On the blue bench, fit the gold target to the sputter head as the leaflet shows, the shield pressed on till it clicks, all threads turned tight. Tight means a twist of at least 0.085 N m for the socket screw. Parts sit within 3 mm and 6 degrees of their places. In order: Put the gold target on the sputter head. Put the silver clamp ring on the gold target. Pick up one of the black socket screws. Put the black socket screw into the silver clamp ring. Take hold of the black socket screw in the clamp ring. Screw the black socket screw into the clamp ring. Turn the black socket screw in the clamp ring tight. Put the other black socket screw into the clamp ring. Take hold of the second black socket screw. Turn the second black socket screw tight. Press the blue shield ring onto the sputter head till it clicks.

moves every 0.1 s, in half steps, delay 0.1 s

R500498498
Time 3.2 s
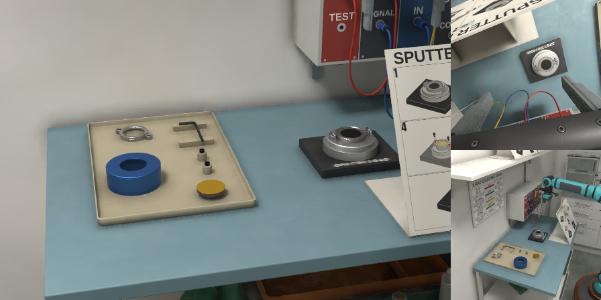C526 R576594556500600500400500490110

R491494489
R478490478502498500492
R449488461506494503500
R419492446510490505491
R388504437517486508500
R368520434525484509491
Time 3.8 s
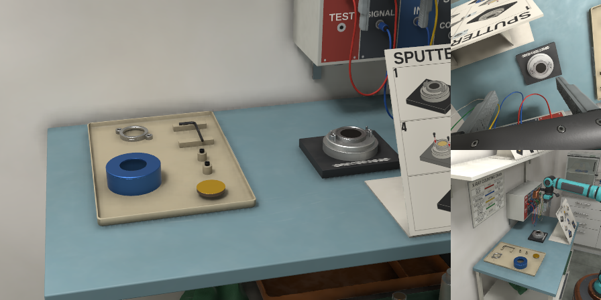C526 R569593551499600502401499488093

R356538438531480511500
R352552445532478513491
R352562451528476511500
R352572457522476509491
R355578460515474506500
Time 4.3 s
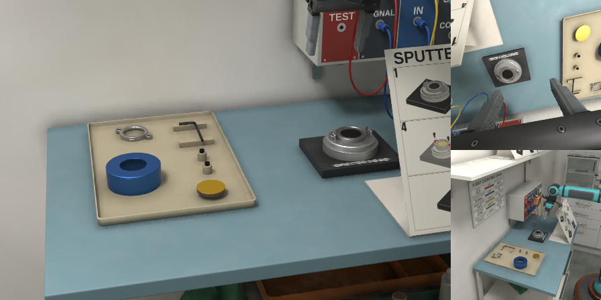C526 R542600540492598520403497474075

R358584464509474504500
R361590465505474503500
R364596469504476502500
R369602471506478501500
R375610472508478503500
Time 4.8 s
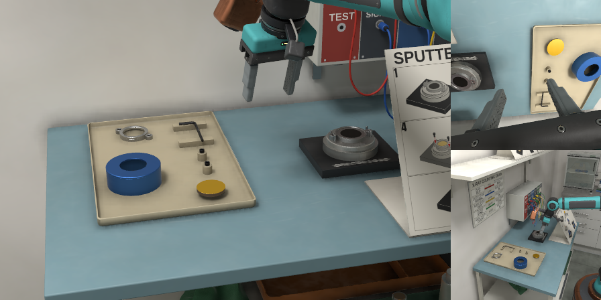C526 R514617533486596525409498458066

R392614477511482502500
R414612481510484503500
R440598486509488505500
R464580491507492504500
R481554494
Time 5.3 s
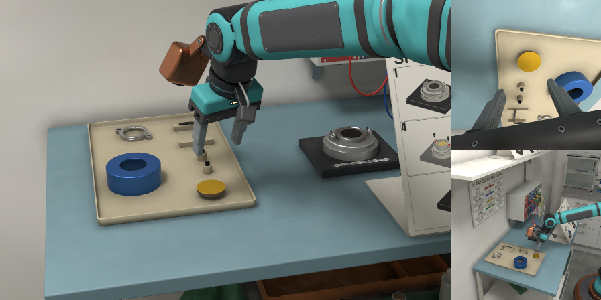C526 R493639529482594528415500447066

R493530496
hold
R501502499
hold
hold
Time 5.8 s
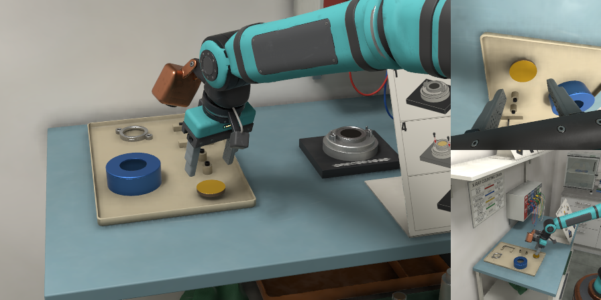C526 R491646529481593530416500446066

hold
hold
R501496499
R503494497
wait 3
R501500499500498500500
R500512500
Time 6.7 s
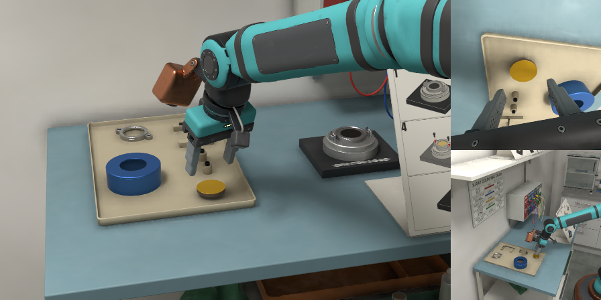C526 R491646528481593530416500446066

R501526501
R501536501
R501540499
R501536499
R501528499
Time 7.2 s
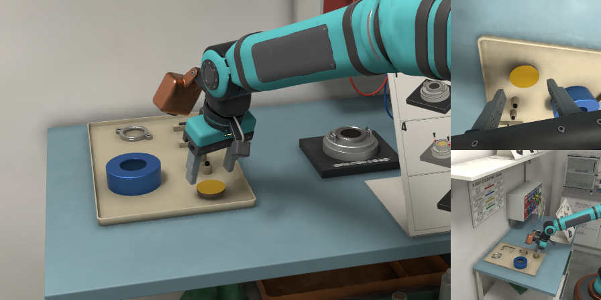C526 R491651529481594530417500445066

R501520499
R501514499
hold
hold
hold
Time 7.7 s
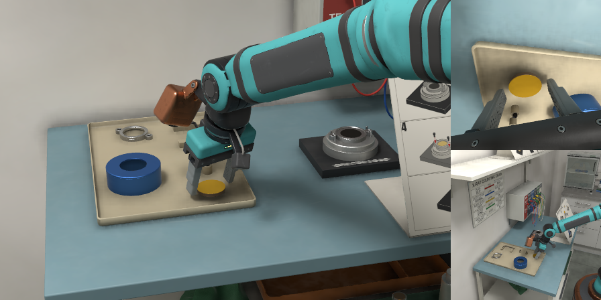C526 R491656529481593530417500445066

hold
R501498499500500500460
R501498499500500500460
R501498499500500500460
R501496499500500500490
R501496499500500500490
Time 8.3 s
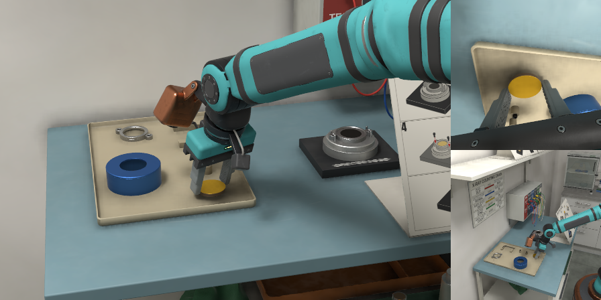C526 R491656529481594530417500445050

R501496499500500500490
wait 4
E491507
E468525
E438549
E415567
E411569
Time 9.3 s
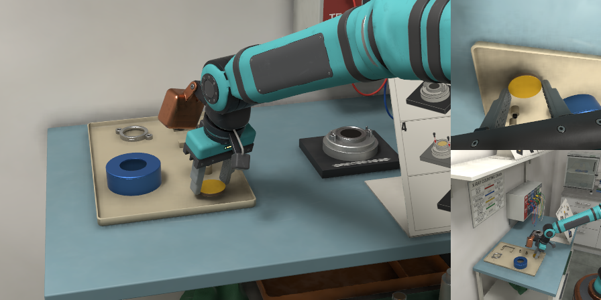C526 R491656529481594529417500445050

E431554
hold
hold
hold
hold
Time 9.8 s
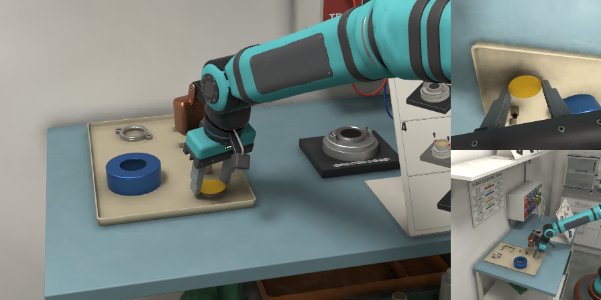C526 R491656529481594530417500445050

hold
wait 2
R504478498500506500500
R509456501500514500500
R528426509500530500500
R552404518500548500500
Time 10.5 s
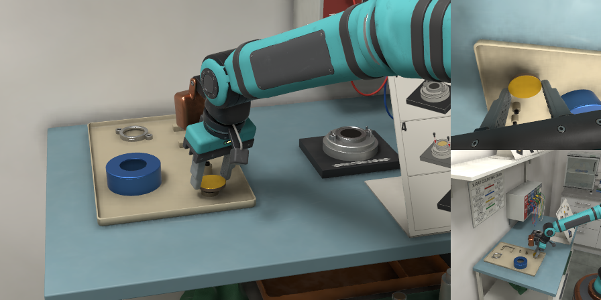C526 R492652529482594530414500449050

R581394532502570501500
R606394542502588501500
R624408550501604498500
R637422554500614498500
R642438556502620500500
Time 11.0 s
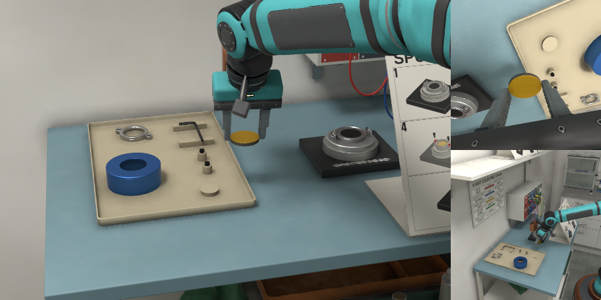C526 R509633536499594535400499499050

R645452558506622500500
R649466563506622501500
R650482566504620500500
R648502571500616500500
R641526575496608498500
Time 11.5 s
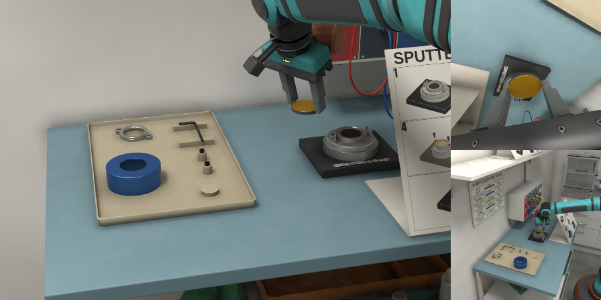C526 R538626549524593527432496573050

R620550571495592496500
R595566560495574497500
R563566541497554497500
R537558524499536498500
R518538510498520498500
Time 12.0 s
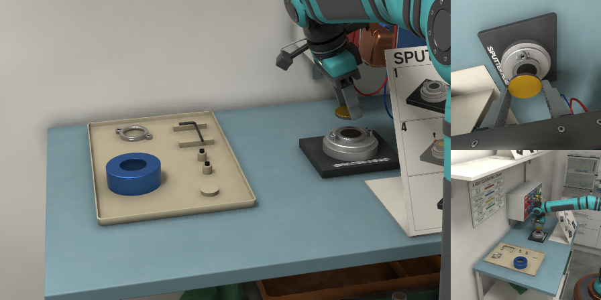C526 R558636561534594507481499598050

R508520503
R502506500500504500500
hold
hold
hold
hold
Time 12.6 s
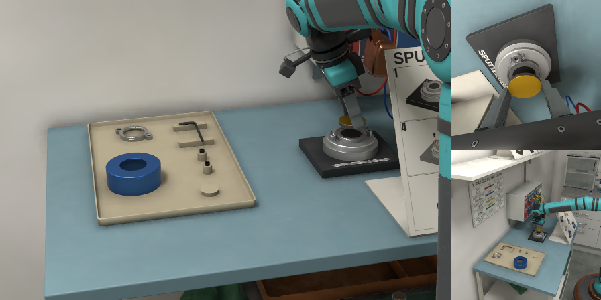C526 R559640562535593505487500599050

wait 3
R498504498
R498510500
R500516500
R500516500
R500514498
R500510498
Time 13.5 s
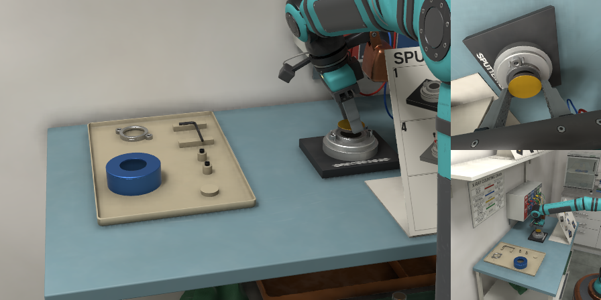C526 R559643562535593505487500599050

R500508498
R500508498
R500506498
R500504498
R500502498
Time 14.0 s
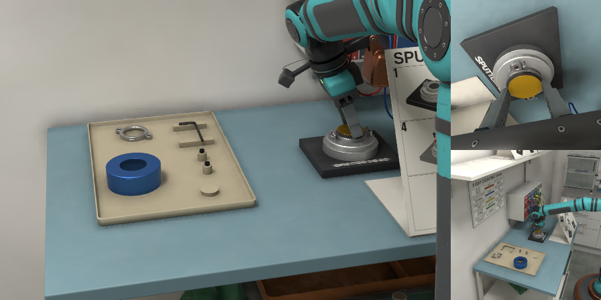C526 R559645562535593505487500599050

hold
hold
R500500498500500500510
R500500498500500500507
hold
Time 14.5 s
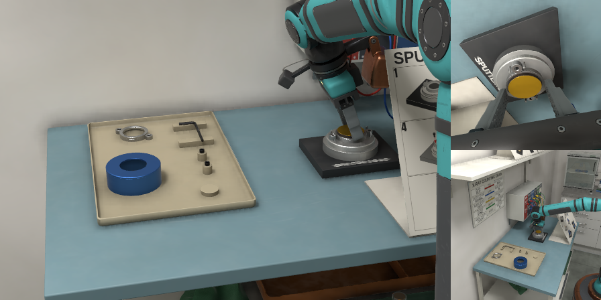C526 R559646562535593505487500599059

R502498498
R502494498
R501480496500498500500
R497458490498492502500
R482432467495480505503
R461412446495466509505
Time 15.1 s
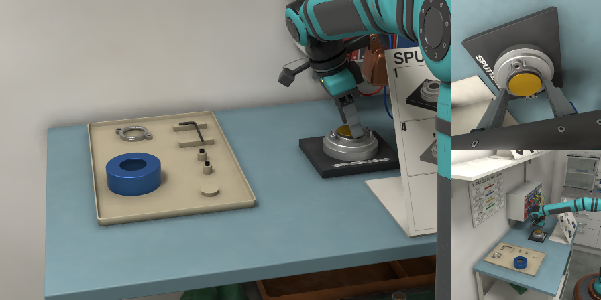C526 R559644562535594505486500599057

R426408436498450514500
R393416445500438516503
R364434472503426518500
R346450497508416518503
R338466521511406517500
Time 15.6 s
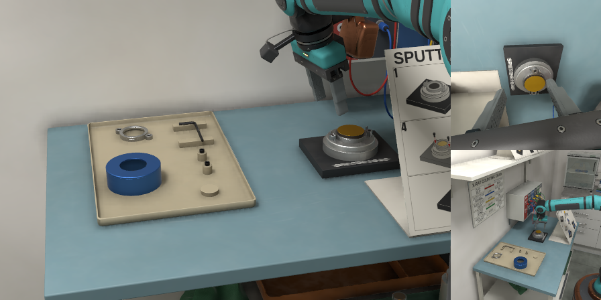C526 R544628553524596514454499589065

R335474535511400515500
R334484548509396511500
R335492556507394505505
R336498563503392501500
R339504566499392498500
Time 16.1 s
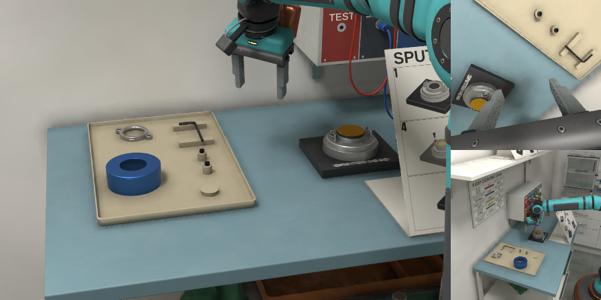C526 R511623559502596527409490540073

R340512568498392499500
R343520571500394500500
R346528573506400502500
R350538575511404504500
R357554575515412505500
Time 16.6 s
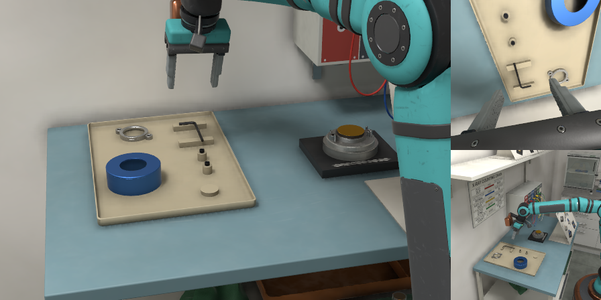C526 R480625573485596522405492469073

R367572574520420505500
R389584569520434506500
R412590557519446505500
R442582541516460504500
R467566526511474504500
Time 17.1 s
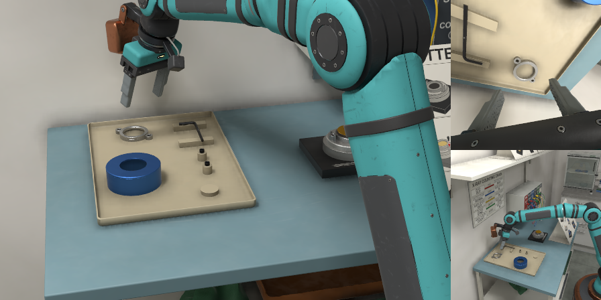C526 R455639587472594521434497425073

R485542514507486502500
R495520506
hold
hold
hold
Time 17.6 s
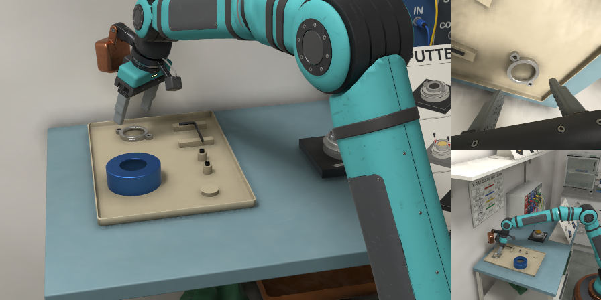C526 R450648590468592522443500418073

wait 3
R503496498
hold
hold
R502512499
R502526499501504502500
R502536499
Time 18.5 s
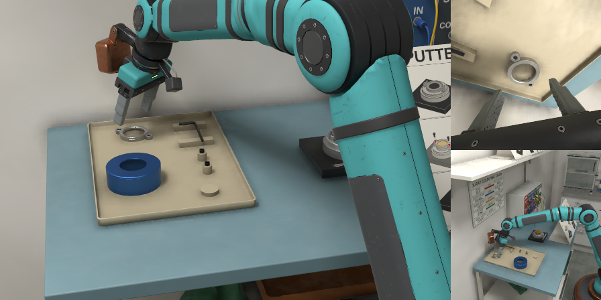C526 R450648590468592522443500418073

R502536499
R502532499
R502528499500500500500
R502520499
R502510499
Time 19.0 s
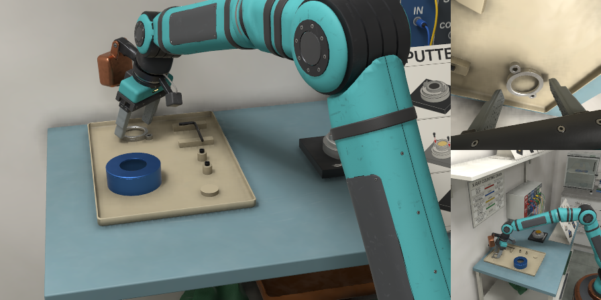C526 R450656591468592523442500419073

R502504499
hold
hold
hold
hold
R503496498500500500460
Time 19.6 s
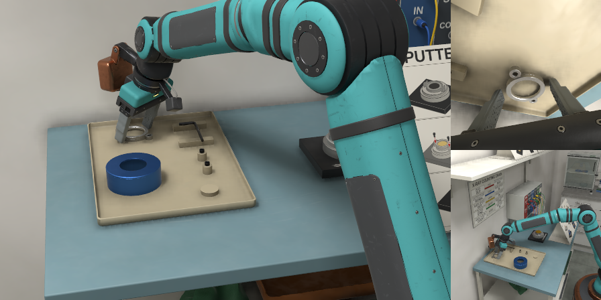C526 R450658591468592523442500418073

R503496498500500500460
R502496499500500500460
R502496499500500500490
R502496499500500500490
R502496499500500500490
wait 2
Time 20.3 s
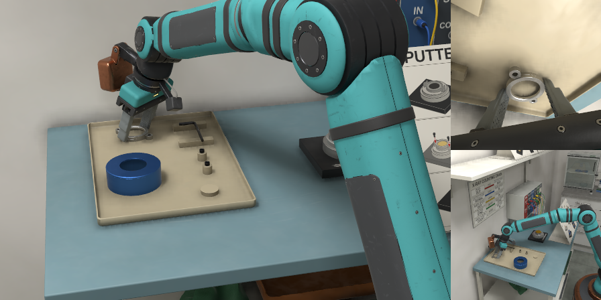C526 R450658591468592522442500418058

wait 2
R505478497500504500500
R510456493500510500500
R528426485501524502500
R551404475501538502500
R582394461500554500500
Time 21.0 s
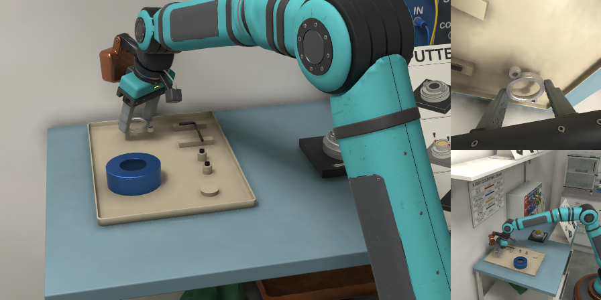C526 R452651589470592525436500423058

R605396450500568500500
R624408442501578499500
R634422438501588498500
R642434437501594498500
R647446438501600498500
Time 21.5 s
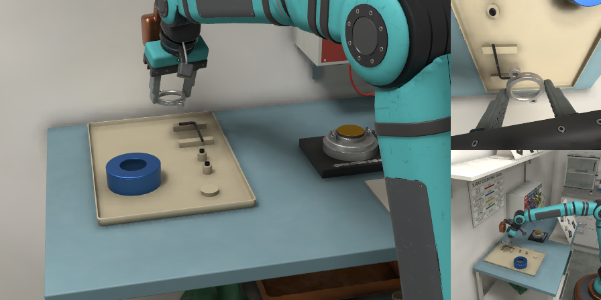C526 R474633580485592536407499463058

R651454436501604498500
R653460438500608498500
R656466438502610500500
R658472440504610504500
R661480442507608504500
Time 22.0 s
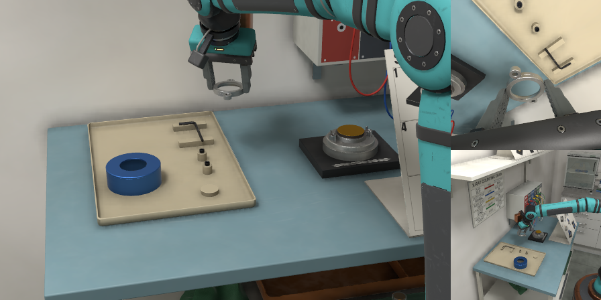C526 R504625568512592538406498533058

R662486446509606505500
R664496453505602504500
R666506461498598501500
R663522476492592501500
R654542493488584497500
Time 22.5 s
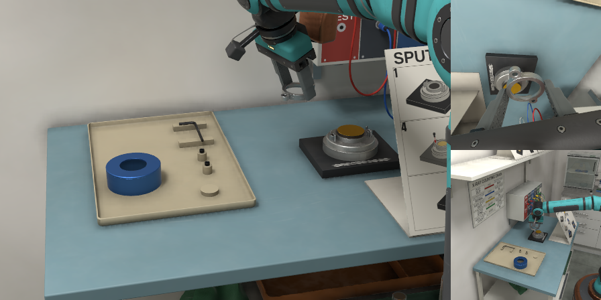C526 R535624558531592525450493586058

R631562512488570496500
R600574524491556497500
R566570523495542497500
R538560517496528497500
R519540508
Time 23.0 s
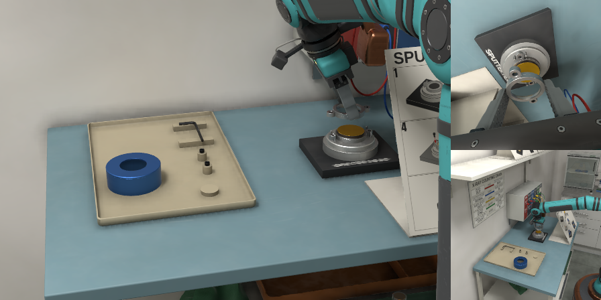C526 R557636561539592504490500600058

R508520503
hold
R500500500500502500500
hold
hold
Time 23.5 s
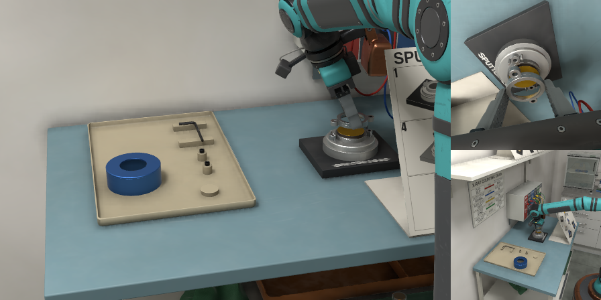C526 R559640562540592502495500600058

R500504498
R502510498
R502514498
R502514498
R500514498
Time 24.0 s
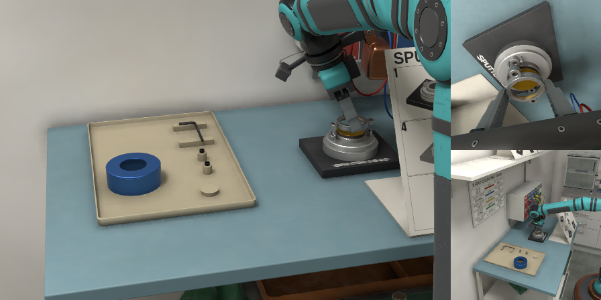C526 R559642562540592502495500600058

R500512498
R500510498
R500508498
R500506498
R500508498
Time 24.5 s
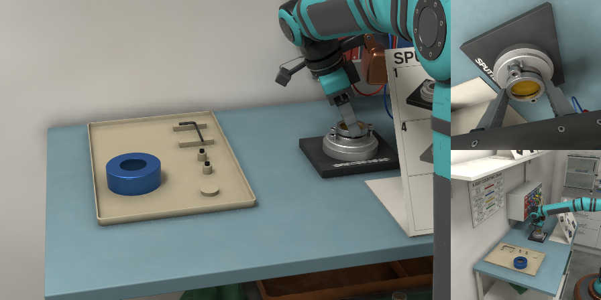C526 R559644562539592502495500600058

hold
hold
hold
R500500498500500502510
R500500498500500502507
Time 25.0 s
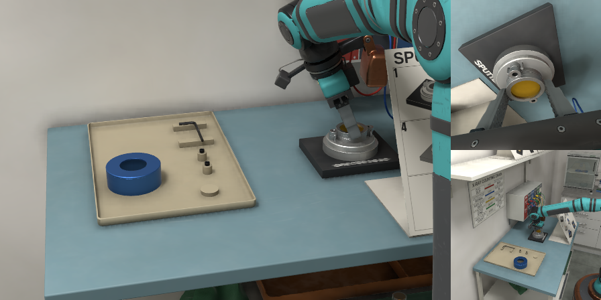C526 R559645562540592502495500600058

hold
hold
R502492498
R500476496498496500500
R496456490496490502492
R480430469492472506500
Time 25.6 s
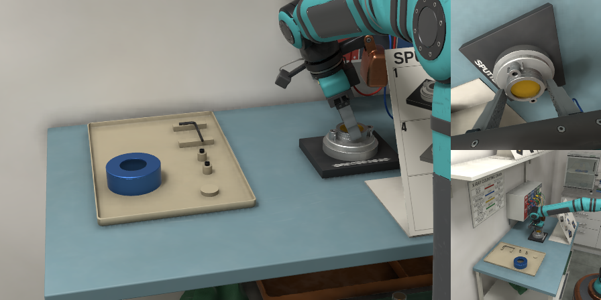C526 R559645562539592502495500600065

R458412443485452509490
R422408432482428514490
R391418437483408517489
R367442456483394518500
R352462480484384517491
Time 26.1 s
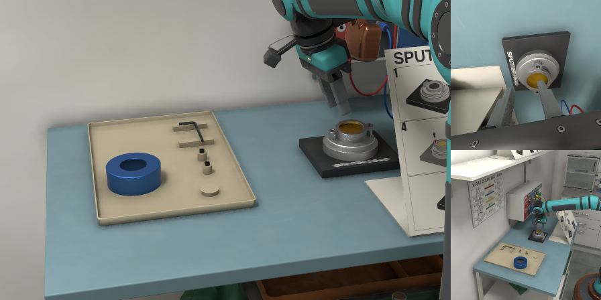C526 R548630553532595506461507592037

R346482501482378514500
R345496516478376513495
R346510526473374511500
R346522532471374509500
R348542537472376510500
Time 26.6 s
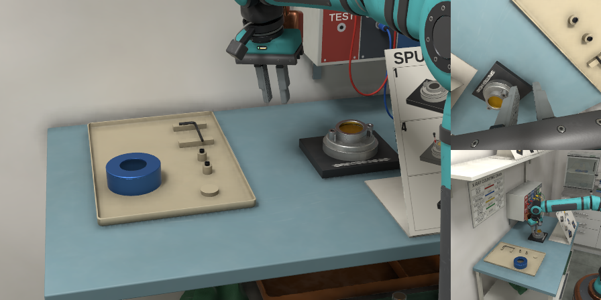C526 R519626553515598511406511532023

R354562538473382512500
R375582535480396513500
R400592529485416513500
R436586520492440510500
R465570512496460507500
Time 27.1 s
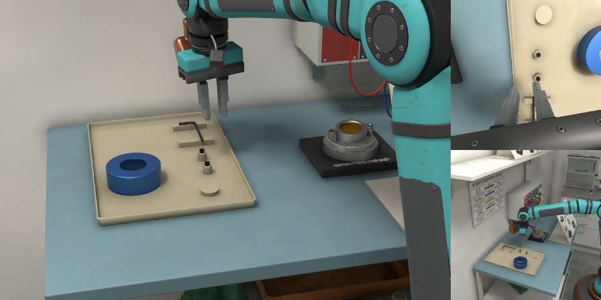C526 R492638560504600501410504456023

R484546504499478506500
hold
hold
hold
hold
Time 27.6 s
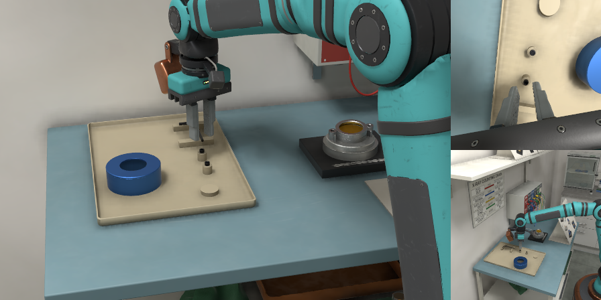C526 R487647561500600500420500441023

R503498500500500500500
R503500500
R501508498
R501520498
R501526498
R501530498
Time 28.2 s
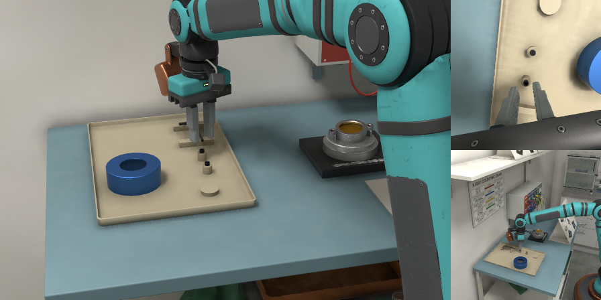C526 R487649561500600500420500441023

R501526498
R501520498
R501514498
R501508498
R503504500
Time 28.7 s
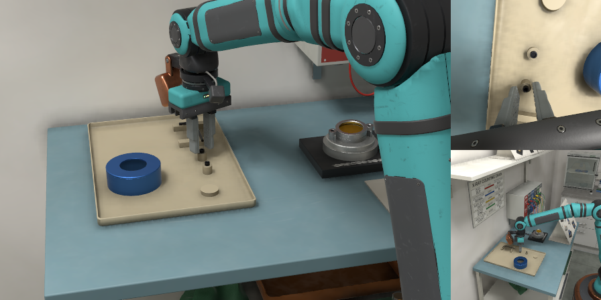C526 R487654561500600500420500441023

hold
hold
hold
R501496498500500500477
hold
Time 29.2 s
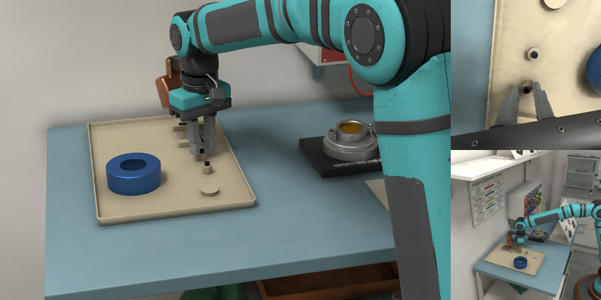C526 R487655562500600500420500441023

hold
hold
R502498497
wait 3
R501478498500498500500
R506456499500494500500
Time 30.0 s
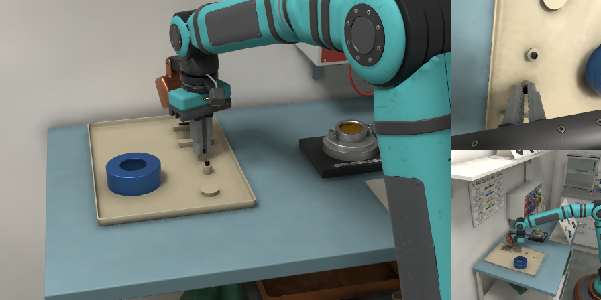C526 R487655561500600500420500441008

R522424497502478501500
R548402493504460501500
R583392489507436501500
R611396487511418502500
R634410485514400501500
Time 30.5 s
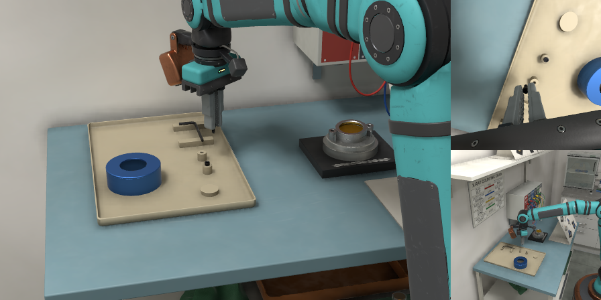C526 R495639561499600502436501423008

R647424485513390498500
R655442485508384494500
R660460487501382491500
R665484492494386489500
R662506497490392490500
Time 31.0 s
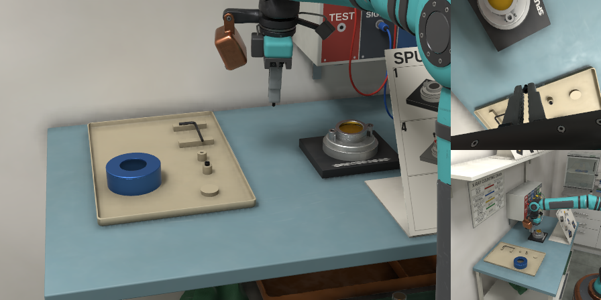C526 R524627558497600507507507401008

R641536504489408490500
R612556510492426493500
R574564512494448495500
R542558511498466496500
R520538506499480497500
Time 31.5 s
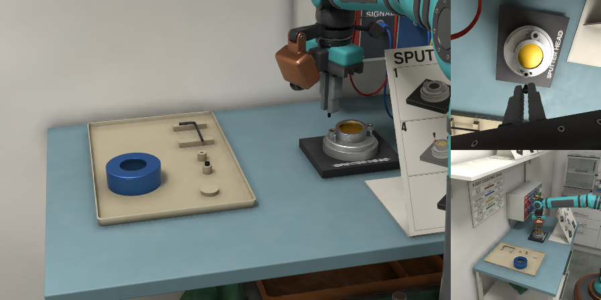C526 R548635560499600500559500419008

hold
R503506500
hold
hold
hold
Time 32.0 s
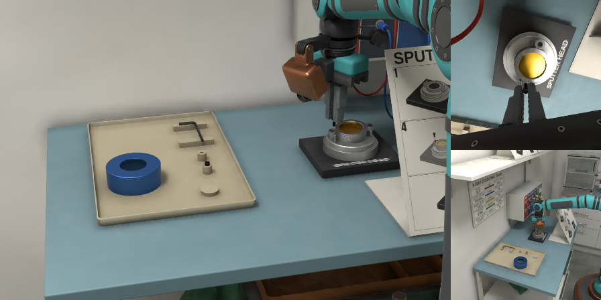C526 R549639560500600500564500423008

hold
R500498497
hold
R498498496
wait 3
R504496498
R513494497
R525490498
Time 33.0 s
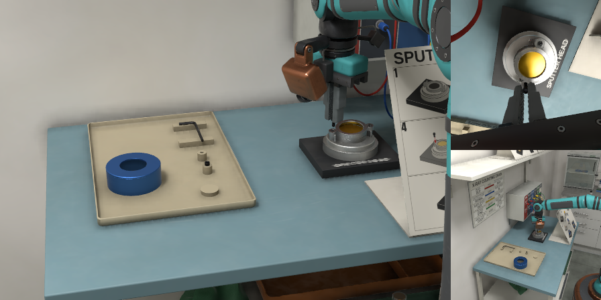C526 R549639560500600500564500423008

R539490496
R551490498
R558494502
R559496507
R558500512
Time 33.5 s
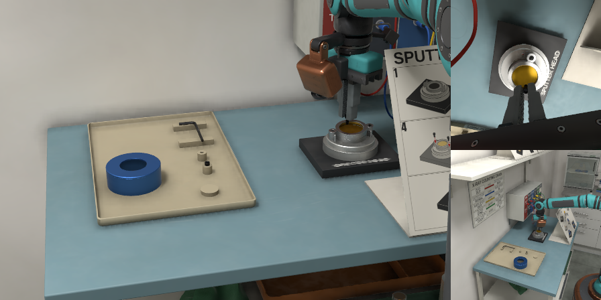C526 R556638560500600500564500423008

R549502512
R538502511
R525500508
hold
R507498501
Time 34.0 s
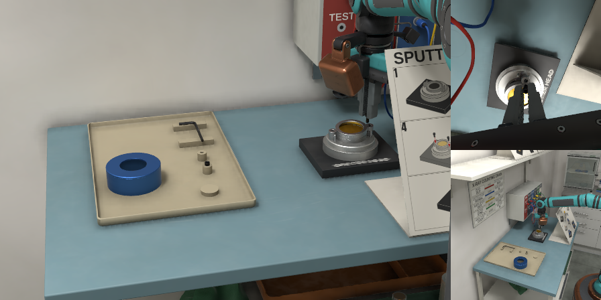C526 R566638562500600500564500423008

hold
hold
hold
R500502500
R500506500
R500508500
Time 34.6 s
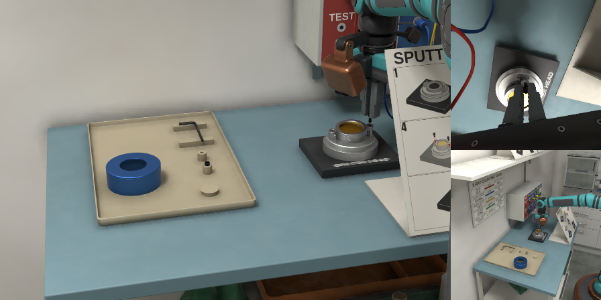C526 R567638563500600500564500423008

R501508498
R500508497
R500506497
R500504497
hold
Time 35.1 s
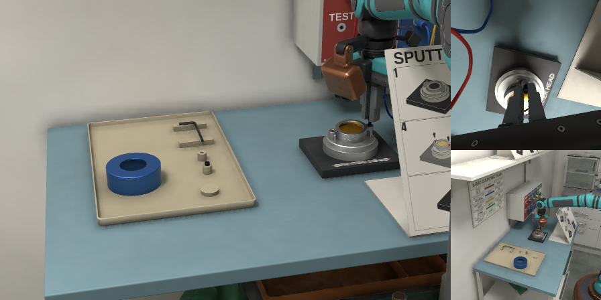C526 R567640563500600500564500423008

R500500500
R500498503
R499498504
R499500504
R500500503
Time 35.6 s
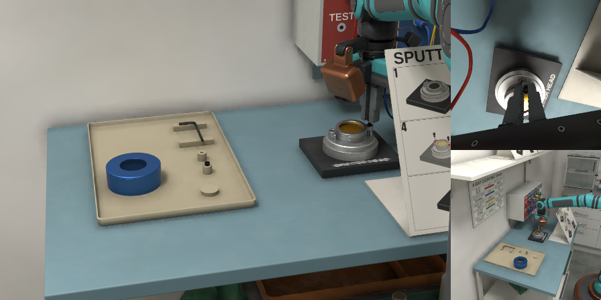C526 R567641563500600500564500423008

hold
hold
R500498500
hold
hold
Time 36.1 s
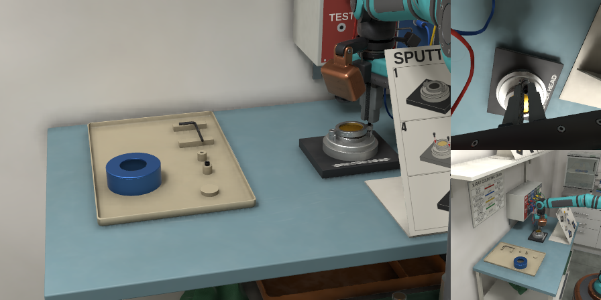C526 R567641564500600500564500423008

hold
R500500497
R500504497
R500506497
R500508497
R500508500
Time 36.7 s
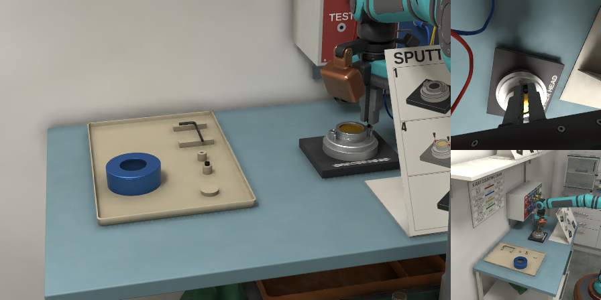C526 R567642564500600500564500423008

R500508500
hold
hold
hold
R500502497500544500500
R500502497500590500500
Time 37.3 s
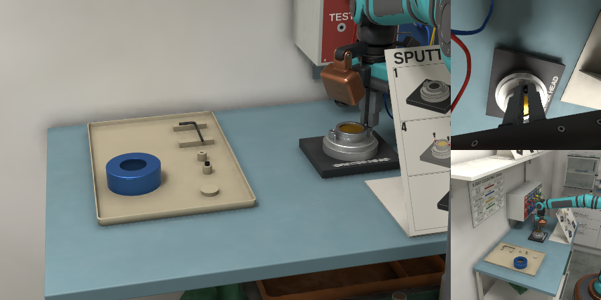C526 R567643564500600500564500423008

R500502497500626500500
R501502498500636500500
R501502498500608500500
R500500498500566500500
hold
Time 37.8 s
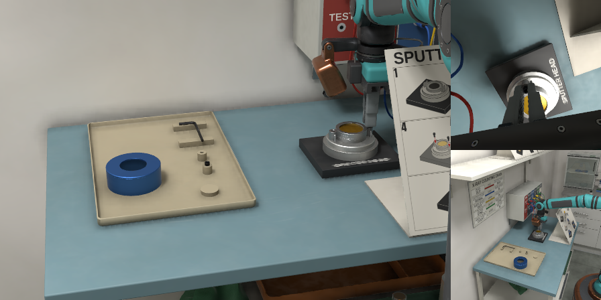C526 R566643564500600500498500400008

hold
hold
hold
R500500498500502500510
R500500498500502500508
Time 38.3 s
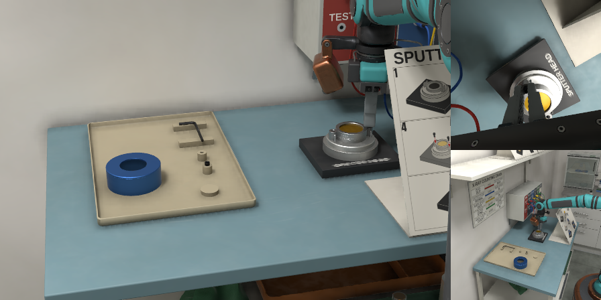C526 R566643564500600500485500401008

hold
hold
R500498498502496500500
R500498498500464500500
R500498498500420500500
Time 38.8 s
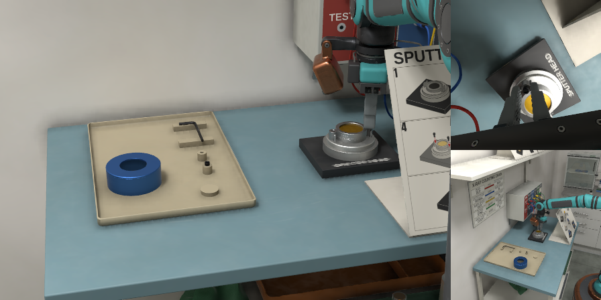C526 R566644564500600500486500401016

R500498498500382500500
R500498498500364500500
R500498498500378500500
R501498498500418500500
hold
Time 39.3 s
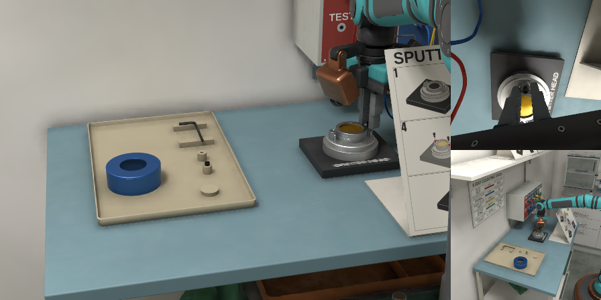C526 R566644564500600500558500418016

R498498499500484500500
hold
hold
R501498499
hold
R501498499500500500484
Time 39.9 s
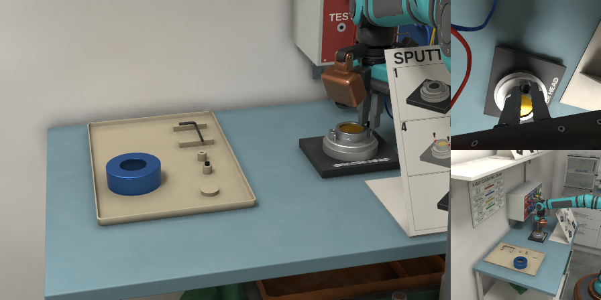C526 R566644564500600500567500426016

hold
hold
hold
R500498497500520500500
R500498497500562500500
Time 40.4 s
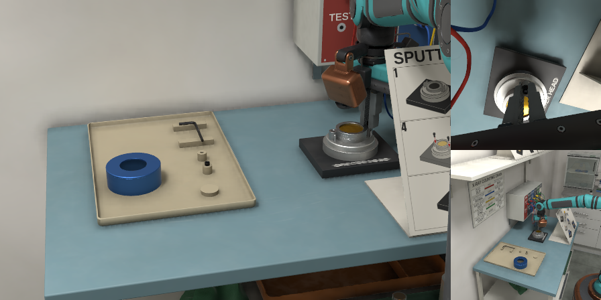C526 R566644564500600500567500426009

R500498497500604500500
R500498497500630500500
R499498497502634501500
R501498498502600501500
hold
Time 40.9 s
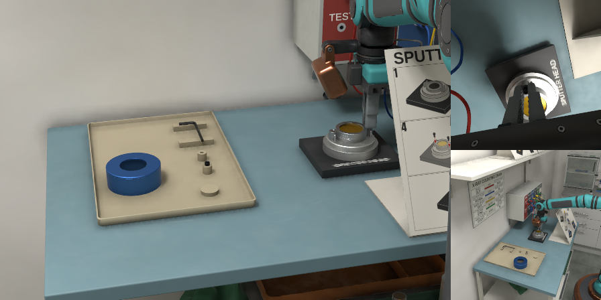C526 R566644564500600500501500400009

R500496498500524500500
hold
hold
hold
R500496498500500500510
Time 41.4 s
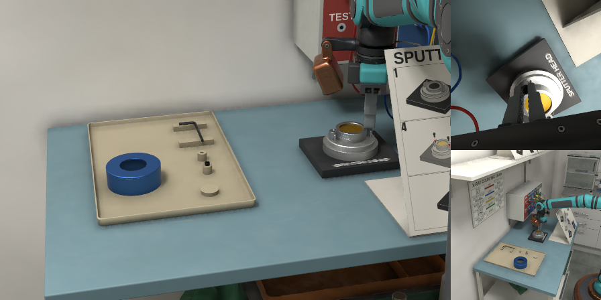C526 R566644564500600500484500401009

R500496498500500500508
hold
R500498498
R500500498500492500500
R500498498500454500500
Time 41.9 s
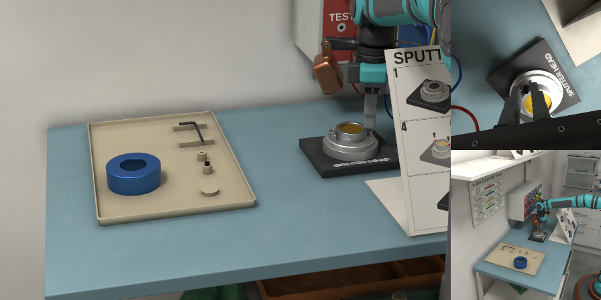C526 R566644564500600500484500401017

R500498498500412500500
R500498498500378500500
R500498498500362500500
R500498498500384500500
R501496498500426500500
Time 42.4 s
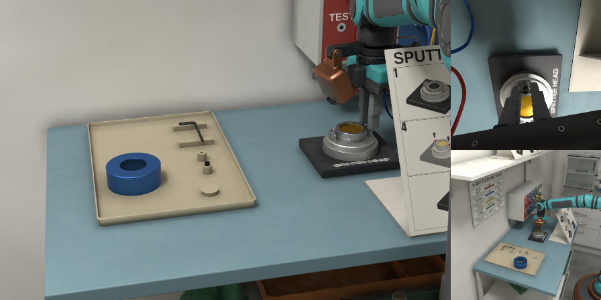C526 R566644564500600500548500412017

hold
hold
hold
hold
R499498499500500500483
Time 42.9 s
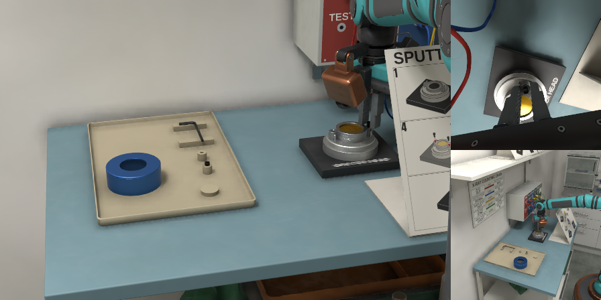C526 R566644564500600500567500426017

hold
hold
hold
hold
R501498499500528500500
R501498499500572500500
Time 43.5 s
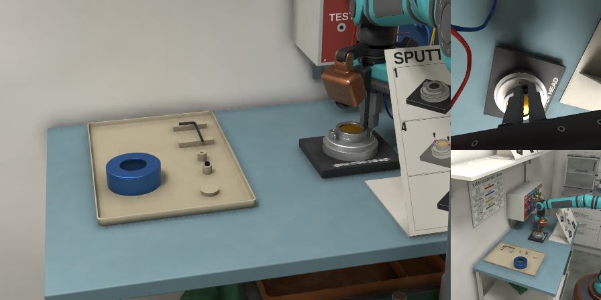C526 R566644564500600500567500425009

R501498498500612500500
R501498498500634500500
R501498498500628500500
R500498498500590500500
hold
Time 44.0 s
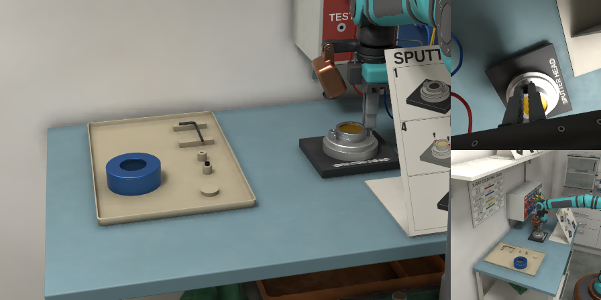C526 R566644564500600500498500400009

R500498498500520500500
hold
hold
hold
hold
R500498498500500500510
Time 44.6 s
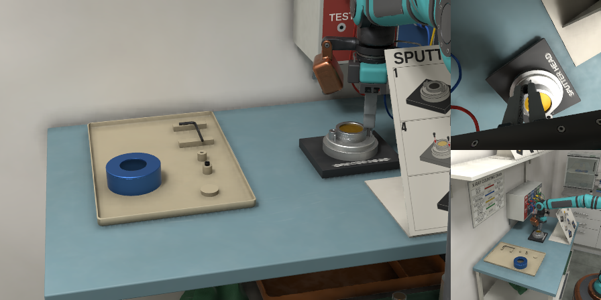C526 R566644564500600500484500401009

R500498498500500500508
hold
hold
R500498498500486500500
R500498498500446500500
R500498498500404500500
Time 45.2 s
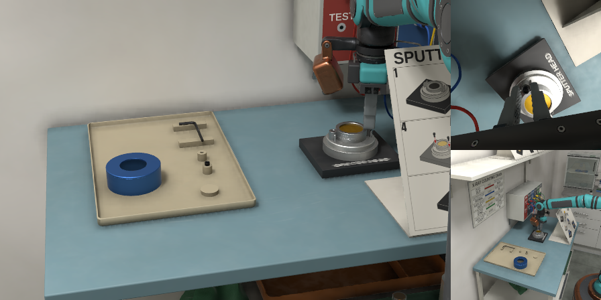C526 R566644564500600499486499401017

R500498498500374500500
R500496498500362500500
R500496498500392500500
R501498498500434500500
R501498498
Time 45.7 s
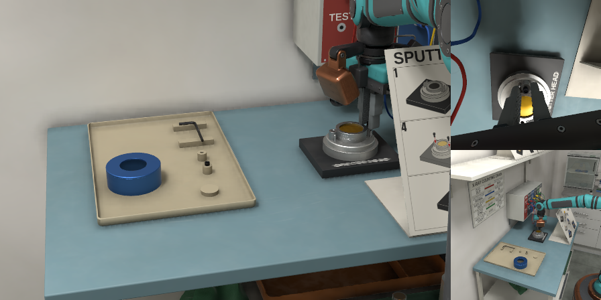C526 R566644564500600500557500418017

hold
hold
hold
R499498499500500500483
hold
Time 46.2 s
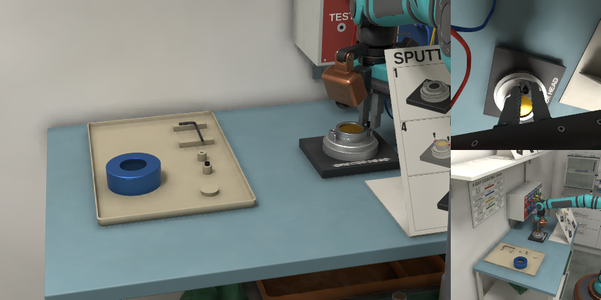C526 R567644564500600500567500426017

hold
hold
R500498497501504501500
R500498497501536501500
R500498497500580500500
R500498497500616500500
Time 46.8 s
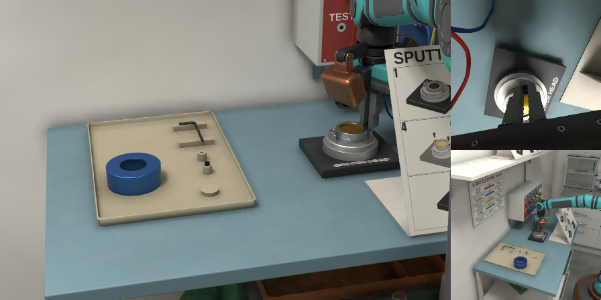C526 R566644564500600500564500423009

R499498497500636500500
R501498498500622500500
R500498498500582500500
R500498498500542500500
hold
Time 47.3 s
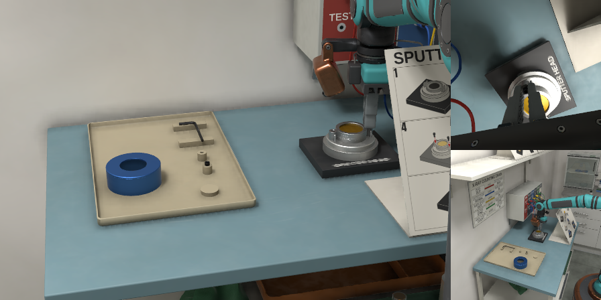C526 R566644564500600500492500400009

hold
hold
hold
R500498498500500500510
R500498498500500500508
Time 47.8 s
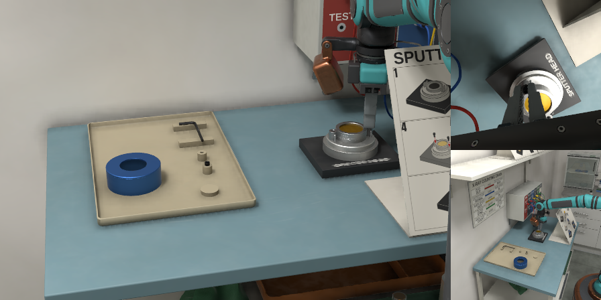C526 R566644564500600500485500401009

hold
hold
R500496498500480500500
R500496498500438500500
R500496498500396500500
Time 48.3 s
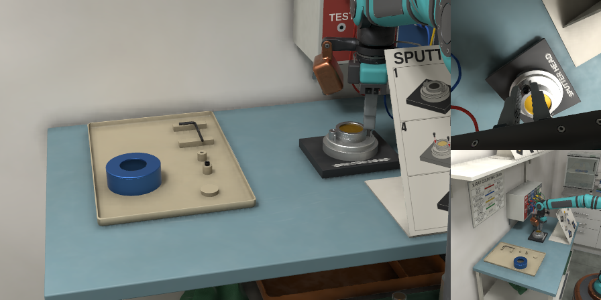C526 R566644564500600500487500401017

R500498498500370500500
R500498498500366500500
R501498498500400500500
hold
hold
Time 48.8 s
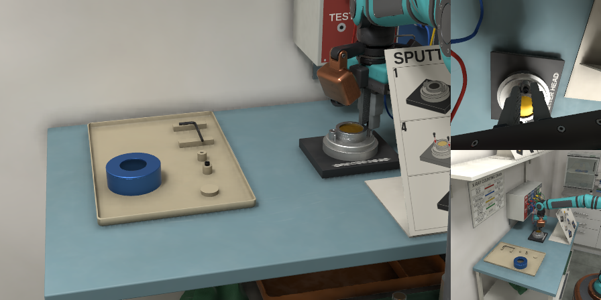C526 R566644564500600500559500419017

hold
R499498499500498500500
hold
hold
R501498499500500500483
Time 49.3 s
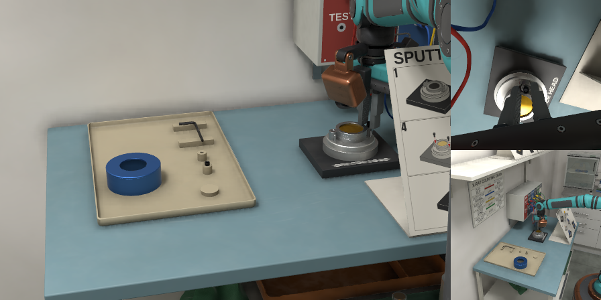C526 R566644564500600500567500426017

hold
hold
hold
R501498499500508500500
R501498499500544500500
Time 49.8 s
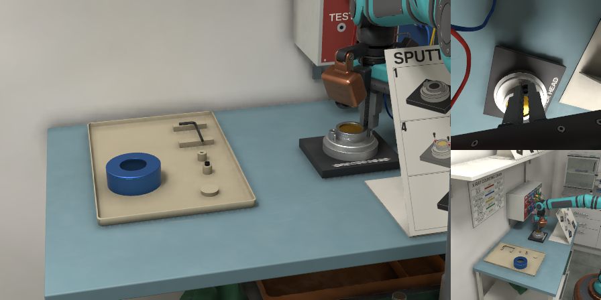C526 R566644564500600499567500426009

R501498499500588500500
R501498498501622498500
R501498498501638498500
R501498498500616500500
R500498498502576500500
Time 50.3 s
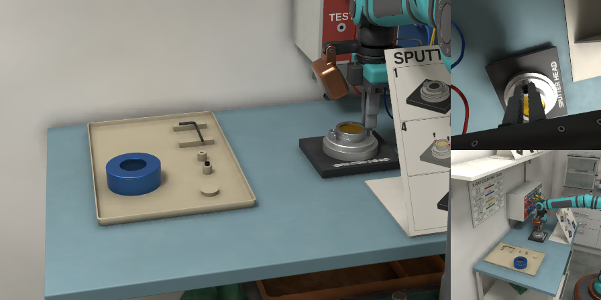C526 R566644564500600499508499400009

hold
hold
hold
hold
R502498498500500500510
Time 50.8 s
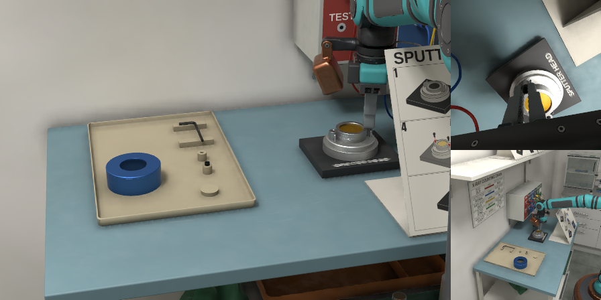C526 R566644564500600500484500401009

R502498498500500500508
hold
R500496498
hold
R500496498500472500500
R500498498500428500500
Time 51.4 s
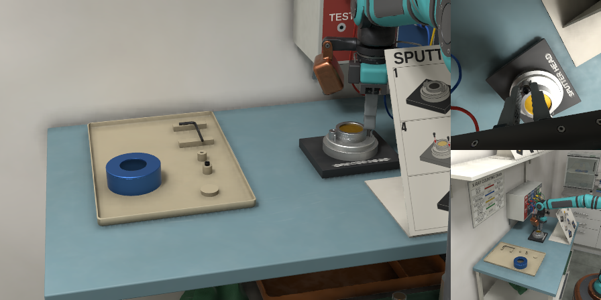C526 R567644564500600500484500401017

R500498498500388500500
R500498498500366500500
R500498498500372500500
R501498498500408500500
hold
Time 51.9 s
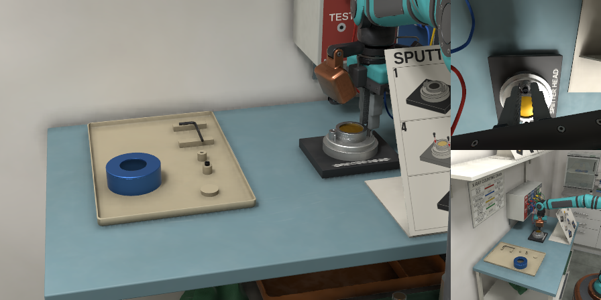C526 R566644564500600500549500413017

hold
hold
R499496499
hold
hold
R500498497500500500483
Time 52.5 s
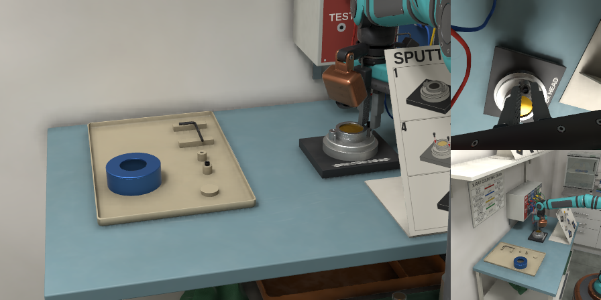C526 R566644564500600500567500426017

hold
hold
hold
R501498499500502500500
R501498499500532500500
R501498499500576500500
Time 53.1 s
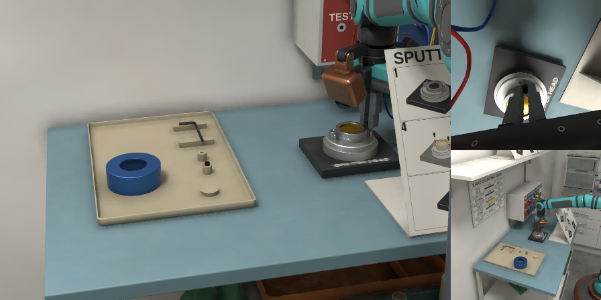C526 R566644564500600500566500425009

R501498498500614500500
R501498498500634500500
R501498498500626500500
R500498498500588500500
hold
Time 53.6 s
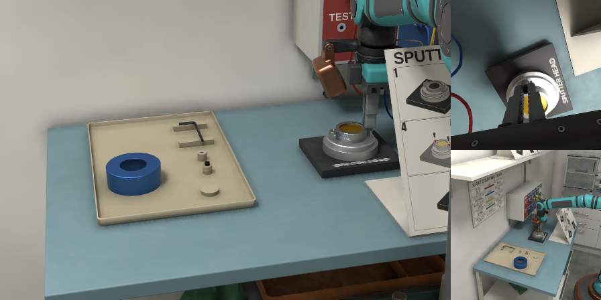C526 R566644564499600500498500400009

hold
hold
hold
hold
R500498498500500498510
R500498498500500498508
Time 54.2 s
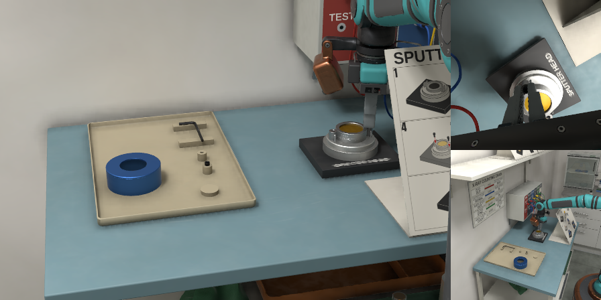C526 R566644564499600500485500401009

hold
hold
R500498498500484500500
R502498498500442500500
R502498498500400500500
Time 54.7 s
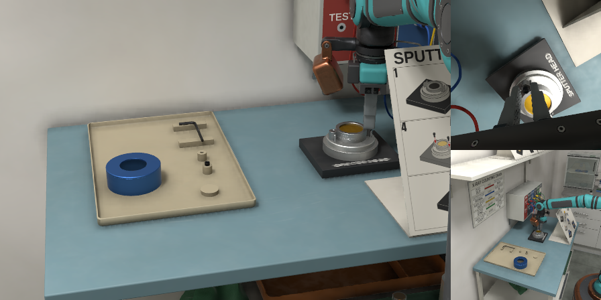C526 R566644564500600500486500401017

R500498498500372500500
R500498498500364500500
R501496498500396500500
R501496498500438500500
hold
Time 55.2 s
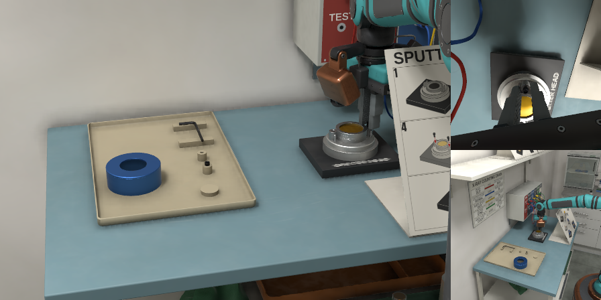C526 R566644564500600500558500419017

R498498499
hold
hold
R500498497500500500483
hold
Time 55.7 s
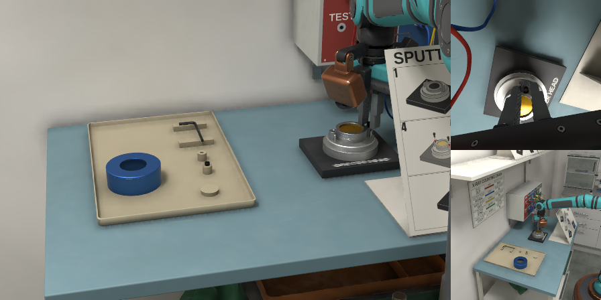C526 R566644564500600500567500426017

hold
hold
R501498499500506500500
R501498499500542500500
R501498499500584500500
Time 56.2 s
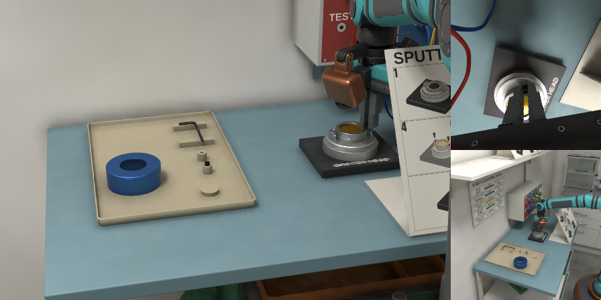C526 R566644564500600500566500425009

R501498498500620500500
R501498498500636500500
R501498498500620500500
R500498498500578500500
hold
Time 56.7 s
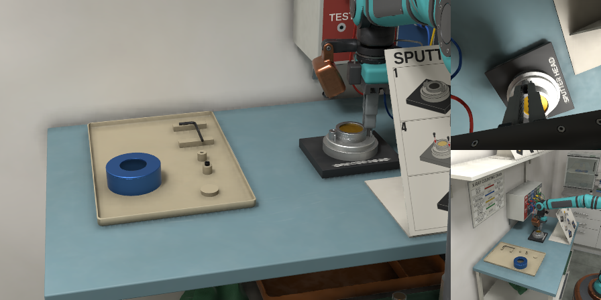C526 R566644564500600500495500400009

hold
hold
R500498498500502500500
hold
hold
R502498498500500500510
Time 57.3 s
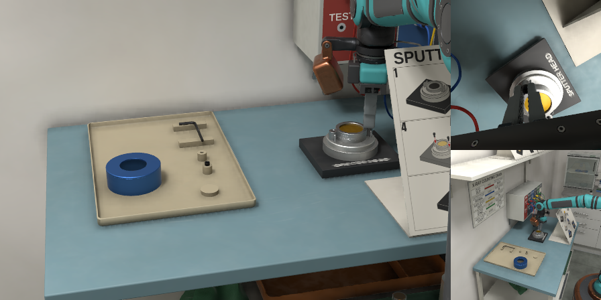C526 R566644564500600500485500401009

R502498498500500500508
hold
R500496498
R500496498500476500500
R500496498500434500500
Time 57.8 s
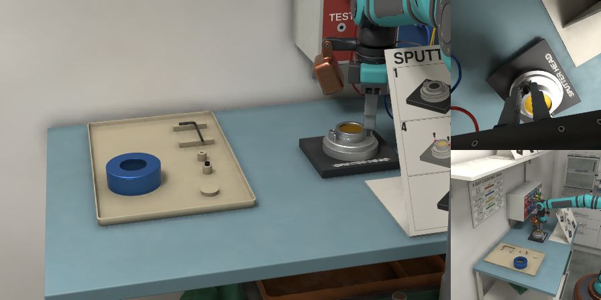C526 R567644564500600500485500401017

R500498498500392500500
R500498498500368500500
R500498498500368500500
R501498498500404500500
hold
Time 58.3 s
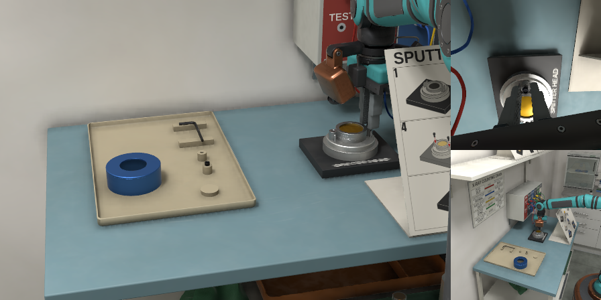C526 R567644564500600500548500412017

hold
R498498499
hold
hold
R501496499500500500484
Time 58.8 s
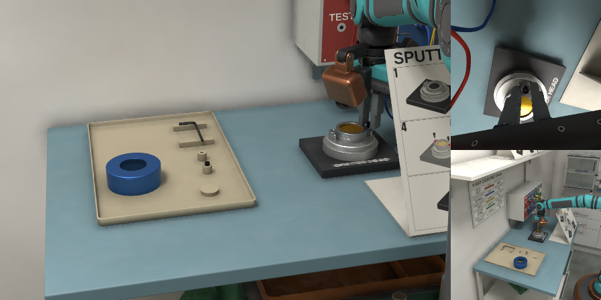C526 R566644564500600500567500426017

hold
hold
hold
R501498499500510500500
R500498497501550499500
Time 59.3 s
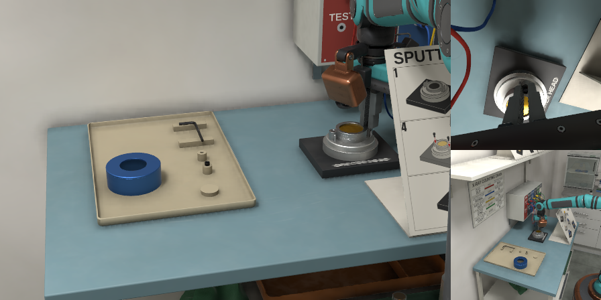C526 R566644564500600499567500426009

R500498497501592499500
R501498498501624498500
R501498498500638500500
R501498498502612501500
R500498498502570500500
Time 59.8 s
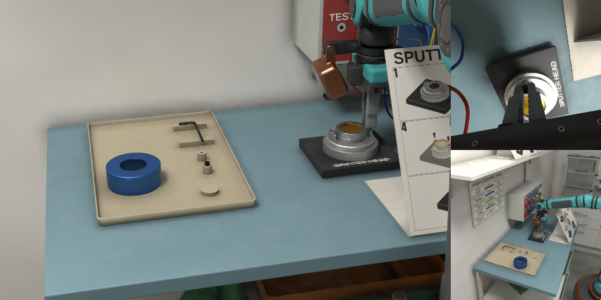C526 R566644564500600499506499400009

hold
R500496498500512500500
hold
hold
R500496498500500500510
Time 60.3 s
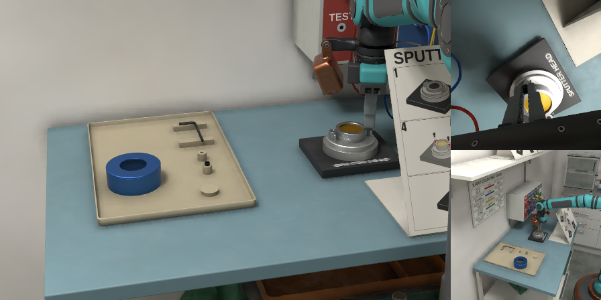C526 R566644564500600500484500401009

R502496498500500500508
hold
R500498498
R500498498500498500500
R500498498500468500500
R500498498500424500500
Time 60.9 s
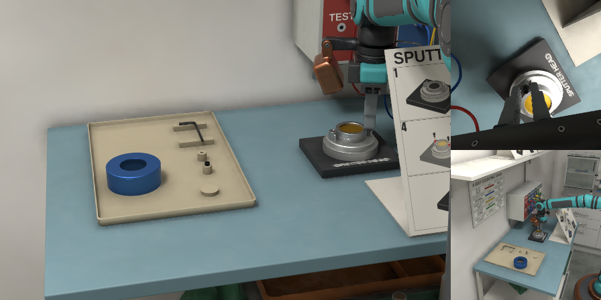C526 R566644564500600500485500401017

R500498498500386500500
R500498498500366500500
R500498498500374500500
R501498498500412500500
hold
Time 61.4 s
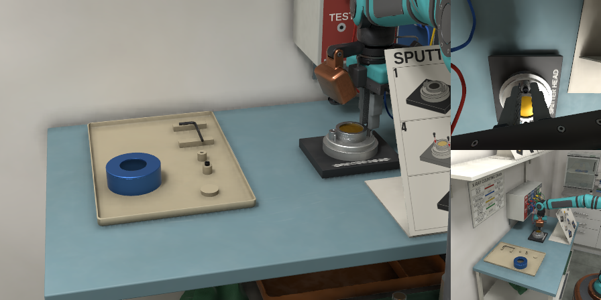C526 R566644564500600500551500414017

hold
hold
hold
hold
R499498499500500500483
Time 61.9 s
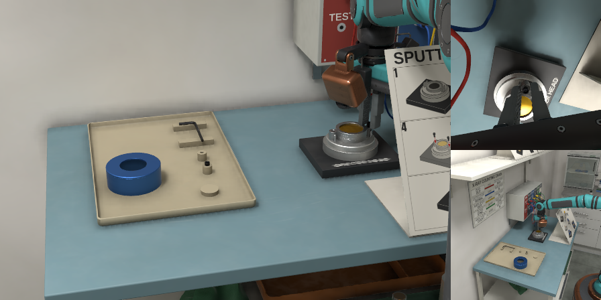C526 R567644564500600500567500426017

hold
hold
hold
R500498497500516500500
R500498497500558500500
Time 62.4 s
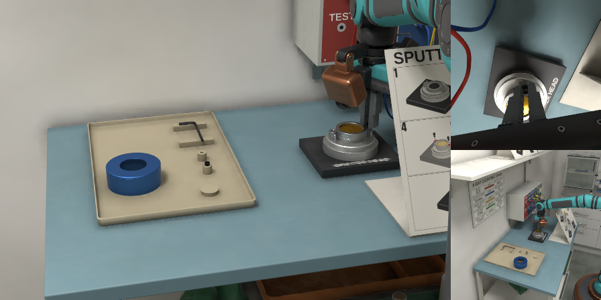C526 R566644564500600500567500426009

R500498497500600500500
R500498497500628500500
R501498498500636500500
R501498498500604500500
R500498498500562500500
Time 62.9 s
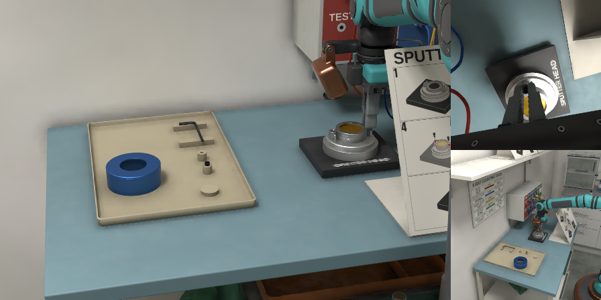C526 R566644564500600500503500400009

hold
hold
hold
hold
R500496498500500500510
R500496498500500500508
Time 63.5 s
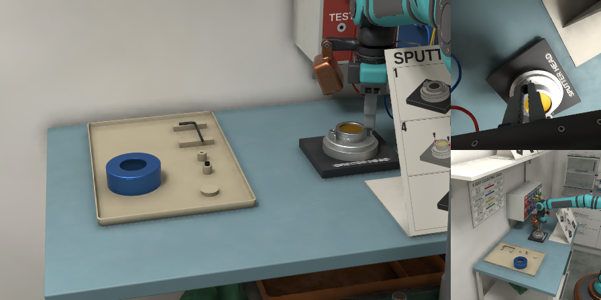C526 R566644564500600500485500401009

hold
R500498498
R500498498500496500500
R500498498500460500500
R500498498500416500500
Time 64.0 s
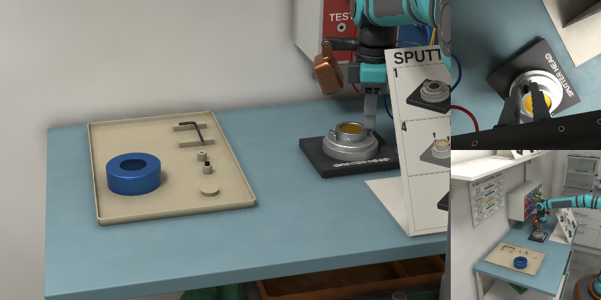C526 R566644564500600500486500401017

R500498498500380500500
R500498498500362500500
R500498498500380500500
R501498498500422500500
R501496498500462500500
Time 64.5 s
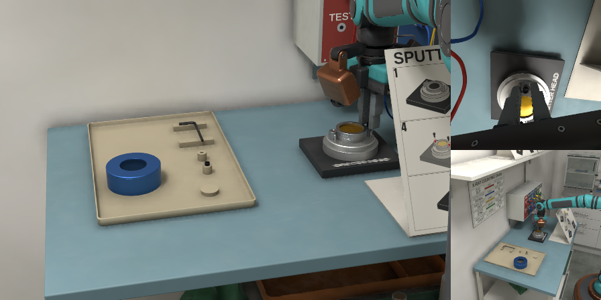C526 R566644564500600500559500419017

hold
hold
hold
hold
R499498499500500500483
hold
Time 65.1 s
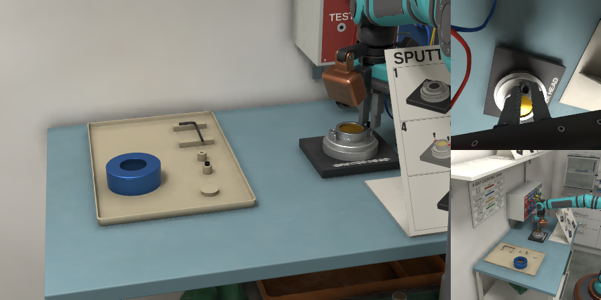C526 R567644564500600500567500426017

hold
hold
R500498497500524500500
R500498497500568500500
R500498497500608500500
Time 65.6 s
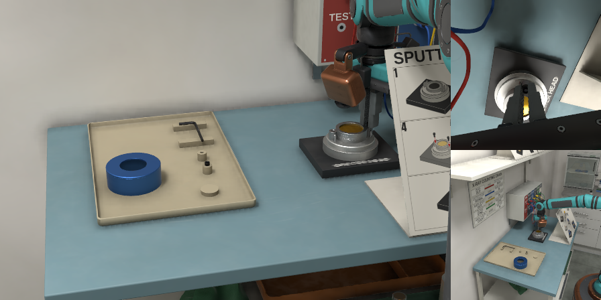C526 R566644564500600500562500422009

R500498497500632500500
R501498498500630500500
R501498498500596500500
hold
hold
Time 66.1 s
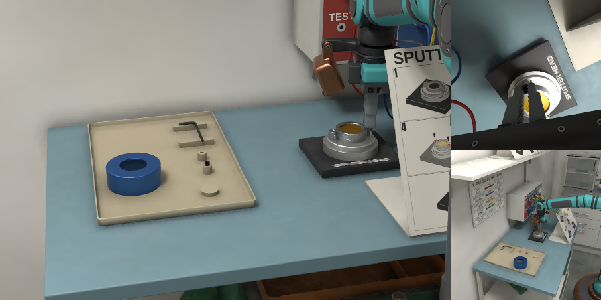C526 R566644564500600500490500401009

hold
hold
hold
R500498498500500500510
R500498498500500500508
hold
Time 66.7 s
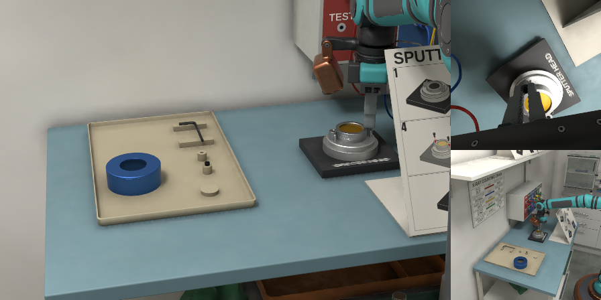C526 R566644564500600500485500401010

hold
R500498498500490500500
R500498498500450500500
R500498498500408500500
R500498498500376500500
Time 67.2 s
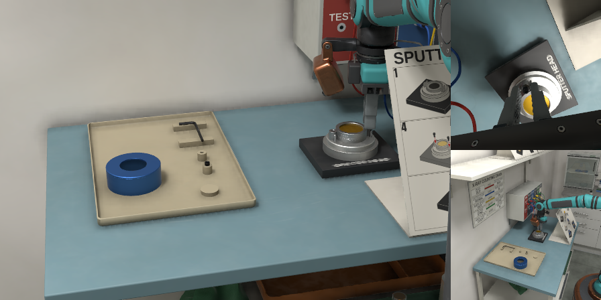C526 R566644564500600499498499400017

R500498498500364500500
R500498498500388500500
R501496498500430500500
hold
hold
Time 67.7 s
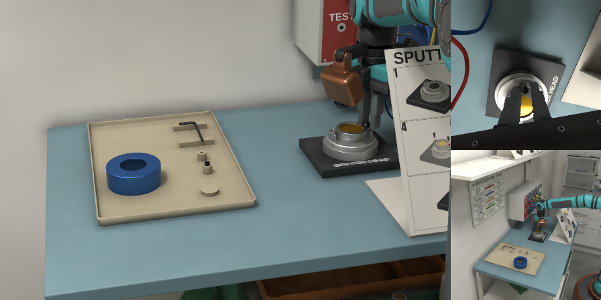C526 R566644564500600500565500424017

hold
hold
R499498499500500500483
hold
hold
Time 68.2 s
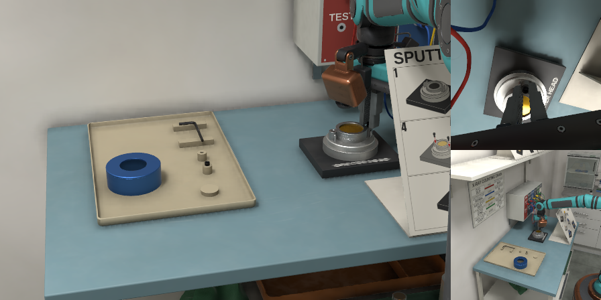C526 R566644564500600500567500426009

hold
hold
R500498497500532500500
R500498497500576500500
R500498497500614500500
R501498498502634501500
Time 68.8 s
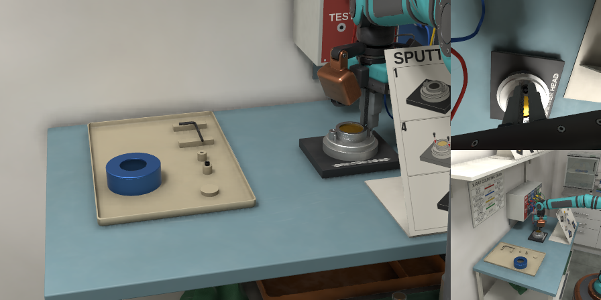C526 R566644564500600500549499413009

R501498498502626501500
R500498498500588500500
hold
hold
hold
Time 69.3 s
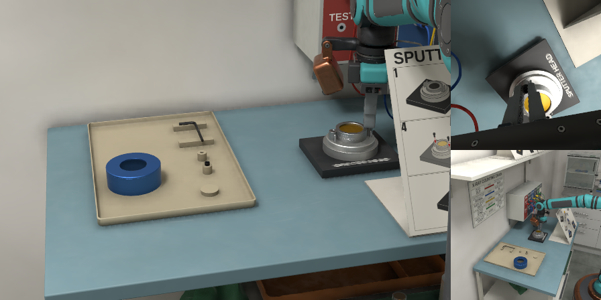C526 R566644564500600500486500401009

hold
hold
R500498498500500500510
R500498498500500500508
hold
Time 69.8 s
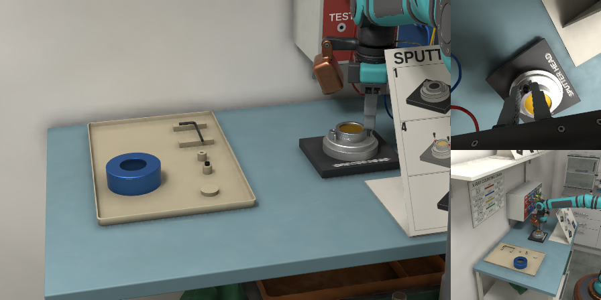C526 R566644564500600500485500401018

hold
R500498498500484500500
R500498498500442500500
R500498498500400500500
R500498498502372500500
R500498498500364500500
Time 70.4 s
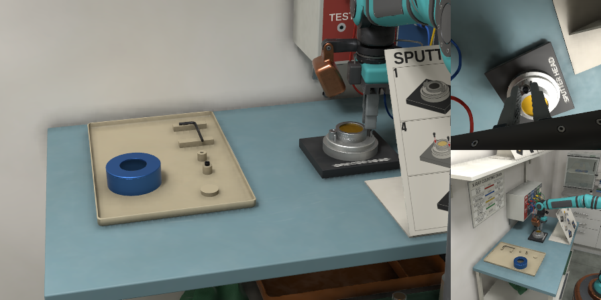C526 R566644564500600499509499400017

R501496498500396500500
R501496498500438500500
hold
hold
hold
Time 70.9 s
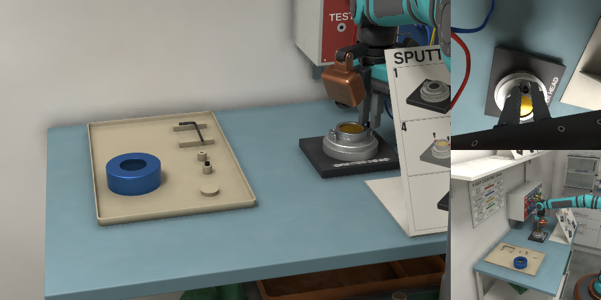C526 R566644564500600500566500425017

hold
R499498499500500500483
hold
hold
hold
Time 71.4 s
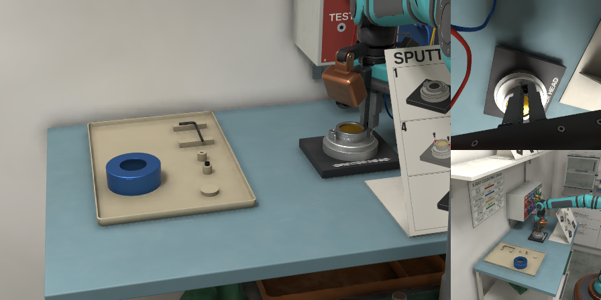C526 R566644564500600500567500426009

R500498497500506500500
R500498497500540500500
R500498497500584500500
R500498497500620500500
R501498498500638500500
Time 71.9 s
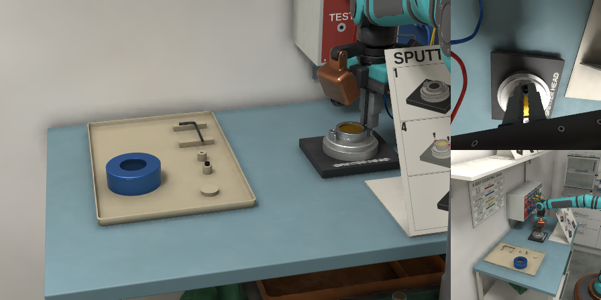C526 R566644564500600500546500411009

R501498498500620500500
R500498498500578500500
R500498498500538500500
hold
hold
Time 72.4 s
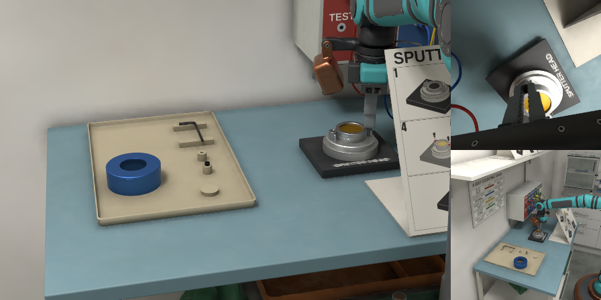C526 R566644564500600500486500401009

hold
hold
R500498498500500500510
R500498498500500500508
hold
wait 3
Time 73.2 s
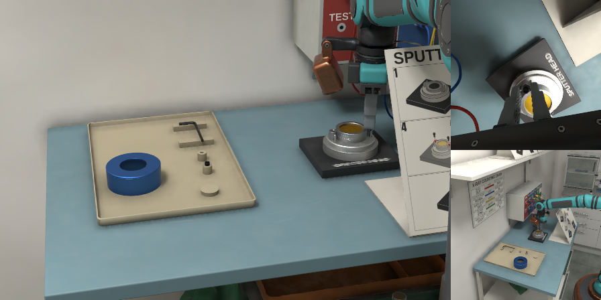C526 R566644564500600500484500401017

R500498498500476500500
R500498498500432500500
R500498498500392500500
R500496498500368500500
R500496498500370500500
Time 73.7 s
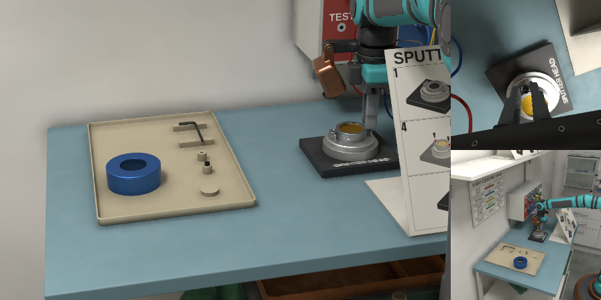C526 R566644564500600500513500401017

R501496498500404500500
R501498498
hold
hold
hold
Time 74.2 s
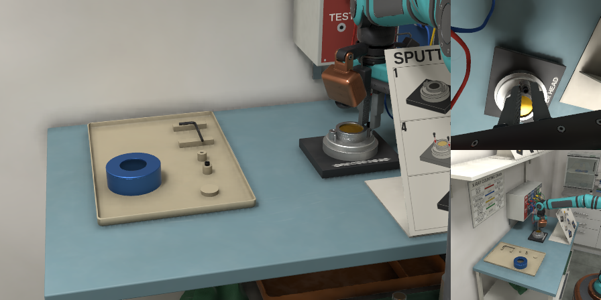C526 R566644564500600500566500425017

hold
R499498499500500500483
hold
hold
hold
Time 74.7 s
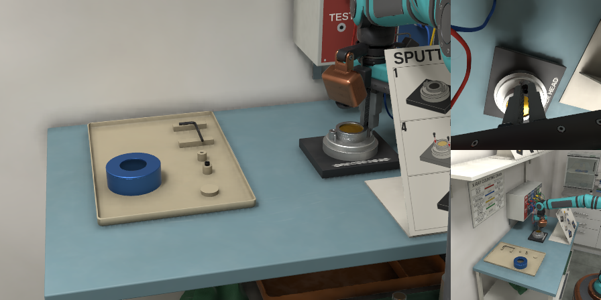C526 R566644564500600500567500426009

R500498497500510500500
R500498497500550500500
R500498497500592500500
R500498497500624500500
R501498498500636500500
R501498498500612500500
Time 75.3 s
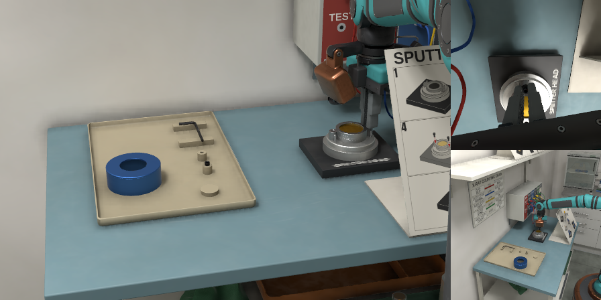C526 R566644564500600500534500406008

R500498498500570500500
hold
hold
hold
hold
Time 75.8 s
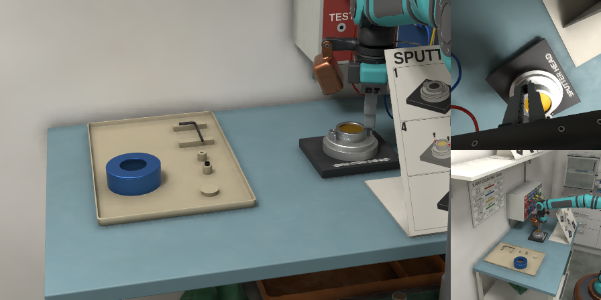C526 R566644564500600500485500401008

R500498498500500500510
R500498498500500500508
hold
R500496498500468500500
R500496498500424500500
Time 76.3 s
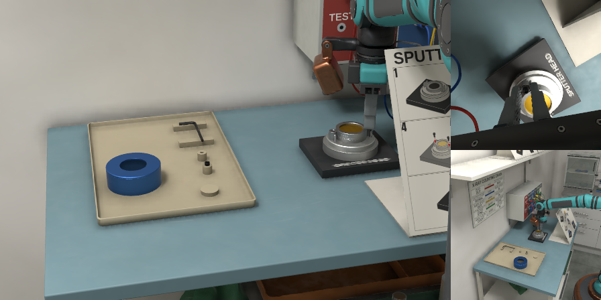C526 R566644564500600500485500401016

R500496498500386500500
R500498498500364500500
R500498498500374500500
R501498498500412500500
hold
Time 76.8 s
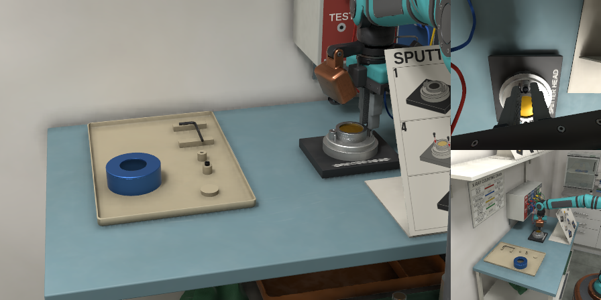C526 R566644564500600500551500414016

hold
hold
hold
hold
R499498499500500500484
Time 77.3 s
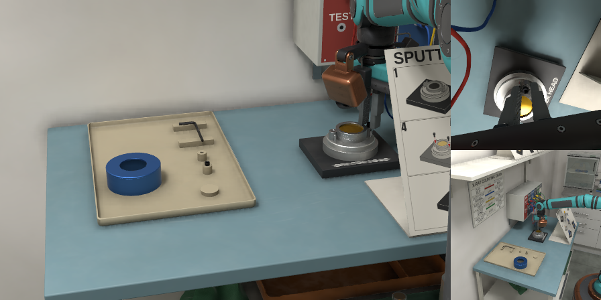C526 R567644564500600500567500426016

hold
hold
hold
R501498499501518501500
R501498499501558501500
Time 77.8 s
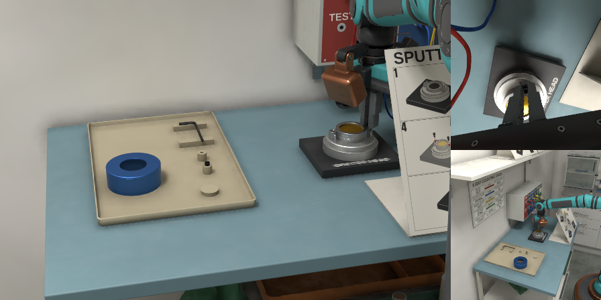C526 R566644564500600499567499426008

R501498498500600500500
R501498498500628500500
R501498498500636500500
R501498498500604500500
hold
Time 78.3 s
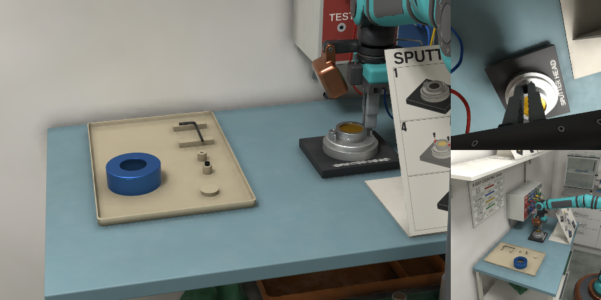C526 R566644564500600499502499400008

hold
hold
hold
R500498498500502498500
hold
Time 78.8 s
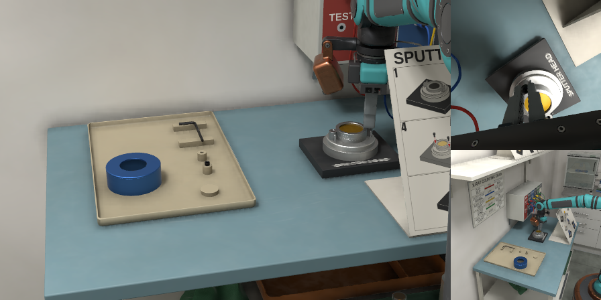C526 R566644564499600500485500401008

hold
hold
R500498498500500500510
R500498498500500500508
R500498498500494500500
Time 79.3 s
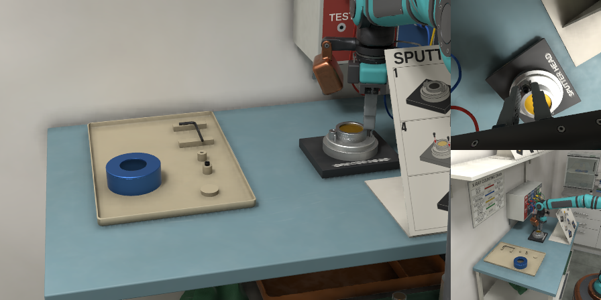C526 R566644564500600499484500401018

R500496498500460500500
R500496498500416500500
R500496498500380500500
R500498498500362500500
R500498498500380500500
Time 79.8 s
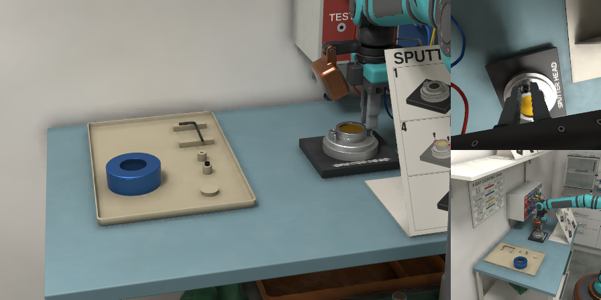C526 R566644564500600500529500404016

R501498498500422500500
hold
R501498498500486500500
hold
hold
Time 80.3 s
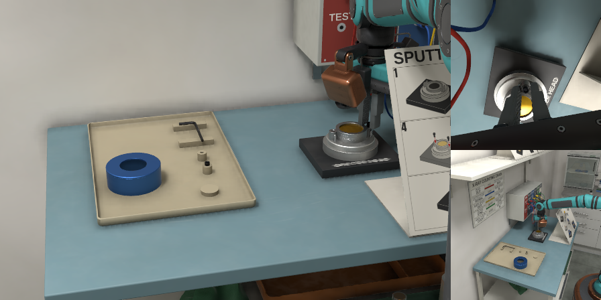C526 R566644564500600500567500426016

hold
hold
R499498499500500500484
hold
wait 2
R500498497500524500500
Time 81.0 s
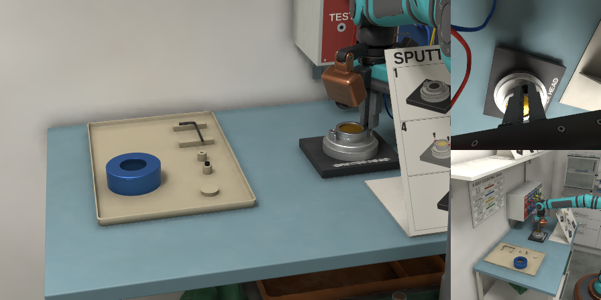C526 R566644564500600500567499426009

R500498497501568501500
R500498497502608501500
R500498497502632501500
R499498497500632500500
R501498498500596500500
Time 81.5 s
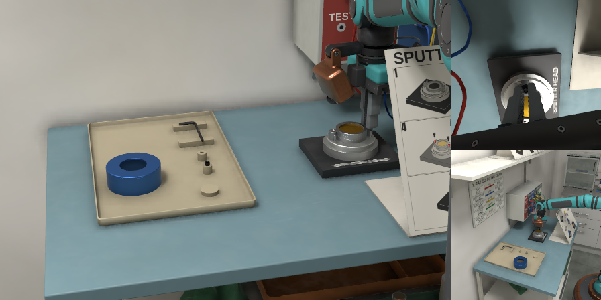C526 R566644564500600500526500404009

hold
hold
hold
hold
hold
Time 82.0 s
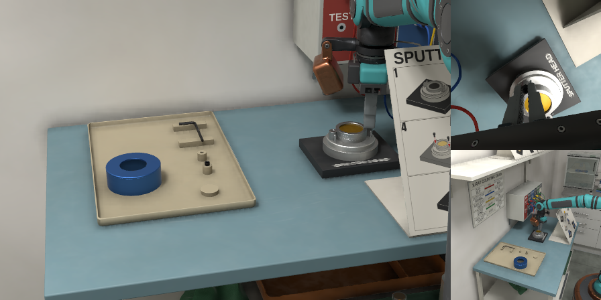C526 R566644564500600500485500401009

R500496498500500500510
R500496498500500500508
hold
R500498498
R500498498500490500500
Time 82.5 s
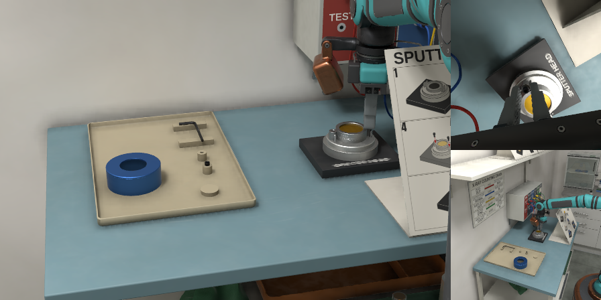C526 R566644564500600500485500401017

R500498498500452500500
R500498498500408500500
R500498498500376500500
R500498498500362500500
R500498498500388500500
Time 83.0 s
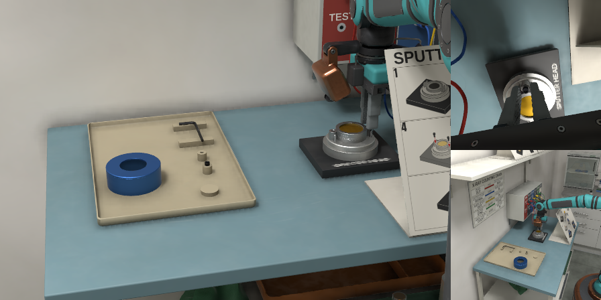C526 R566644564500600500533500405017

R501498498500430500500
hold
hold
hold
hold
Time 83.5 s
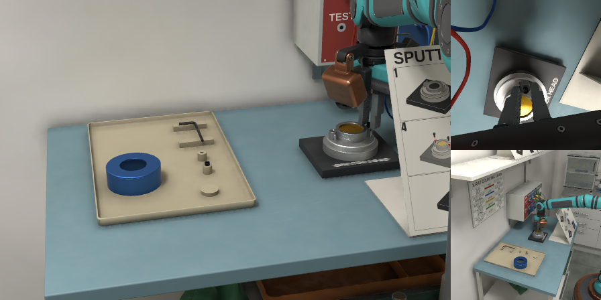C526 R567644564500600500567500426017

R499496499500500500483
hold
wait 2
R500496497500502500500
R500496497500532500500
R500496497500576500500
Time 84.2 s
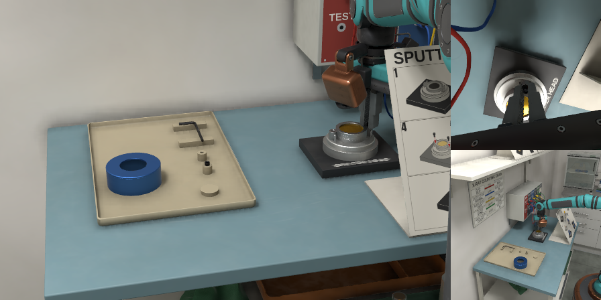C526 R566644564500600500567500426009

R500496497500614500500
R499496497500636500500
R499496497500626500500
R500496498500588500500
hold
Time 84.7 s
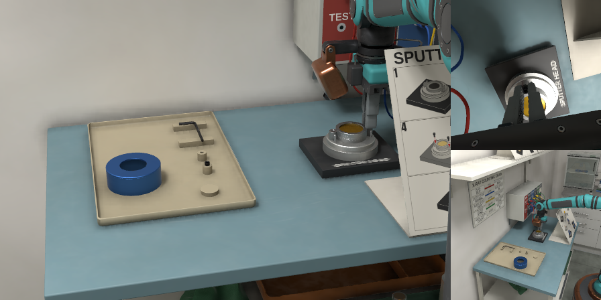C526 R566644564500600500505500400009

hold
hold
hold
hold
R500496498500500500510
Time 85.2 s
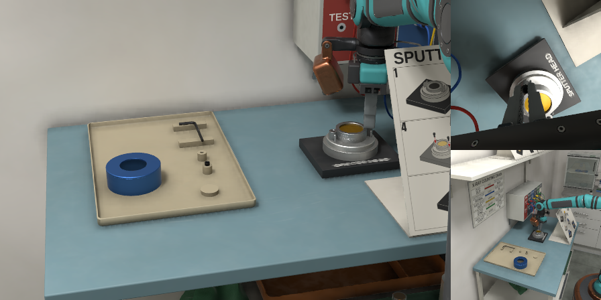C526 R566644564500600500485500401009

R500496498500500500508
hold
hold
R500500498500484500500
R500498498500442500500
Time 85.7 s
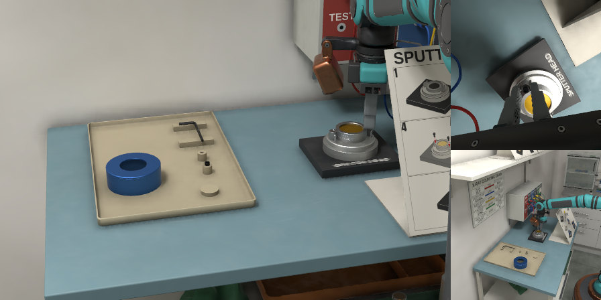C526 R566644564500600500484500401017

R500498498500400500500
R500498498500372500500
R500498498500364500500
R501498498500396500500
R501498498500438500500
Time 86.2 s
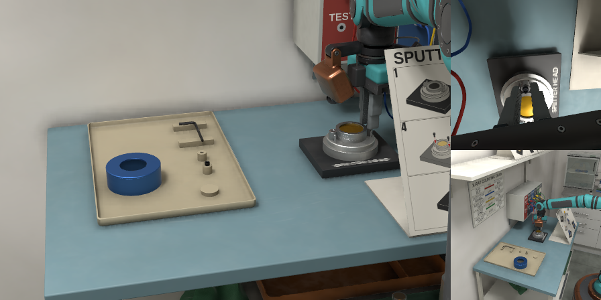C526 R566644564500600500545500411017

hold
hold
hold
R499496499
hold
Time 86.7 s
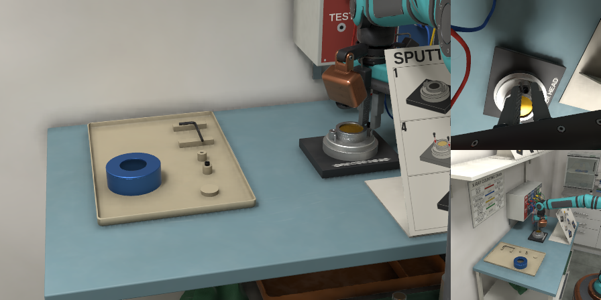C526 R566644564500600500567500426017

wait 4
R500496500500500500483
hold
hold
hold
R500498500501520501500
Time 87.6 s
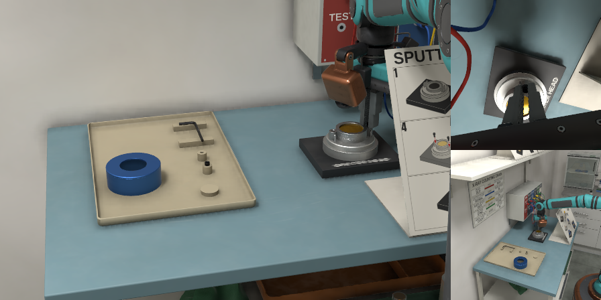C526 R566644564500600499567499426009

R500498500501562501500
R500498500502604501500
R500498500500630500500
R498498499501634498500
R500498500502600499500
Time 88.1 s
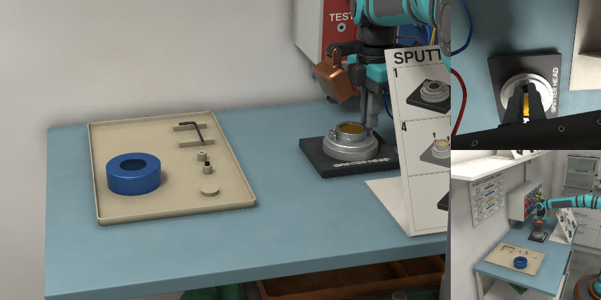C526 R566644564500600499529499404009

R500498498502558500500
hold
hold
hold
hold
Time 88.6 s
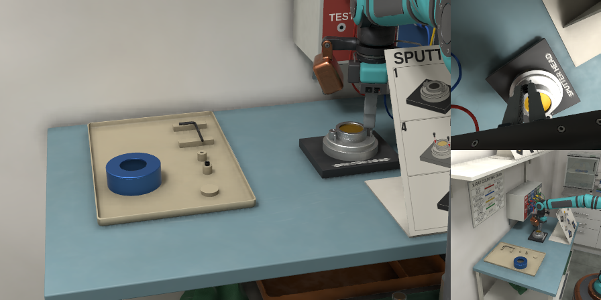C526 R566644564500600500485500401009

R500498498500500500510
R500498498500500500508
hold
hold
R500496498500494500500
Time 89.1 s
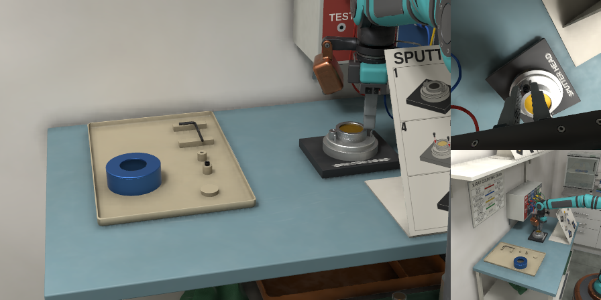C526 R566644564500600500485500401017

R500496498500456500500
R500496500500412500500
R500498500500378500500
R500498500500362500500
R500498498500384500500
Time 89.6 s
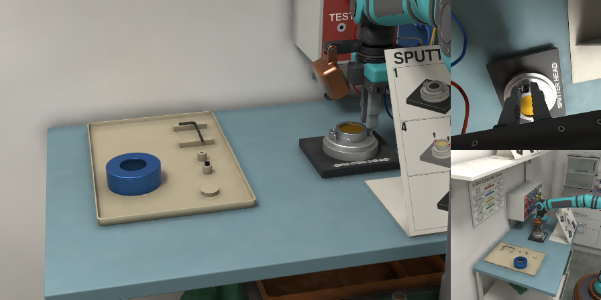C526 R566644564500600500531500405017

R499498497500426500500
hold
hold
hold
hold
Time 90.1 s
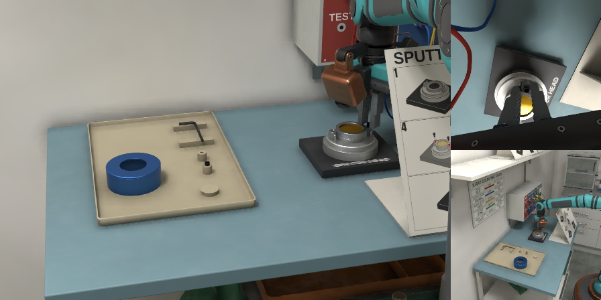C526 R566644564500600500567500426017

R501498499500500500483
hold
hold
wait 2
R500498500501528499500
R500498500501572499500
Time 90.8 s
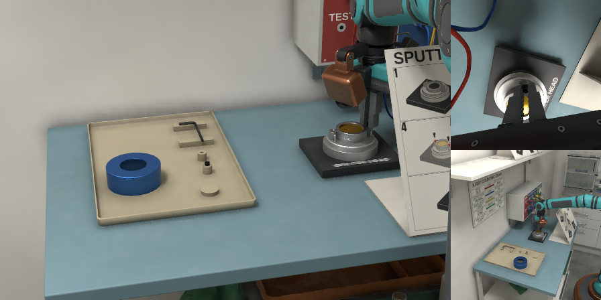C526 R566644564500600499567500426009

R500498500501612498500
R500498500502634501500
R500498500502630501500
R500498500502592500500
hold
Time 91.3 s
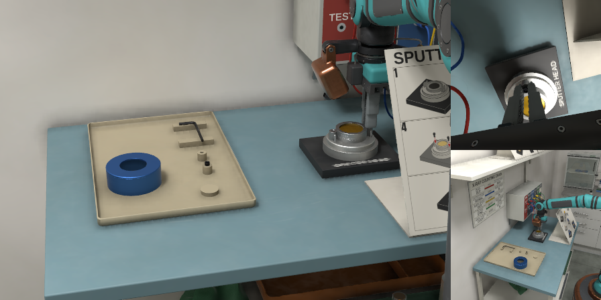C526 R566644564500600499506499400009

hold
hold
hold
hold
R500496498502500500510
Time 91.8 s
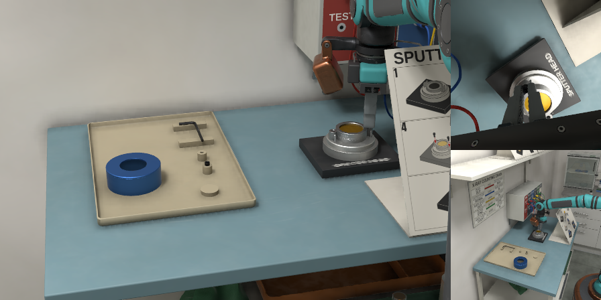C526 R566644564500600499485499401009

R500496498502500500508
hold
R500498498500500500500
R500498498500486500500
R500498498500446500500
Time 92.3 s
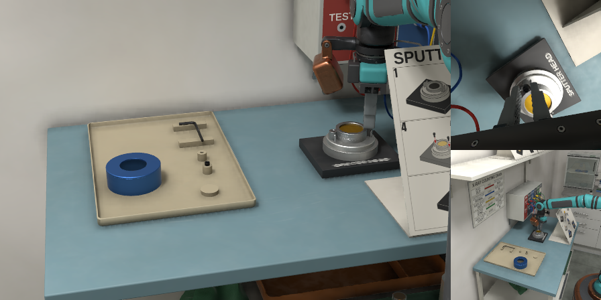C526 R566644564500600500485500401017

R500498498500404500500
R500496498500374500500
R500498498500364500500
R500498498500392500500
R501498498500434500500
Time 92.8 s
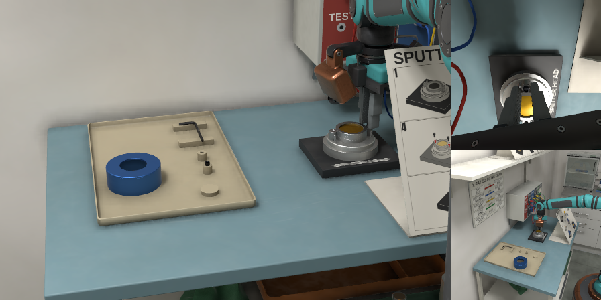C526 R566644564500600500551500414017

hold
hold
hold
hold
R499498499500500500483
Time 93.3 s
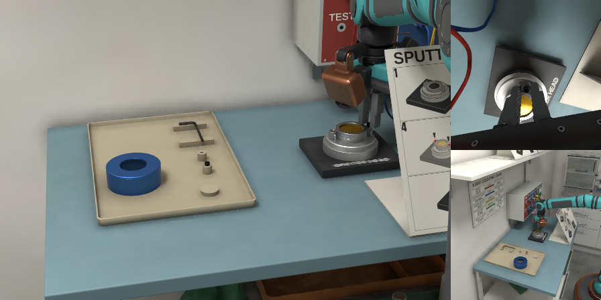C526 R566644564500600500567500426017

hold
hold
hold
R499498499500502500500
R499498499500536500500
R499498499500580500500
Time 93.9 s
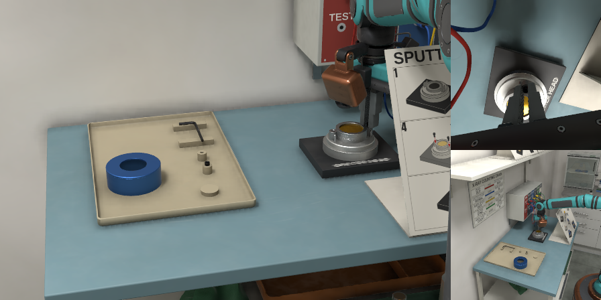C526 R566644564500600500566500425009

R498498499500618500500
R498498499500636500500
R498498499502624501500
R498498500502584500500
hold
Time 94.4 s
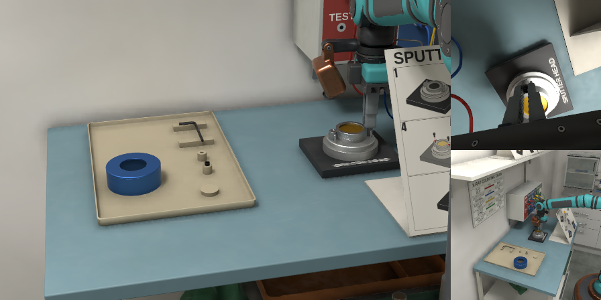C526 R566644564500600499496499400009

hold
hold
hold
hold
R500498498500500500510
R500498498500500500508
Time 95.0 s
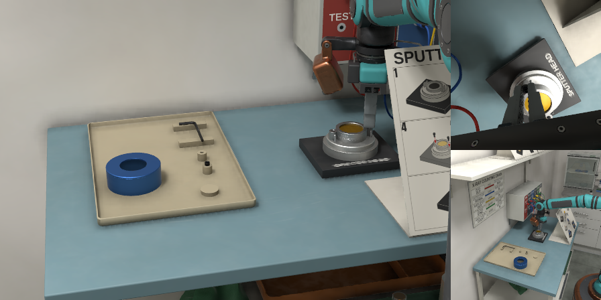C526 R566644564500600500484500401009

hold
R500496498
R500496498500480502500
R500496498500438502500
R500498498500396500500
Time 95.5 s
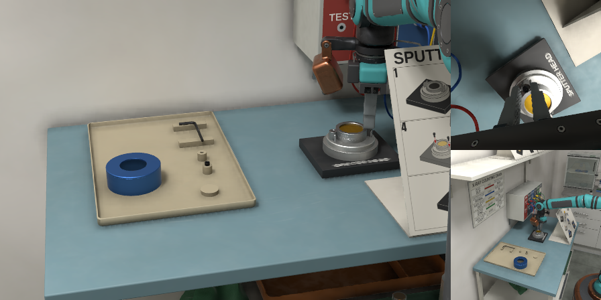C526 R566644564500600500486500401017

R500498498500370500500
R500498498500366500500
R500498500500400500500
R500498500500442500500
hold
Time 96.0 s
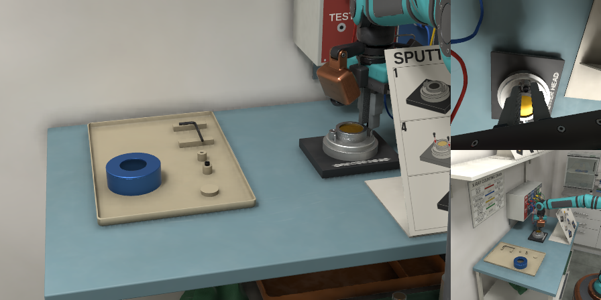C526 R566644564500600500559500419017

hold
hold
hold
R500498497500500500483
hold
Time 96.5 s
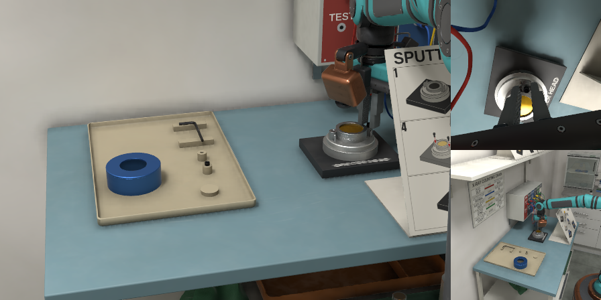C526 R566644564500600500567500426017

hold
hold
R499498499501508501500
R499498499501544501500
R499498499500588500500
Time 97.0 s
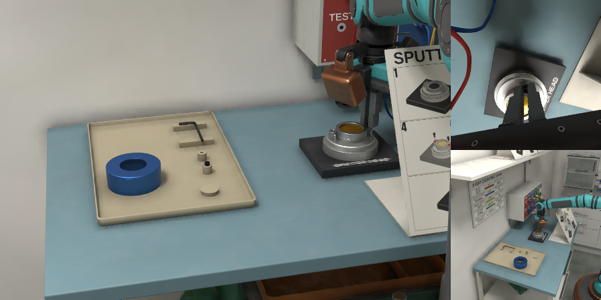C526 R566644564500600500565500424008

R498498499500622500500
R498498499500638500500
R498498499502616501500
R498498500502574500500
hold
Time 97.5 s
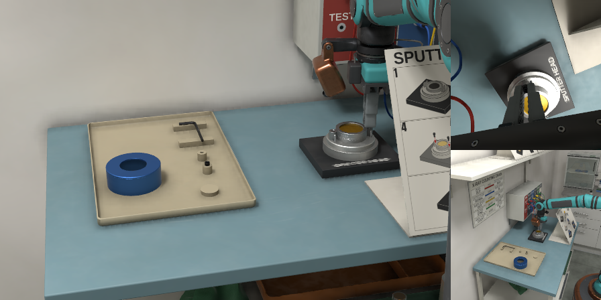C526 R566644564500600499494499400008

hold
hold
hold
R500498498500500500510
R500498498500500500509
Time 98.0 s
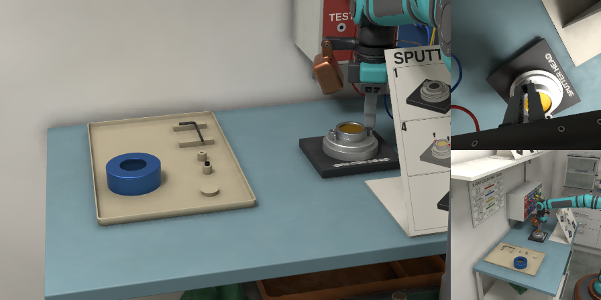C526 R566644564500600500485500401008

hold
R500498498500472500500
R500496498500428500500
R500496498500390500500
R500498498500366502500
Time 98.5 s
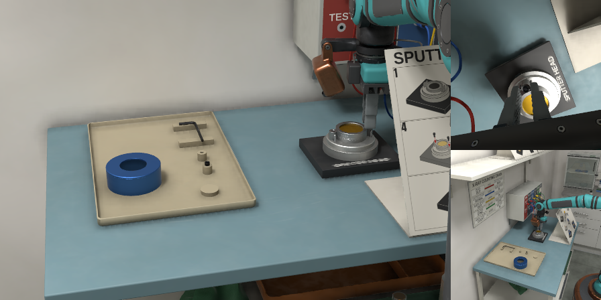C526 R566644564500600500505500400017

R500498498500372500500
R501498498500408500500
R500498500500450500500
hold
hold
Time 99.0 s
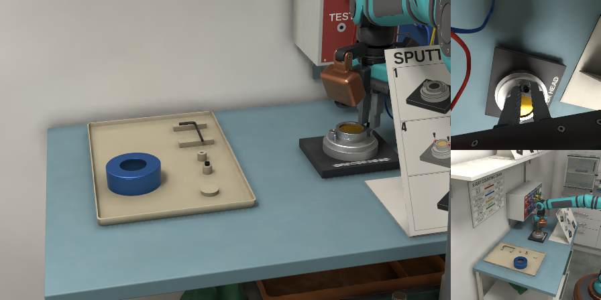C526 R566644564500600500566500425017

hold
R500496497
R500496497500500500483
hold
hold
hold
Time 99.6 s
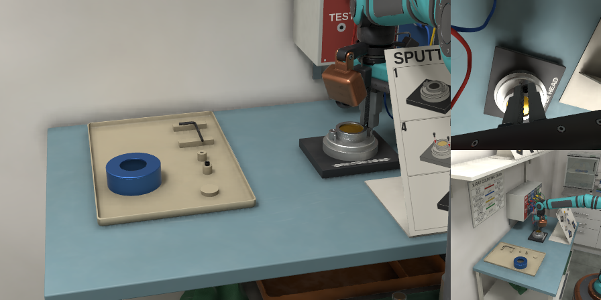C526 R567644564500600500567500426008

R499498499500514500500
R499498499500554500500
R498498499500596500500
R498498499500626500500
R498498499502636501500
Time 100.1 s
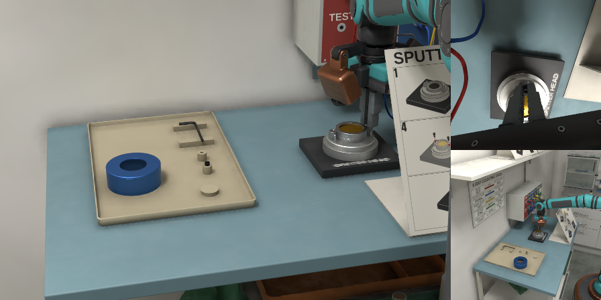C526 R567644564500600499549499413008

R498498499502608501500
R498498500502566500500
hold
hold
hold
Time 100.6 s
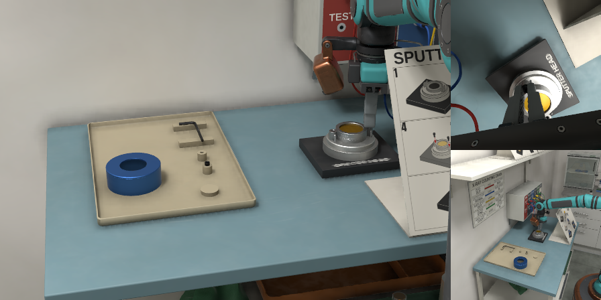C526 R566644564500600499486499401008

hold
R500498498500500500510
R500498498500500500509
hold
R500498498
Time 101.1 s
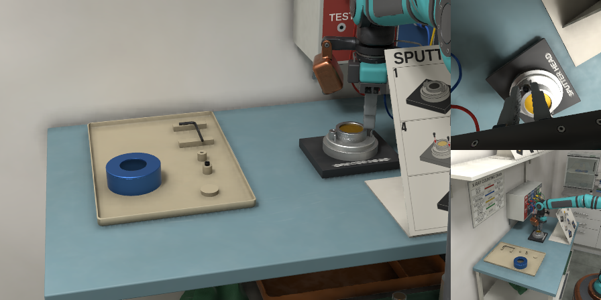C526 R566644564500600499485499401017

R500498498502498500500
R500498498502464500500
R500496498500420500500
R500496498500382500500
R500496498500364500500
R500498498500378500500
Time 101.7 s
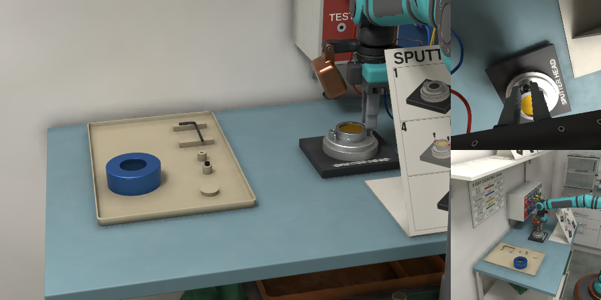C526 R566644564500600500518500402017

R501498498500418500500
hold
R500498500500484500500
hold
hold
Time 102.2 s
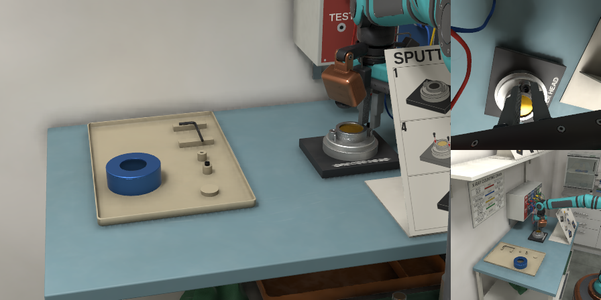C526 R566644564500600500566500425017

hold
R500498497500500500483
hold
hold
R499498499
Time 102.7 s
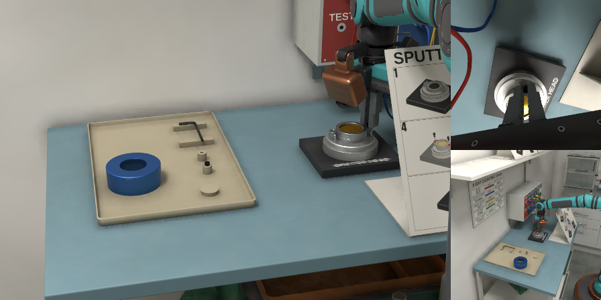C526 R567644564500600500567500426008

R499498499500520500500
R499498499500562500500
R498498499500604500500
R498498499500632500500
R498498499500634500500
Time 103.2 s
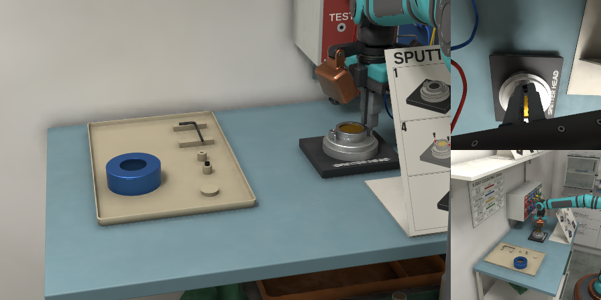C526 R567644564500600500538500407008

R498498499502600501500
R498498498502558500500
hold
hold
hold
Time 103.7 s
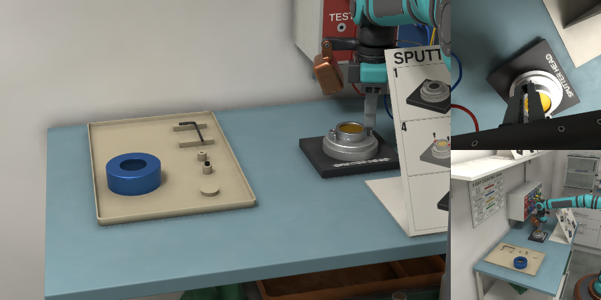C526 R567644564500600500486500401008

hold
R498498498500502500510
R498498498500502500509
hold
hold
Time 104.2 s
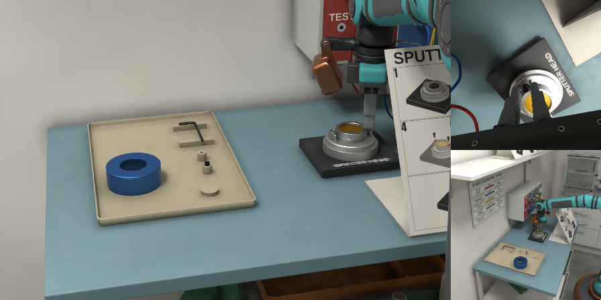C526 R566644564500600500484500401017

R502496498500492502500
R502496498500454502500
R500498498500412500500
R500498500500378500500
R500498500500362500500
R500498498500384500500
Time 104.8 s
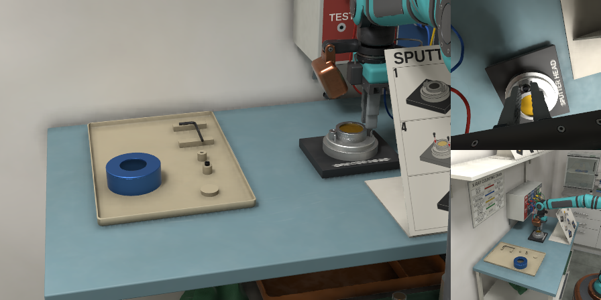C526 R566644564500600500521500402017

R501498498500426500500
hold
hold
hold
hold
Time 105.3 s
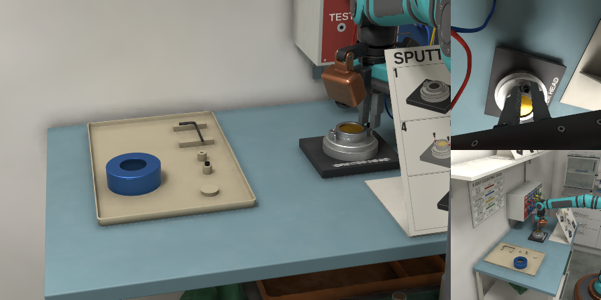C526 R566644564500600500567500425017

R499496499500500500483
hold
hold
hold
hold
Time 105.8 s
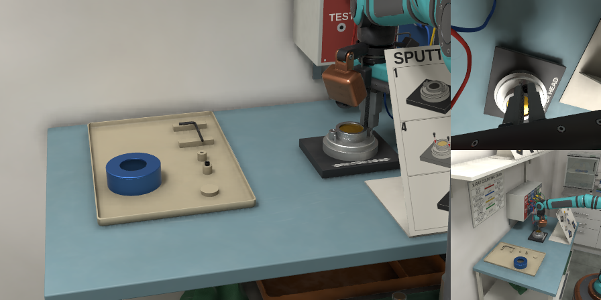C526 R566644564500600500567500426008

R499498499500528500500
R499498499500572500500
R498498499500612500500
R498498499500634500500
R498498499502630501500
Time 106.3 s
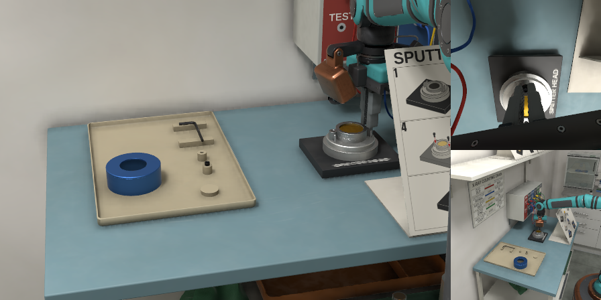C526 R566644564500600499534499406008

R498498500502592500500
hold
hold
hold
hold
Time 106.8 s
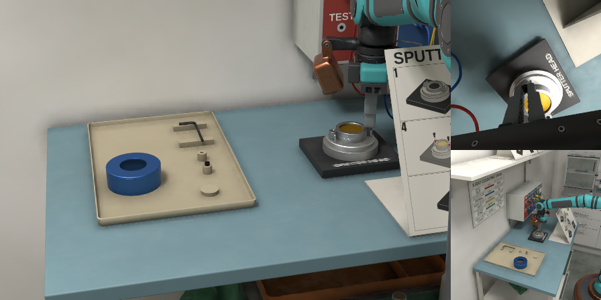C526 R566644564500600500485500401008

R500498498500502500500
hold
hold
R500498498500500500510
R498498498500500500509
hold
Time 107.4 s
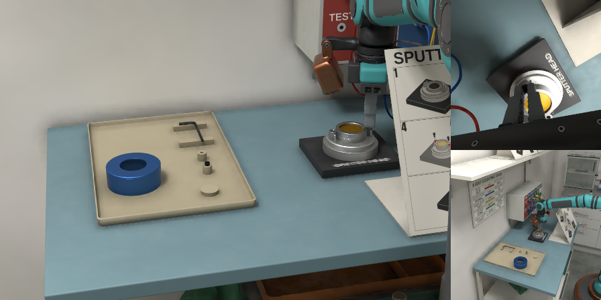C526 R566644564500600500484500401017

hold
R500496498500486500500
R502496498500446500500
R502496498500404500500
R500498498500374500500
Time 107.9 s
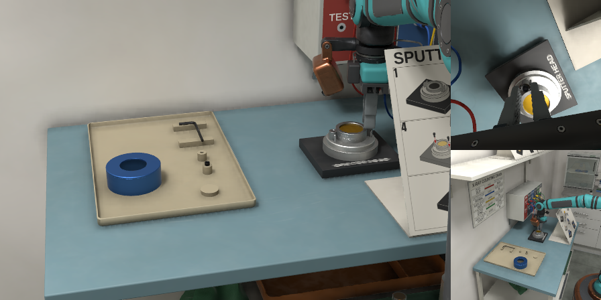C526 R566644564500600500499500400017

R500498500500364500500
R500498500500392500500
R501498498500434500500
hold
hold
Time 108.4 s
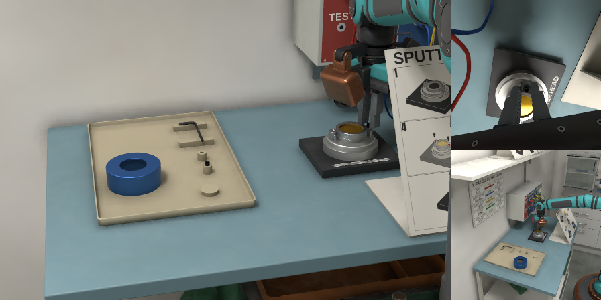C526 R566644564500600500565500424017

hold
hold
R499498499500500500483
hold
hold
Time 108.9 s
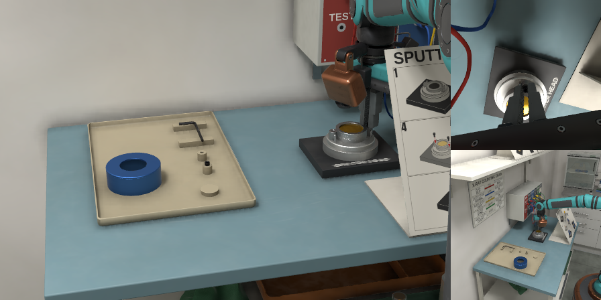C526 R566644564500600500567499426008

hold
R500498500501504501500
R500498500501536501500
R500498500500580500500
R500498500500618500500
R500498500500636500500
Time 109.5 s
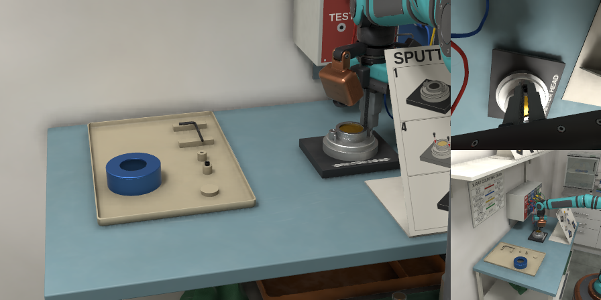C526 R566644564500600500554500416008

R500498500502624501500
R500498500502584500500
hold
hold
hold
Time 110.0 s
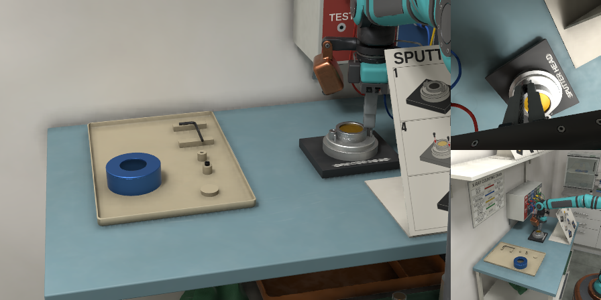C526 R566644564500600499487499401008

hold
hold
R500498498500500500510
R500498498500500500509
hold
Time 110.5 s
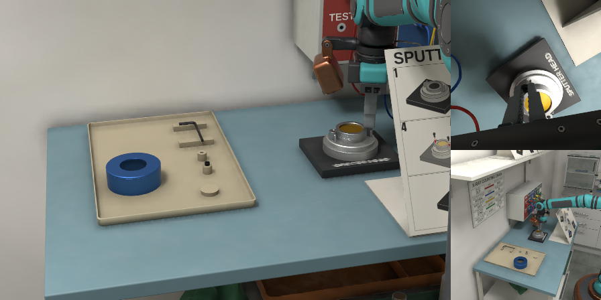C526 R566644564500600500484499401017

R500496498
R500496498502478500500
R500496498502436500500
R500498498500396500500
R500498498500370500500
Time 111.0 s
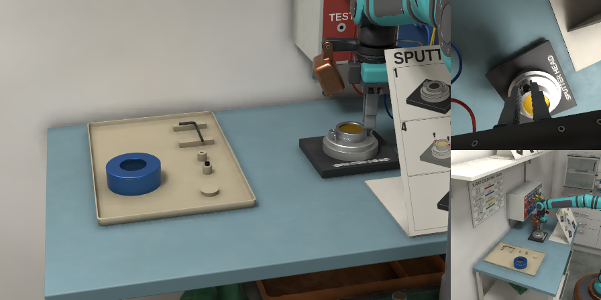C526 R566644564500600500502500400017

R500498498500366500500
R501498498500400500500
R501496498500442500500
hold
hold
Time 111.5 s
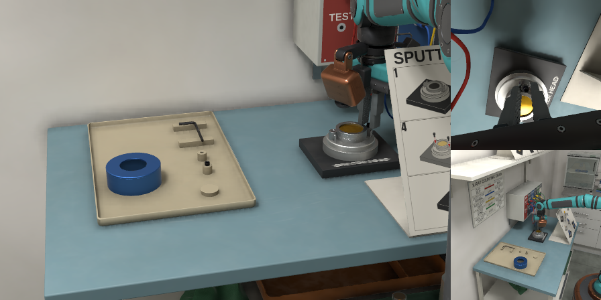C526 R566644564500600500566500425017

hold
hold
R499498499500500500483
hold
hold
hold
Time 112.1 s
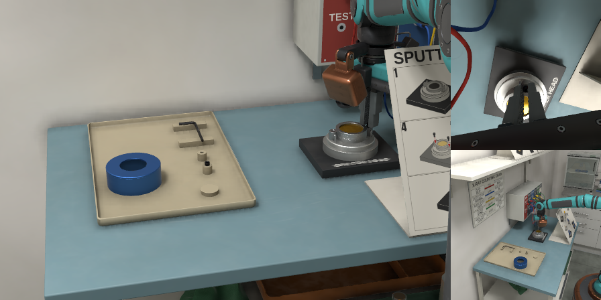C526 R566644564500600500567500426008

R500498500501508499500
R500498500501546499500
R500498500500588500500
R498498499500622500500
R498498499502638501500
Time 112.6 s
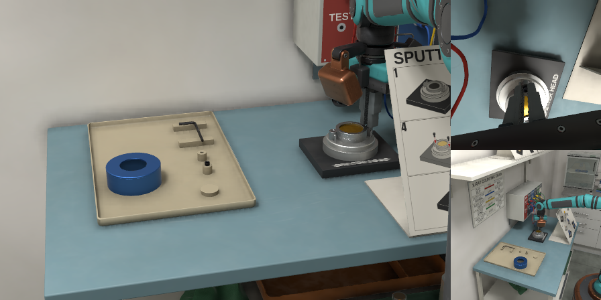C526 R566644564500600500552499414008

R500498500502618501500
R500498500502574500500
hold
R500498498
hold
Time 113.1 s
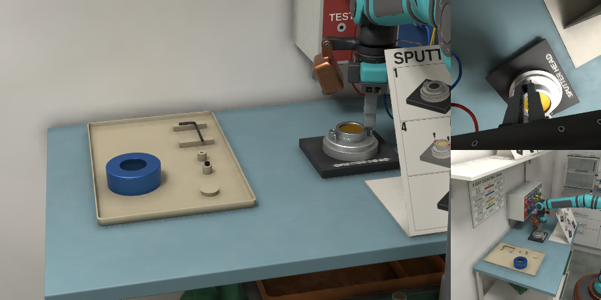C526 R566644564500600500486500401008

R500498498500502500500
hold
hold
R500498498500500500510
R500498498500500500509
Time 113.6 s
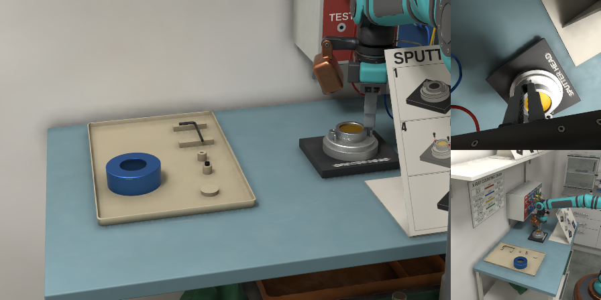C526 R566644564500600500484500401008

hold
hold
hold
R500498498500472500500
R500498498500428500500
R500498498500388500500
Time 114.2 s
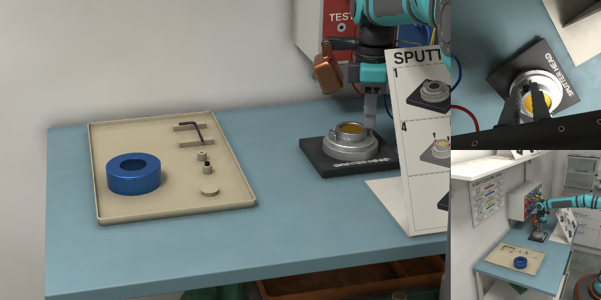C526 R566644564500600500487500401017

R500498500500366500500
R500496500500370500500
R500496500500408500500
hold
R500498497
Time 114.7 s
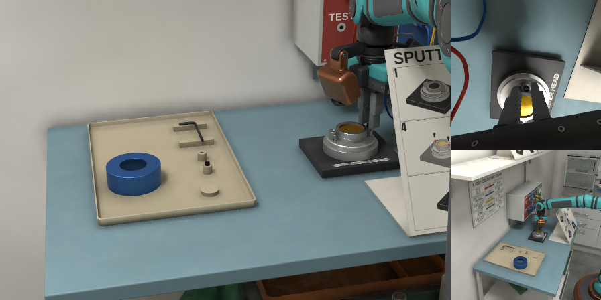C526 R566644564500600500561500420017

hold
hold
hold
R501498499500500500483
hold
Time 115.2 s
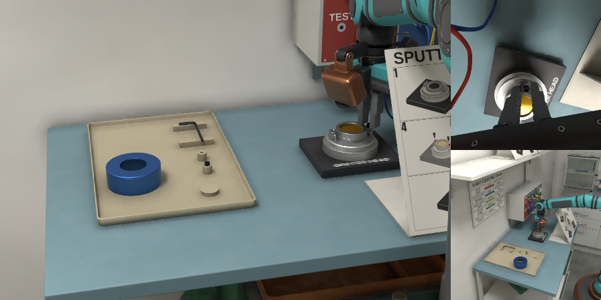C526 R566644564500600500567500426017

hold
hold
R499498499500514500500
R499498499500554500500
R498498499500596500500
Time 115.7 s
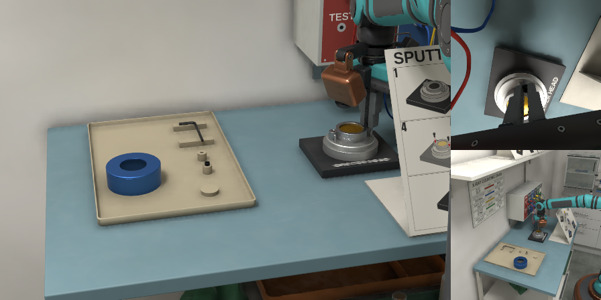C526 R566644564500600499564499423008

R498498499502626501500
R498498499502636501500
R498498499502608501500
hold
R500498498502528500500
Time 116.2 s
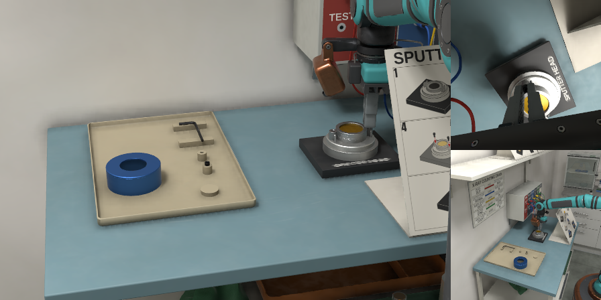C526 R566644564500600499492499400008

hold
hold
hold
R500498498500500500510
R500498498500500500509
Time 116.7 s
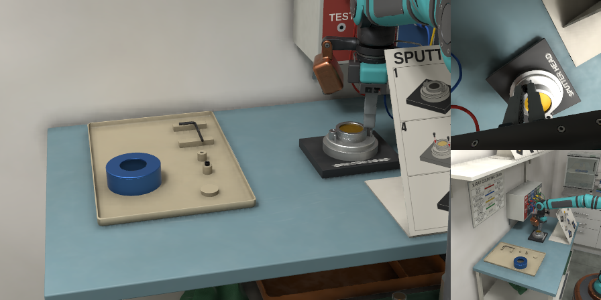C526 R566644564500600500485500401008

hold
hold
R500496498500498500500
R500496498500464500500
R500496498500420500500
R500498498500382500500
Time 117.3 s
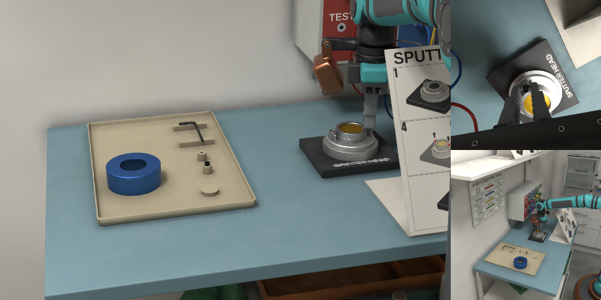C526 R566644564500600500494500400017

R500498500500364500500
R500498500500378500500
R500498500500418500500
R499498497500458500500
R500498497
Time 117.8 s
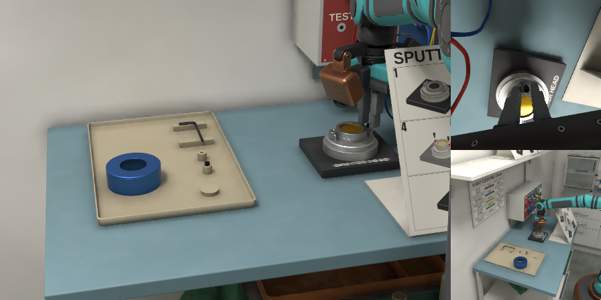C526 R566644564500600500564500423017

hold
hold
hold
R501498499500500500483
hold
hold
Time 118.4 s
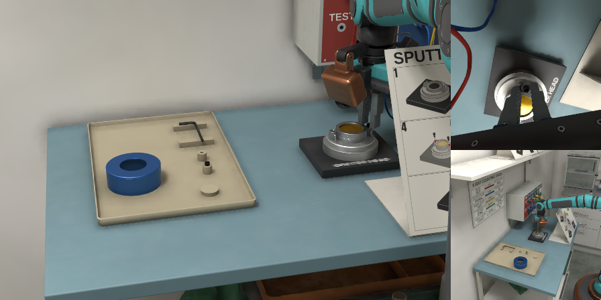C526 R566644564500600500567500426012

hold
R499496499500520500500
R499498499500562500500
R498498499500604500500
R498498499500630500500
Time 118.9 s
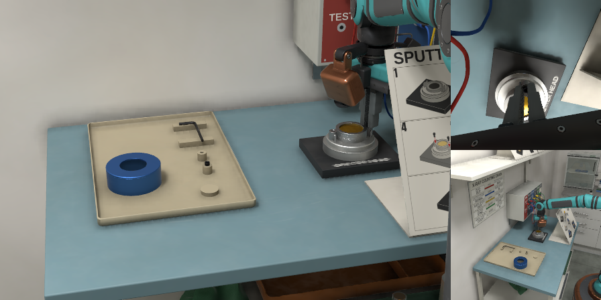C526 R567644564500600500559500419008

R498496499500634500500
R498496499502600501500
R498496498502558500500
hold
hold
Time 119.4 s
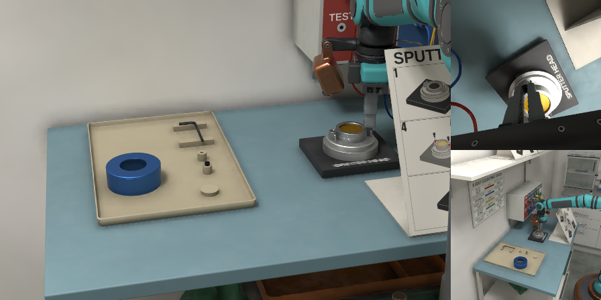C526 R566644564500600500488500401008

hold
hold
R500496498500500500510
R500496498500498500509
hold
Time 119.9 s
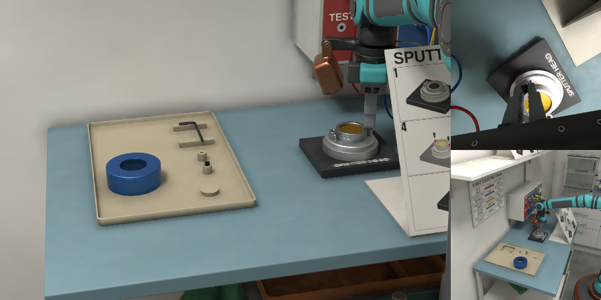C526 R566644564500600500484500401018

hold
R500498500500492500500
R500498498500456500500
R500498498500412500500
R500498498500378500500
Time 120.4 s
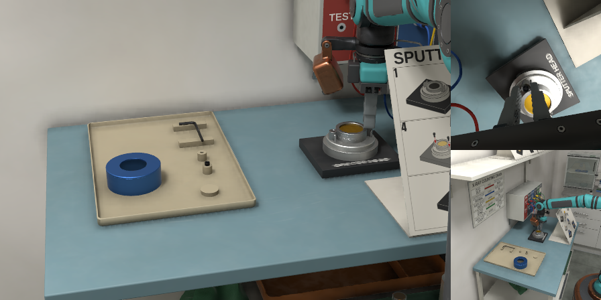C526 R566644564500600500491500400017

R500498498500362500500
R500498498500384500500
R501498498500426500500
hold
hold
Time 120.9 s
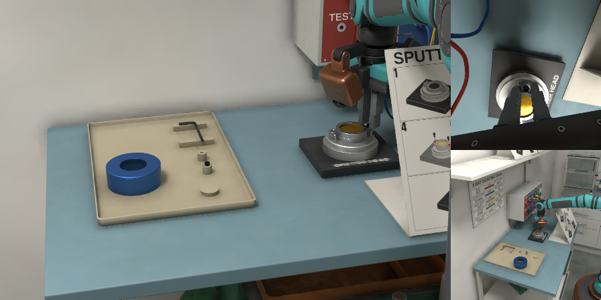C526 R566644564500600500563500422017

hold
hold
R499498499500500500483
hold
hold
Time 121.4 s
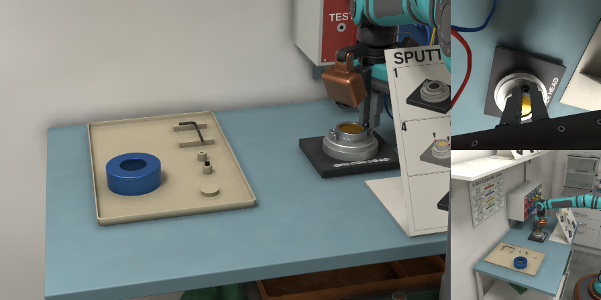C526 R567644564500600500567500426009

hold
hold
R499498499500528500500
R499498499500572500500
R498498499500612500500
R498498499500634500500
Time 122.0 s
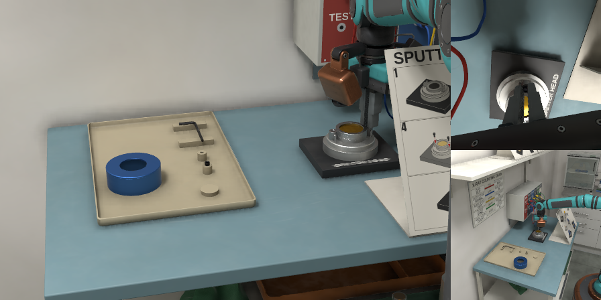C526 R567644564500600500550499414008

R498498499502630501500
R498498499502592501500
R500498500502552500500
hold
hold
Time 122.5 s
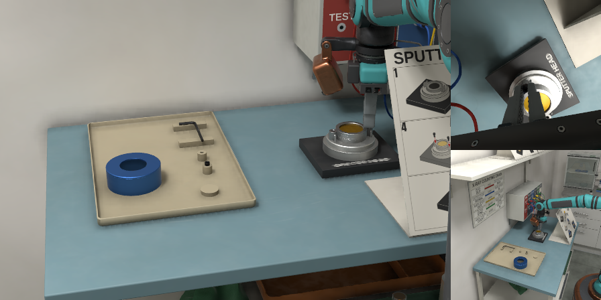C526 R566644564500600500486500401009

hold
hold
R500498498500500500510
R500498498500500500508
hold
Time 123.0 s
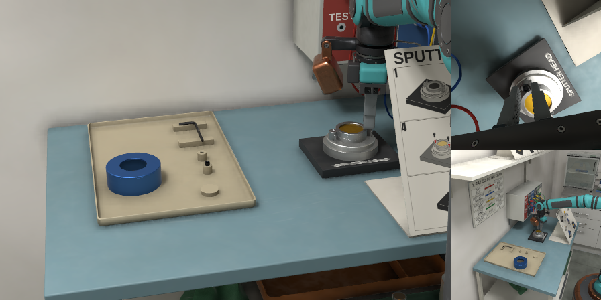C526 R566644564500600500484500401018

hold
R500496498500486500500
R500496498500446500500
R500496498500404500500
R500498498500374500500
R500498498500362500500
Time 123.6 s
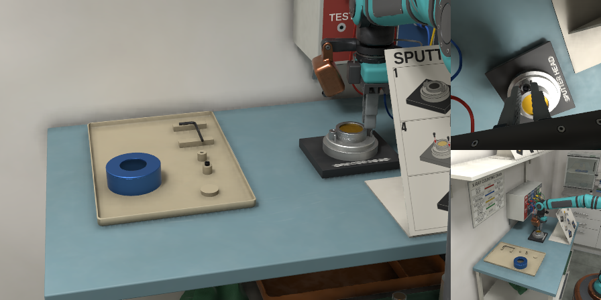C526 R566644564500600500507500400017

R500498498500392500500
R501498498500434500500
hold
hold
hold
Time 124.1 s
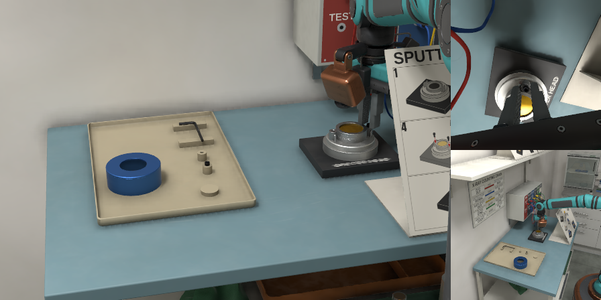C526 R566644564500600500566500425017

hold
R500496500500500500483
hold
hold
hold
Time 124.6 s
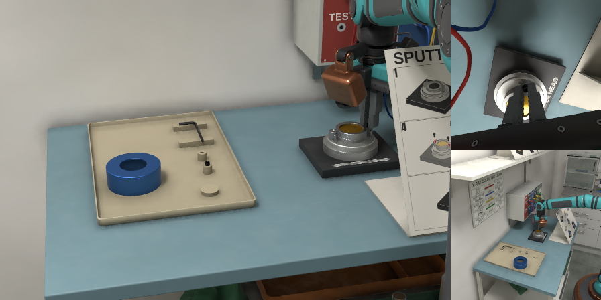C526 R566644564500600500567500426009

R500498500500504500500
R500498500500536500500
R500498500500580500500
R498498499502618501500
R498498499502636501500
R498498499502624501500
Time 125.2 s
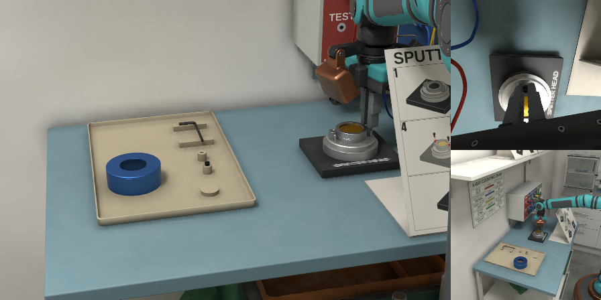C526 R567644564500600499539499408008

R498498500500584500500
hold
hold
hold
R500498498502502500500
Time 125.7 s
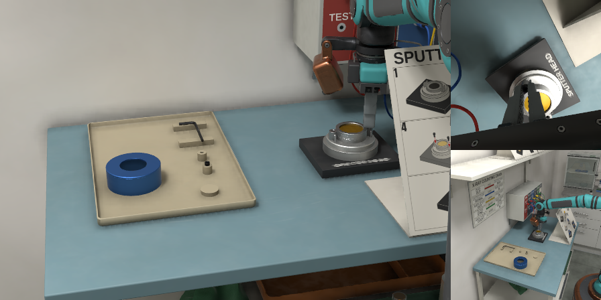C526 R566644564500600499485499401009

hold
hold
hold
R500498498500500500510
R500498498500500500508
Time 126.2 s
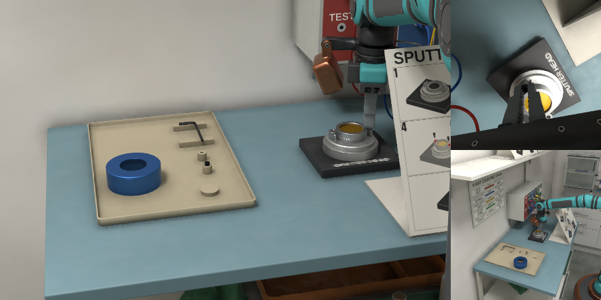C526 R566644564500600500484500401009

hold
hold
R500496498500478500500
R500496498500436500500
R500496498500396500500
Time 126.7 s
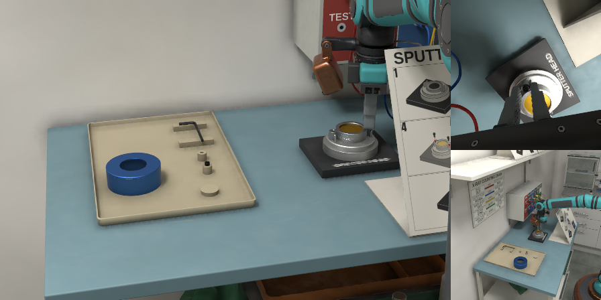C526 R566644564500600500490500401017

R500498498500370500500
R500498498500366500500
R500498500500400500500
hold
R501498498500476500500
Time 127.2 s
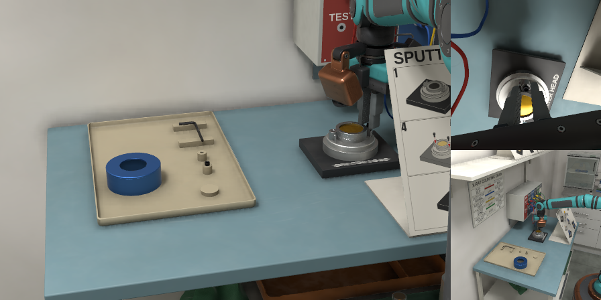C526 R566644564500600500562500422017

hold
hold
hold
R499498499500500500483
hold
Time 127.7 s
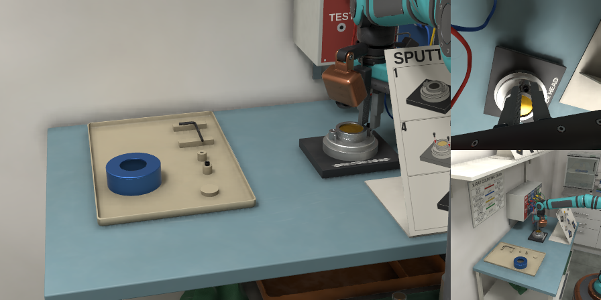C526 R566644564500600500567500426017

hold
hold
R500496500500508500500
R500496500500546500500
R500496500500590500500
R498496499500624500500
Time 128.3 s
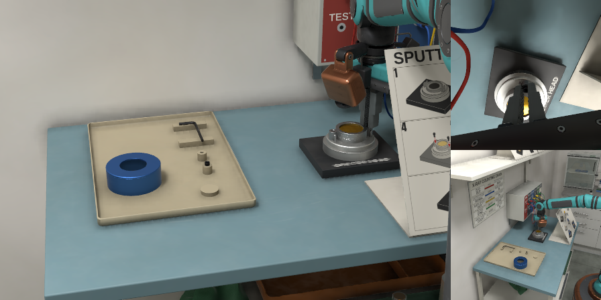C526 R566644564500600499563500422009

R498496499502638501500
R498498499502616501500
R498498500502574500500
hold
R500498498
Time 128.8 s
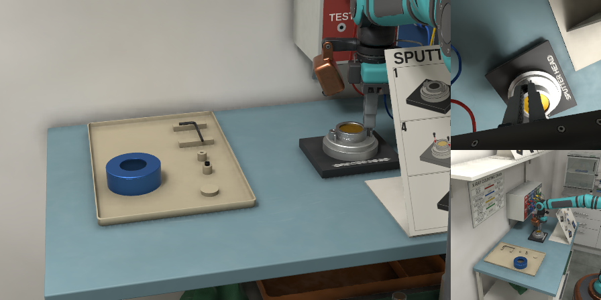C526 R566644564500600500490500400009

hold
R500498498500502500500
hold
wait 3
R500498498500500500510
R500498498500500500508
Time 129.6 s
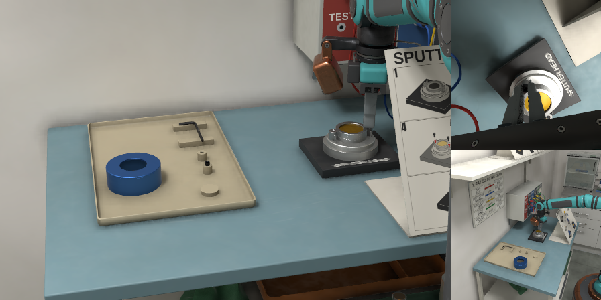C526 R566644564500600500485500401009

hold
hold
R500496498500490500500
R500496498500452500500
R500496500500408500500
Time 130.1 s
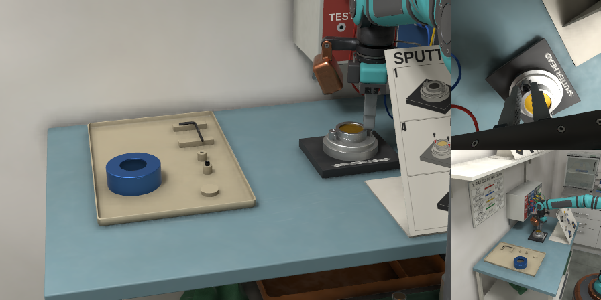C526 R566644564500600500486500401017

R502498500500376500500
R500498498500362500500
R500498498500388500500
R499498497500430500500
hold
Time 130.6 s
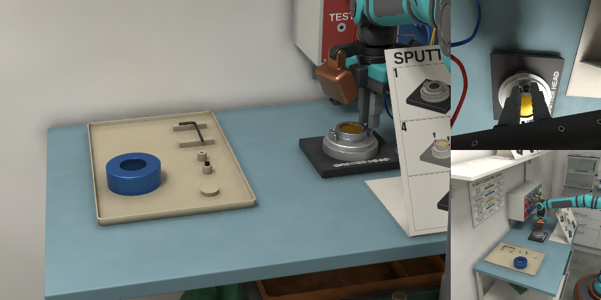C526 R566644564500600500556500417017

hold
hold
hold
R501498499500500500483
hold
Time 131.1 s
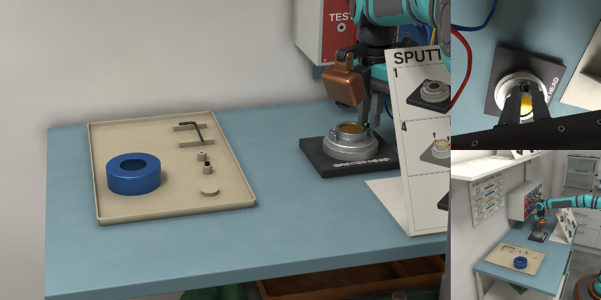C526 R566644564500600500567500426017

hold
hold
R500498500500502500500
R500498500500532500500
R500498500501576499500
R498496499501614498500
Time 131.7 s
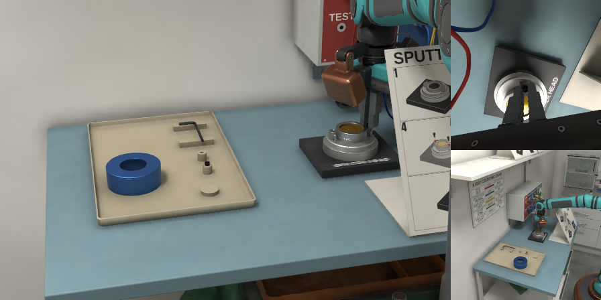C526 R566644564500600499565500424009

R498496499501636498500
R498496499502626501500
R500498500502588500500
hold
hold
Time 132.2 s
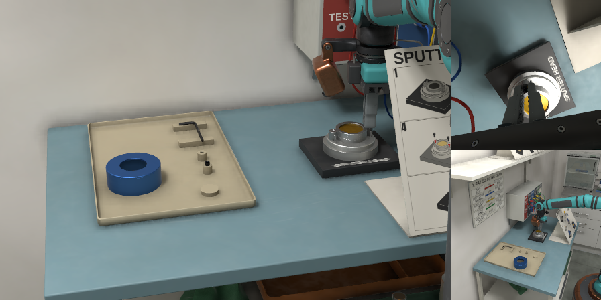C526 R566644564500600499493499400009

hold
hold
hold
R500498498500500500510
R500498498500500500508
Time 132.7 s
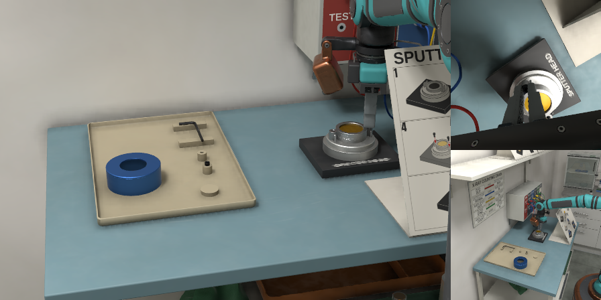C526 R566644564500600500485500401009

hold
hold
R500490498
R500472498
R502452488
R505432467502498502500
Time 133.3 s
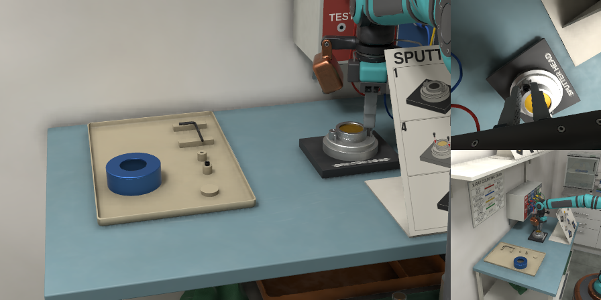C526 R566643564500600500485500401017

R496420448502494502500
R465416445504492501500
R425422456508490501503
R382434477512488502500
R352444495517484504505
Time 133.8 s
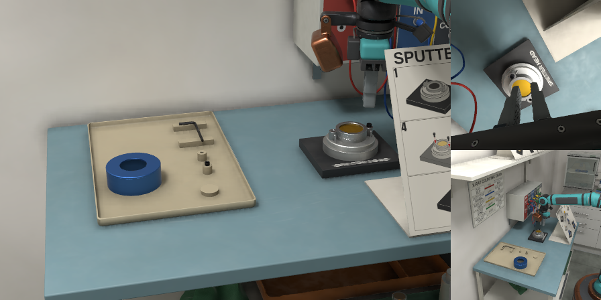C526 R562629556499600502488502401017

R336458507519482504500
R328470510516480505500
R326484510508480502500
R324500505500480500500
R326522496492480498500
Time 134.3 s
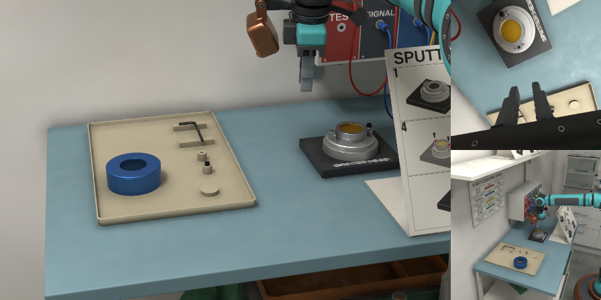C526 R531620557497599512500512401022

R334544484486480496500
R350572468482482495500
R371592457484484497500
R398604453488486499500
R427602458492490499500
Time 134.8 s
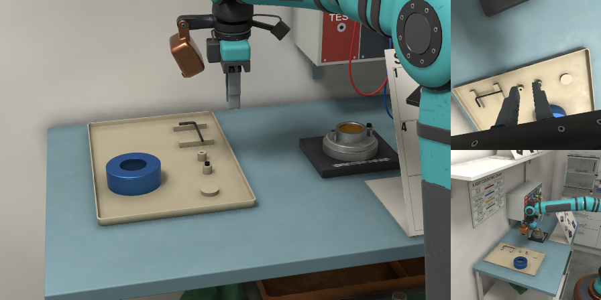C526 R500630554500600504513504401022

R456588467494492499500
R477566480
R492540488
hold
hold
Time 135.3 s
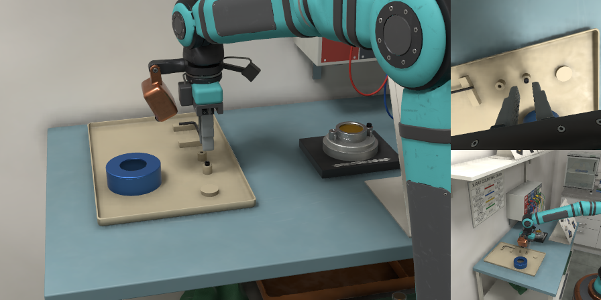C526 R490646548501600500518500402022

hold
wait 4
R504498499
hold
hold
hold
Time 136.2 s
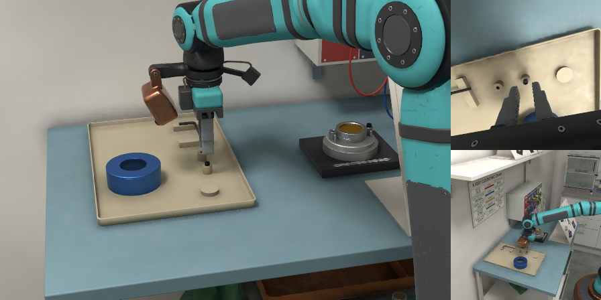C526 R490647548500600500518500402022

R502508498
R502518498
R502526500
R500528500
R500526498
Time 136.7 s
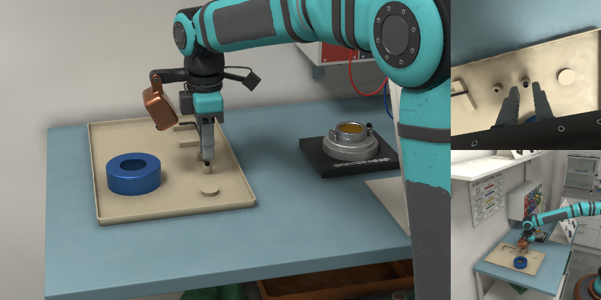C526 R490651548500600500518500402022

R502522498
R502516498
hold
R502504498
hold
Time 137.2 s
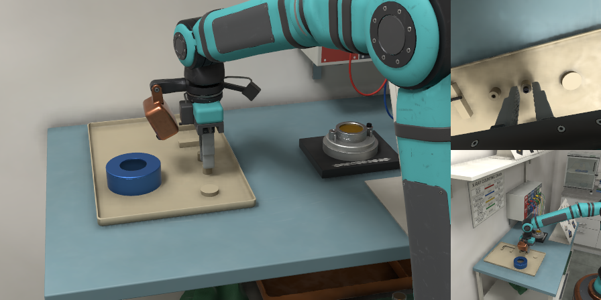C526 R490655548500600500518500402022

hold
hold
R500496498500500500478
hold
hold
hold
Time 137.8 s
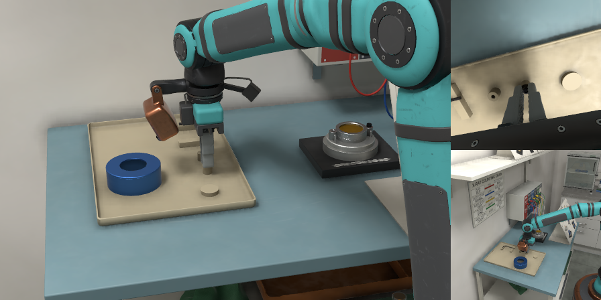C526 R490655548500600500518500402009

R502498498
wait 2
R502478498
R506458499502498500500
R522426500502494502500
R544402502504488503500
R579392503505480503500
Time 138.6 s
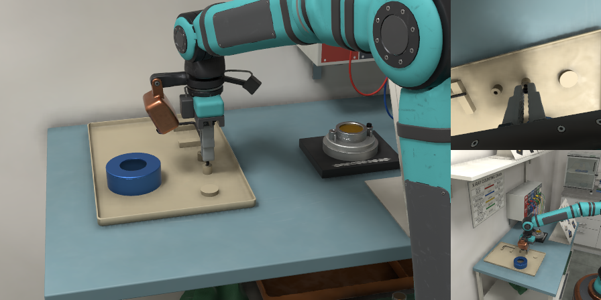C526 R490650548500600500519500402008

R607396507510474502500
R630412507512468501500
R645430510512466501500
R656450514507464498500
R661464518500464496500
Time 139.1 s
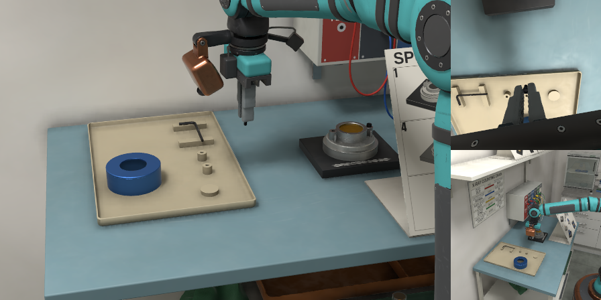C526 R510631550497600506536506407008

R660486526492464494500
R653504531490466493500
R630532538490472494500
R602550542492478495500
R565558536495484497500
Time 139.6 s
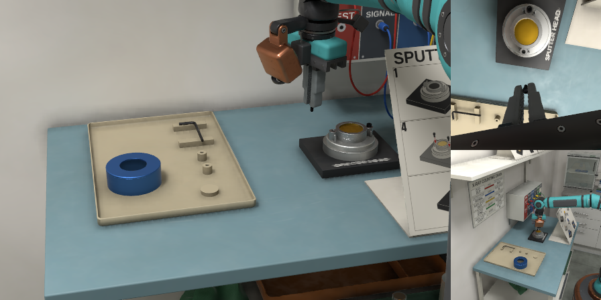C526 R541629555498600502557503418008

R536554525498490496500
R516536512500494497500
hold
hold
hold
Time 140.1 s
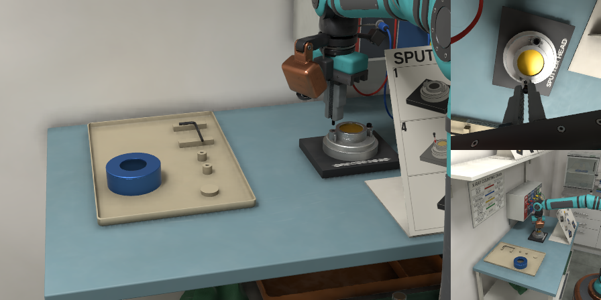C526 R549638560500600500563500423008

R501500498
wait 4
R498498499
hold
hold
hold
R501504498
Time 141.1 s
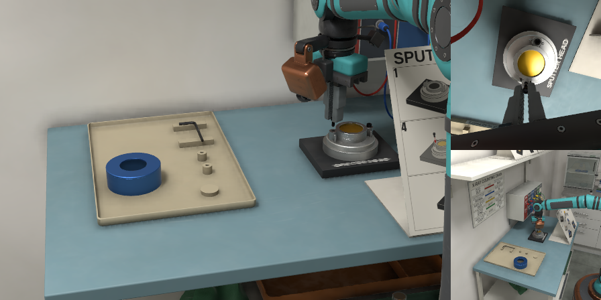C526 R549639560500600500564500423008

R501508498
R501510498
R501510498
R501508498
R501508498
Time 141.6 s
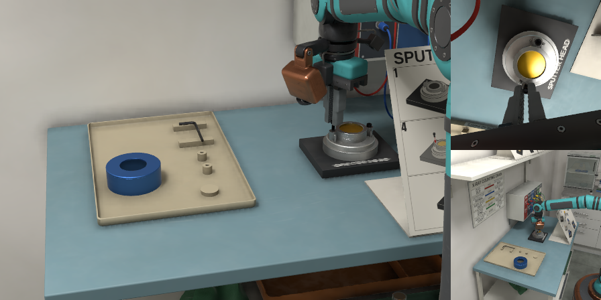C526 R549641560500600500564500423008

R501508498
R500508497
R500508497
R500508497
hold
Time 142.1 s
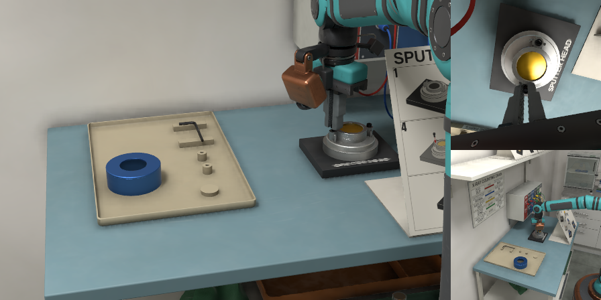C526 R549643560500600500564499423008

hold
hold
R501500498500544500500
R501500498500590500500
R501500498500626500500
R501500498502640501500
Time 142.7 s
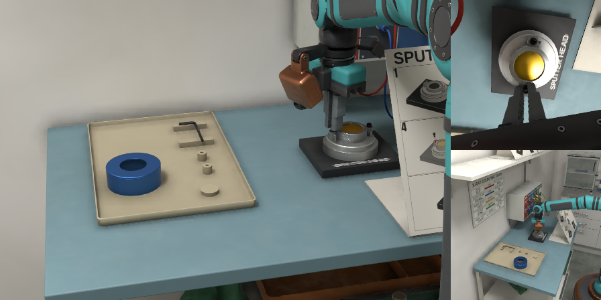C526 R549643560500600500548500413008

R501500498502644501500
R500500498502646500500
R500500498500648500500
R499500498500648500500
R501500497500634500500
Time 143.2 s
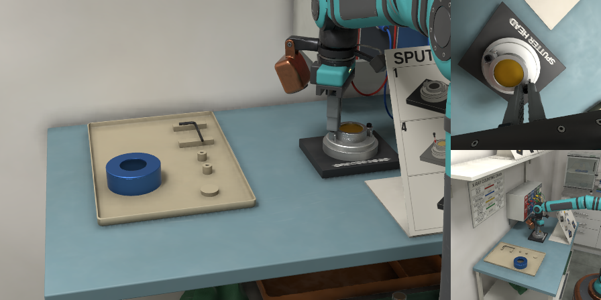C526 R549643560500600500455500411008

R500500497502594499500
hold
R501500498
R501500498500508500500
hold
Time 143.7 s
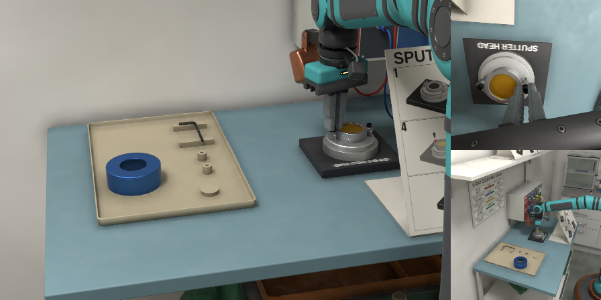C526 R549643560500600500412500453008

hold
hold
R501500498500500500510
R501500498500500500508
hold
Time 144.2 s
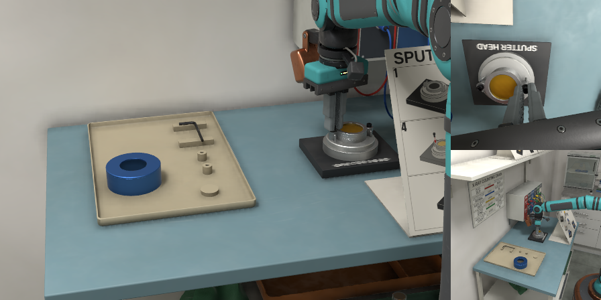C526 R549643560500600500411500454016

hold
R501498498500486500500
R501498498500446500500
R500498500500404500500
R498498499500374500500
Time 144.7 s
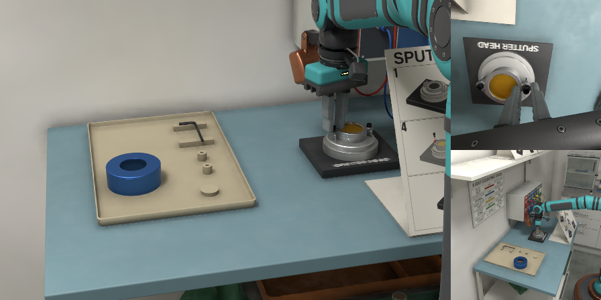C526 R549644560500600500416500447016

R498498499500360500500
R500498497500356500500
R501498497500354500500
R501498498500354500500
R500498498500354500500
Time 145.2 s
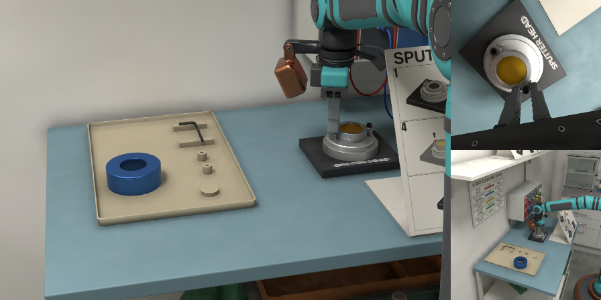C526 R549644560500600500492500400016

R500498498500374500500
R501498498500416500500
hold
hold
hold
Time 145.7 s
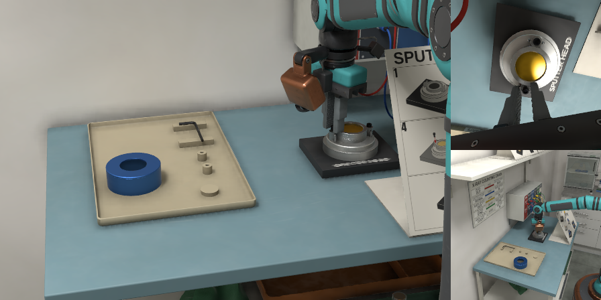C526 R549644560500600500562500422016

hold
hold
R500498500500500500484
hold
hold
hold
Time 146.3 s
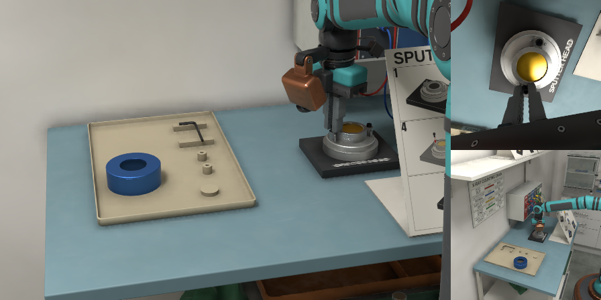C526 R549644560500600500564500423009

R501498498500520500500
R501498498500562500500
R501498498500604500500
R501498498500630500500
R501498498500640500500
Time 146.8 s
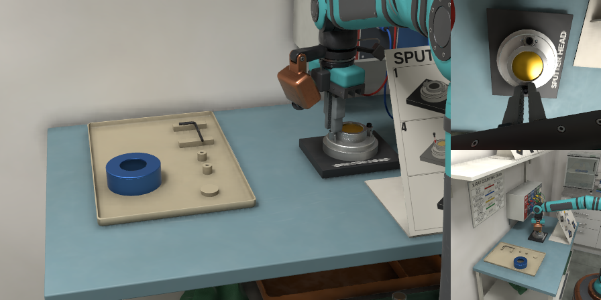C526 R549644560500600500541500409009

R500498498500644500500
R500498498500646500500
R500498498502646500500
R499498498502646499500
R501498497502618499500
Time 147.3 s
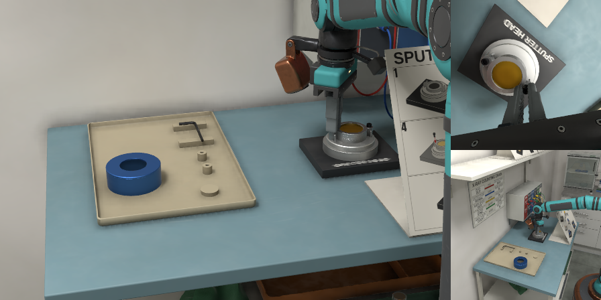C526 R549644560500600500447500415009

R501498499500574500500
R501498498500536500500
hold
hold
hold
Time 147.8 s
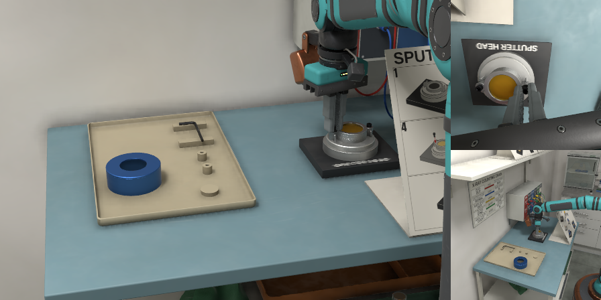C526 R549644560500600500412500453009

R501498498500500500510
R501498498500500500508
hold
hold
hold
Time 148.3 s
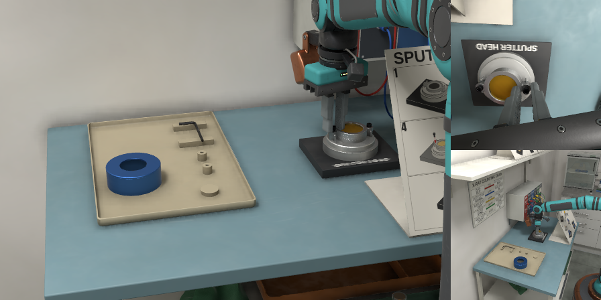C526 R549644560500600500411500454017

R499496497500472500500
R501496498500428500500
R501496498500388500500
R500498500502366501500
R499498499501358501500
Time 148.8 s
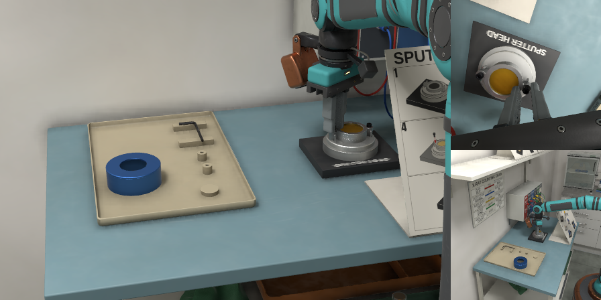C526 R549644560500600500436500424017

R499498498500354500500
R501498497500354500500
R502498498500354500500
R502498498500356500500
R500498498500390500500
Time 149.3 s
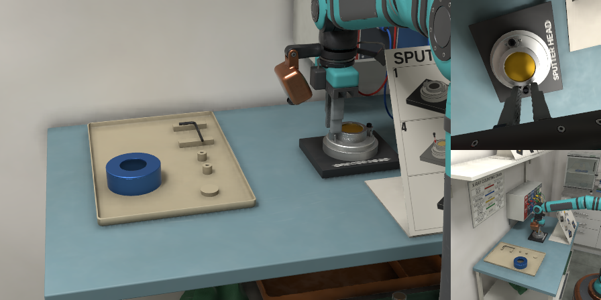C526 R549644560500600500530500404017

R501498498500434500500
hold
hold
hold
hold
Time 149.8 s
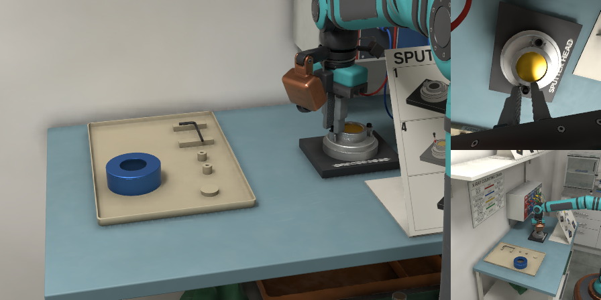C526 R549644560500600500564500423017

R498496499500500500483
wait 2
R501498498
R501498498500502500500
R501498498500536500500
R501498498500580500500
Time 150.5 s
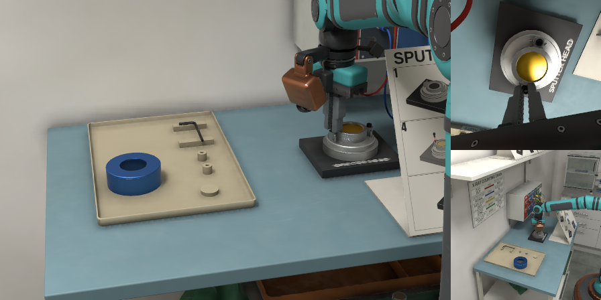C526 R549644560500600500564500423009

R501498498500618500500
R501498498500636500500
R501498498500642500500
R500498498500644500500
R500498498500646500500
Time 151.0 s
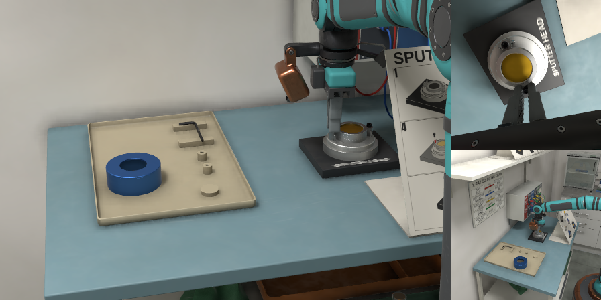C526 R549644560500600500497500400009

R500498498500646500500
R501498497500640500500
R502498499502602499500
R501498499501558499500
hold
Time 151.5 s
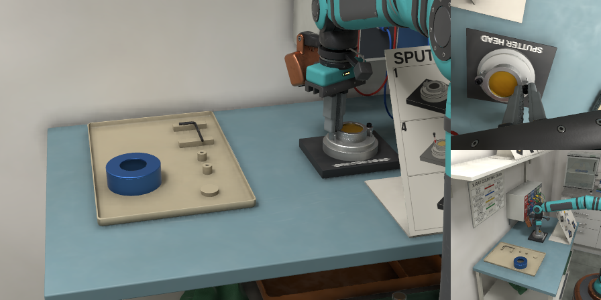C526 R549644560500600500417500445009

R501498498500508500500
hold
hold
R501498498500500500510
R501498498500500500508
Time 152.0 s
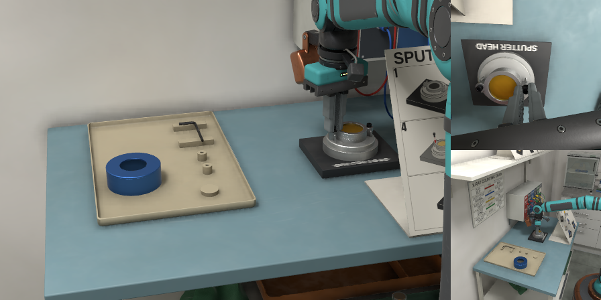C526 R549644560500600500411500454009

hold
hold
R499496497500492500500
R499496497500456500500
R501496498500412500500
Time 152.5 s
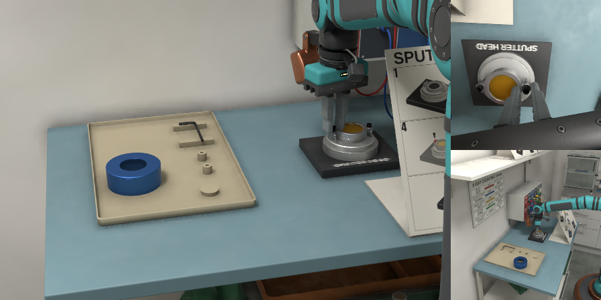C526 R549644560500600500412500453017

R501498498500378500500
R500498500500362500500
R500498500500356500500
R499498498500354500500
R501498497500354500500
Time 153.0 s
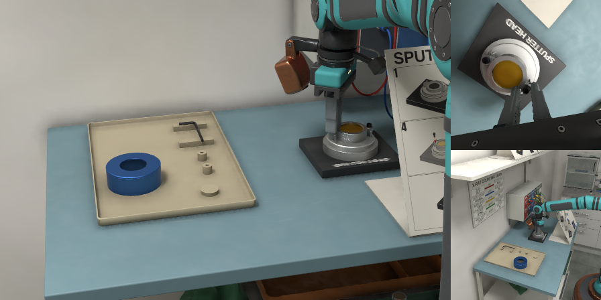C526 R549644560500600500468500405017

R500498498500354500500
R500498498500366500500
R501498498500406500500
hold
hold
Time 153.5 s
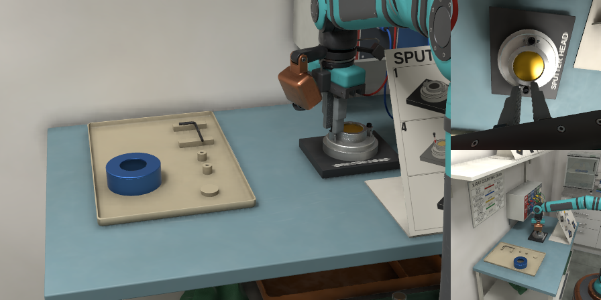C526 R549644560500600500557500418017

hold
hold
hold
R501496498500500500483
hold
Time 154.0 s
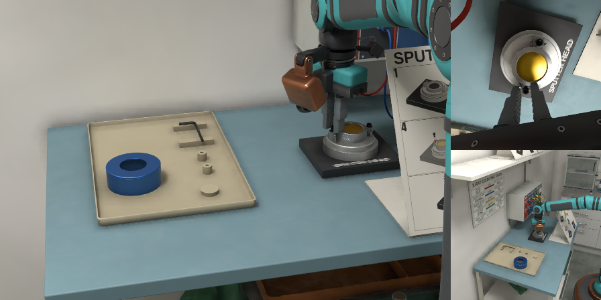C526 R549644560500600500564500423017

hold
hold
R501498498500514500500
R501498498500554500500
R501498498500596500500
R501498498500626500500
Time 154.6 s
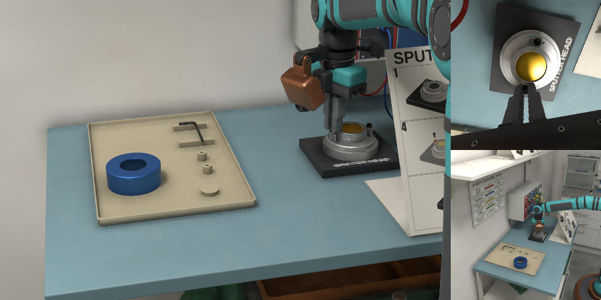C526 R549644560500600500557500418009

R501498498500640500500
R501498498500644500500
R500498498500646500500
R500498498500646500500
R499498498502646499500
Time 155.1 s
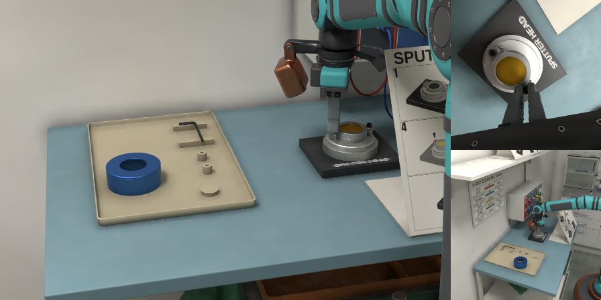C526 R549644560500600500469500405009

R501498497502626499500
R502498499502584499500
hold
hold
hold
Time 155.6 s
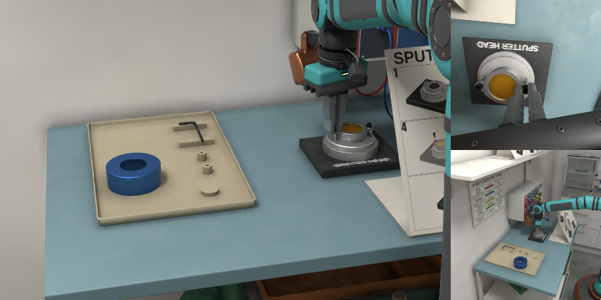C526 R549644560500600500412500452009

hold
R501498498500500500500
R501498498500500500510
R501498498500500500508
hold
hold
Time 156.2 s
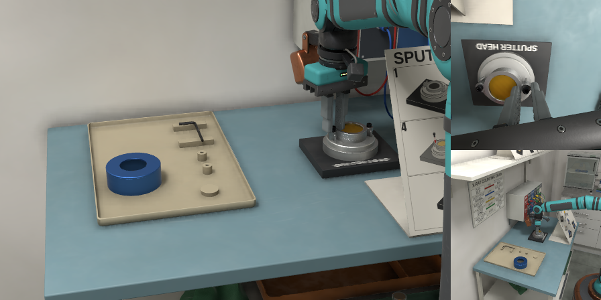C526 R549644560500600500411500454019

R499496497500480500500
R499496497500438500500
R501496498500396500500
R501498498500370500500
R500498500500358500500
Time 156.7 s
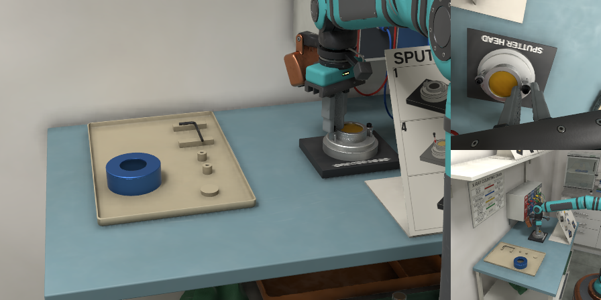C526 R549644560500600500426500432017

R500498500500356500500
R499498498500354500500
R501498498500354500500
R500498498500354500500
R500496498500382500500
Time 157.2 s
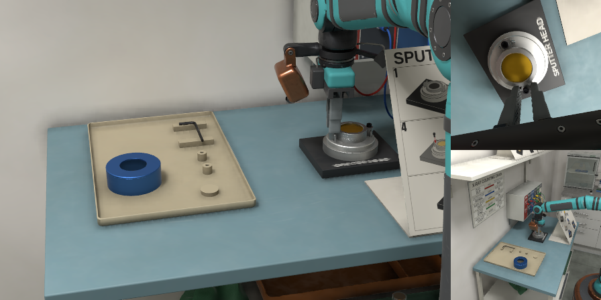C526 R549644560500600500516500401017

R501498498500424500500
hold
R501498498
hold
hold
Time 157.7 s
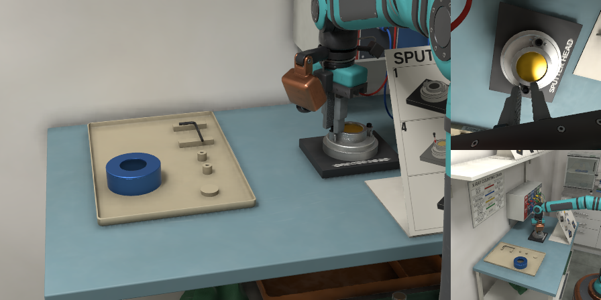C526 R549644560500600500564500423017

R500498497500500500483
hold
hold
hold
hold
R501498498500530500500
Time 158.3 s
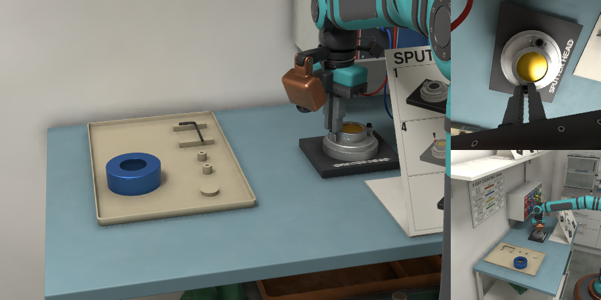C526 R549644560500600500564500423009

R501498498499572502500
R501498498499612502500
R501498498500634500500
R501498498500642500500
R500498498500644500500
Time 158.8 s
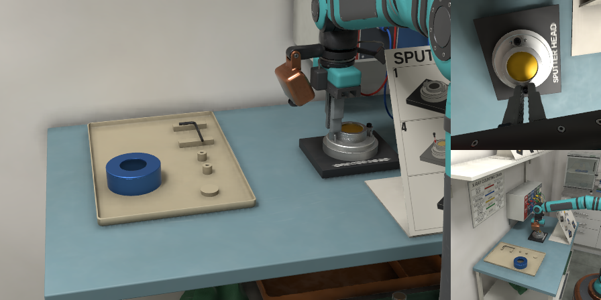C526 R549644560500600500520500402009

R500498498500646500500
R500498498500646500500
R499498498500644500500
R501498497500610500500
R501498499500566500500
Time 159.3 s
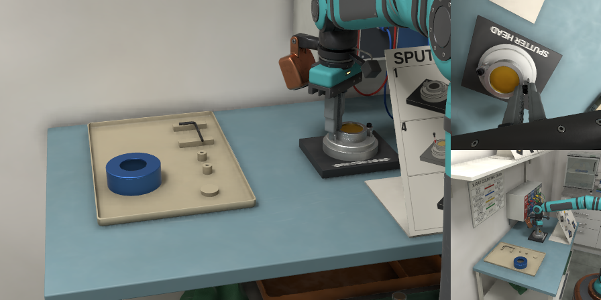C526 R549644560500600500428500430009

hold
hold
hold
hold
R501498498500500500510
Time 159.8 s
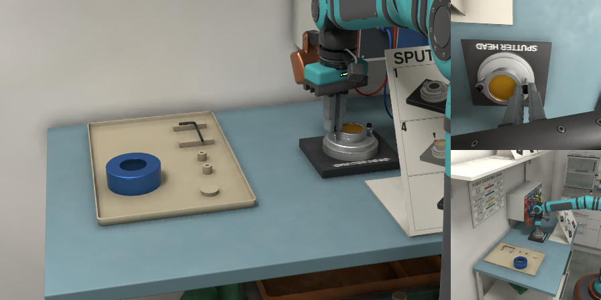C526 R549644560500600500411500454009

R501498498500500500508
R501496498500498500500
R499496497500464500500
R499496497500420500500
R499498497500382500500
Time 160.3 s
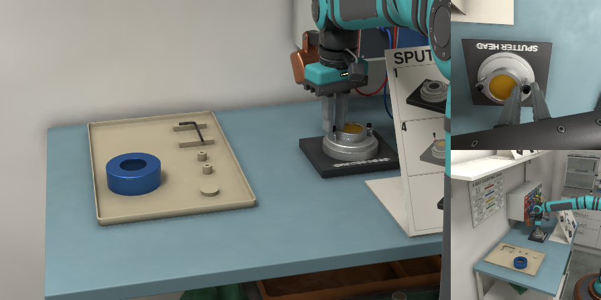C526 R549644560500600500413500450017

R500498500500364500500
R500498500500356500500
R500498500500354500500
R501498497500354500500
R502496498500354500500
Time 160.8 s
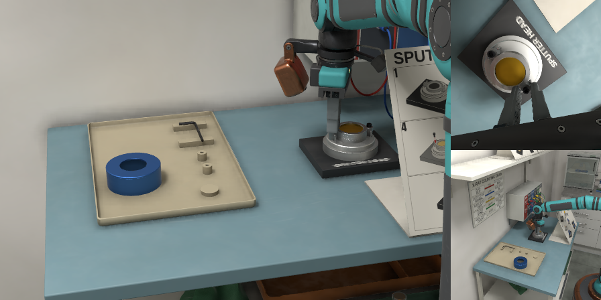C526 R549644560500600500484500401017

R500496498500362500500
R500498498500398500500
hold
hold
hold
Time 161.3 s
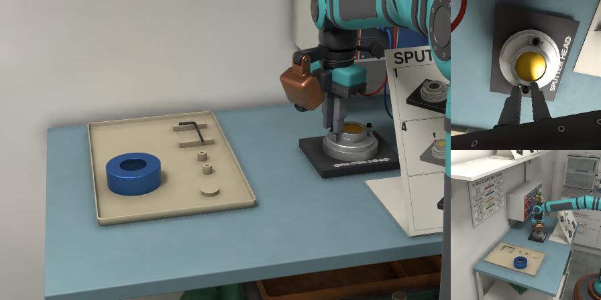C526 R549644560500600500561500421017

hold
hold
R501496498500500500483
hold
hold
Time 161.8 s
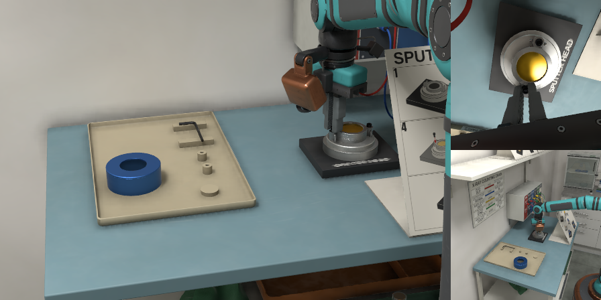C526 R549644560500600500564500423009

hold
R501496498500508500500
R501498498500544500500
R501498498500588500500
R501498498500622500500
R501498498500638500500
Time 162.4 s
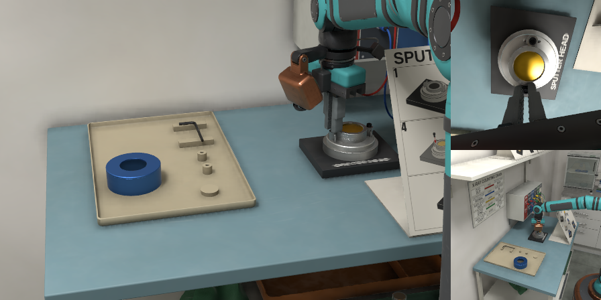C526 R549644560500600500548500412009

R501498498500644500500
R500498498500646500500
R500498498502646500500
R499498498502646499500
R501498497502632499500
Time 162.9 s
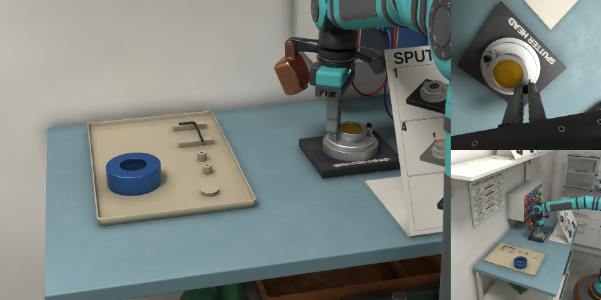C526 R549644560500600500454500411009

R502498499500592500500
hold
R501498498500520500500
hold
hold
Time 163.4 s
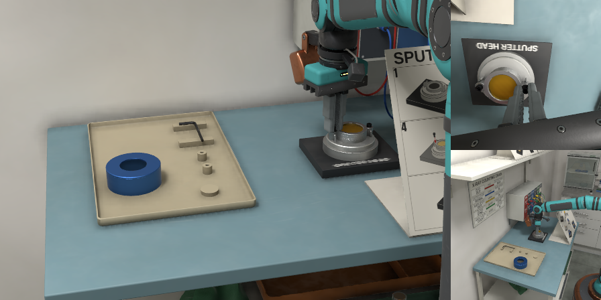C526 R549644560500600500412500453009

hold
R501496498500500500510
R501496498500500500508
hold
hold
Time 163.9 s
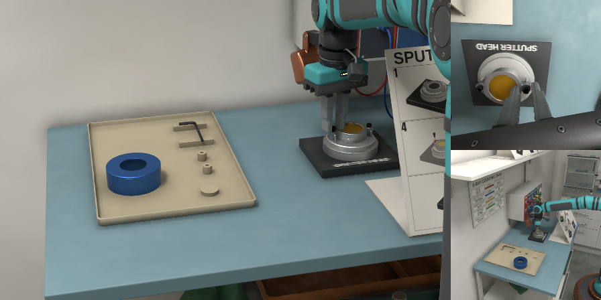C526 R549644560500600500411500454017

R501498498500486500500
R501498498500446500500
R501498498500404500500
R498498499500374500500
R498498499502360501500
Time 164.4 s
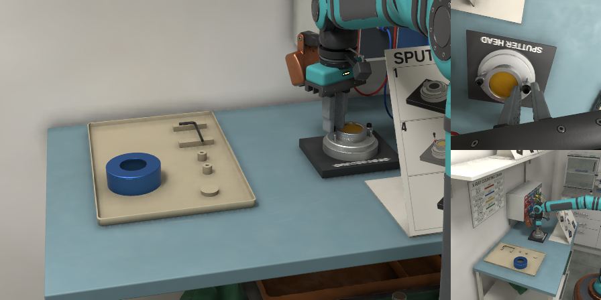C526 R549644560500600500424500435017

R499498498501356502500
R501498497500354500500
R501496498500354500500
R502498498500354500500
R500498498500374500500
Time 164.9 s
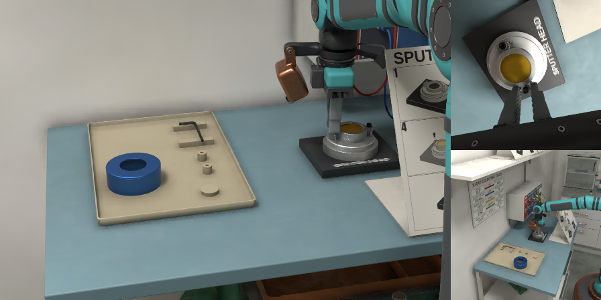C526 R549644560500600500512500401017

R501498498500416500500
hold
hold
hold
hold
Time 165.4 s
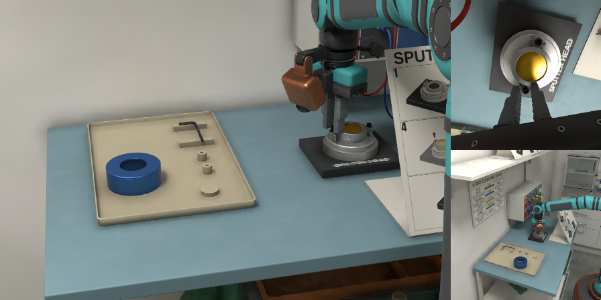C526 R549644560500600500563500423017

hold
R500498500500500500483
hold
hold
hold
R501498498500520500500
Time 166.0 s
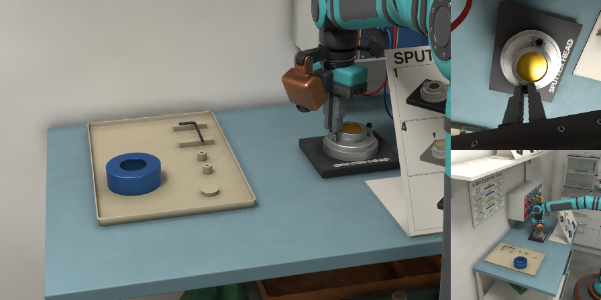C526 R549644560500600500564500423009

R501498498500562500500
R501498498500604500500
R501498498500630500500
R501498498500640500500
R500498498500644500500
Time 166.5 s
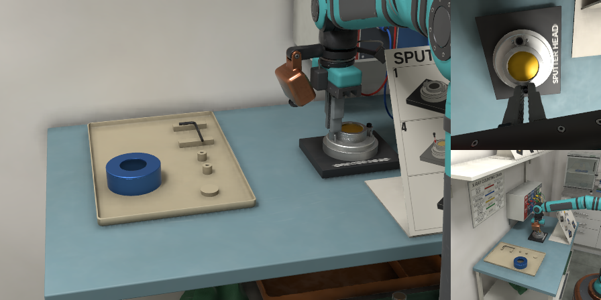C526 R549644560500600500524500403009

R500498498500646500500
R500498498502646500500
R499498498502646499500
R501498497502618499500
R501498499500574500500
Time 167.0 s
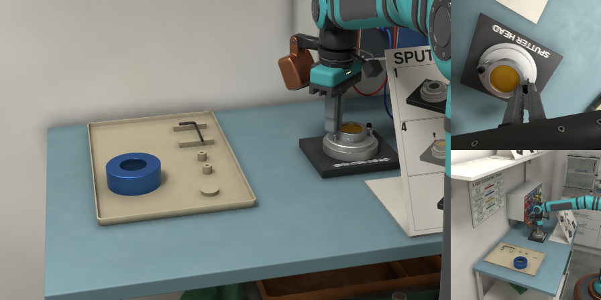C526 R549644560500600500431500428009

R501498498500536500500
hold
hold
hold
R501498498500500500510
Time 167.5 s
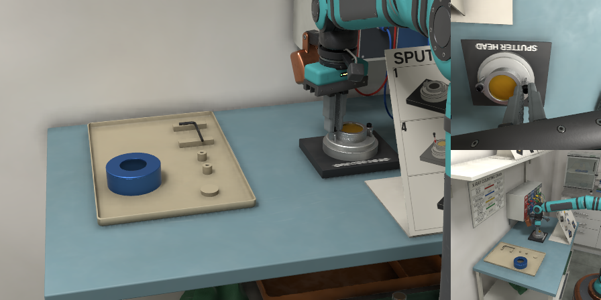C526 R549644560500600500411500454009

R501498498500500500508
hold
R501496498500472500500
R501496498500428500500
R499496497500388500500
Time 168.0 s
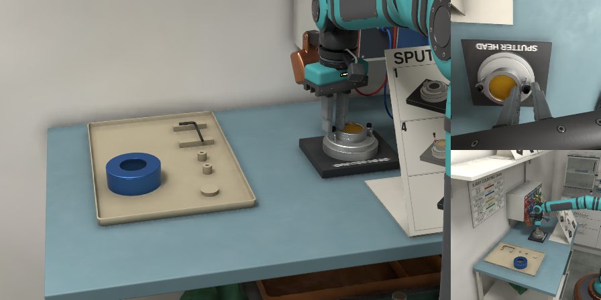C526 R549644560500600500413500452019

R498498499500366500500
R499498499500358500500
R500498500500354500500
R502498499500354500500
R502498498500354500500
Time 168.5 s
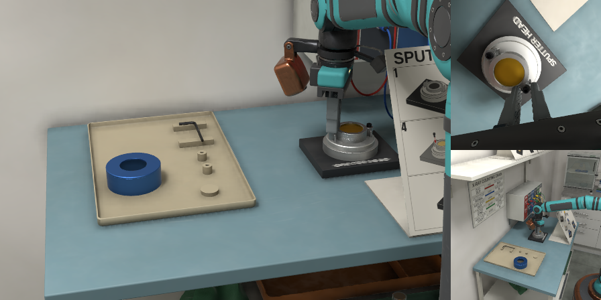C526 R549644560500600500480500402017

R500498498500356500500
R500496498500390500500
R501496498500434500500
hold
hold
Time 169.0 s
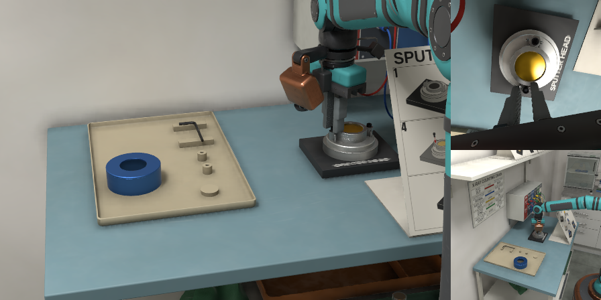C526 R549644560500600500560500420017

hold
hold
R500498497500500500483
hold
hold
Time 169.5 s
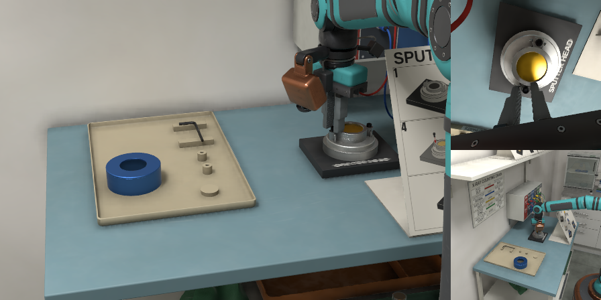C526 R549644560500600500564500423009

hold
R501498498500502500500
R501498498500536500500
R501498498500580500500
R501498498500618500500
R501498498500636500500
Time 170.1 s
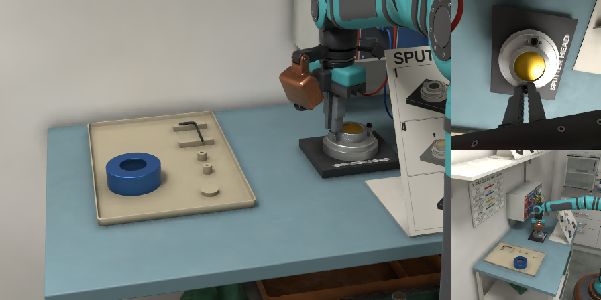C526 R549644560500600500550500414009

R501498498500642500500
R500498498500644500500
R500498498502646500500
R500498498502646500500
R499498498502640499500
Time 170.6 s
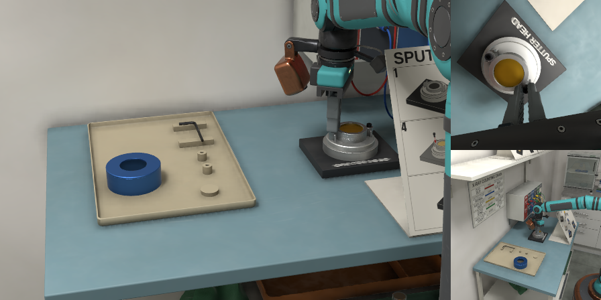C526 R549644560500600500458500409009

R502498499500602500500
R501498499500558500500
hold
hold
hold
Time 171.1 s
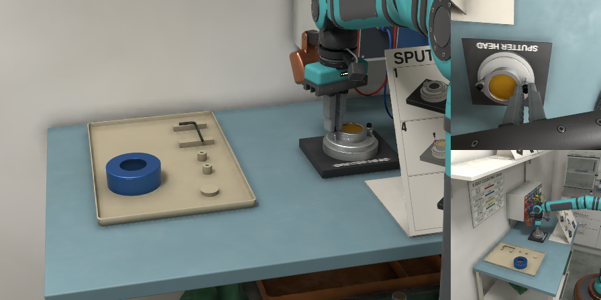C526 R549644560500600500412500453009

hold
R501498498500500500510
R501498498500500500508
hold
hold
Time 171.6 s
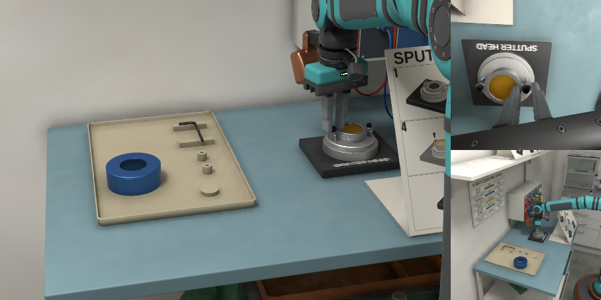C526 R549644560500600500411500454018

R501498498500492500500
R501498498500456500500
R501498498500412500500
R498498499502378501500
R498496499502362501500
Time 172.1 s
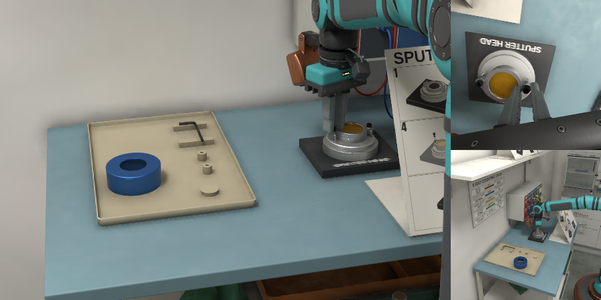C526 R549644560500600500422500438017

R499496498500356500500
R501496497500354500500
R501498497500354500500
R502498498500354500500
R500498498500368500500
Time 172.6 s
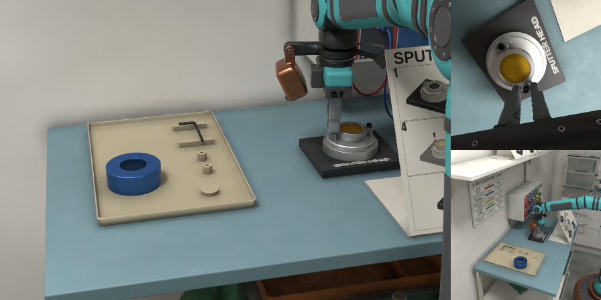C526 R549644560500600500508500400017

R501498498500408500500
R500498500500450500500
hold
hold
hold
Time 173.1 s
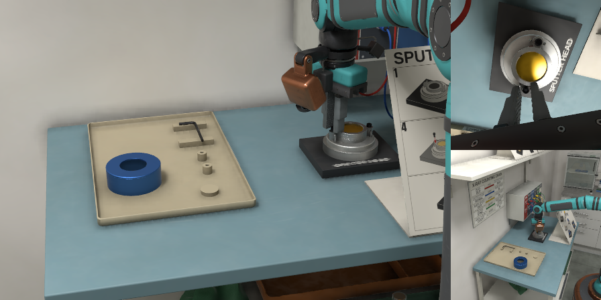C526 R549644560500600500563500422017

hold
R500498497500500500484
hold
hold
hold
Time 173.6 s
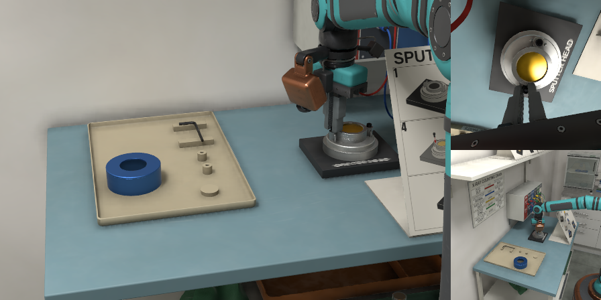C526 R549644560500600500564500423009

R500498497500514500500
R500498497500554500500
R500498497500596500500
R501498498500626500500
R501498498500638500500
R501498498500644500500
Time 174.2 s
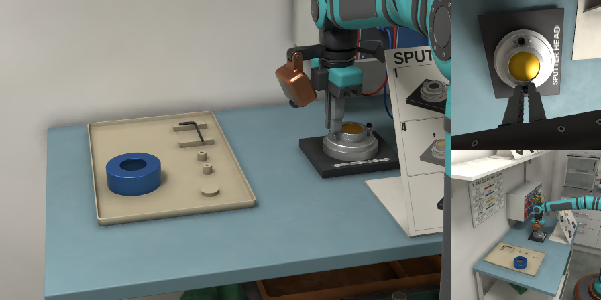C526 R549644560500600500528500404009

R500498498500646500500
R500498498502646500500
R499498498502646499500
R499498498502626499500
R500498500500584500500
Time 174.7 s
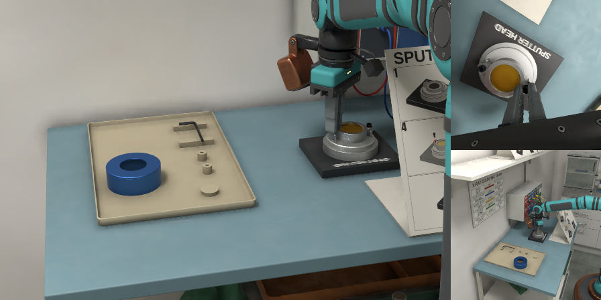C526 R549644560500600500434500425009

hold
hold
hold
hold
hold
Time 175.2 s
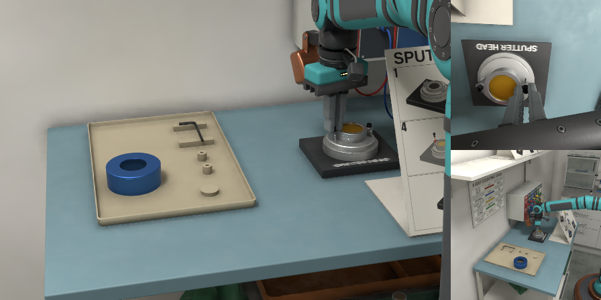C526 R549644560500600499411500454009

R501498498502500501510
R501498498502500501508
hold
hold
R501496498501478498500
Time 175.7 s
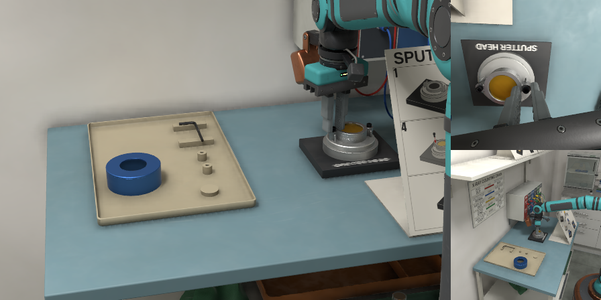C526 R549644560500600500411500454017

R501496498501436498500
R498496499500396500500
R498498499500370500500
R499498499500360500500
R500498497500356500500
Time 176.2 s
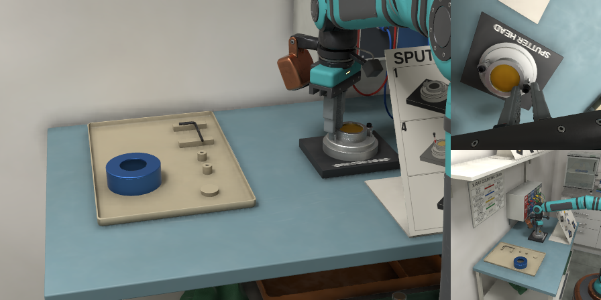C526 R549644560500600500448500414017

R501498497500354500500
R501498498500354500500
R502498500500354500500
R500498498500382500500
R501498498498424499500
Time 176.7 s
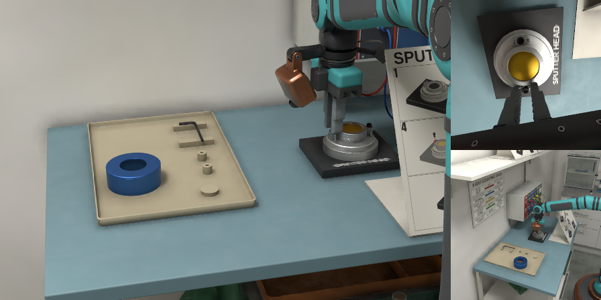C526 R549644560500600500544500410017

hold
hold
hold
hold
R500496500502500501483
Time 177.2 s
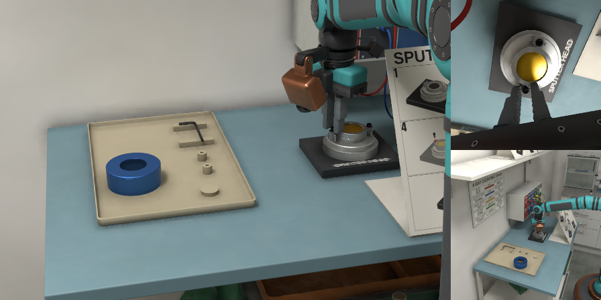C526 R549644560500600500564500423017

hold
hold
hold
hold
R501498498500528500500
R501498498500572500500
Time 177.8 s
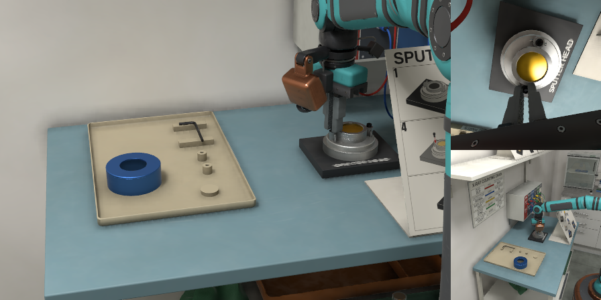C526 R549644560500600500564500423009

R501498498500612500500
R501498498500634500500
R501498498500642500500
R500498498500644500500
R500498498500646500500
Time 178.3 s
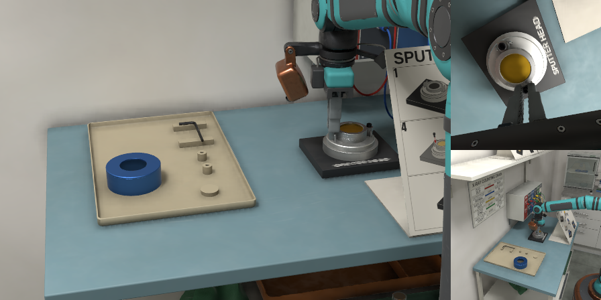C526 R549644560500600500490500400009

R500498498500646500500
R499498498500644500500
R502498499502610499500
R501498499501566499500
hold
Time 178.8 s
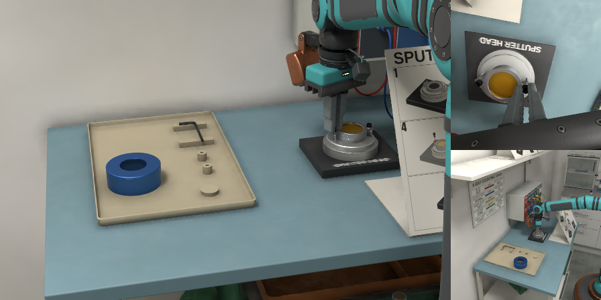C526 R549644560500600500415500447009

hold
hold
hold
R501496498500500500510
R501496498500500500508
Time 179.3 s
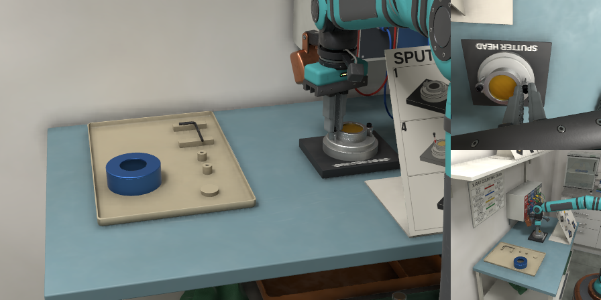C526 R549644560500600500411500454009

R501498498500498500500
R499498497500464500500
R499498497500420500500
R499496497500382500500
R501496498500364500500
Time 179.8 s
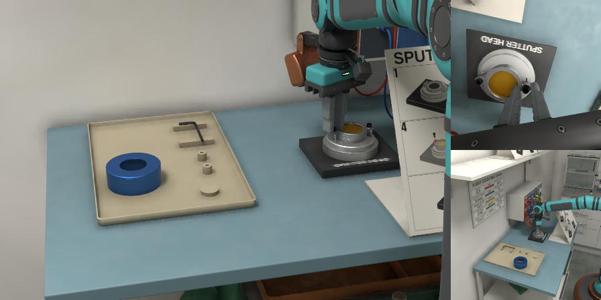C526 R549644560500600500425500434017

R501498499500358500500
R500498500500354500500
R500498500500354500500
R500498498500354500500
R500498498500362500500
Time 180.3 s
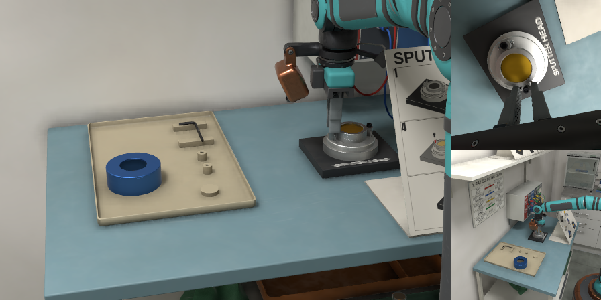C526 R549644560500600500514500401017

R500498498500398500500
hold
hold
R501498498500492500500
hold
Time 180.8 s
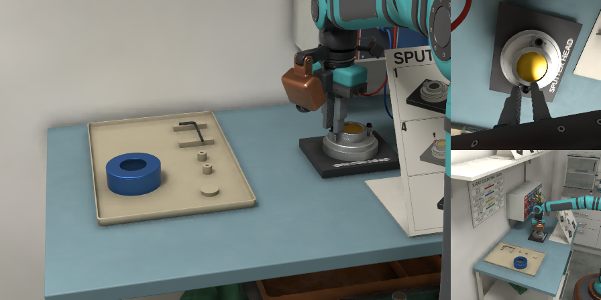C526 R549644560500600500563500423017

hold
hold
R500496497500500500483
hold
hold
hold
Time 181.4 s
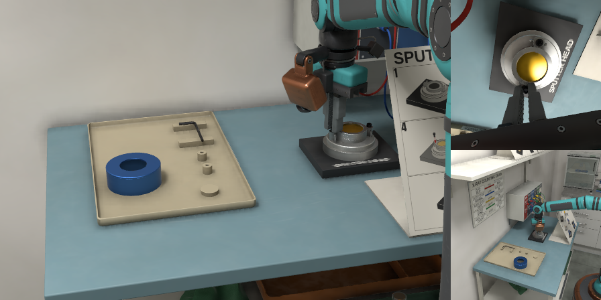C526 R549644560500600500564500423009

R501498498500508500500
R501498498500546500500
R501498498500588500500
R501498498500622500500
R501498498500638500500
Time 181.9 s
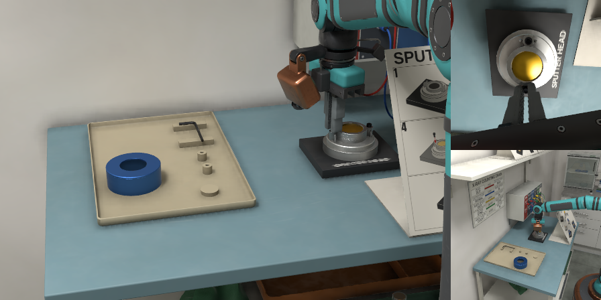C526 R549644560500600500540500408008

R501498498500644500500
R500498498500646500500
R500498498500646500500
R499498498500646500500
R499498498502632499500
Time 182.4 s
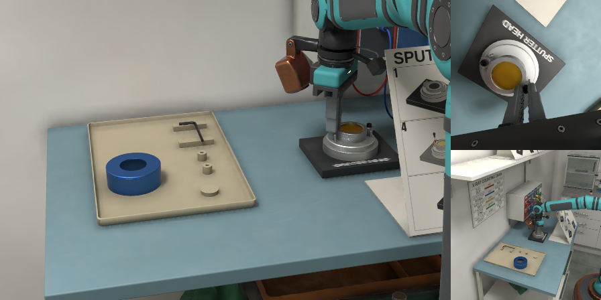C526 R549644560500600500445500416008

R500498500502592499500
hold
R501498498500520500500
hold
hold
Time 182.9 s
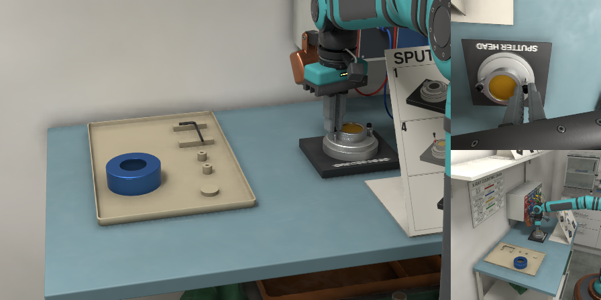C526 R549644560500600500412500453008

hold
R501498498502500501510
R501498498502500501508
hold
hold
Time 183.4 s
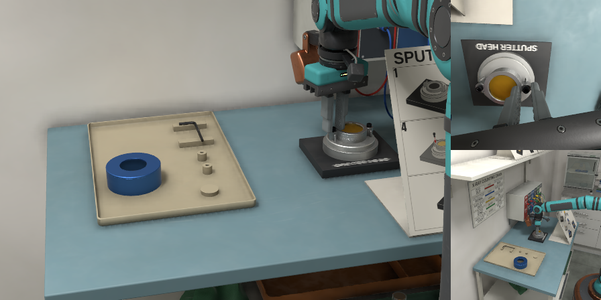C526 R549644560500600500411500454016

R501496498500486500500
R501496498500446500500
R500496500500404500500
R498498499500374500500
R498498499500360500500
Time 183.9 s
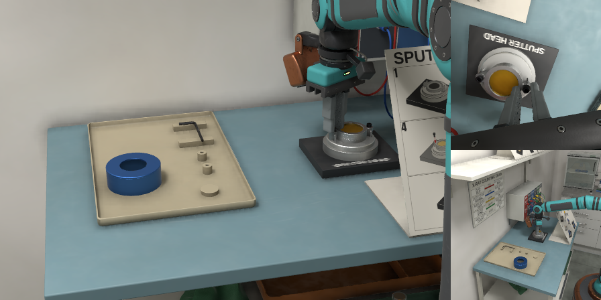C526 R549644560500600500430500429016

R500498497500356500500
R501498497500354500500
R501498498500354500500
R500498498500354500500
R500498498500374500500
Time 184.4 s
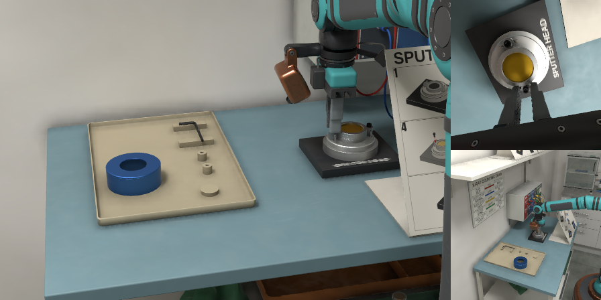C526 R549644560500600500522500402016

R501496498500416500500
hold
R501498498500484500500
R500498500
hold
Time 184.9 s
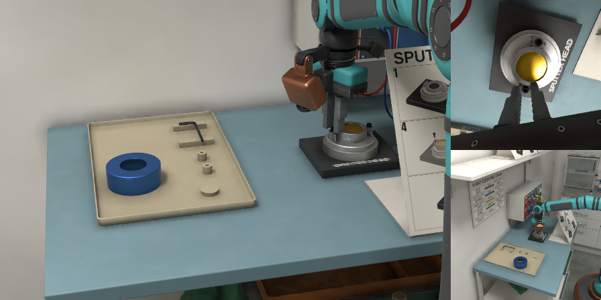C526 R549644560500600500564500423016

hold
R500498497500500500484
hold
hold
hold
R501498498500520500500
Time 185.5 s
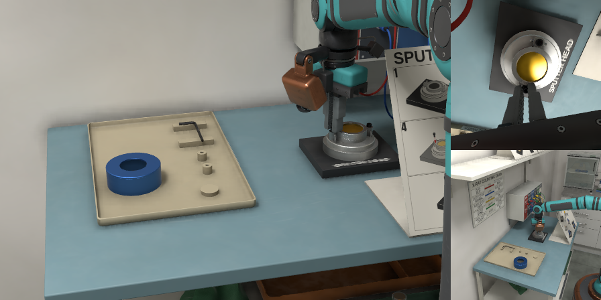C526 R549644560500600500564500423009

R501498498500562500500
R501498498500604500500
R501498498500630500500
R501498498500642500500
R500498498500644500500
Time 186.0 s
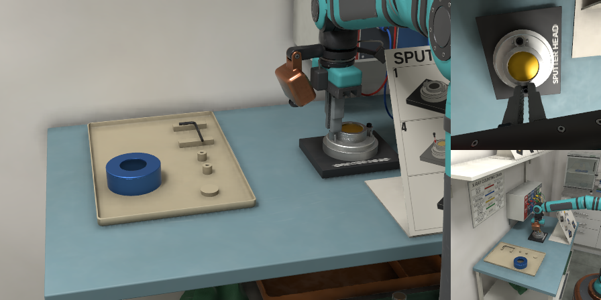C526 R549644560500600500524500403009

R500498498500646500500
R500498498500646500500
R499498498502646499500
R499498498502618499500
R501498499501574499500
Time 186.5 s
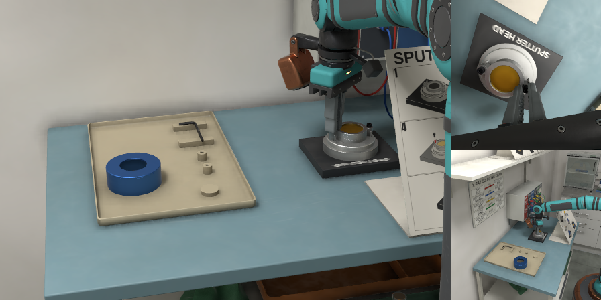C526 R549644560500600500431499428009

R501498498500536500500
hold
hold
hold
R501498498500500500510
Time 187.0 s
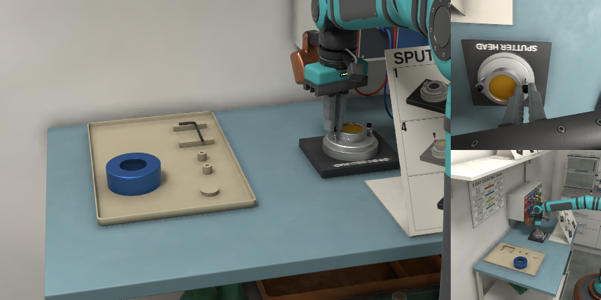C526 R549644560500600500411500454009

R501498498500500500508
hold
R501496498500472500500
R498496499500428500500
R498496499500388500500
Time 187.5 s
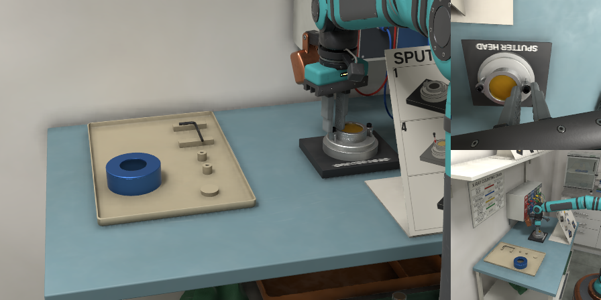C526 R549644560500600500413500451017

R498498499500366500500
R501498499500358500500
R502498499501354502500
R501498497501354502500
R502498498500354500500
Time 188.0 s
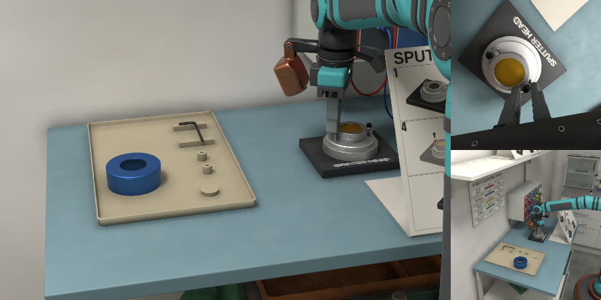C526 R549644560500600500480500402017

R500498498500356500500
R500498498500390500500
R501498498500434500500
hold
hold
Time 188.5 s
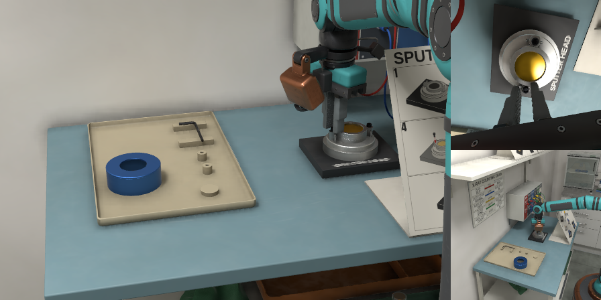C526 R549644560500600500560500420017

hold
hold
R498496499500500500483
hold
hold
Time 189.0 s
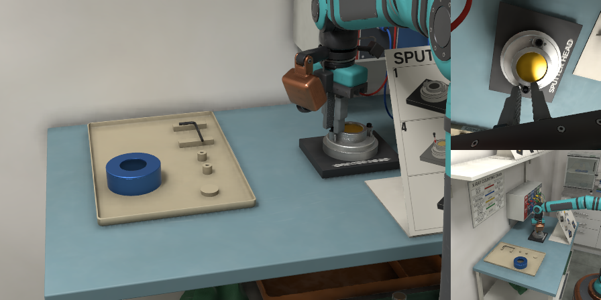C526 R549644560500600500564500423012

hold
R501498498500502500500
R501498498500536500500
R501498498500580500500
R501498498500618500500
R501498498500636500500
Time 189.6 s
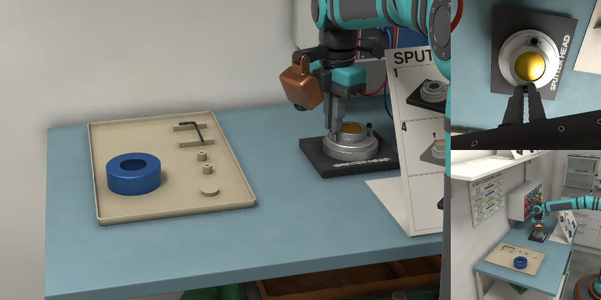C526 R549644560500600500550500414009

R501498498500642500500
R500498498502644500500
R500498498502646500500
R500498498502646500500
R499498498500640500500
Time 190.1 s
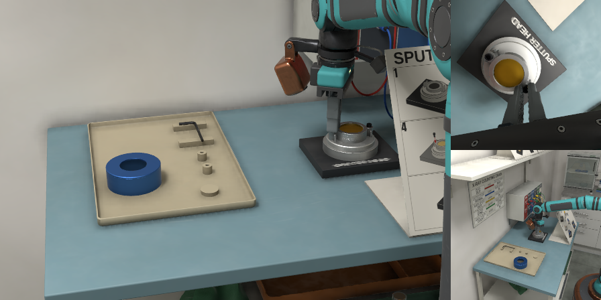C526 R549644560500600500458500409009

R500498500500602500500
R501498499500558500500
hold
hold
hold
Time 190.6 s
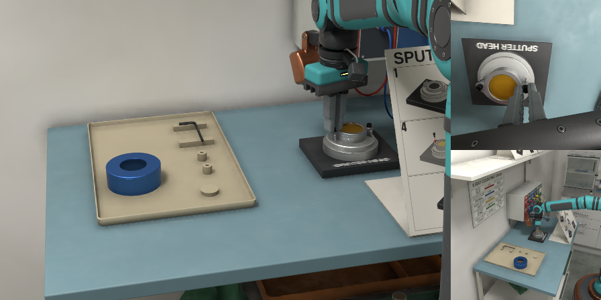C526 R549644560500600500412500453009

hold
R501498498501500498510
R501498498501500498508
hold
hold
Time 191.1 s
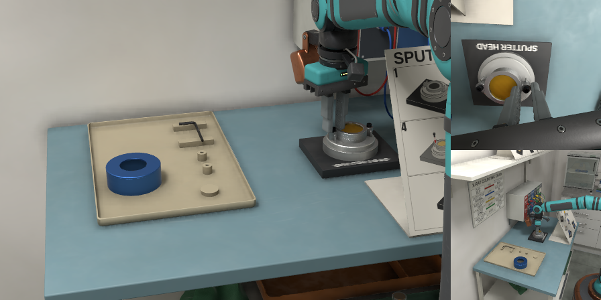C526 R549644560500600500411500454017

R499496497500494500500
R499496497500456500500
R500496500500412500500
R500498500500378500500
R501498498500362500500
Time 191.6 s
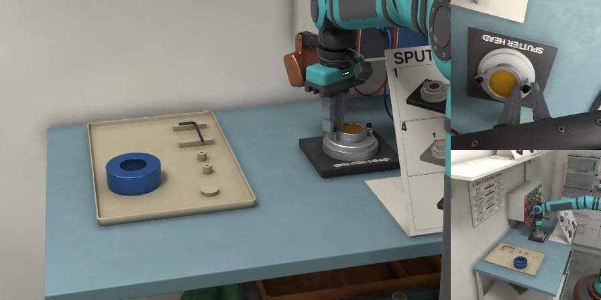C526 R549644560500600500427500431017

R500498497498356501500
R501498497498354501500
R499498498500354500500
R500498500500354500500
R500496498500366500500
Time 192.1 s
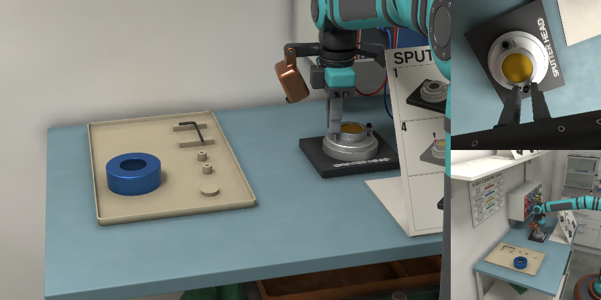C526 R549644560500600500518500402017

R501498498500406500500
R501498498
hold
hold
hold
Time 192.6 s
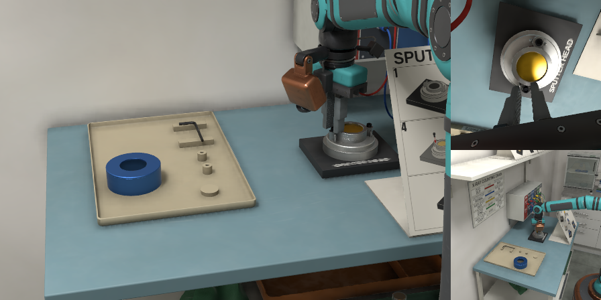C526 R549644560500600500564500423017

hold
R501498498500500500483
hold
hold
hold
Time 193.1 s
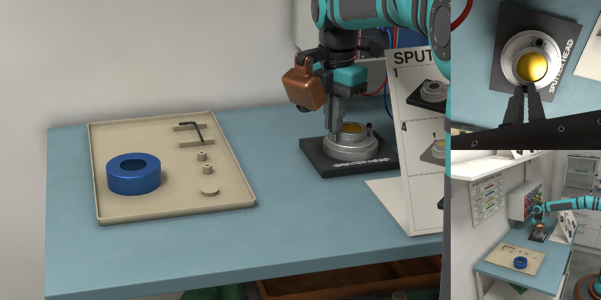C526 R549644560500600500564500423008

R501498498500514500500
R501498498500554500500
R501498498500596500500
R501498498500626500500
R501498498500640500500
R501498498500644500500
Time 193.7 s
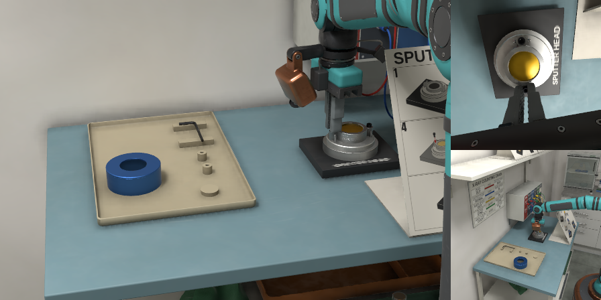C526 R549644560500600500528500404008

R500498498500646500500
R500498498502646500500
R499498498502646499500
R500498500502626499500
R502498499500584500500
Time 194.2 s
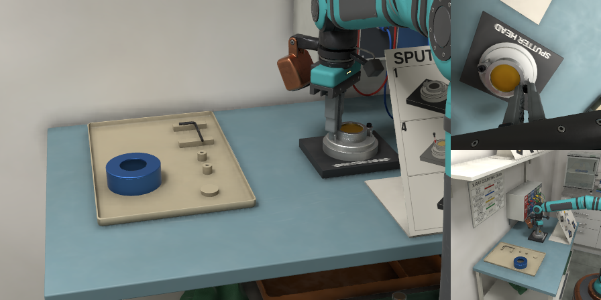C526 R549644560500600500434500425008

hold
hold
hold
hold
hold
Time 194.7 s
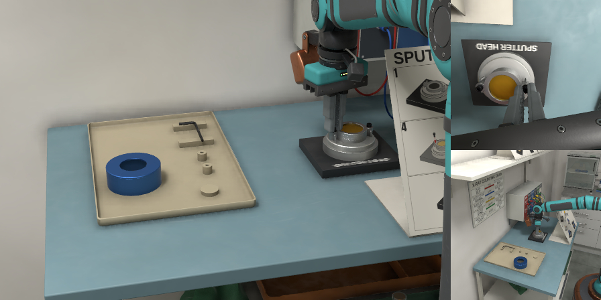C526 R549644560500600500411500454008

R501498498500500500510
R501498498500500500509
hold
hold
R499498497500480500500
R499498497500438500500
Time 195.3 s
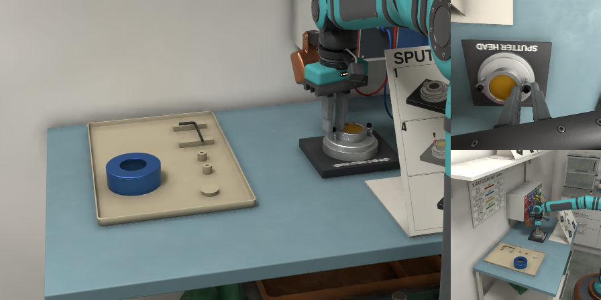C526 R549644560500600500411500454017

R500498500500396500500
R500496500502370501500
R500496500501358501500
R500496497500356500500
R501498497500354500500
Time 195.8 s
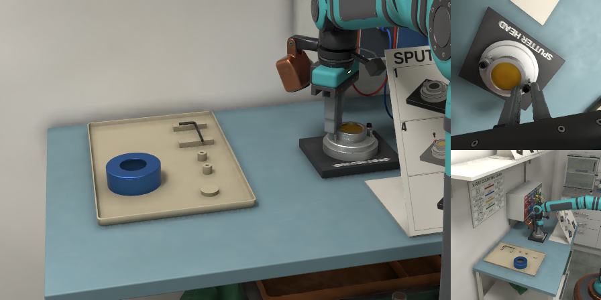C526 R549644560500600500457500410017

R501498498500354500500
R500498498500354500500
R500498498500382500500
R501498498500424500500
hold
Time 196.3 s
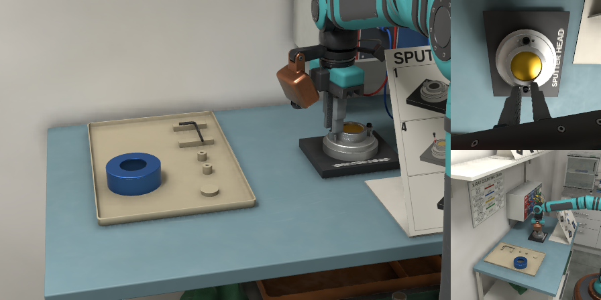C526 R549644560500600500551500414017

hold
hold
hold
R498498499500500500483
hold
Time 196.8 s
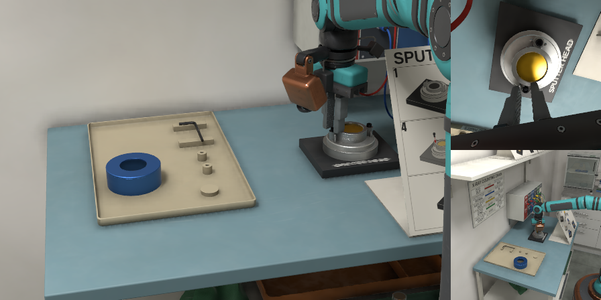C526 R549644560500600500564500423017

hold
R501498498
R501498498500502500500
R501498498500528500500
R501498498500572500500
R501498498500610500500
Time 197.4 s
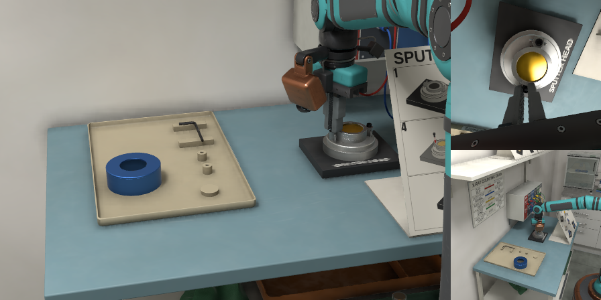C526 R549644560500600500561500421009

R501498498500634500500
R501498498500642500500
R500498498500646500500
R500498498500646500500
R500498498502648500500
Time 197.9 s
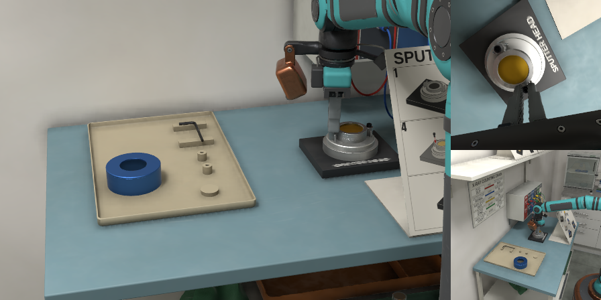C526 R549644560500600500481499402009

R500498500502644499500
R500498500502610499500
R501498499500566500500
R501498498500530500500
hold
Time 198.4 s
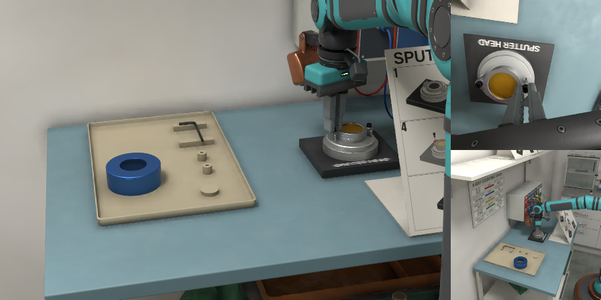C526 R549644560500600500414500449009

hold
hold
R501498498500502500510
R501498498500502500508
R501498498500498500500
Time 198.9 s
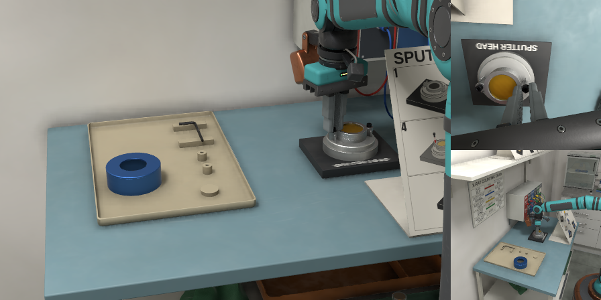C526 R549644560500600500411500453019

R501496498500472500500
R501496498500440500500
R499498497500412500500
R499498497500400500500
R500498497500420500500
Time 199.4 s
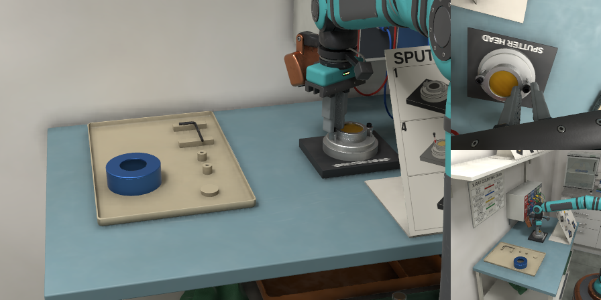C526 R549644560500600500426500433017

R502498499500450500500
hold
hold
hold
R499496498
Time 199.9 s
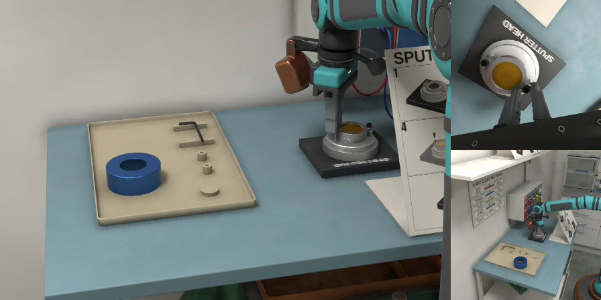C526 R549644560500600500454500411017

hold
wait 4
R499496498500500500484
hold
hold
hold
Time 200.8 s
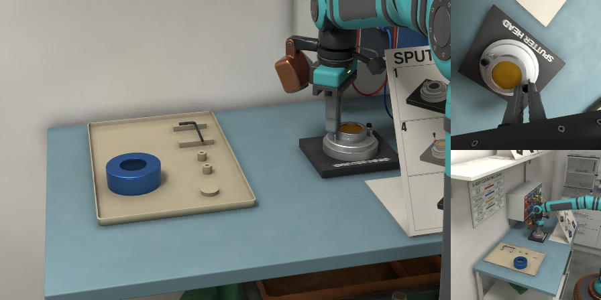C526 R549644560500600500454500411009

R499498498500512500500
R499498498500544500500
R501498497500576500500
R501498497501598502500
R500498497501594502500
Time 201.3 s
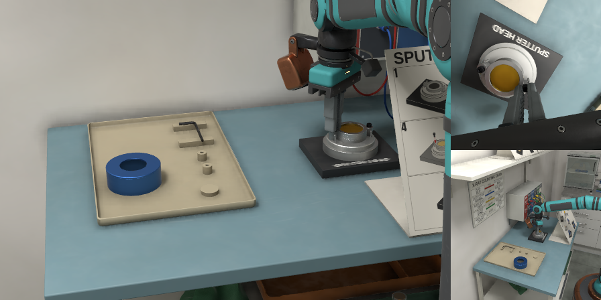C526 R549644560500600500433500426008

R500498497500566500500
hold
hold
hold
hold
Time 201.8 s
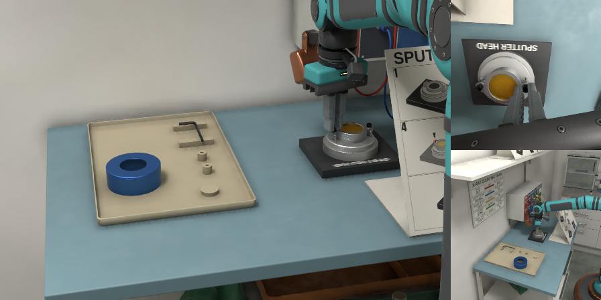C526 R549644560500600500412500453008

hold
R499498497500500500510
R499498497500500500508
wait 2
R501490498
R501470498
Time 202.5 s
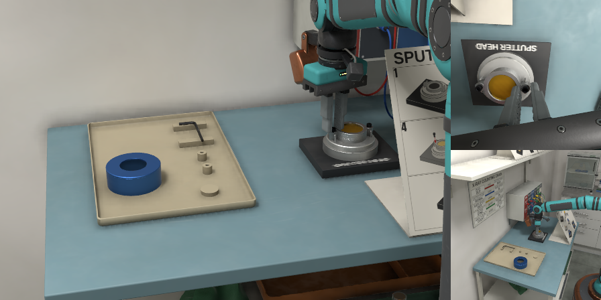C526 R549644560500600500412500453016

R490444497504500502514
R468412492507498504500
R438396485510496507519
R402398475517494511500
R371412469522492514520
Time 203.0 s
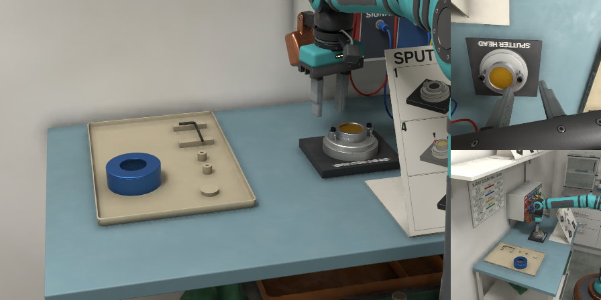C526 R545633559498600502412500453049

R349434463525490516500
R338454462527488517519
R331472460523488516500
R331486459518488513519
R328498458511488509500
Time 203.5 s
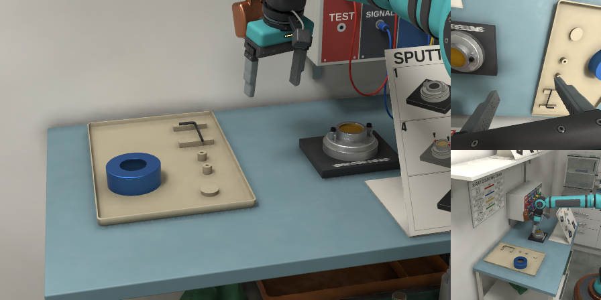C526 R516620553489598518415500447088

R328510460507486507500
R329522460506486506500
R332536461507488507500
R338552461509490509500
R351570465510490510500
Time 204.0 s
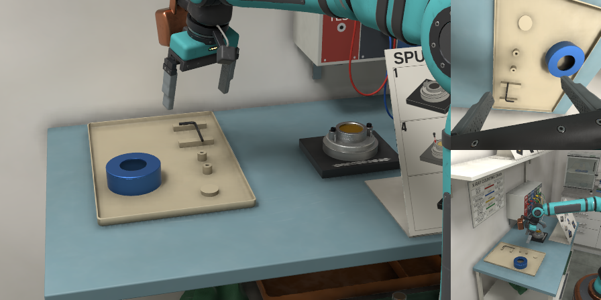C526 R482622545483596523420500440107

R375584469509492507500
R406590477508492506500
R440580485506494505500
R469562490
R487538494
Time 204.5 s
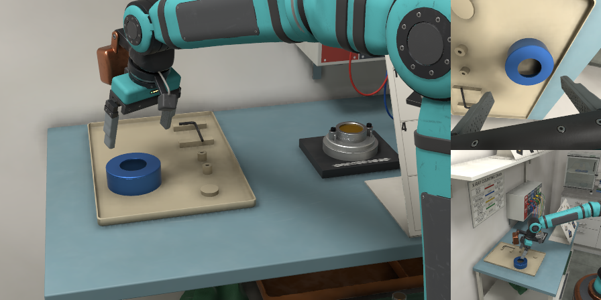C526 R458638540478594527424500435107

hold
R500504497502500501500
hold
R501498498
hold
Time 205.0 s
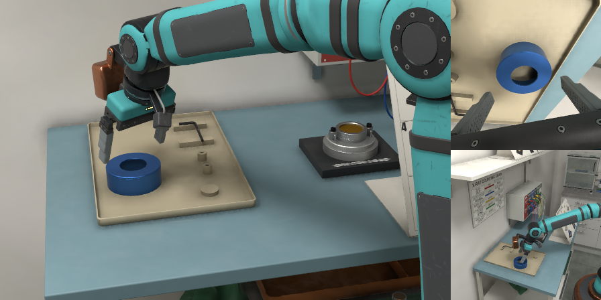C526 R457643540476593528424500435107

R501504498
R501522498
R501538498
R501548498
R501548498
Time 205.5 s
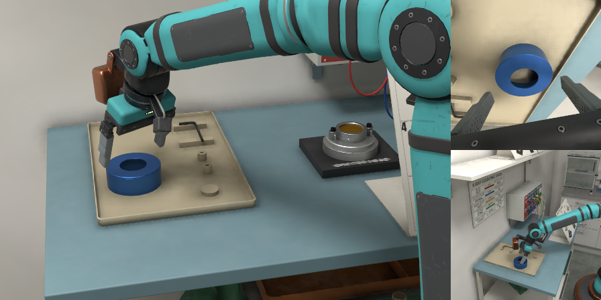C526 R456646540476593528424500435107

R501542498
R501534498
R501524498
R501514498
hold
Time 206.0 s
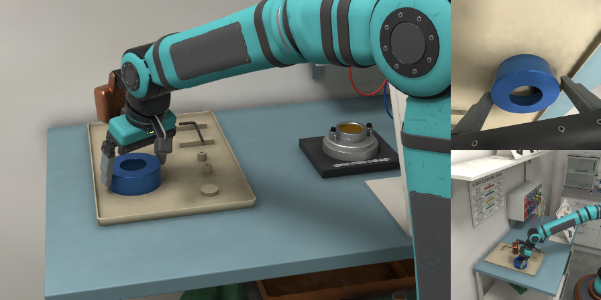C526 R456654540476593528424500435107

hold
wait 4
R504498498
hold
hold
hold
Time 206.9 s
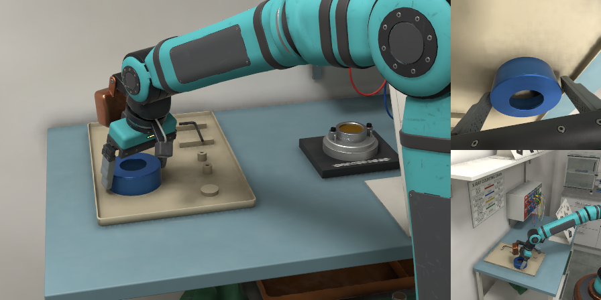C526 R456655540476593528424500435107

R503496500500500500460
R501496498500500500460
R501496498500500500490
R501496498500500500490
R501496498500500500490
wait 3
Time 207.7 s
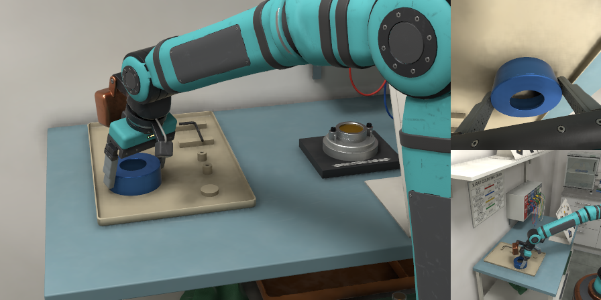C526 R457655540477593528424500435099

hold
R504478498502504501500
R510456501502510501500
R530422502502522501500
R556398505500536500500
R589390509500552500500
R617394511500564500500
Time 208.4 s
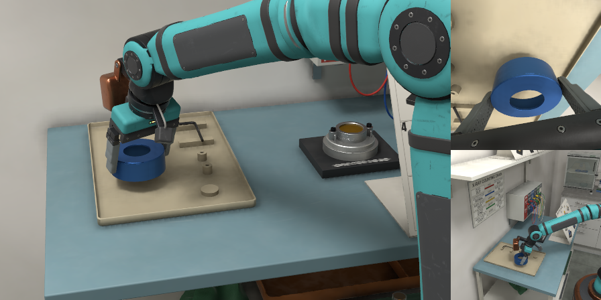C526 R460646540479593531418500443099

R639408513500576500500
R651420514500586500500
R660434515501592498500
R664446517500598498500
R667456518504600498500
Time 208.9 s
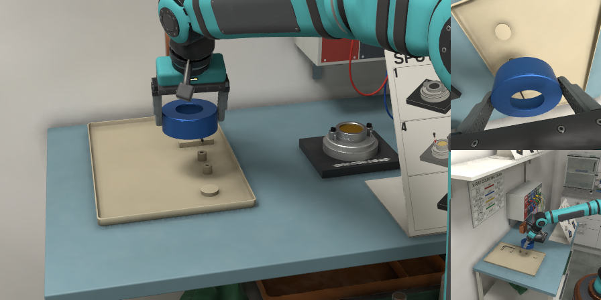C526 R486629543496593536400499491099

R671462520506602502500
R672468520509602505500
R671476522508602506500
R672486527504598505500
R669498533498594501500
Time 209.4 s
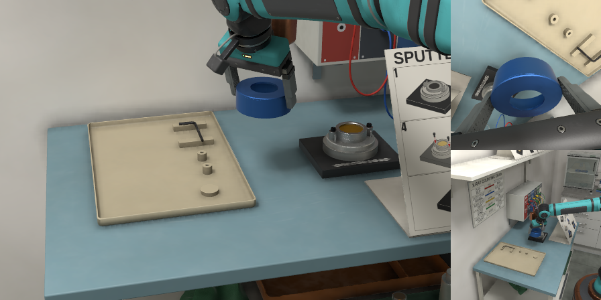C526 R519622547518592534417495556099

R665514543493588498500
R654534551491582495500
R627556554491570496500
R598570553493556496500
R563568542495540496500
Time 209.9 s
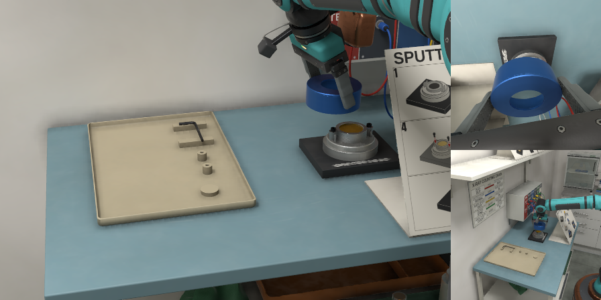C526 R550626556533593516463498593099

R535560528497526497500
R517540515499514498500
hold
hold
hold
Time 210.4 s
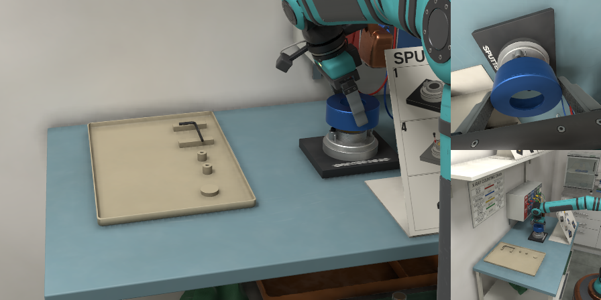C526 R558636562537593507481500598099

hold
hold
R500504498
R498512498
R498520498
R500524498
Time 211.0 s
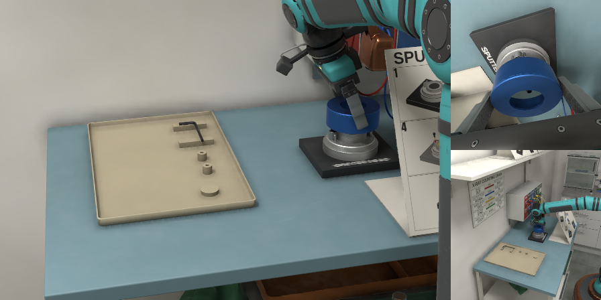C526 R558638562537593507481500598099

R500526498
R500526498
R500524498
R500520498
R500516498
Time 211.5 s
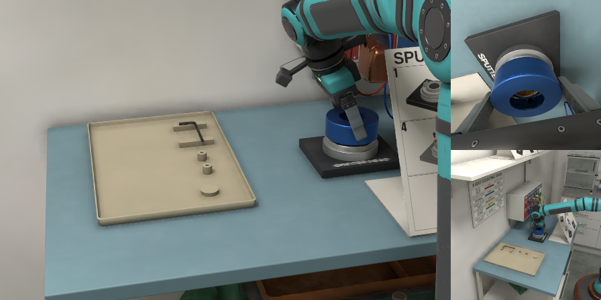C526 R558644562537593507481500598099

R500514498
R500514498
R500514498
R500516498
R500516498
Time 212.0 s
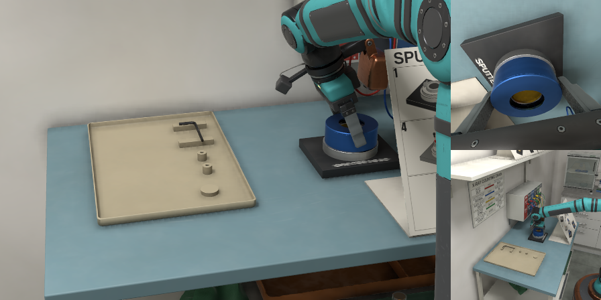C526 R558647562537593507481500598099

R500520498
R502524498
R502524498
R502522498
R502516498
R502508498
R502500498
R502492498
hold
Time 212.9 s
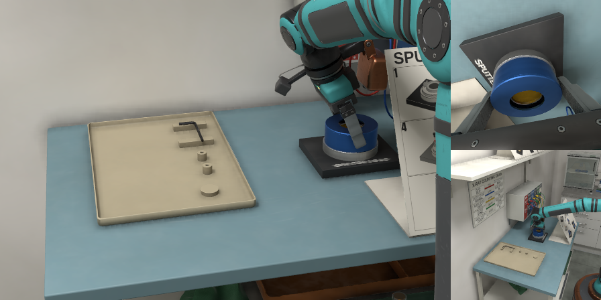C526 R558647562537592507481500598099

hold
hold
R502492498500500502511
hold
hold
hold
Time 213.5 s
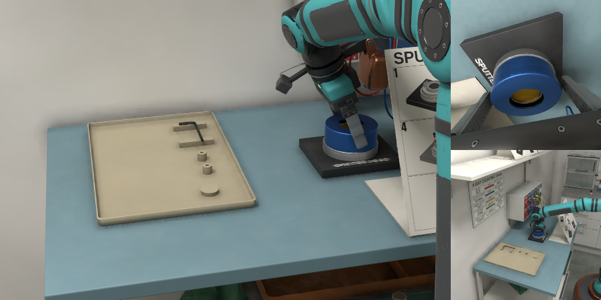C526 R558646562536593507481500598110

R500496498
R498490498
R494480497
R491466496
R483454495
R473440493
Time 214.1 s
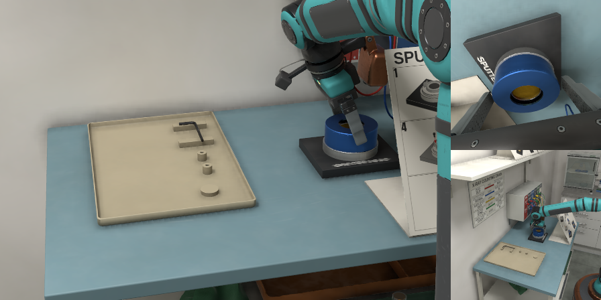C526 R557644562536593507481500598110

R459432490
R441428487
R423428485
R410436483
R400446481
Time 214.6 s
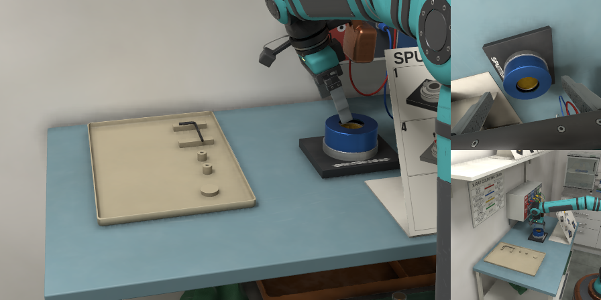C526 R548632560536593507481500598110

R400460479
R408470480
R428480484
R449488488
R471494492
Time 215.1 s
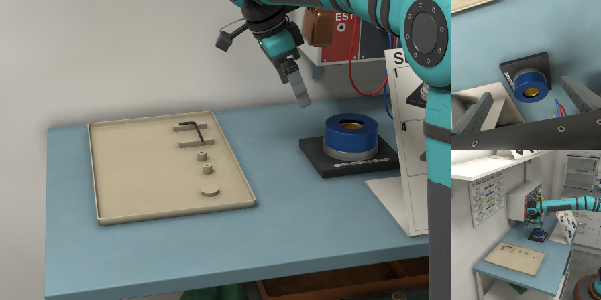C526 R530624557537593507481500598110

hold
R496496497
hold
hold
hold
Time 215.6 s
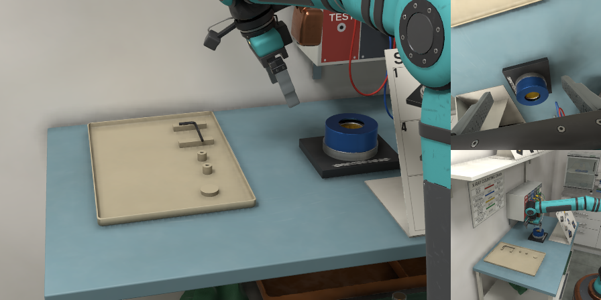C526 R526623556536593507481500598110

hold
hold
hold
hold
hold
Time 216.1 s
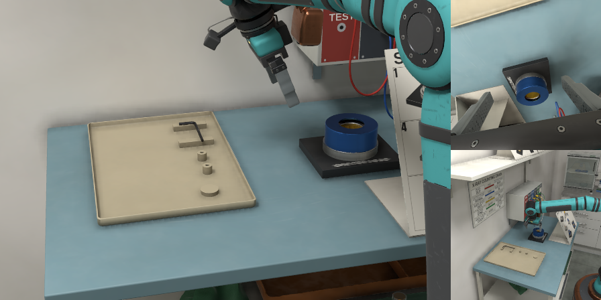C526 R526623556536593507481500598110

done
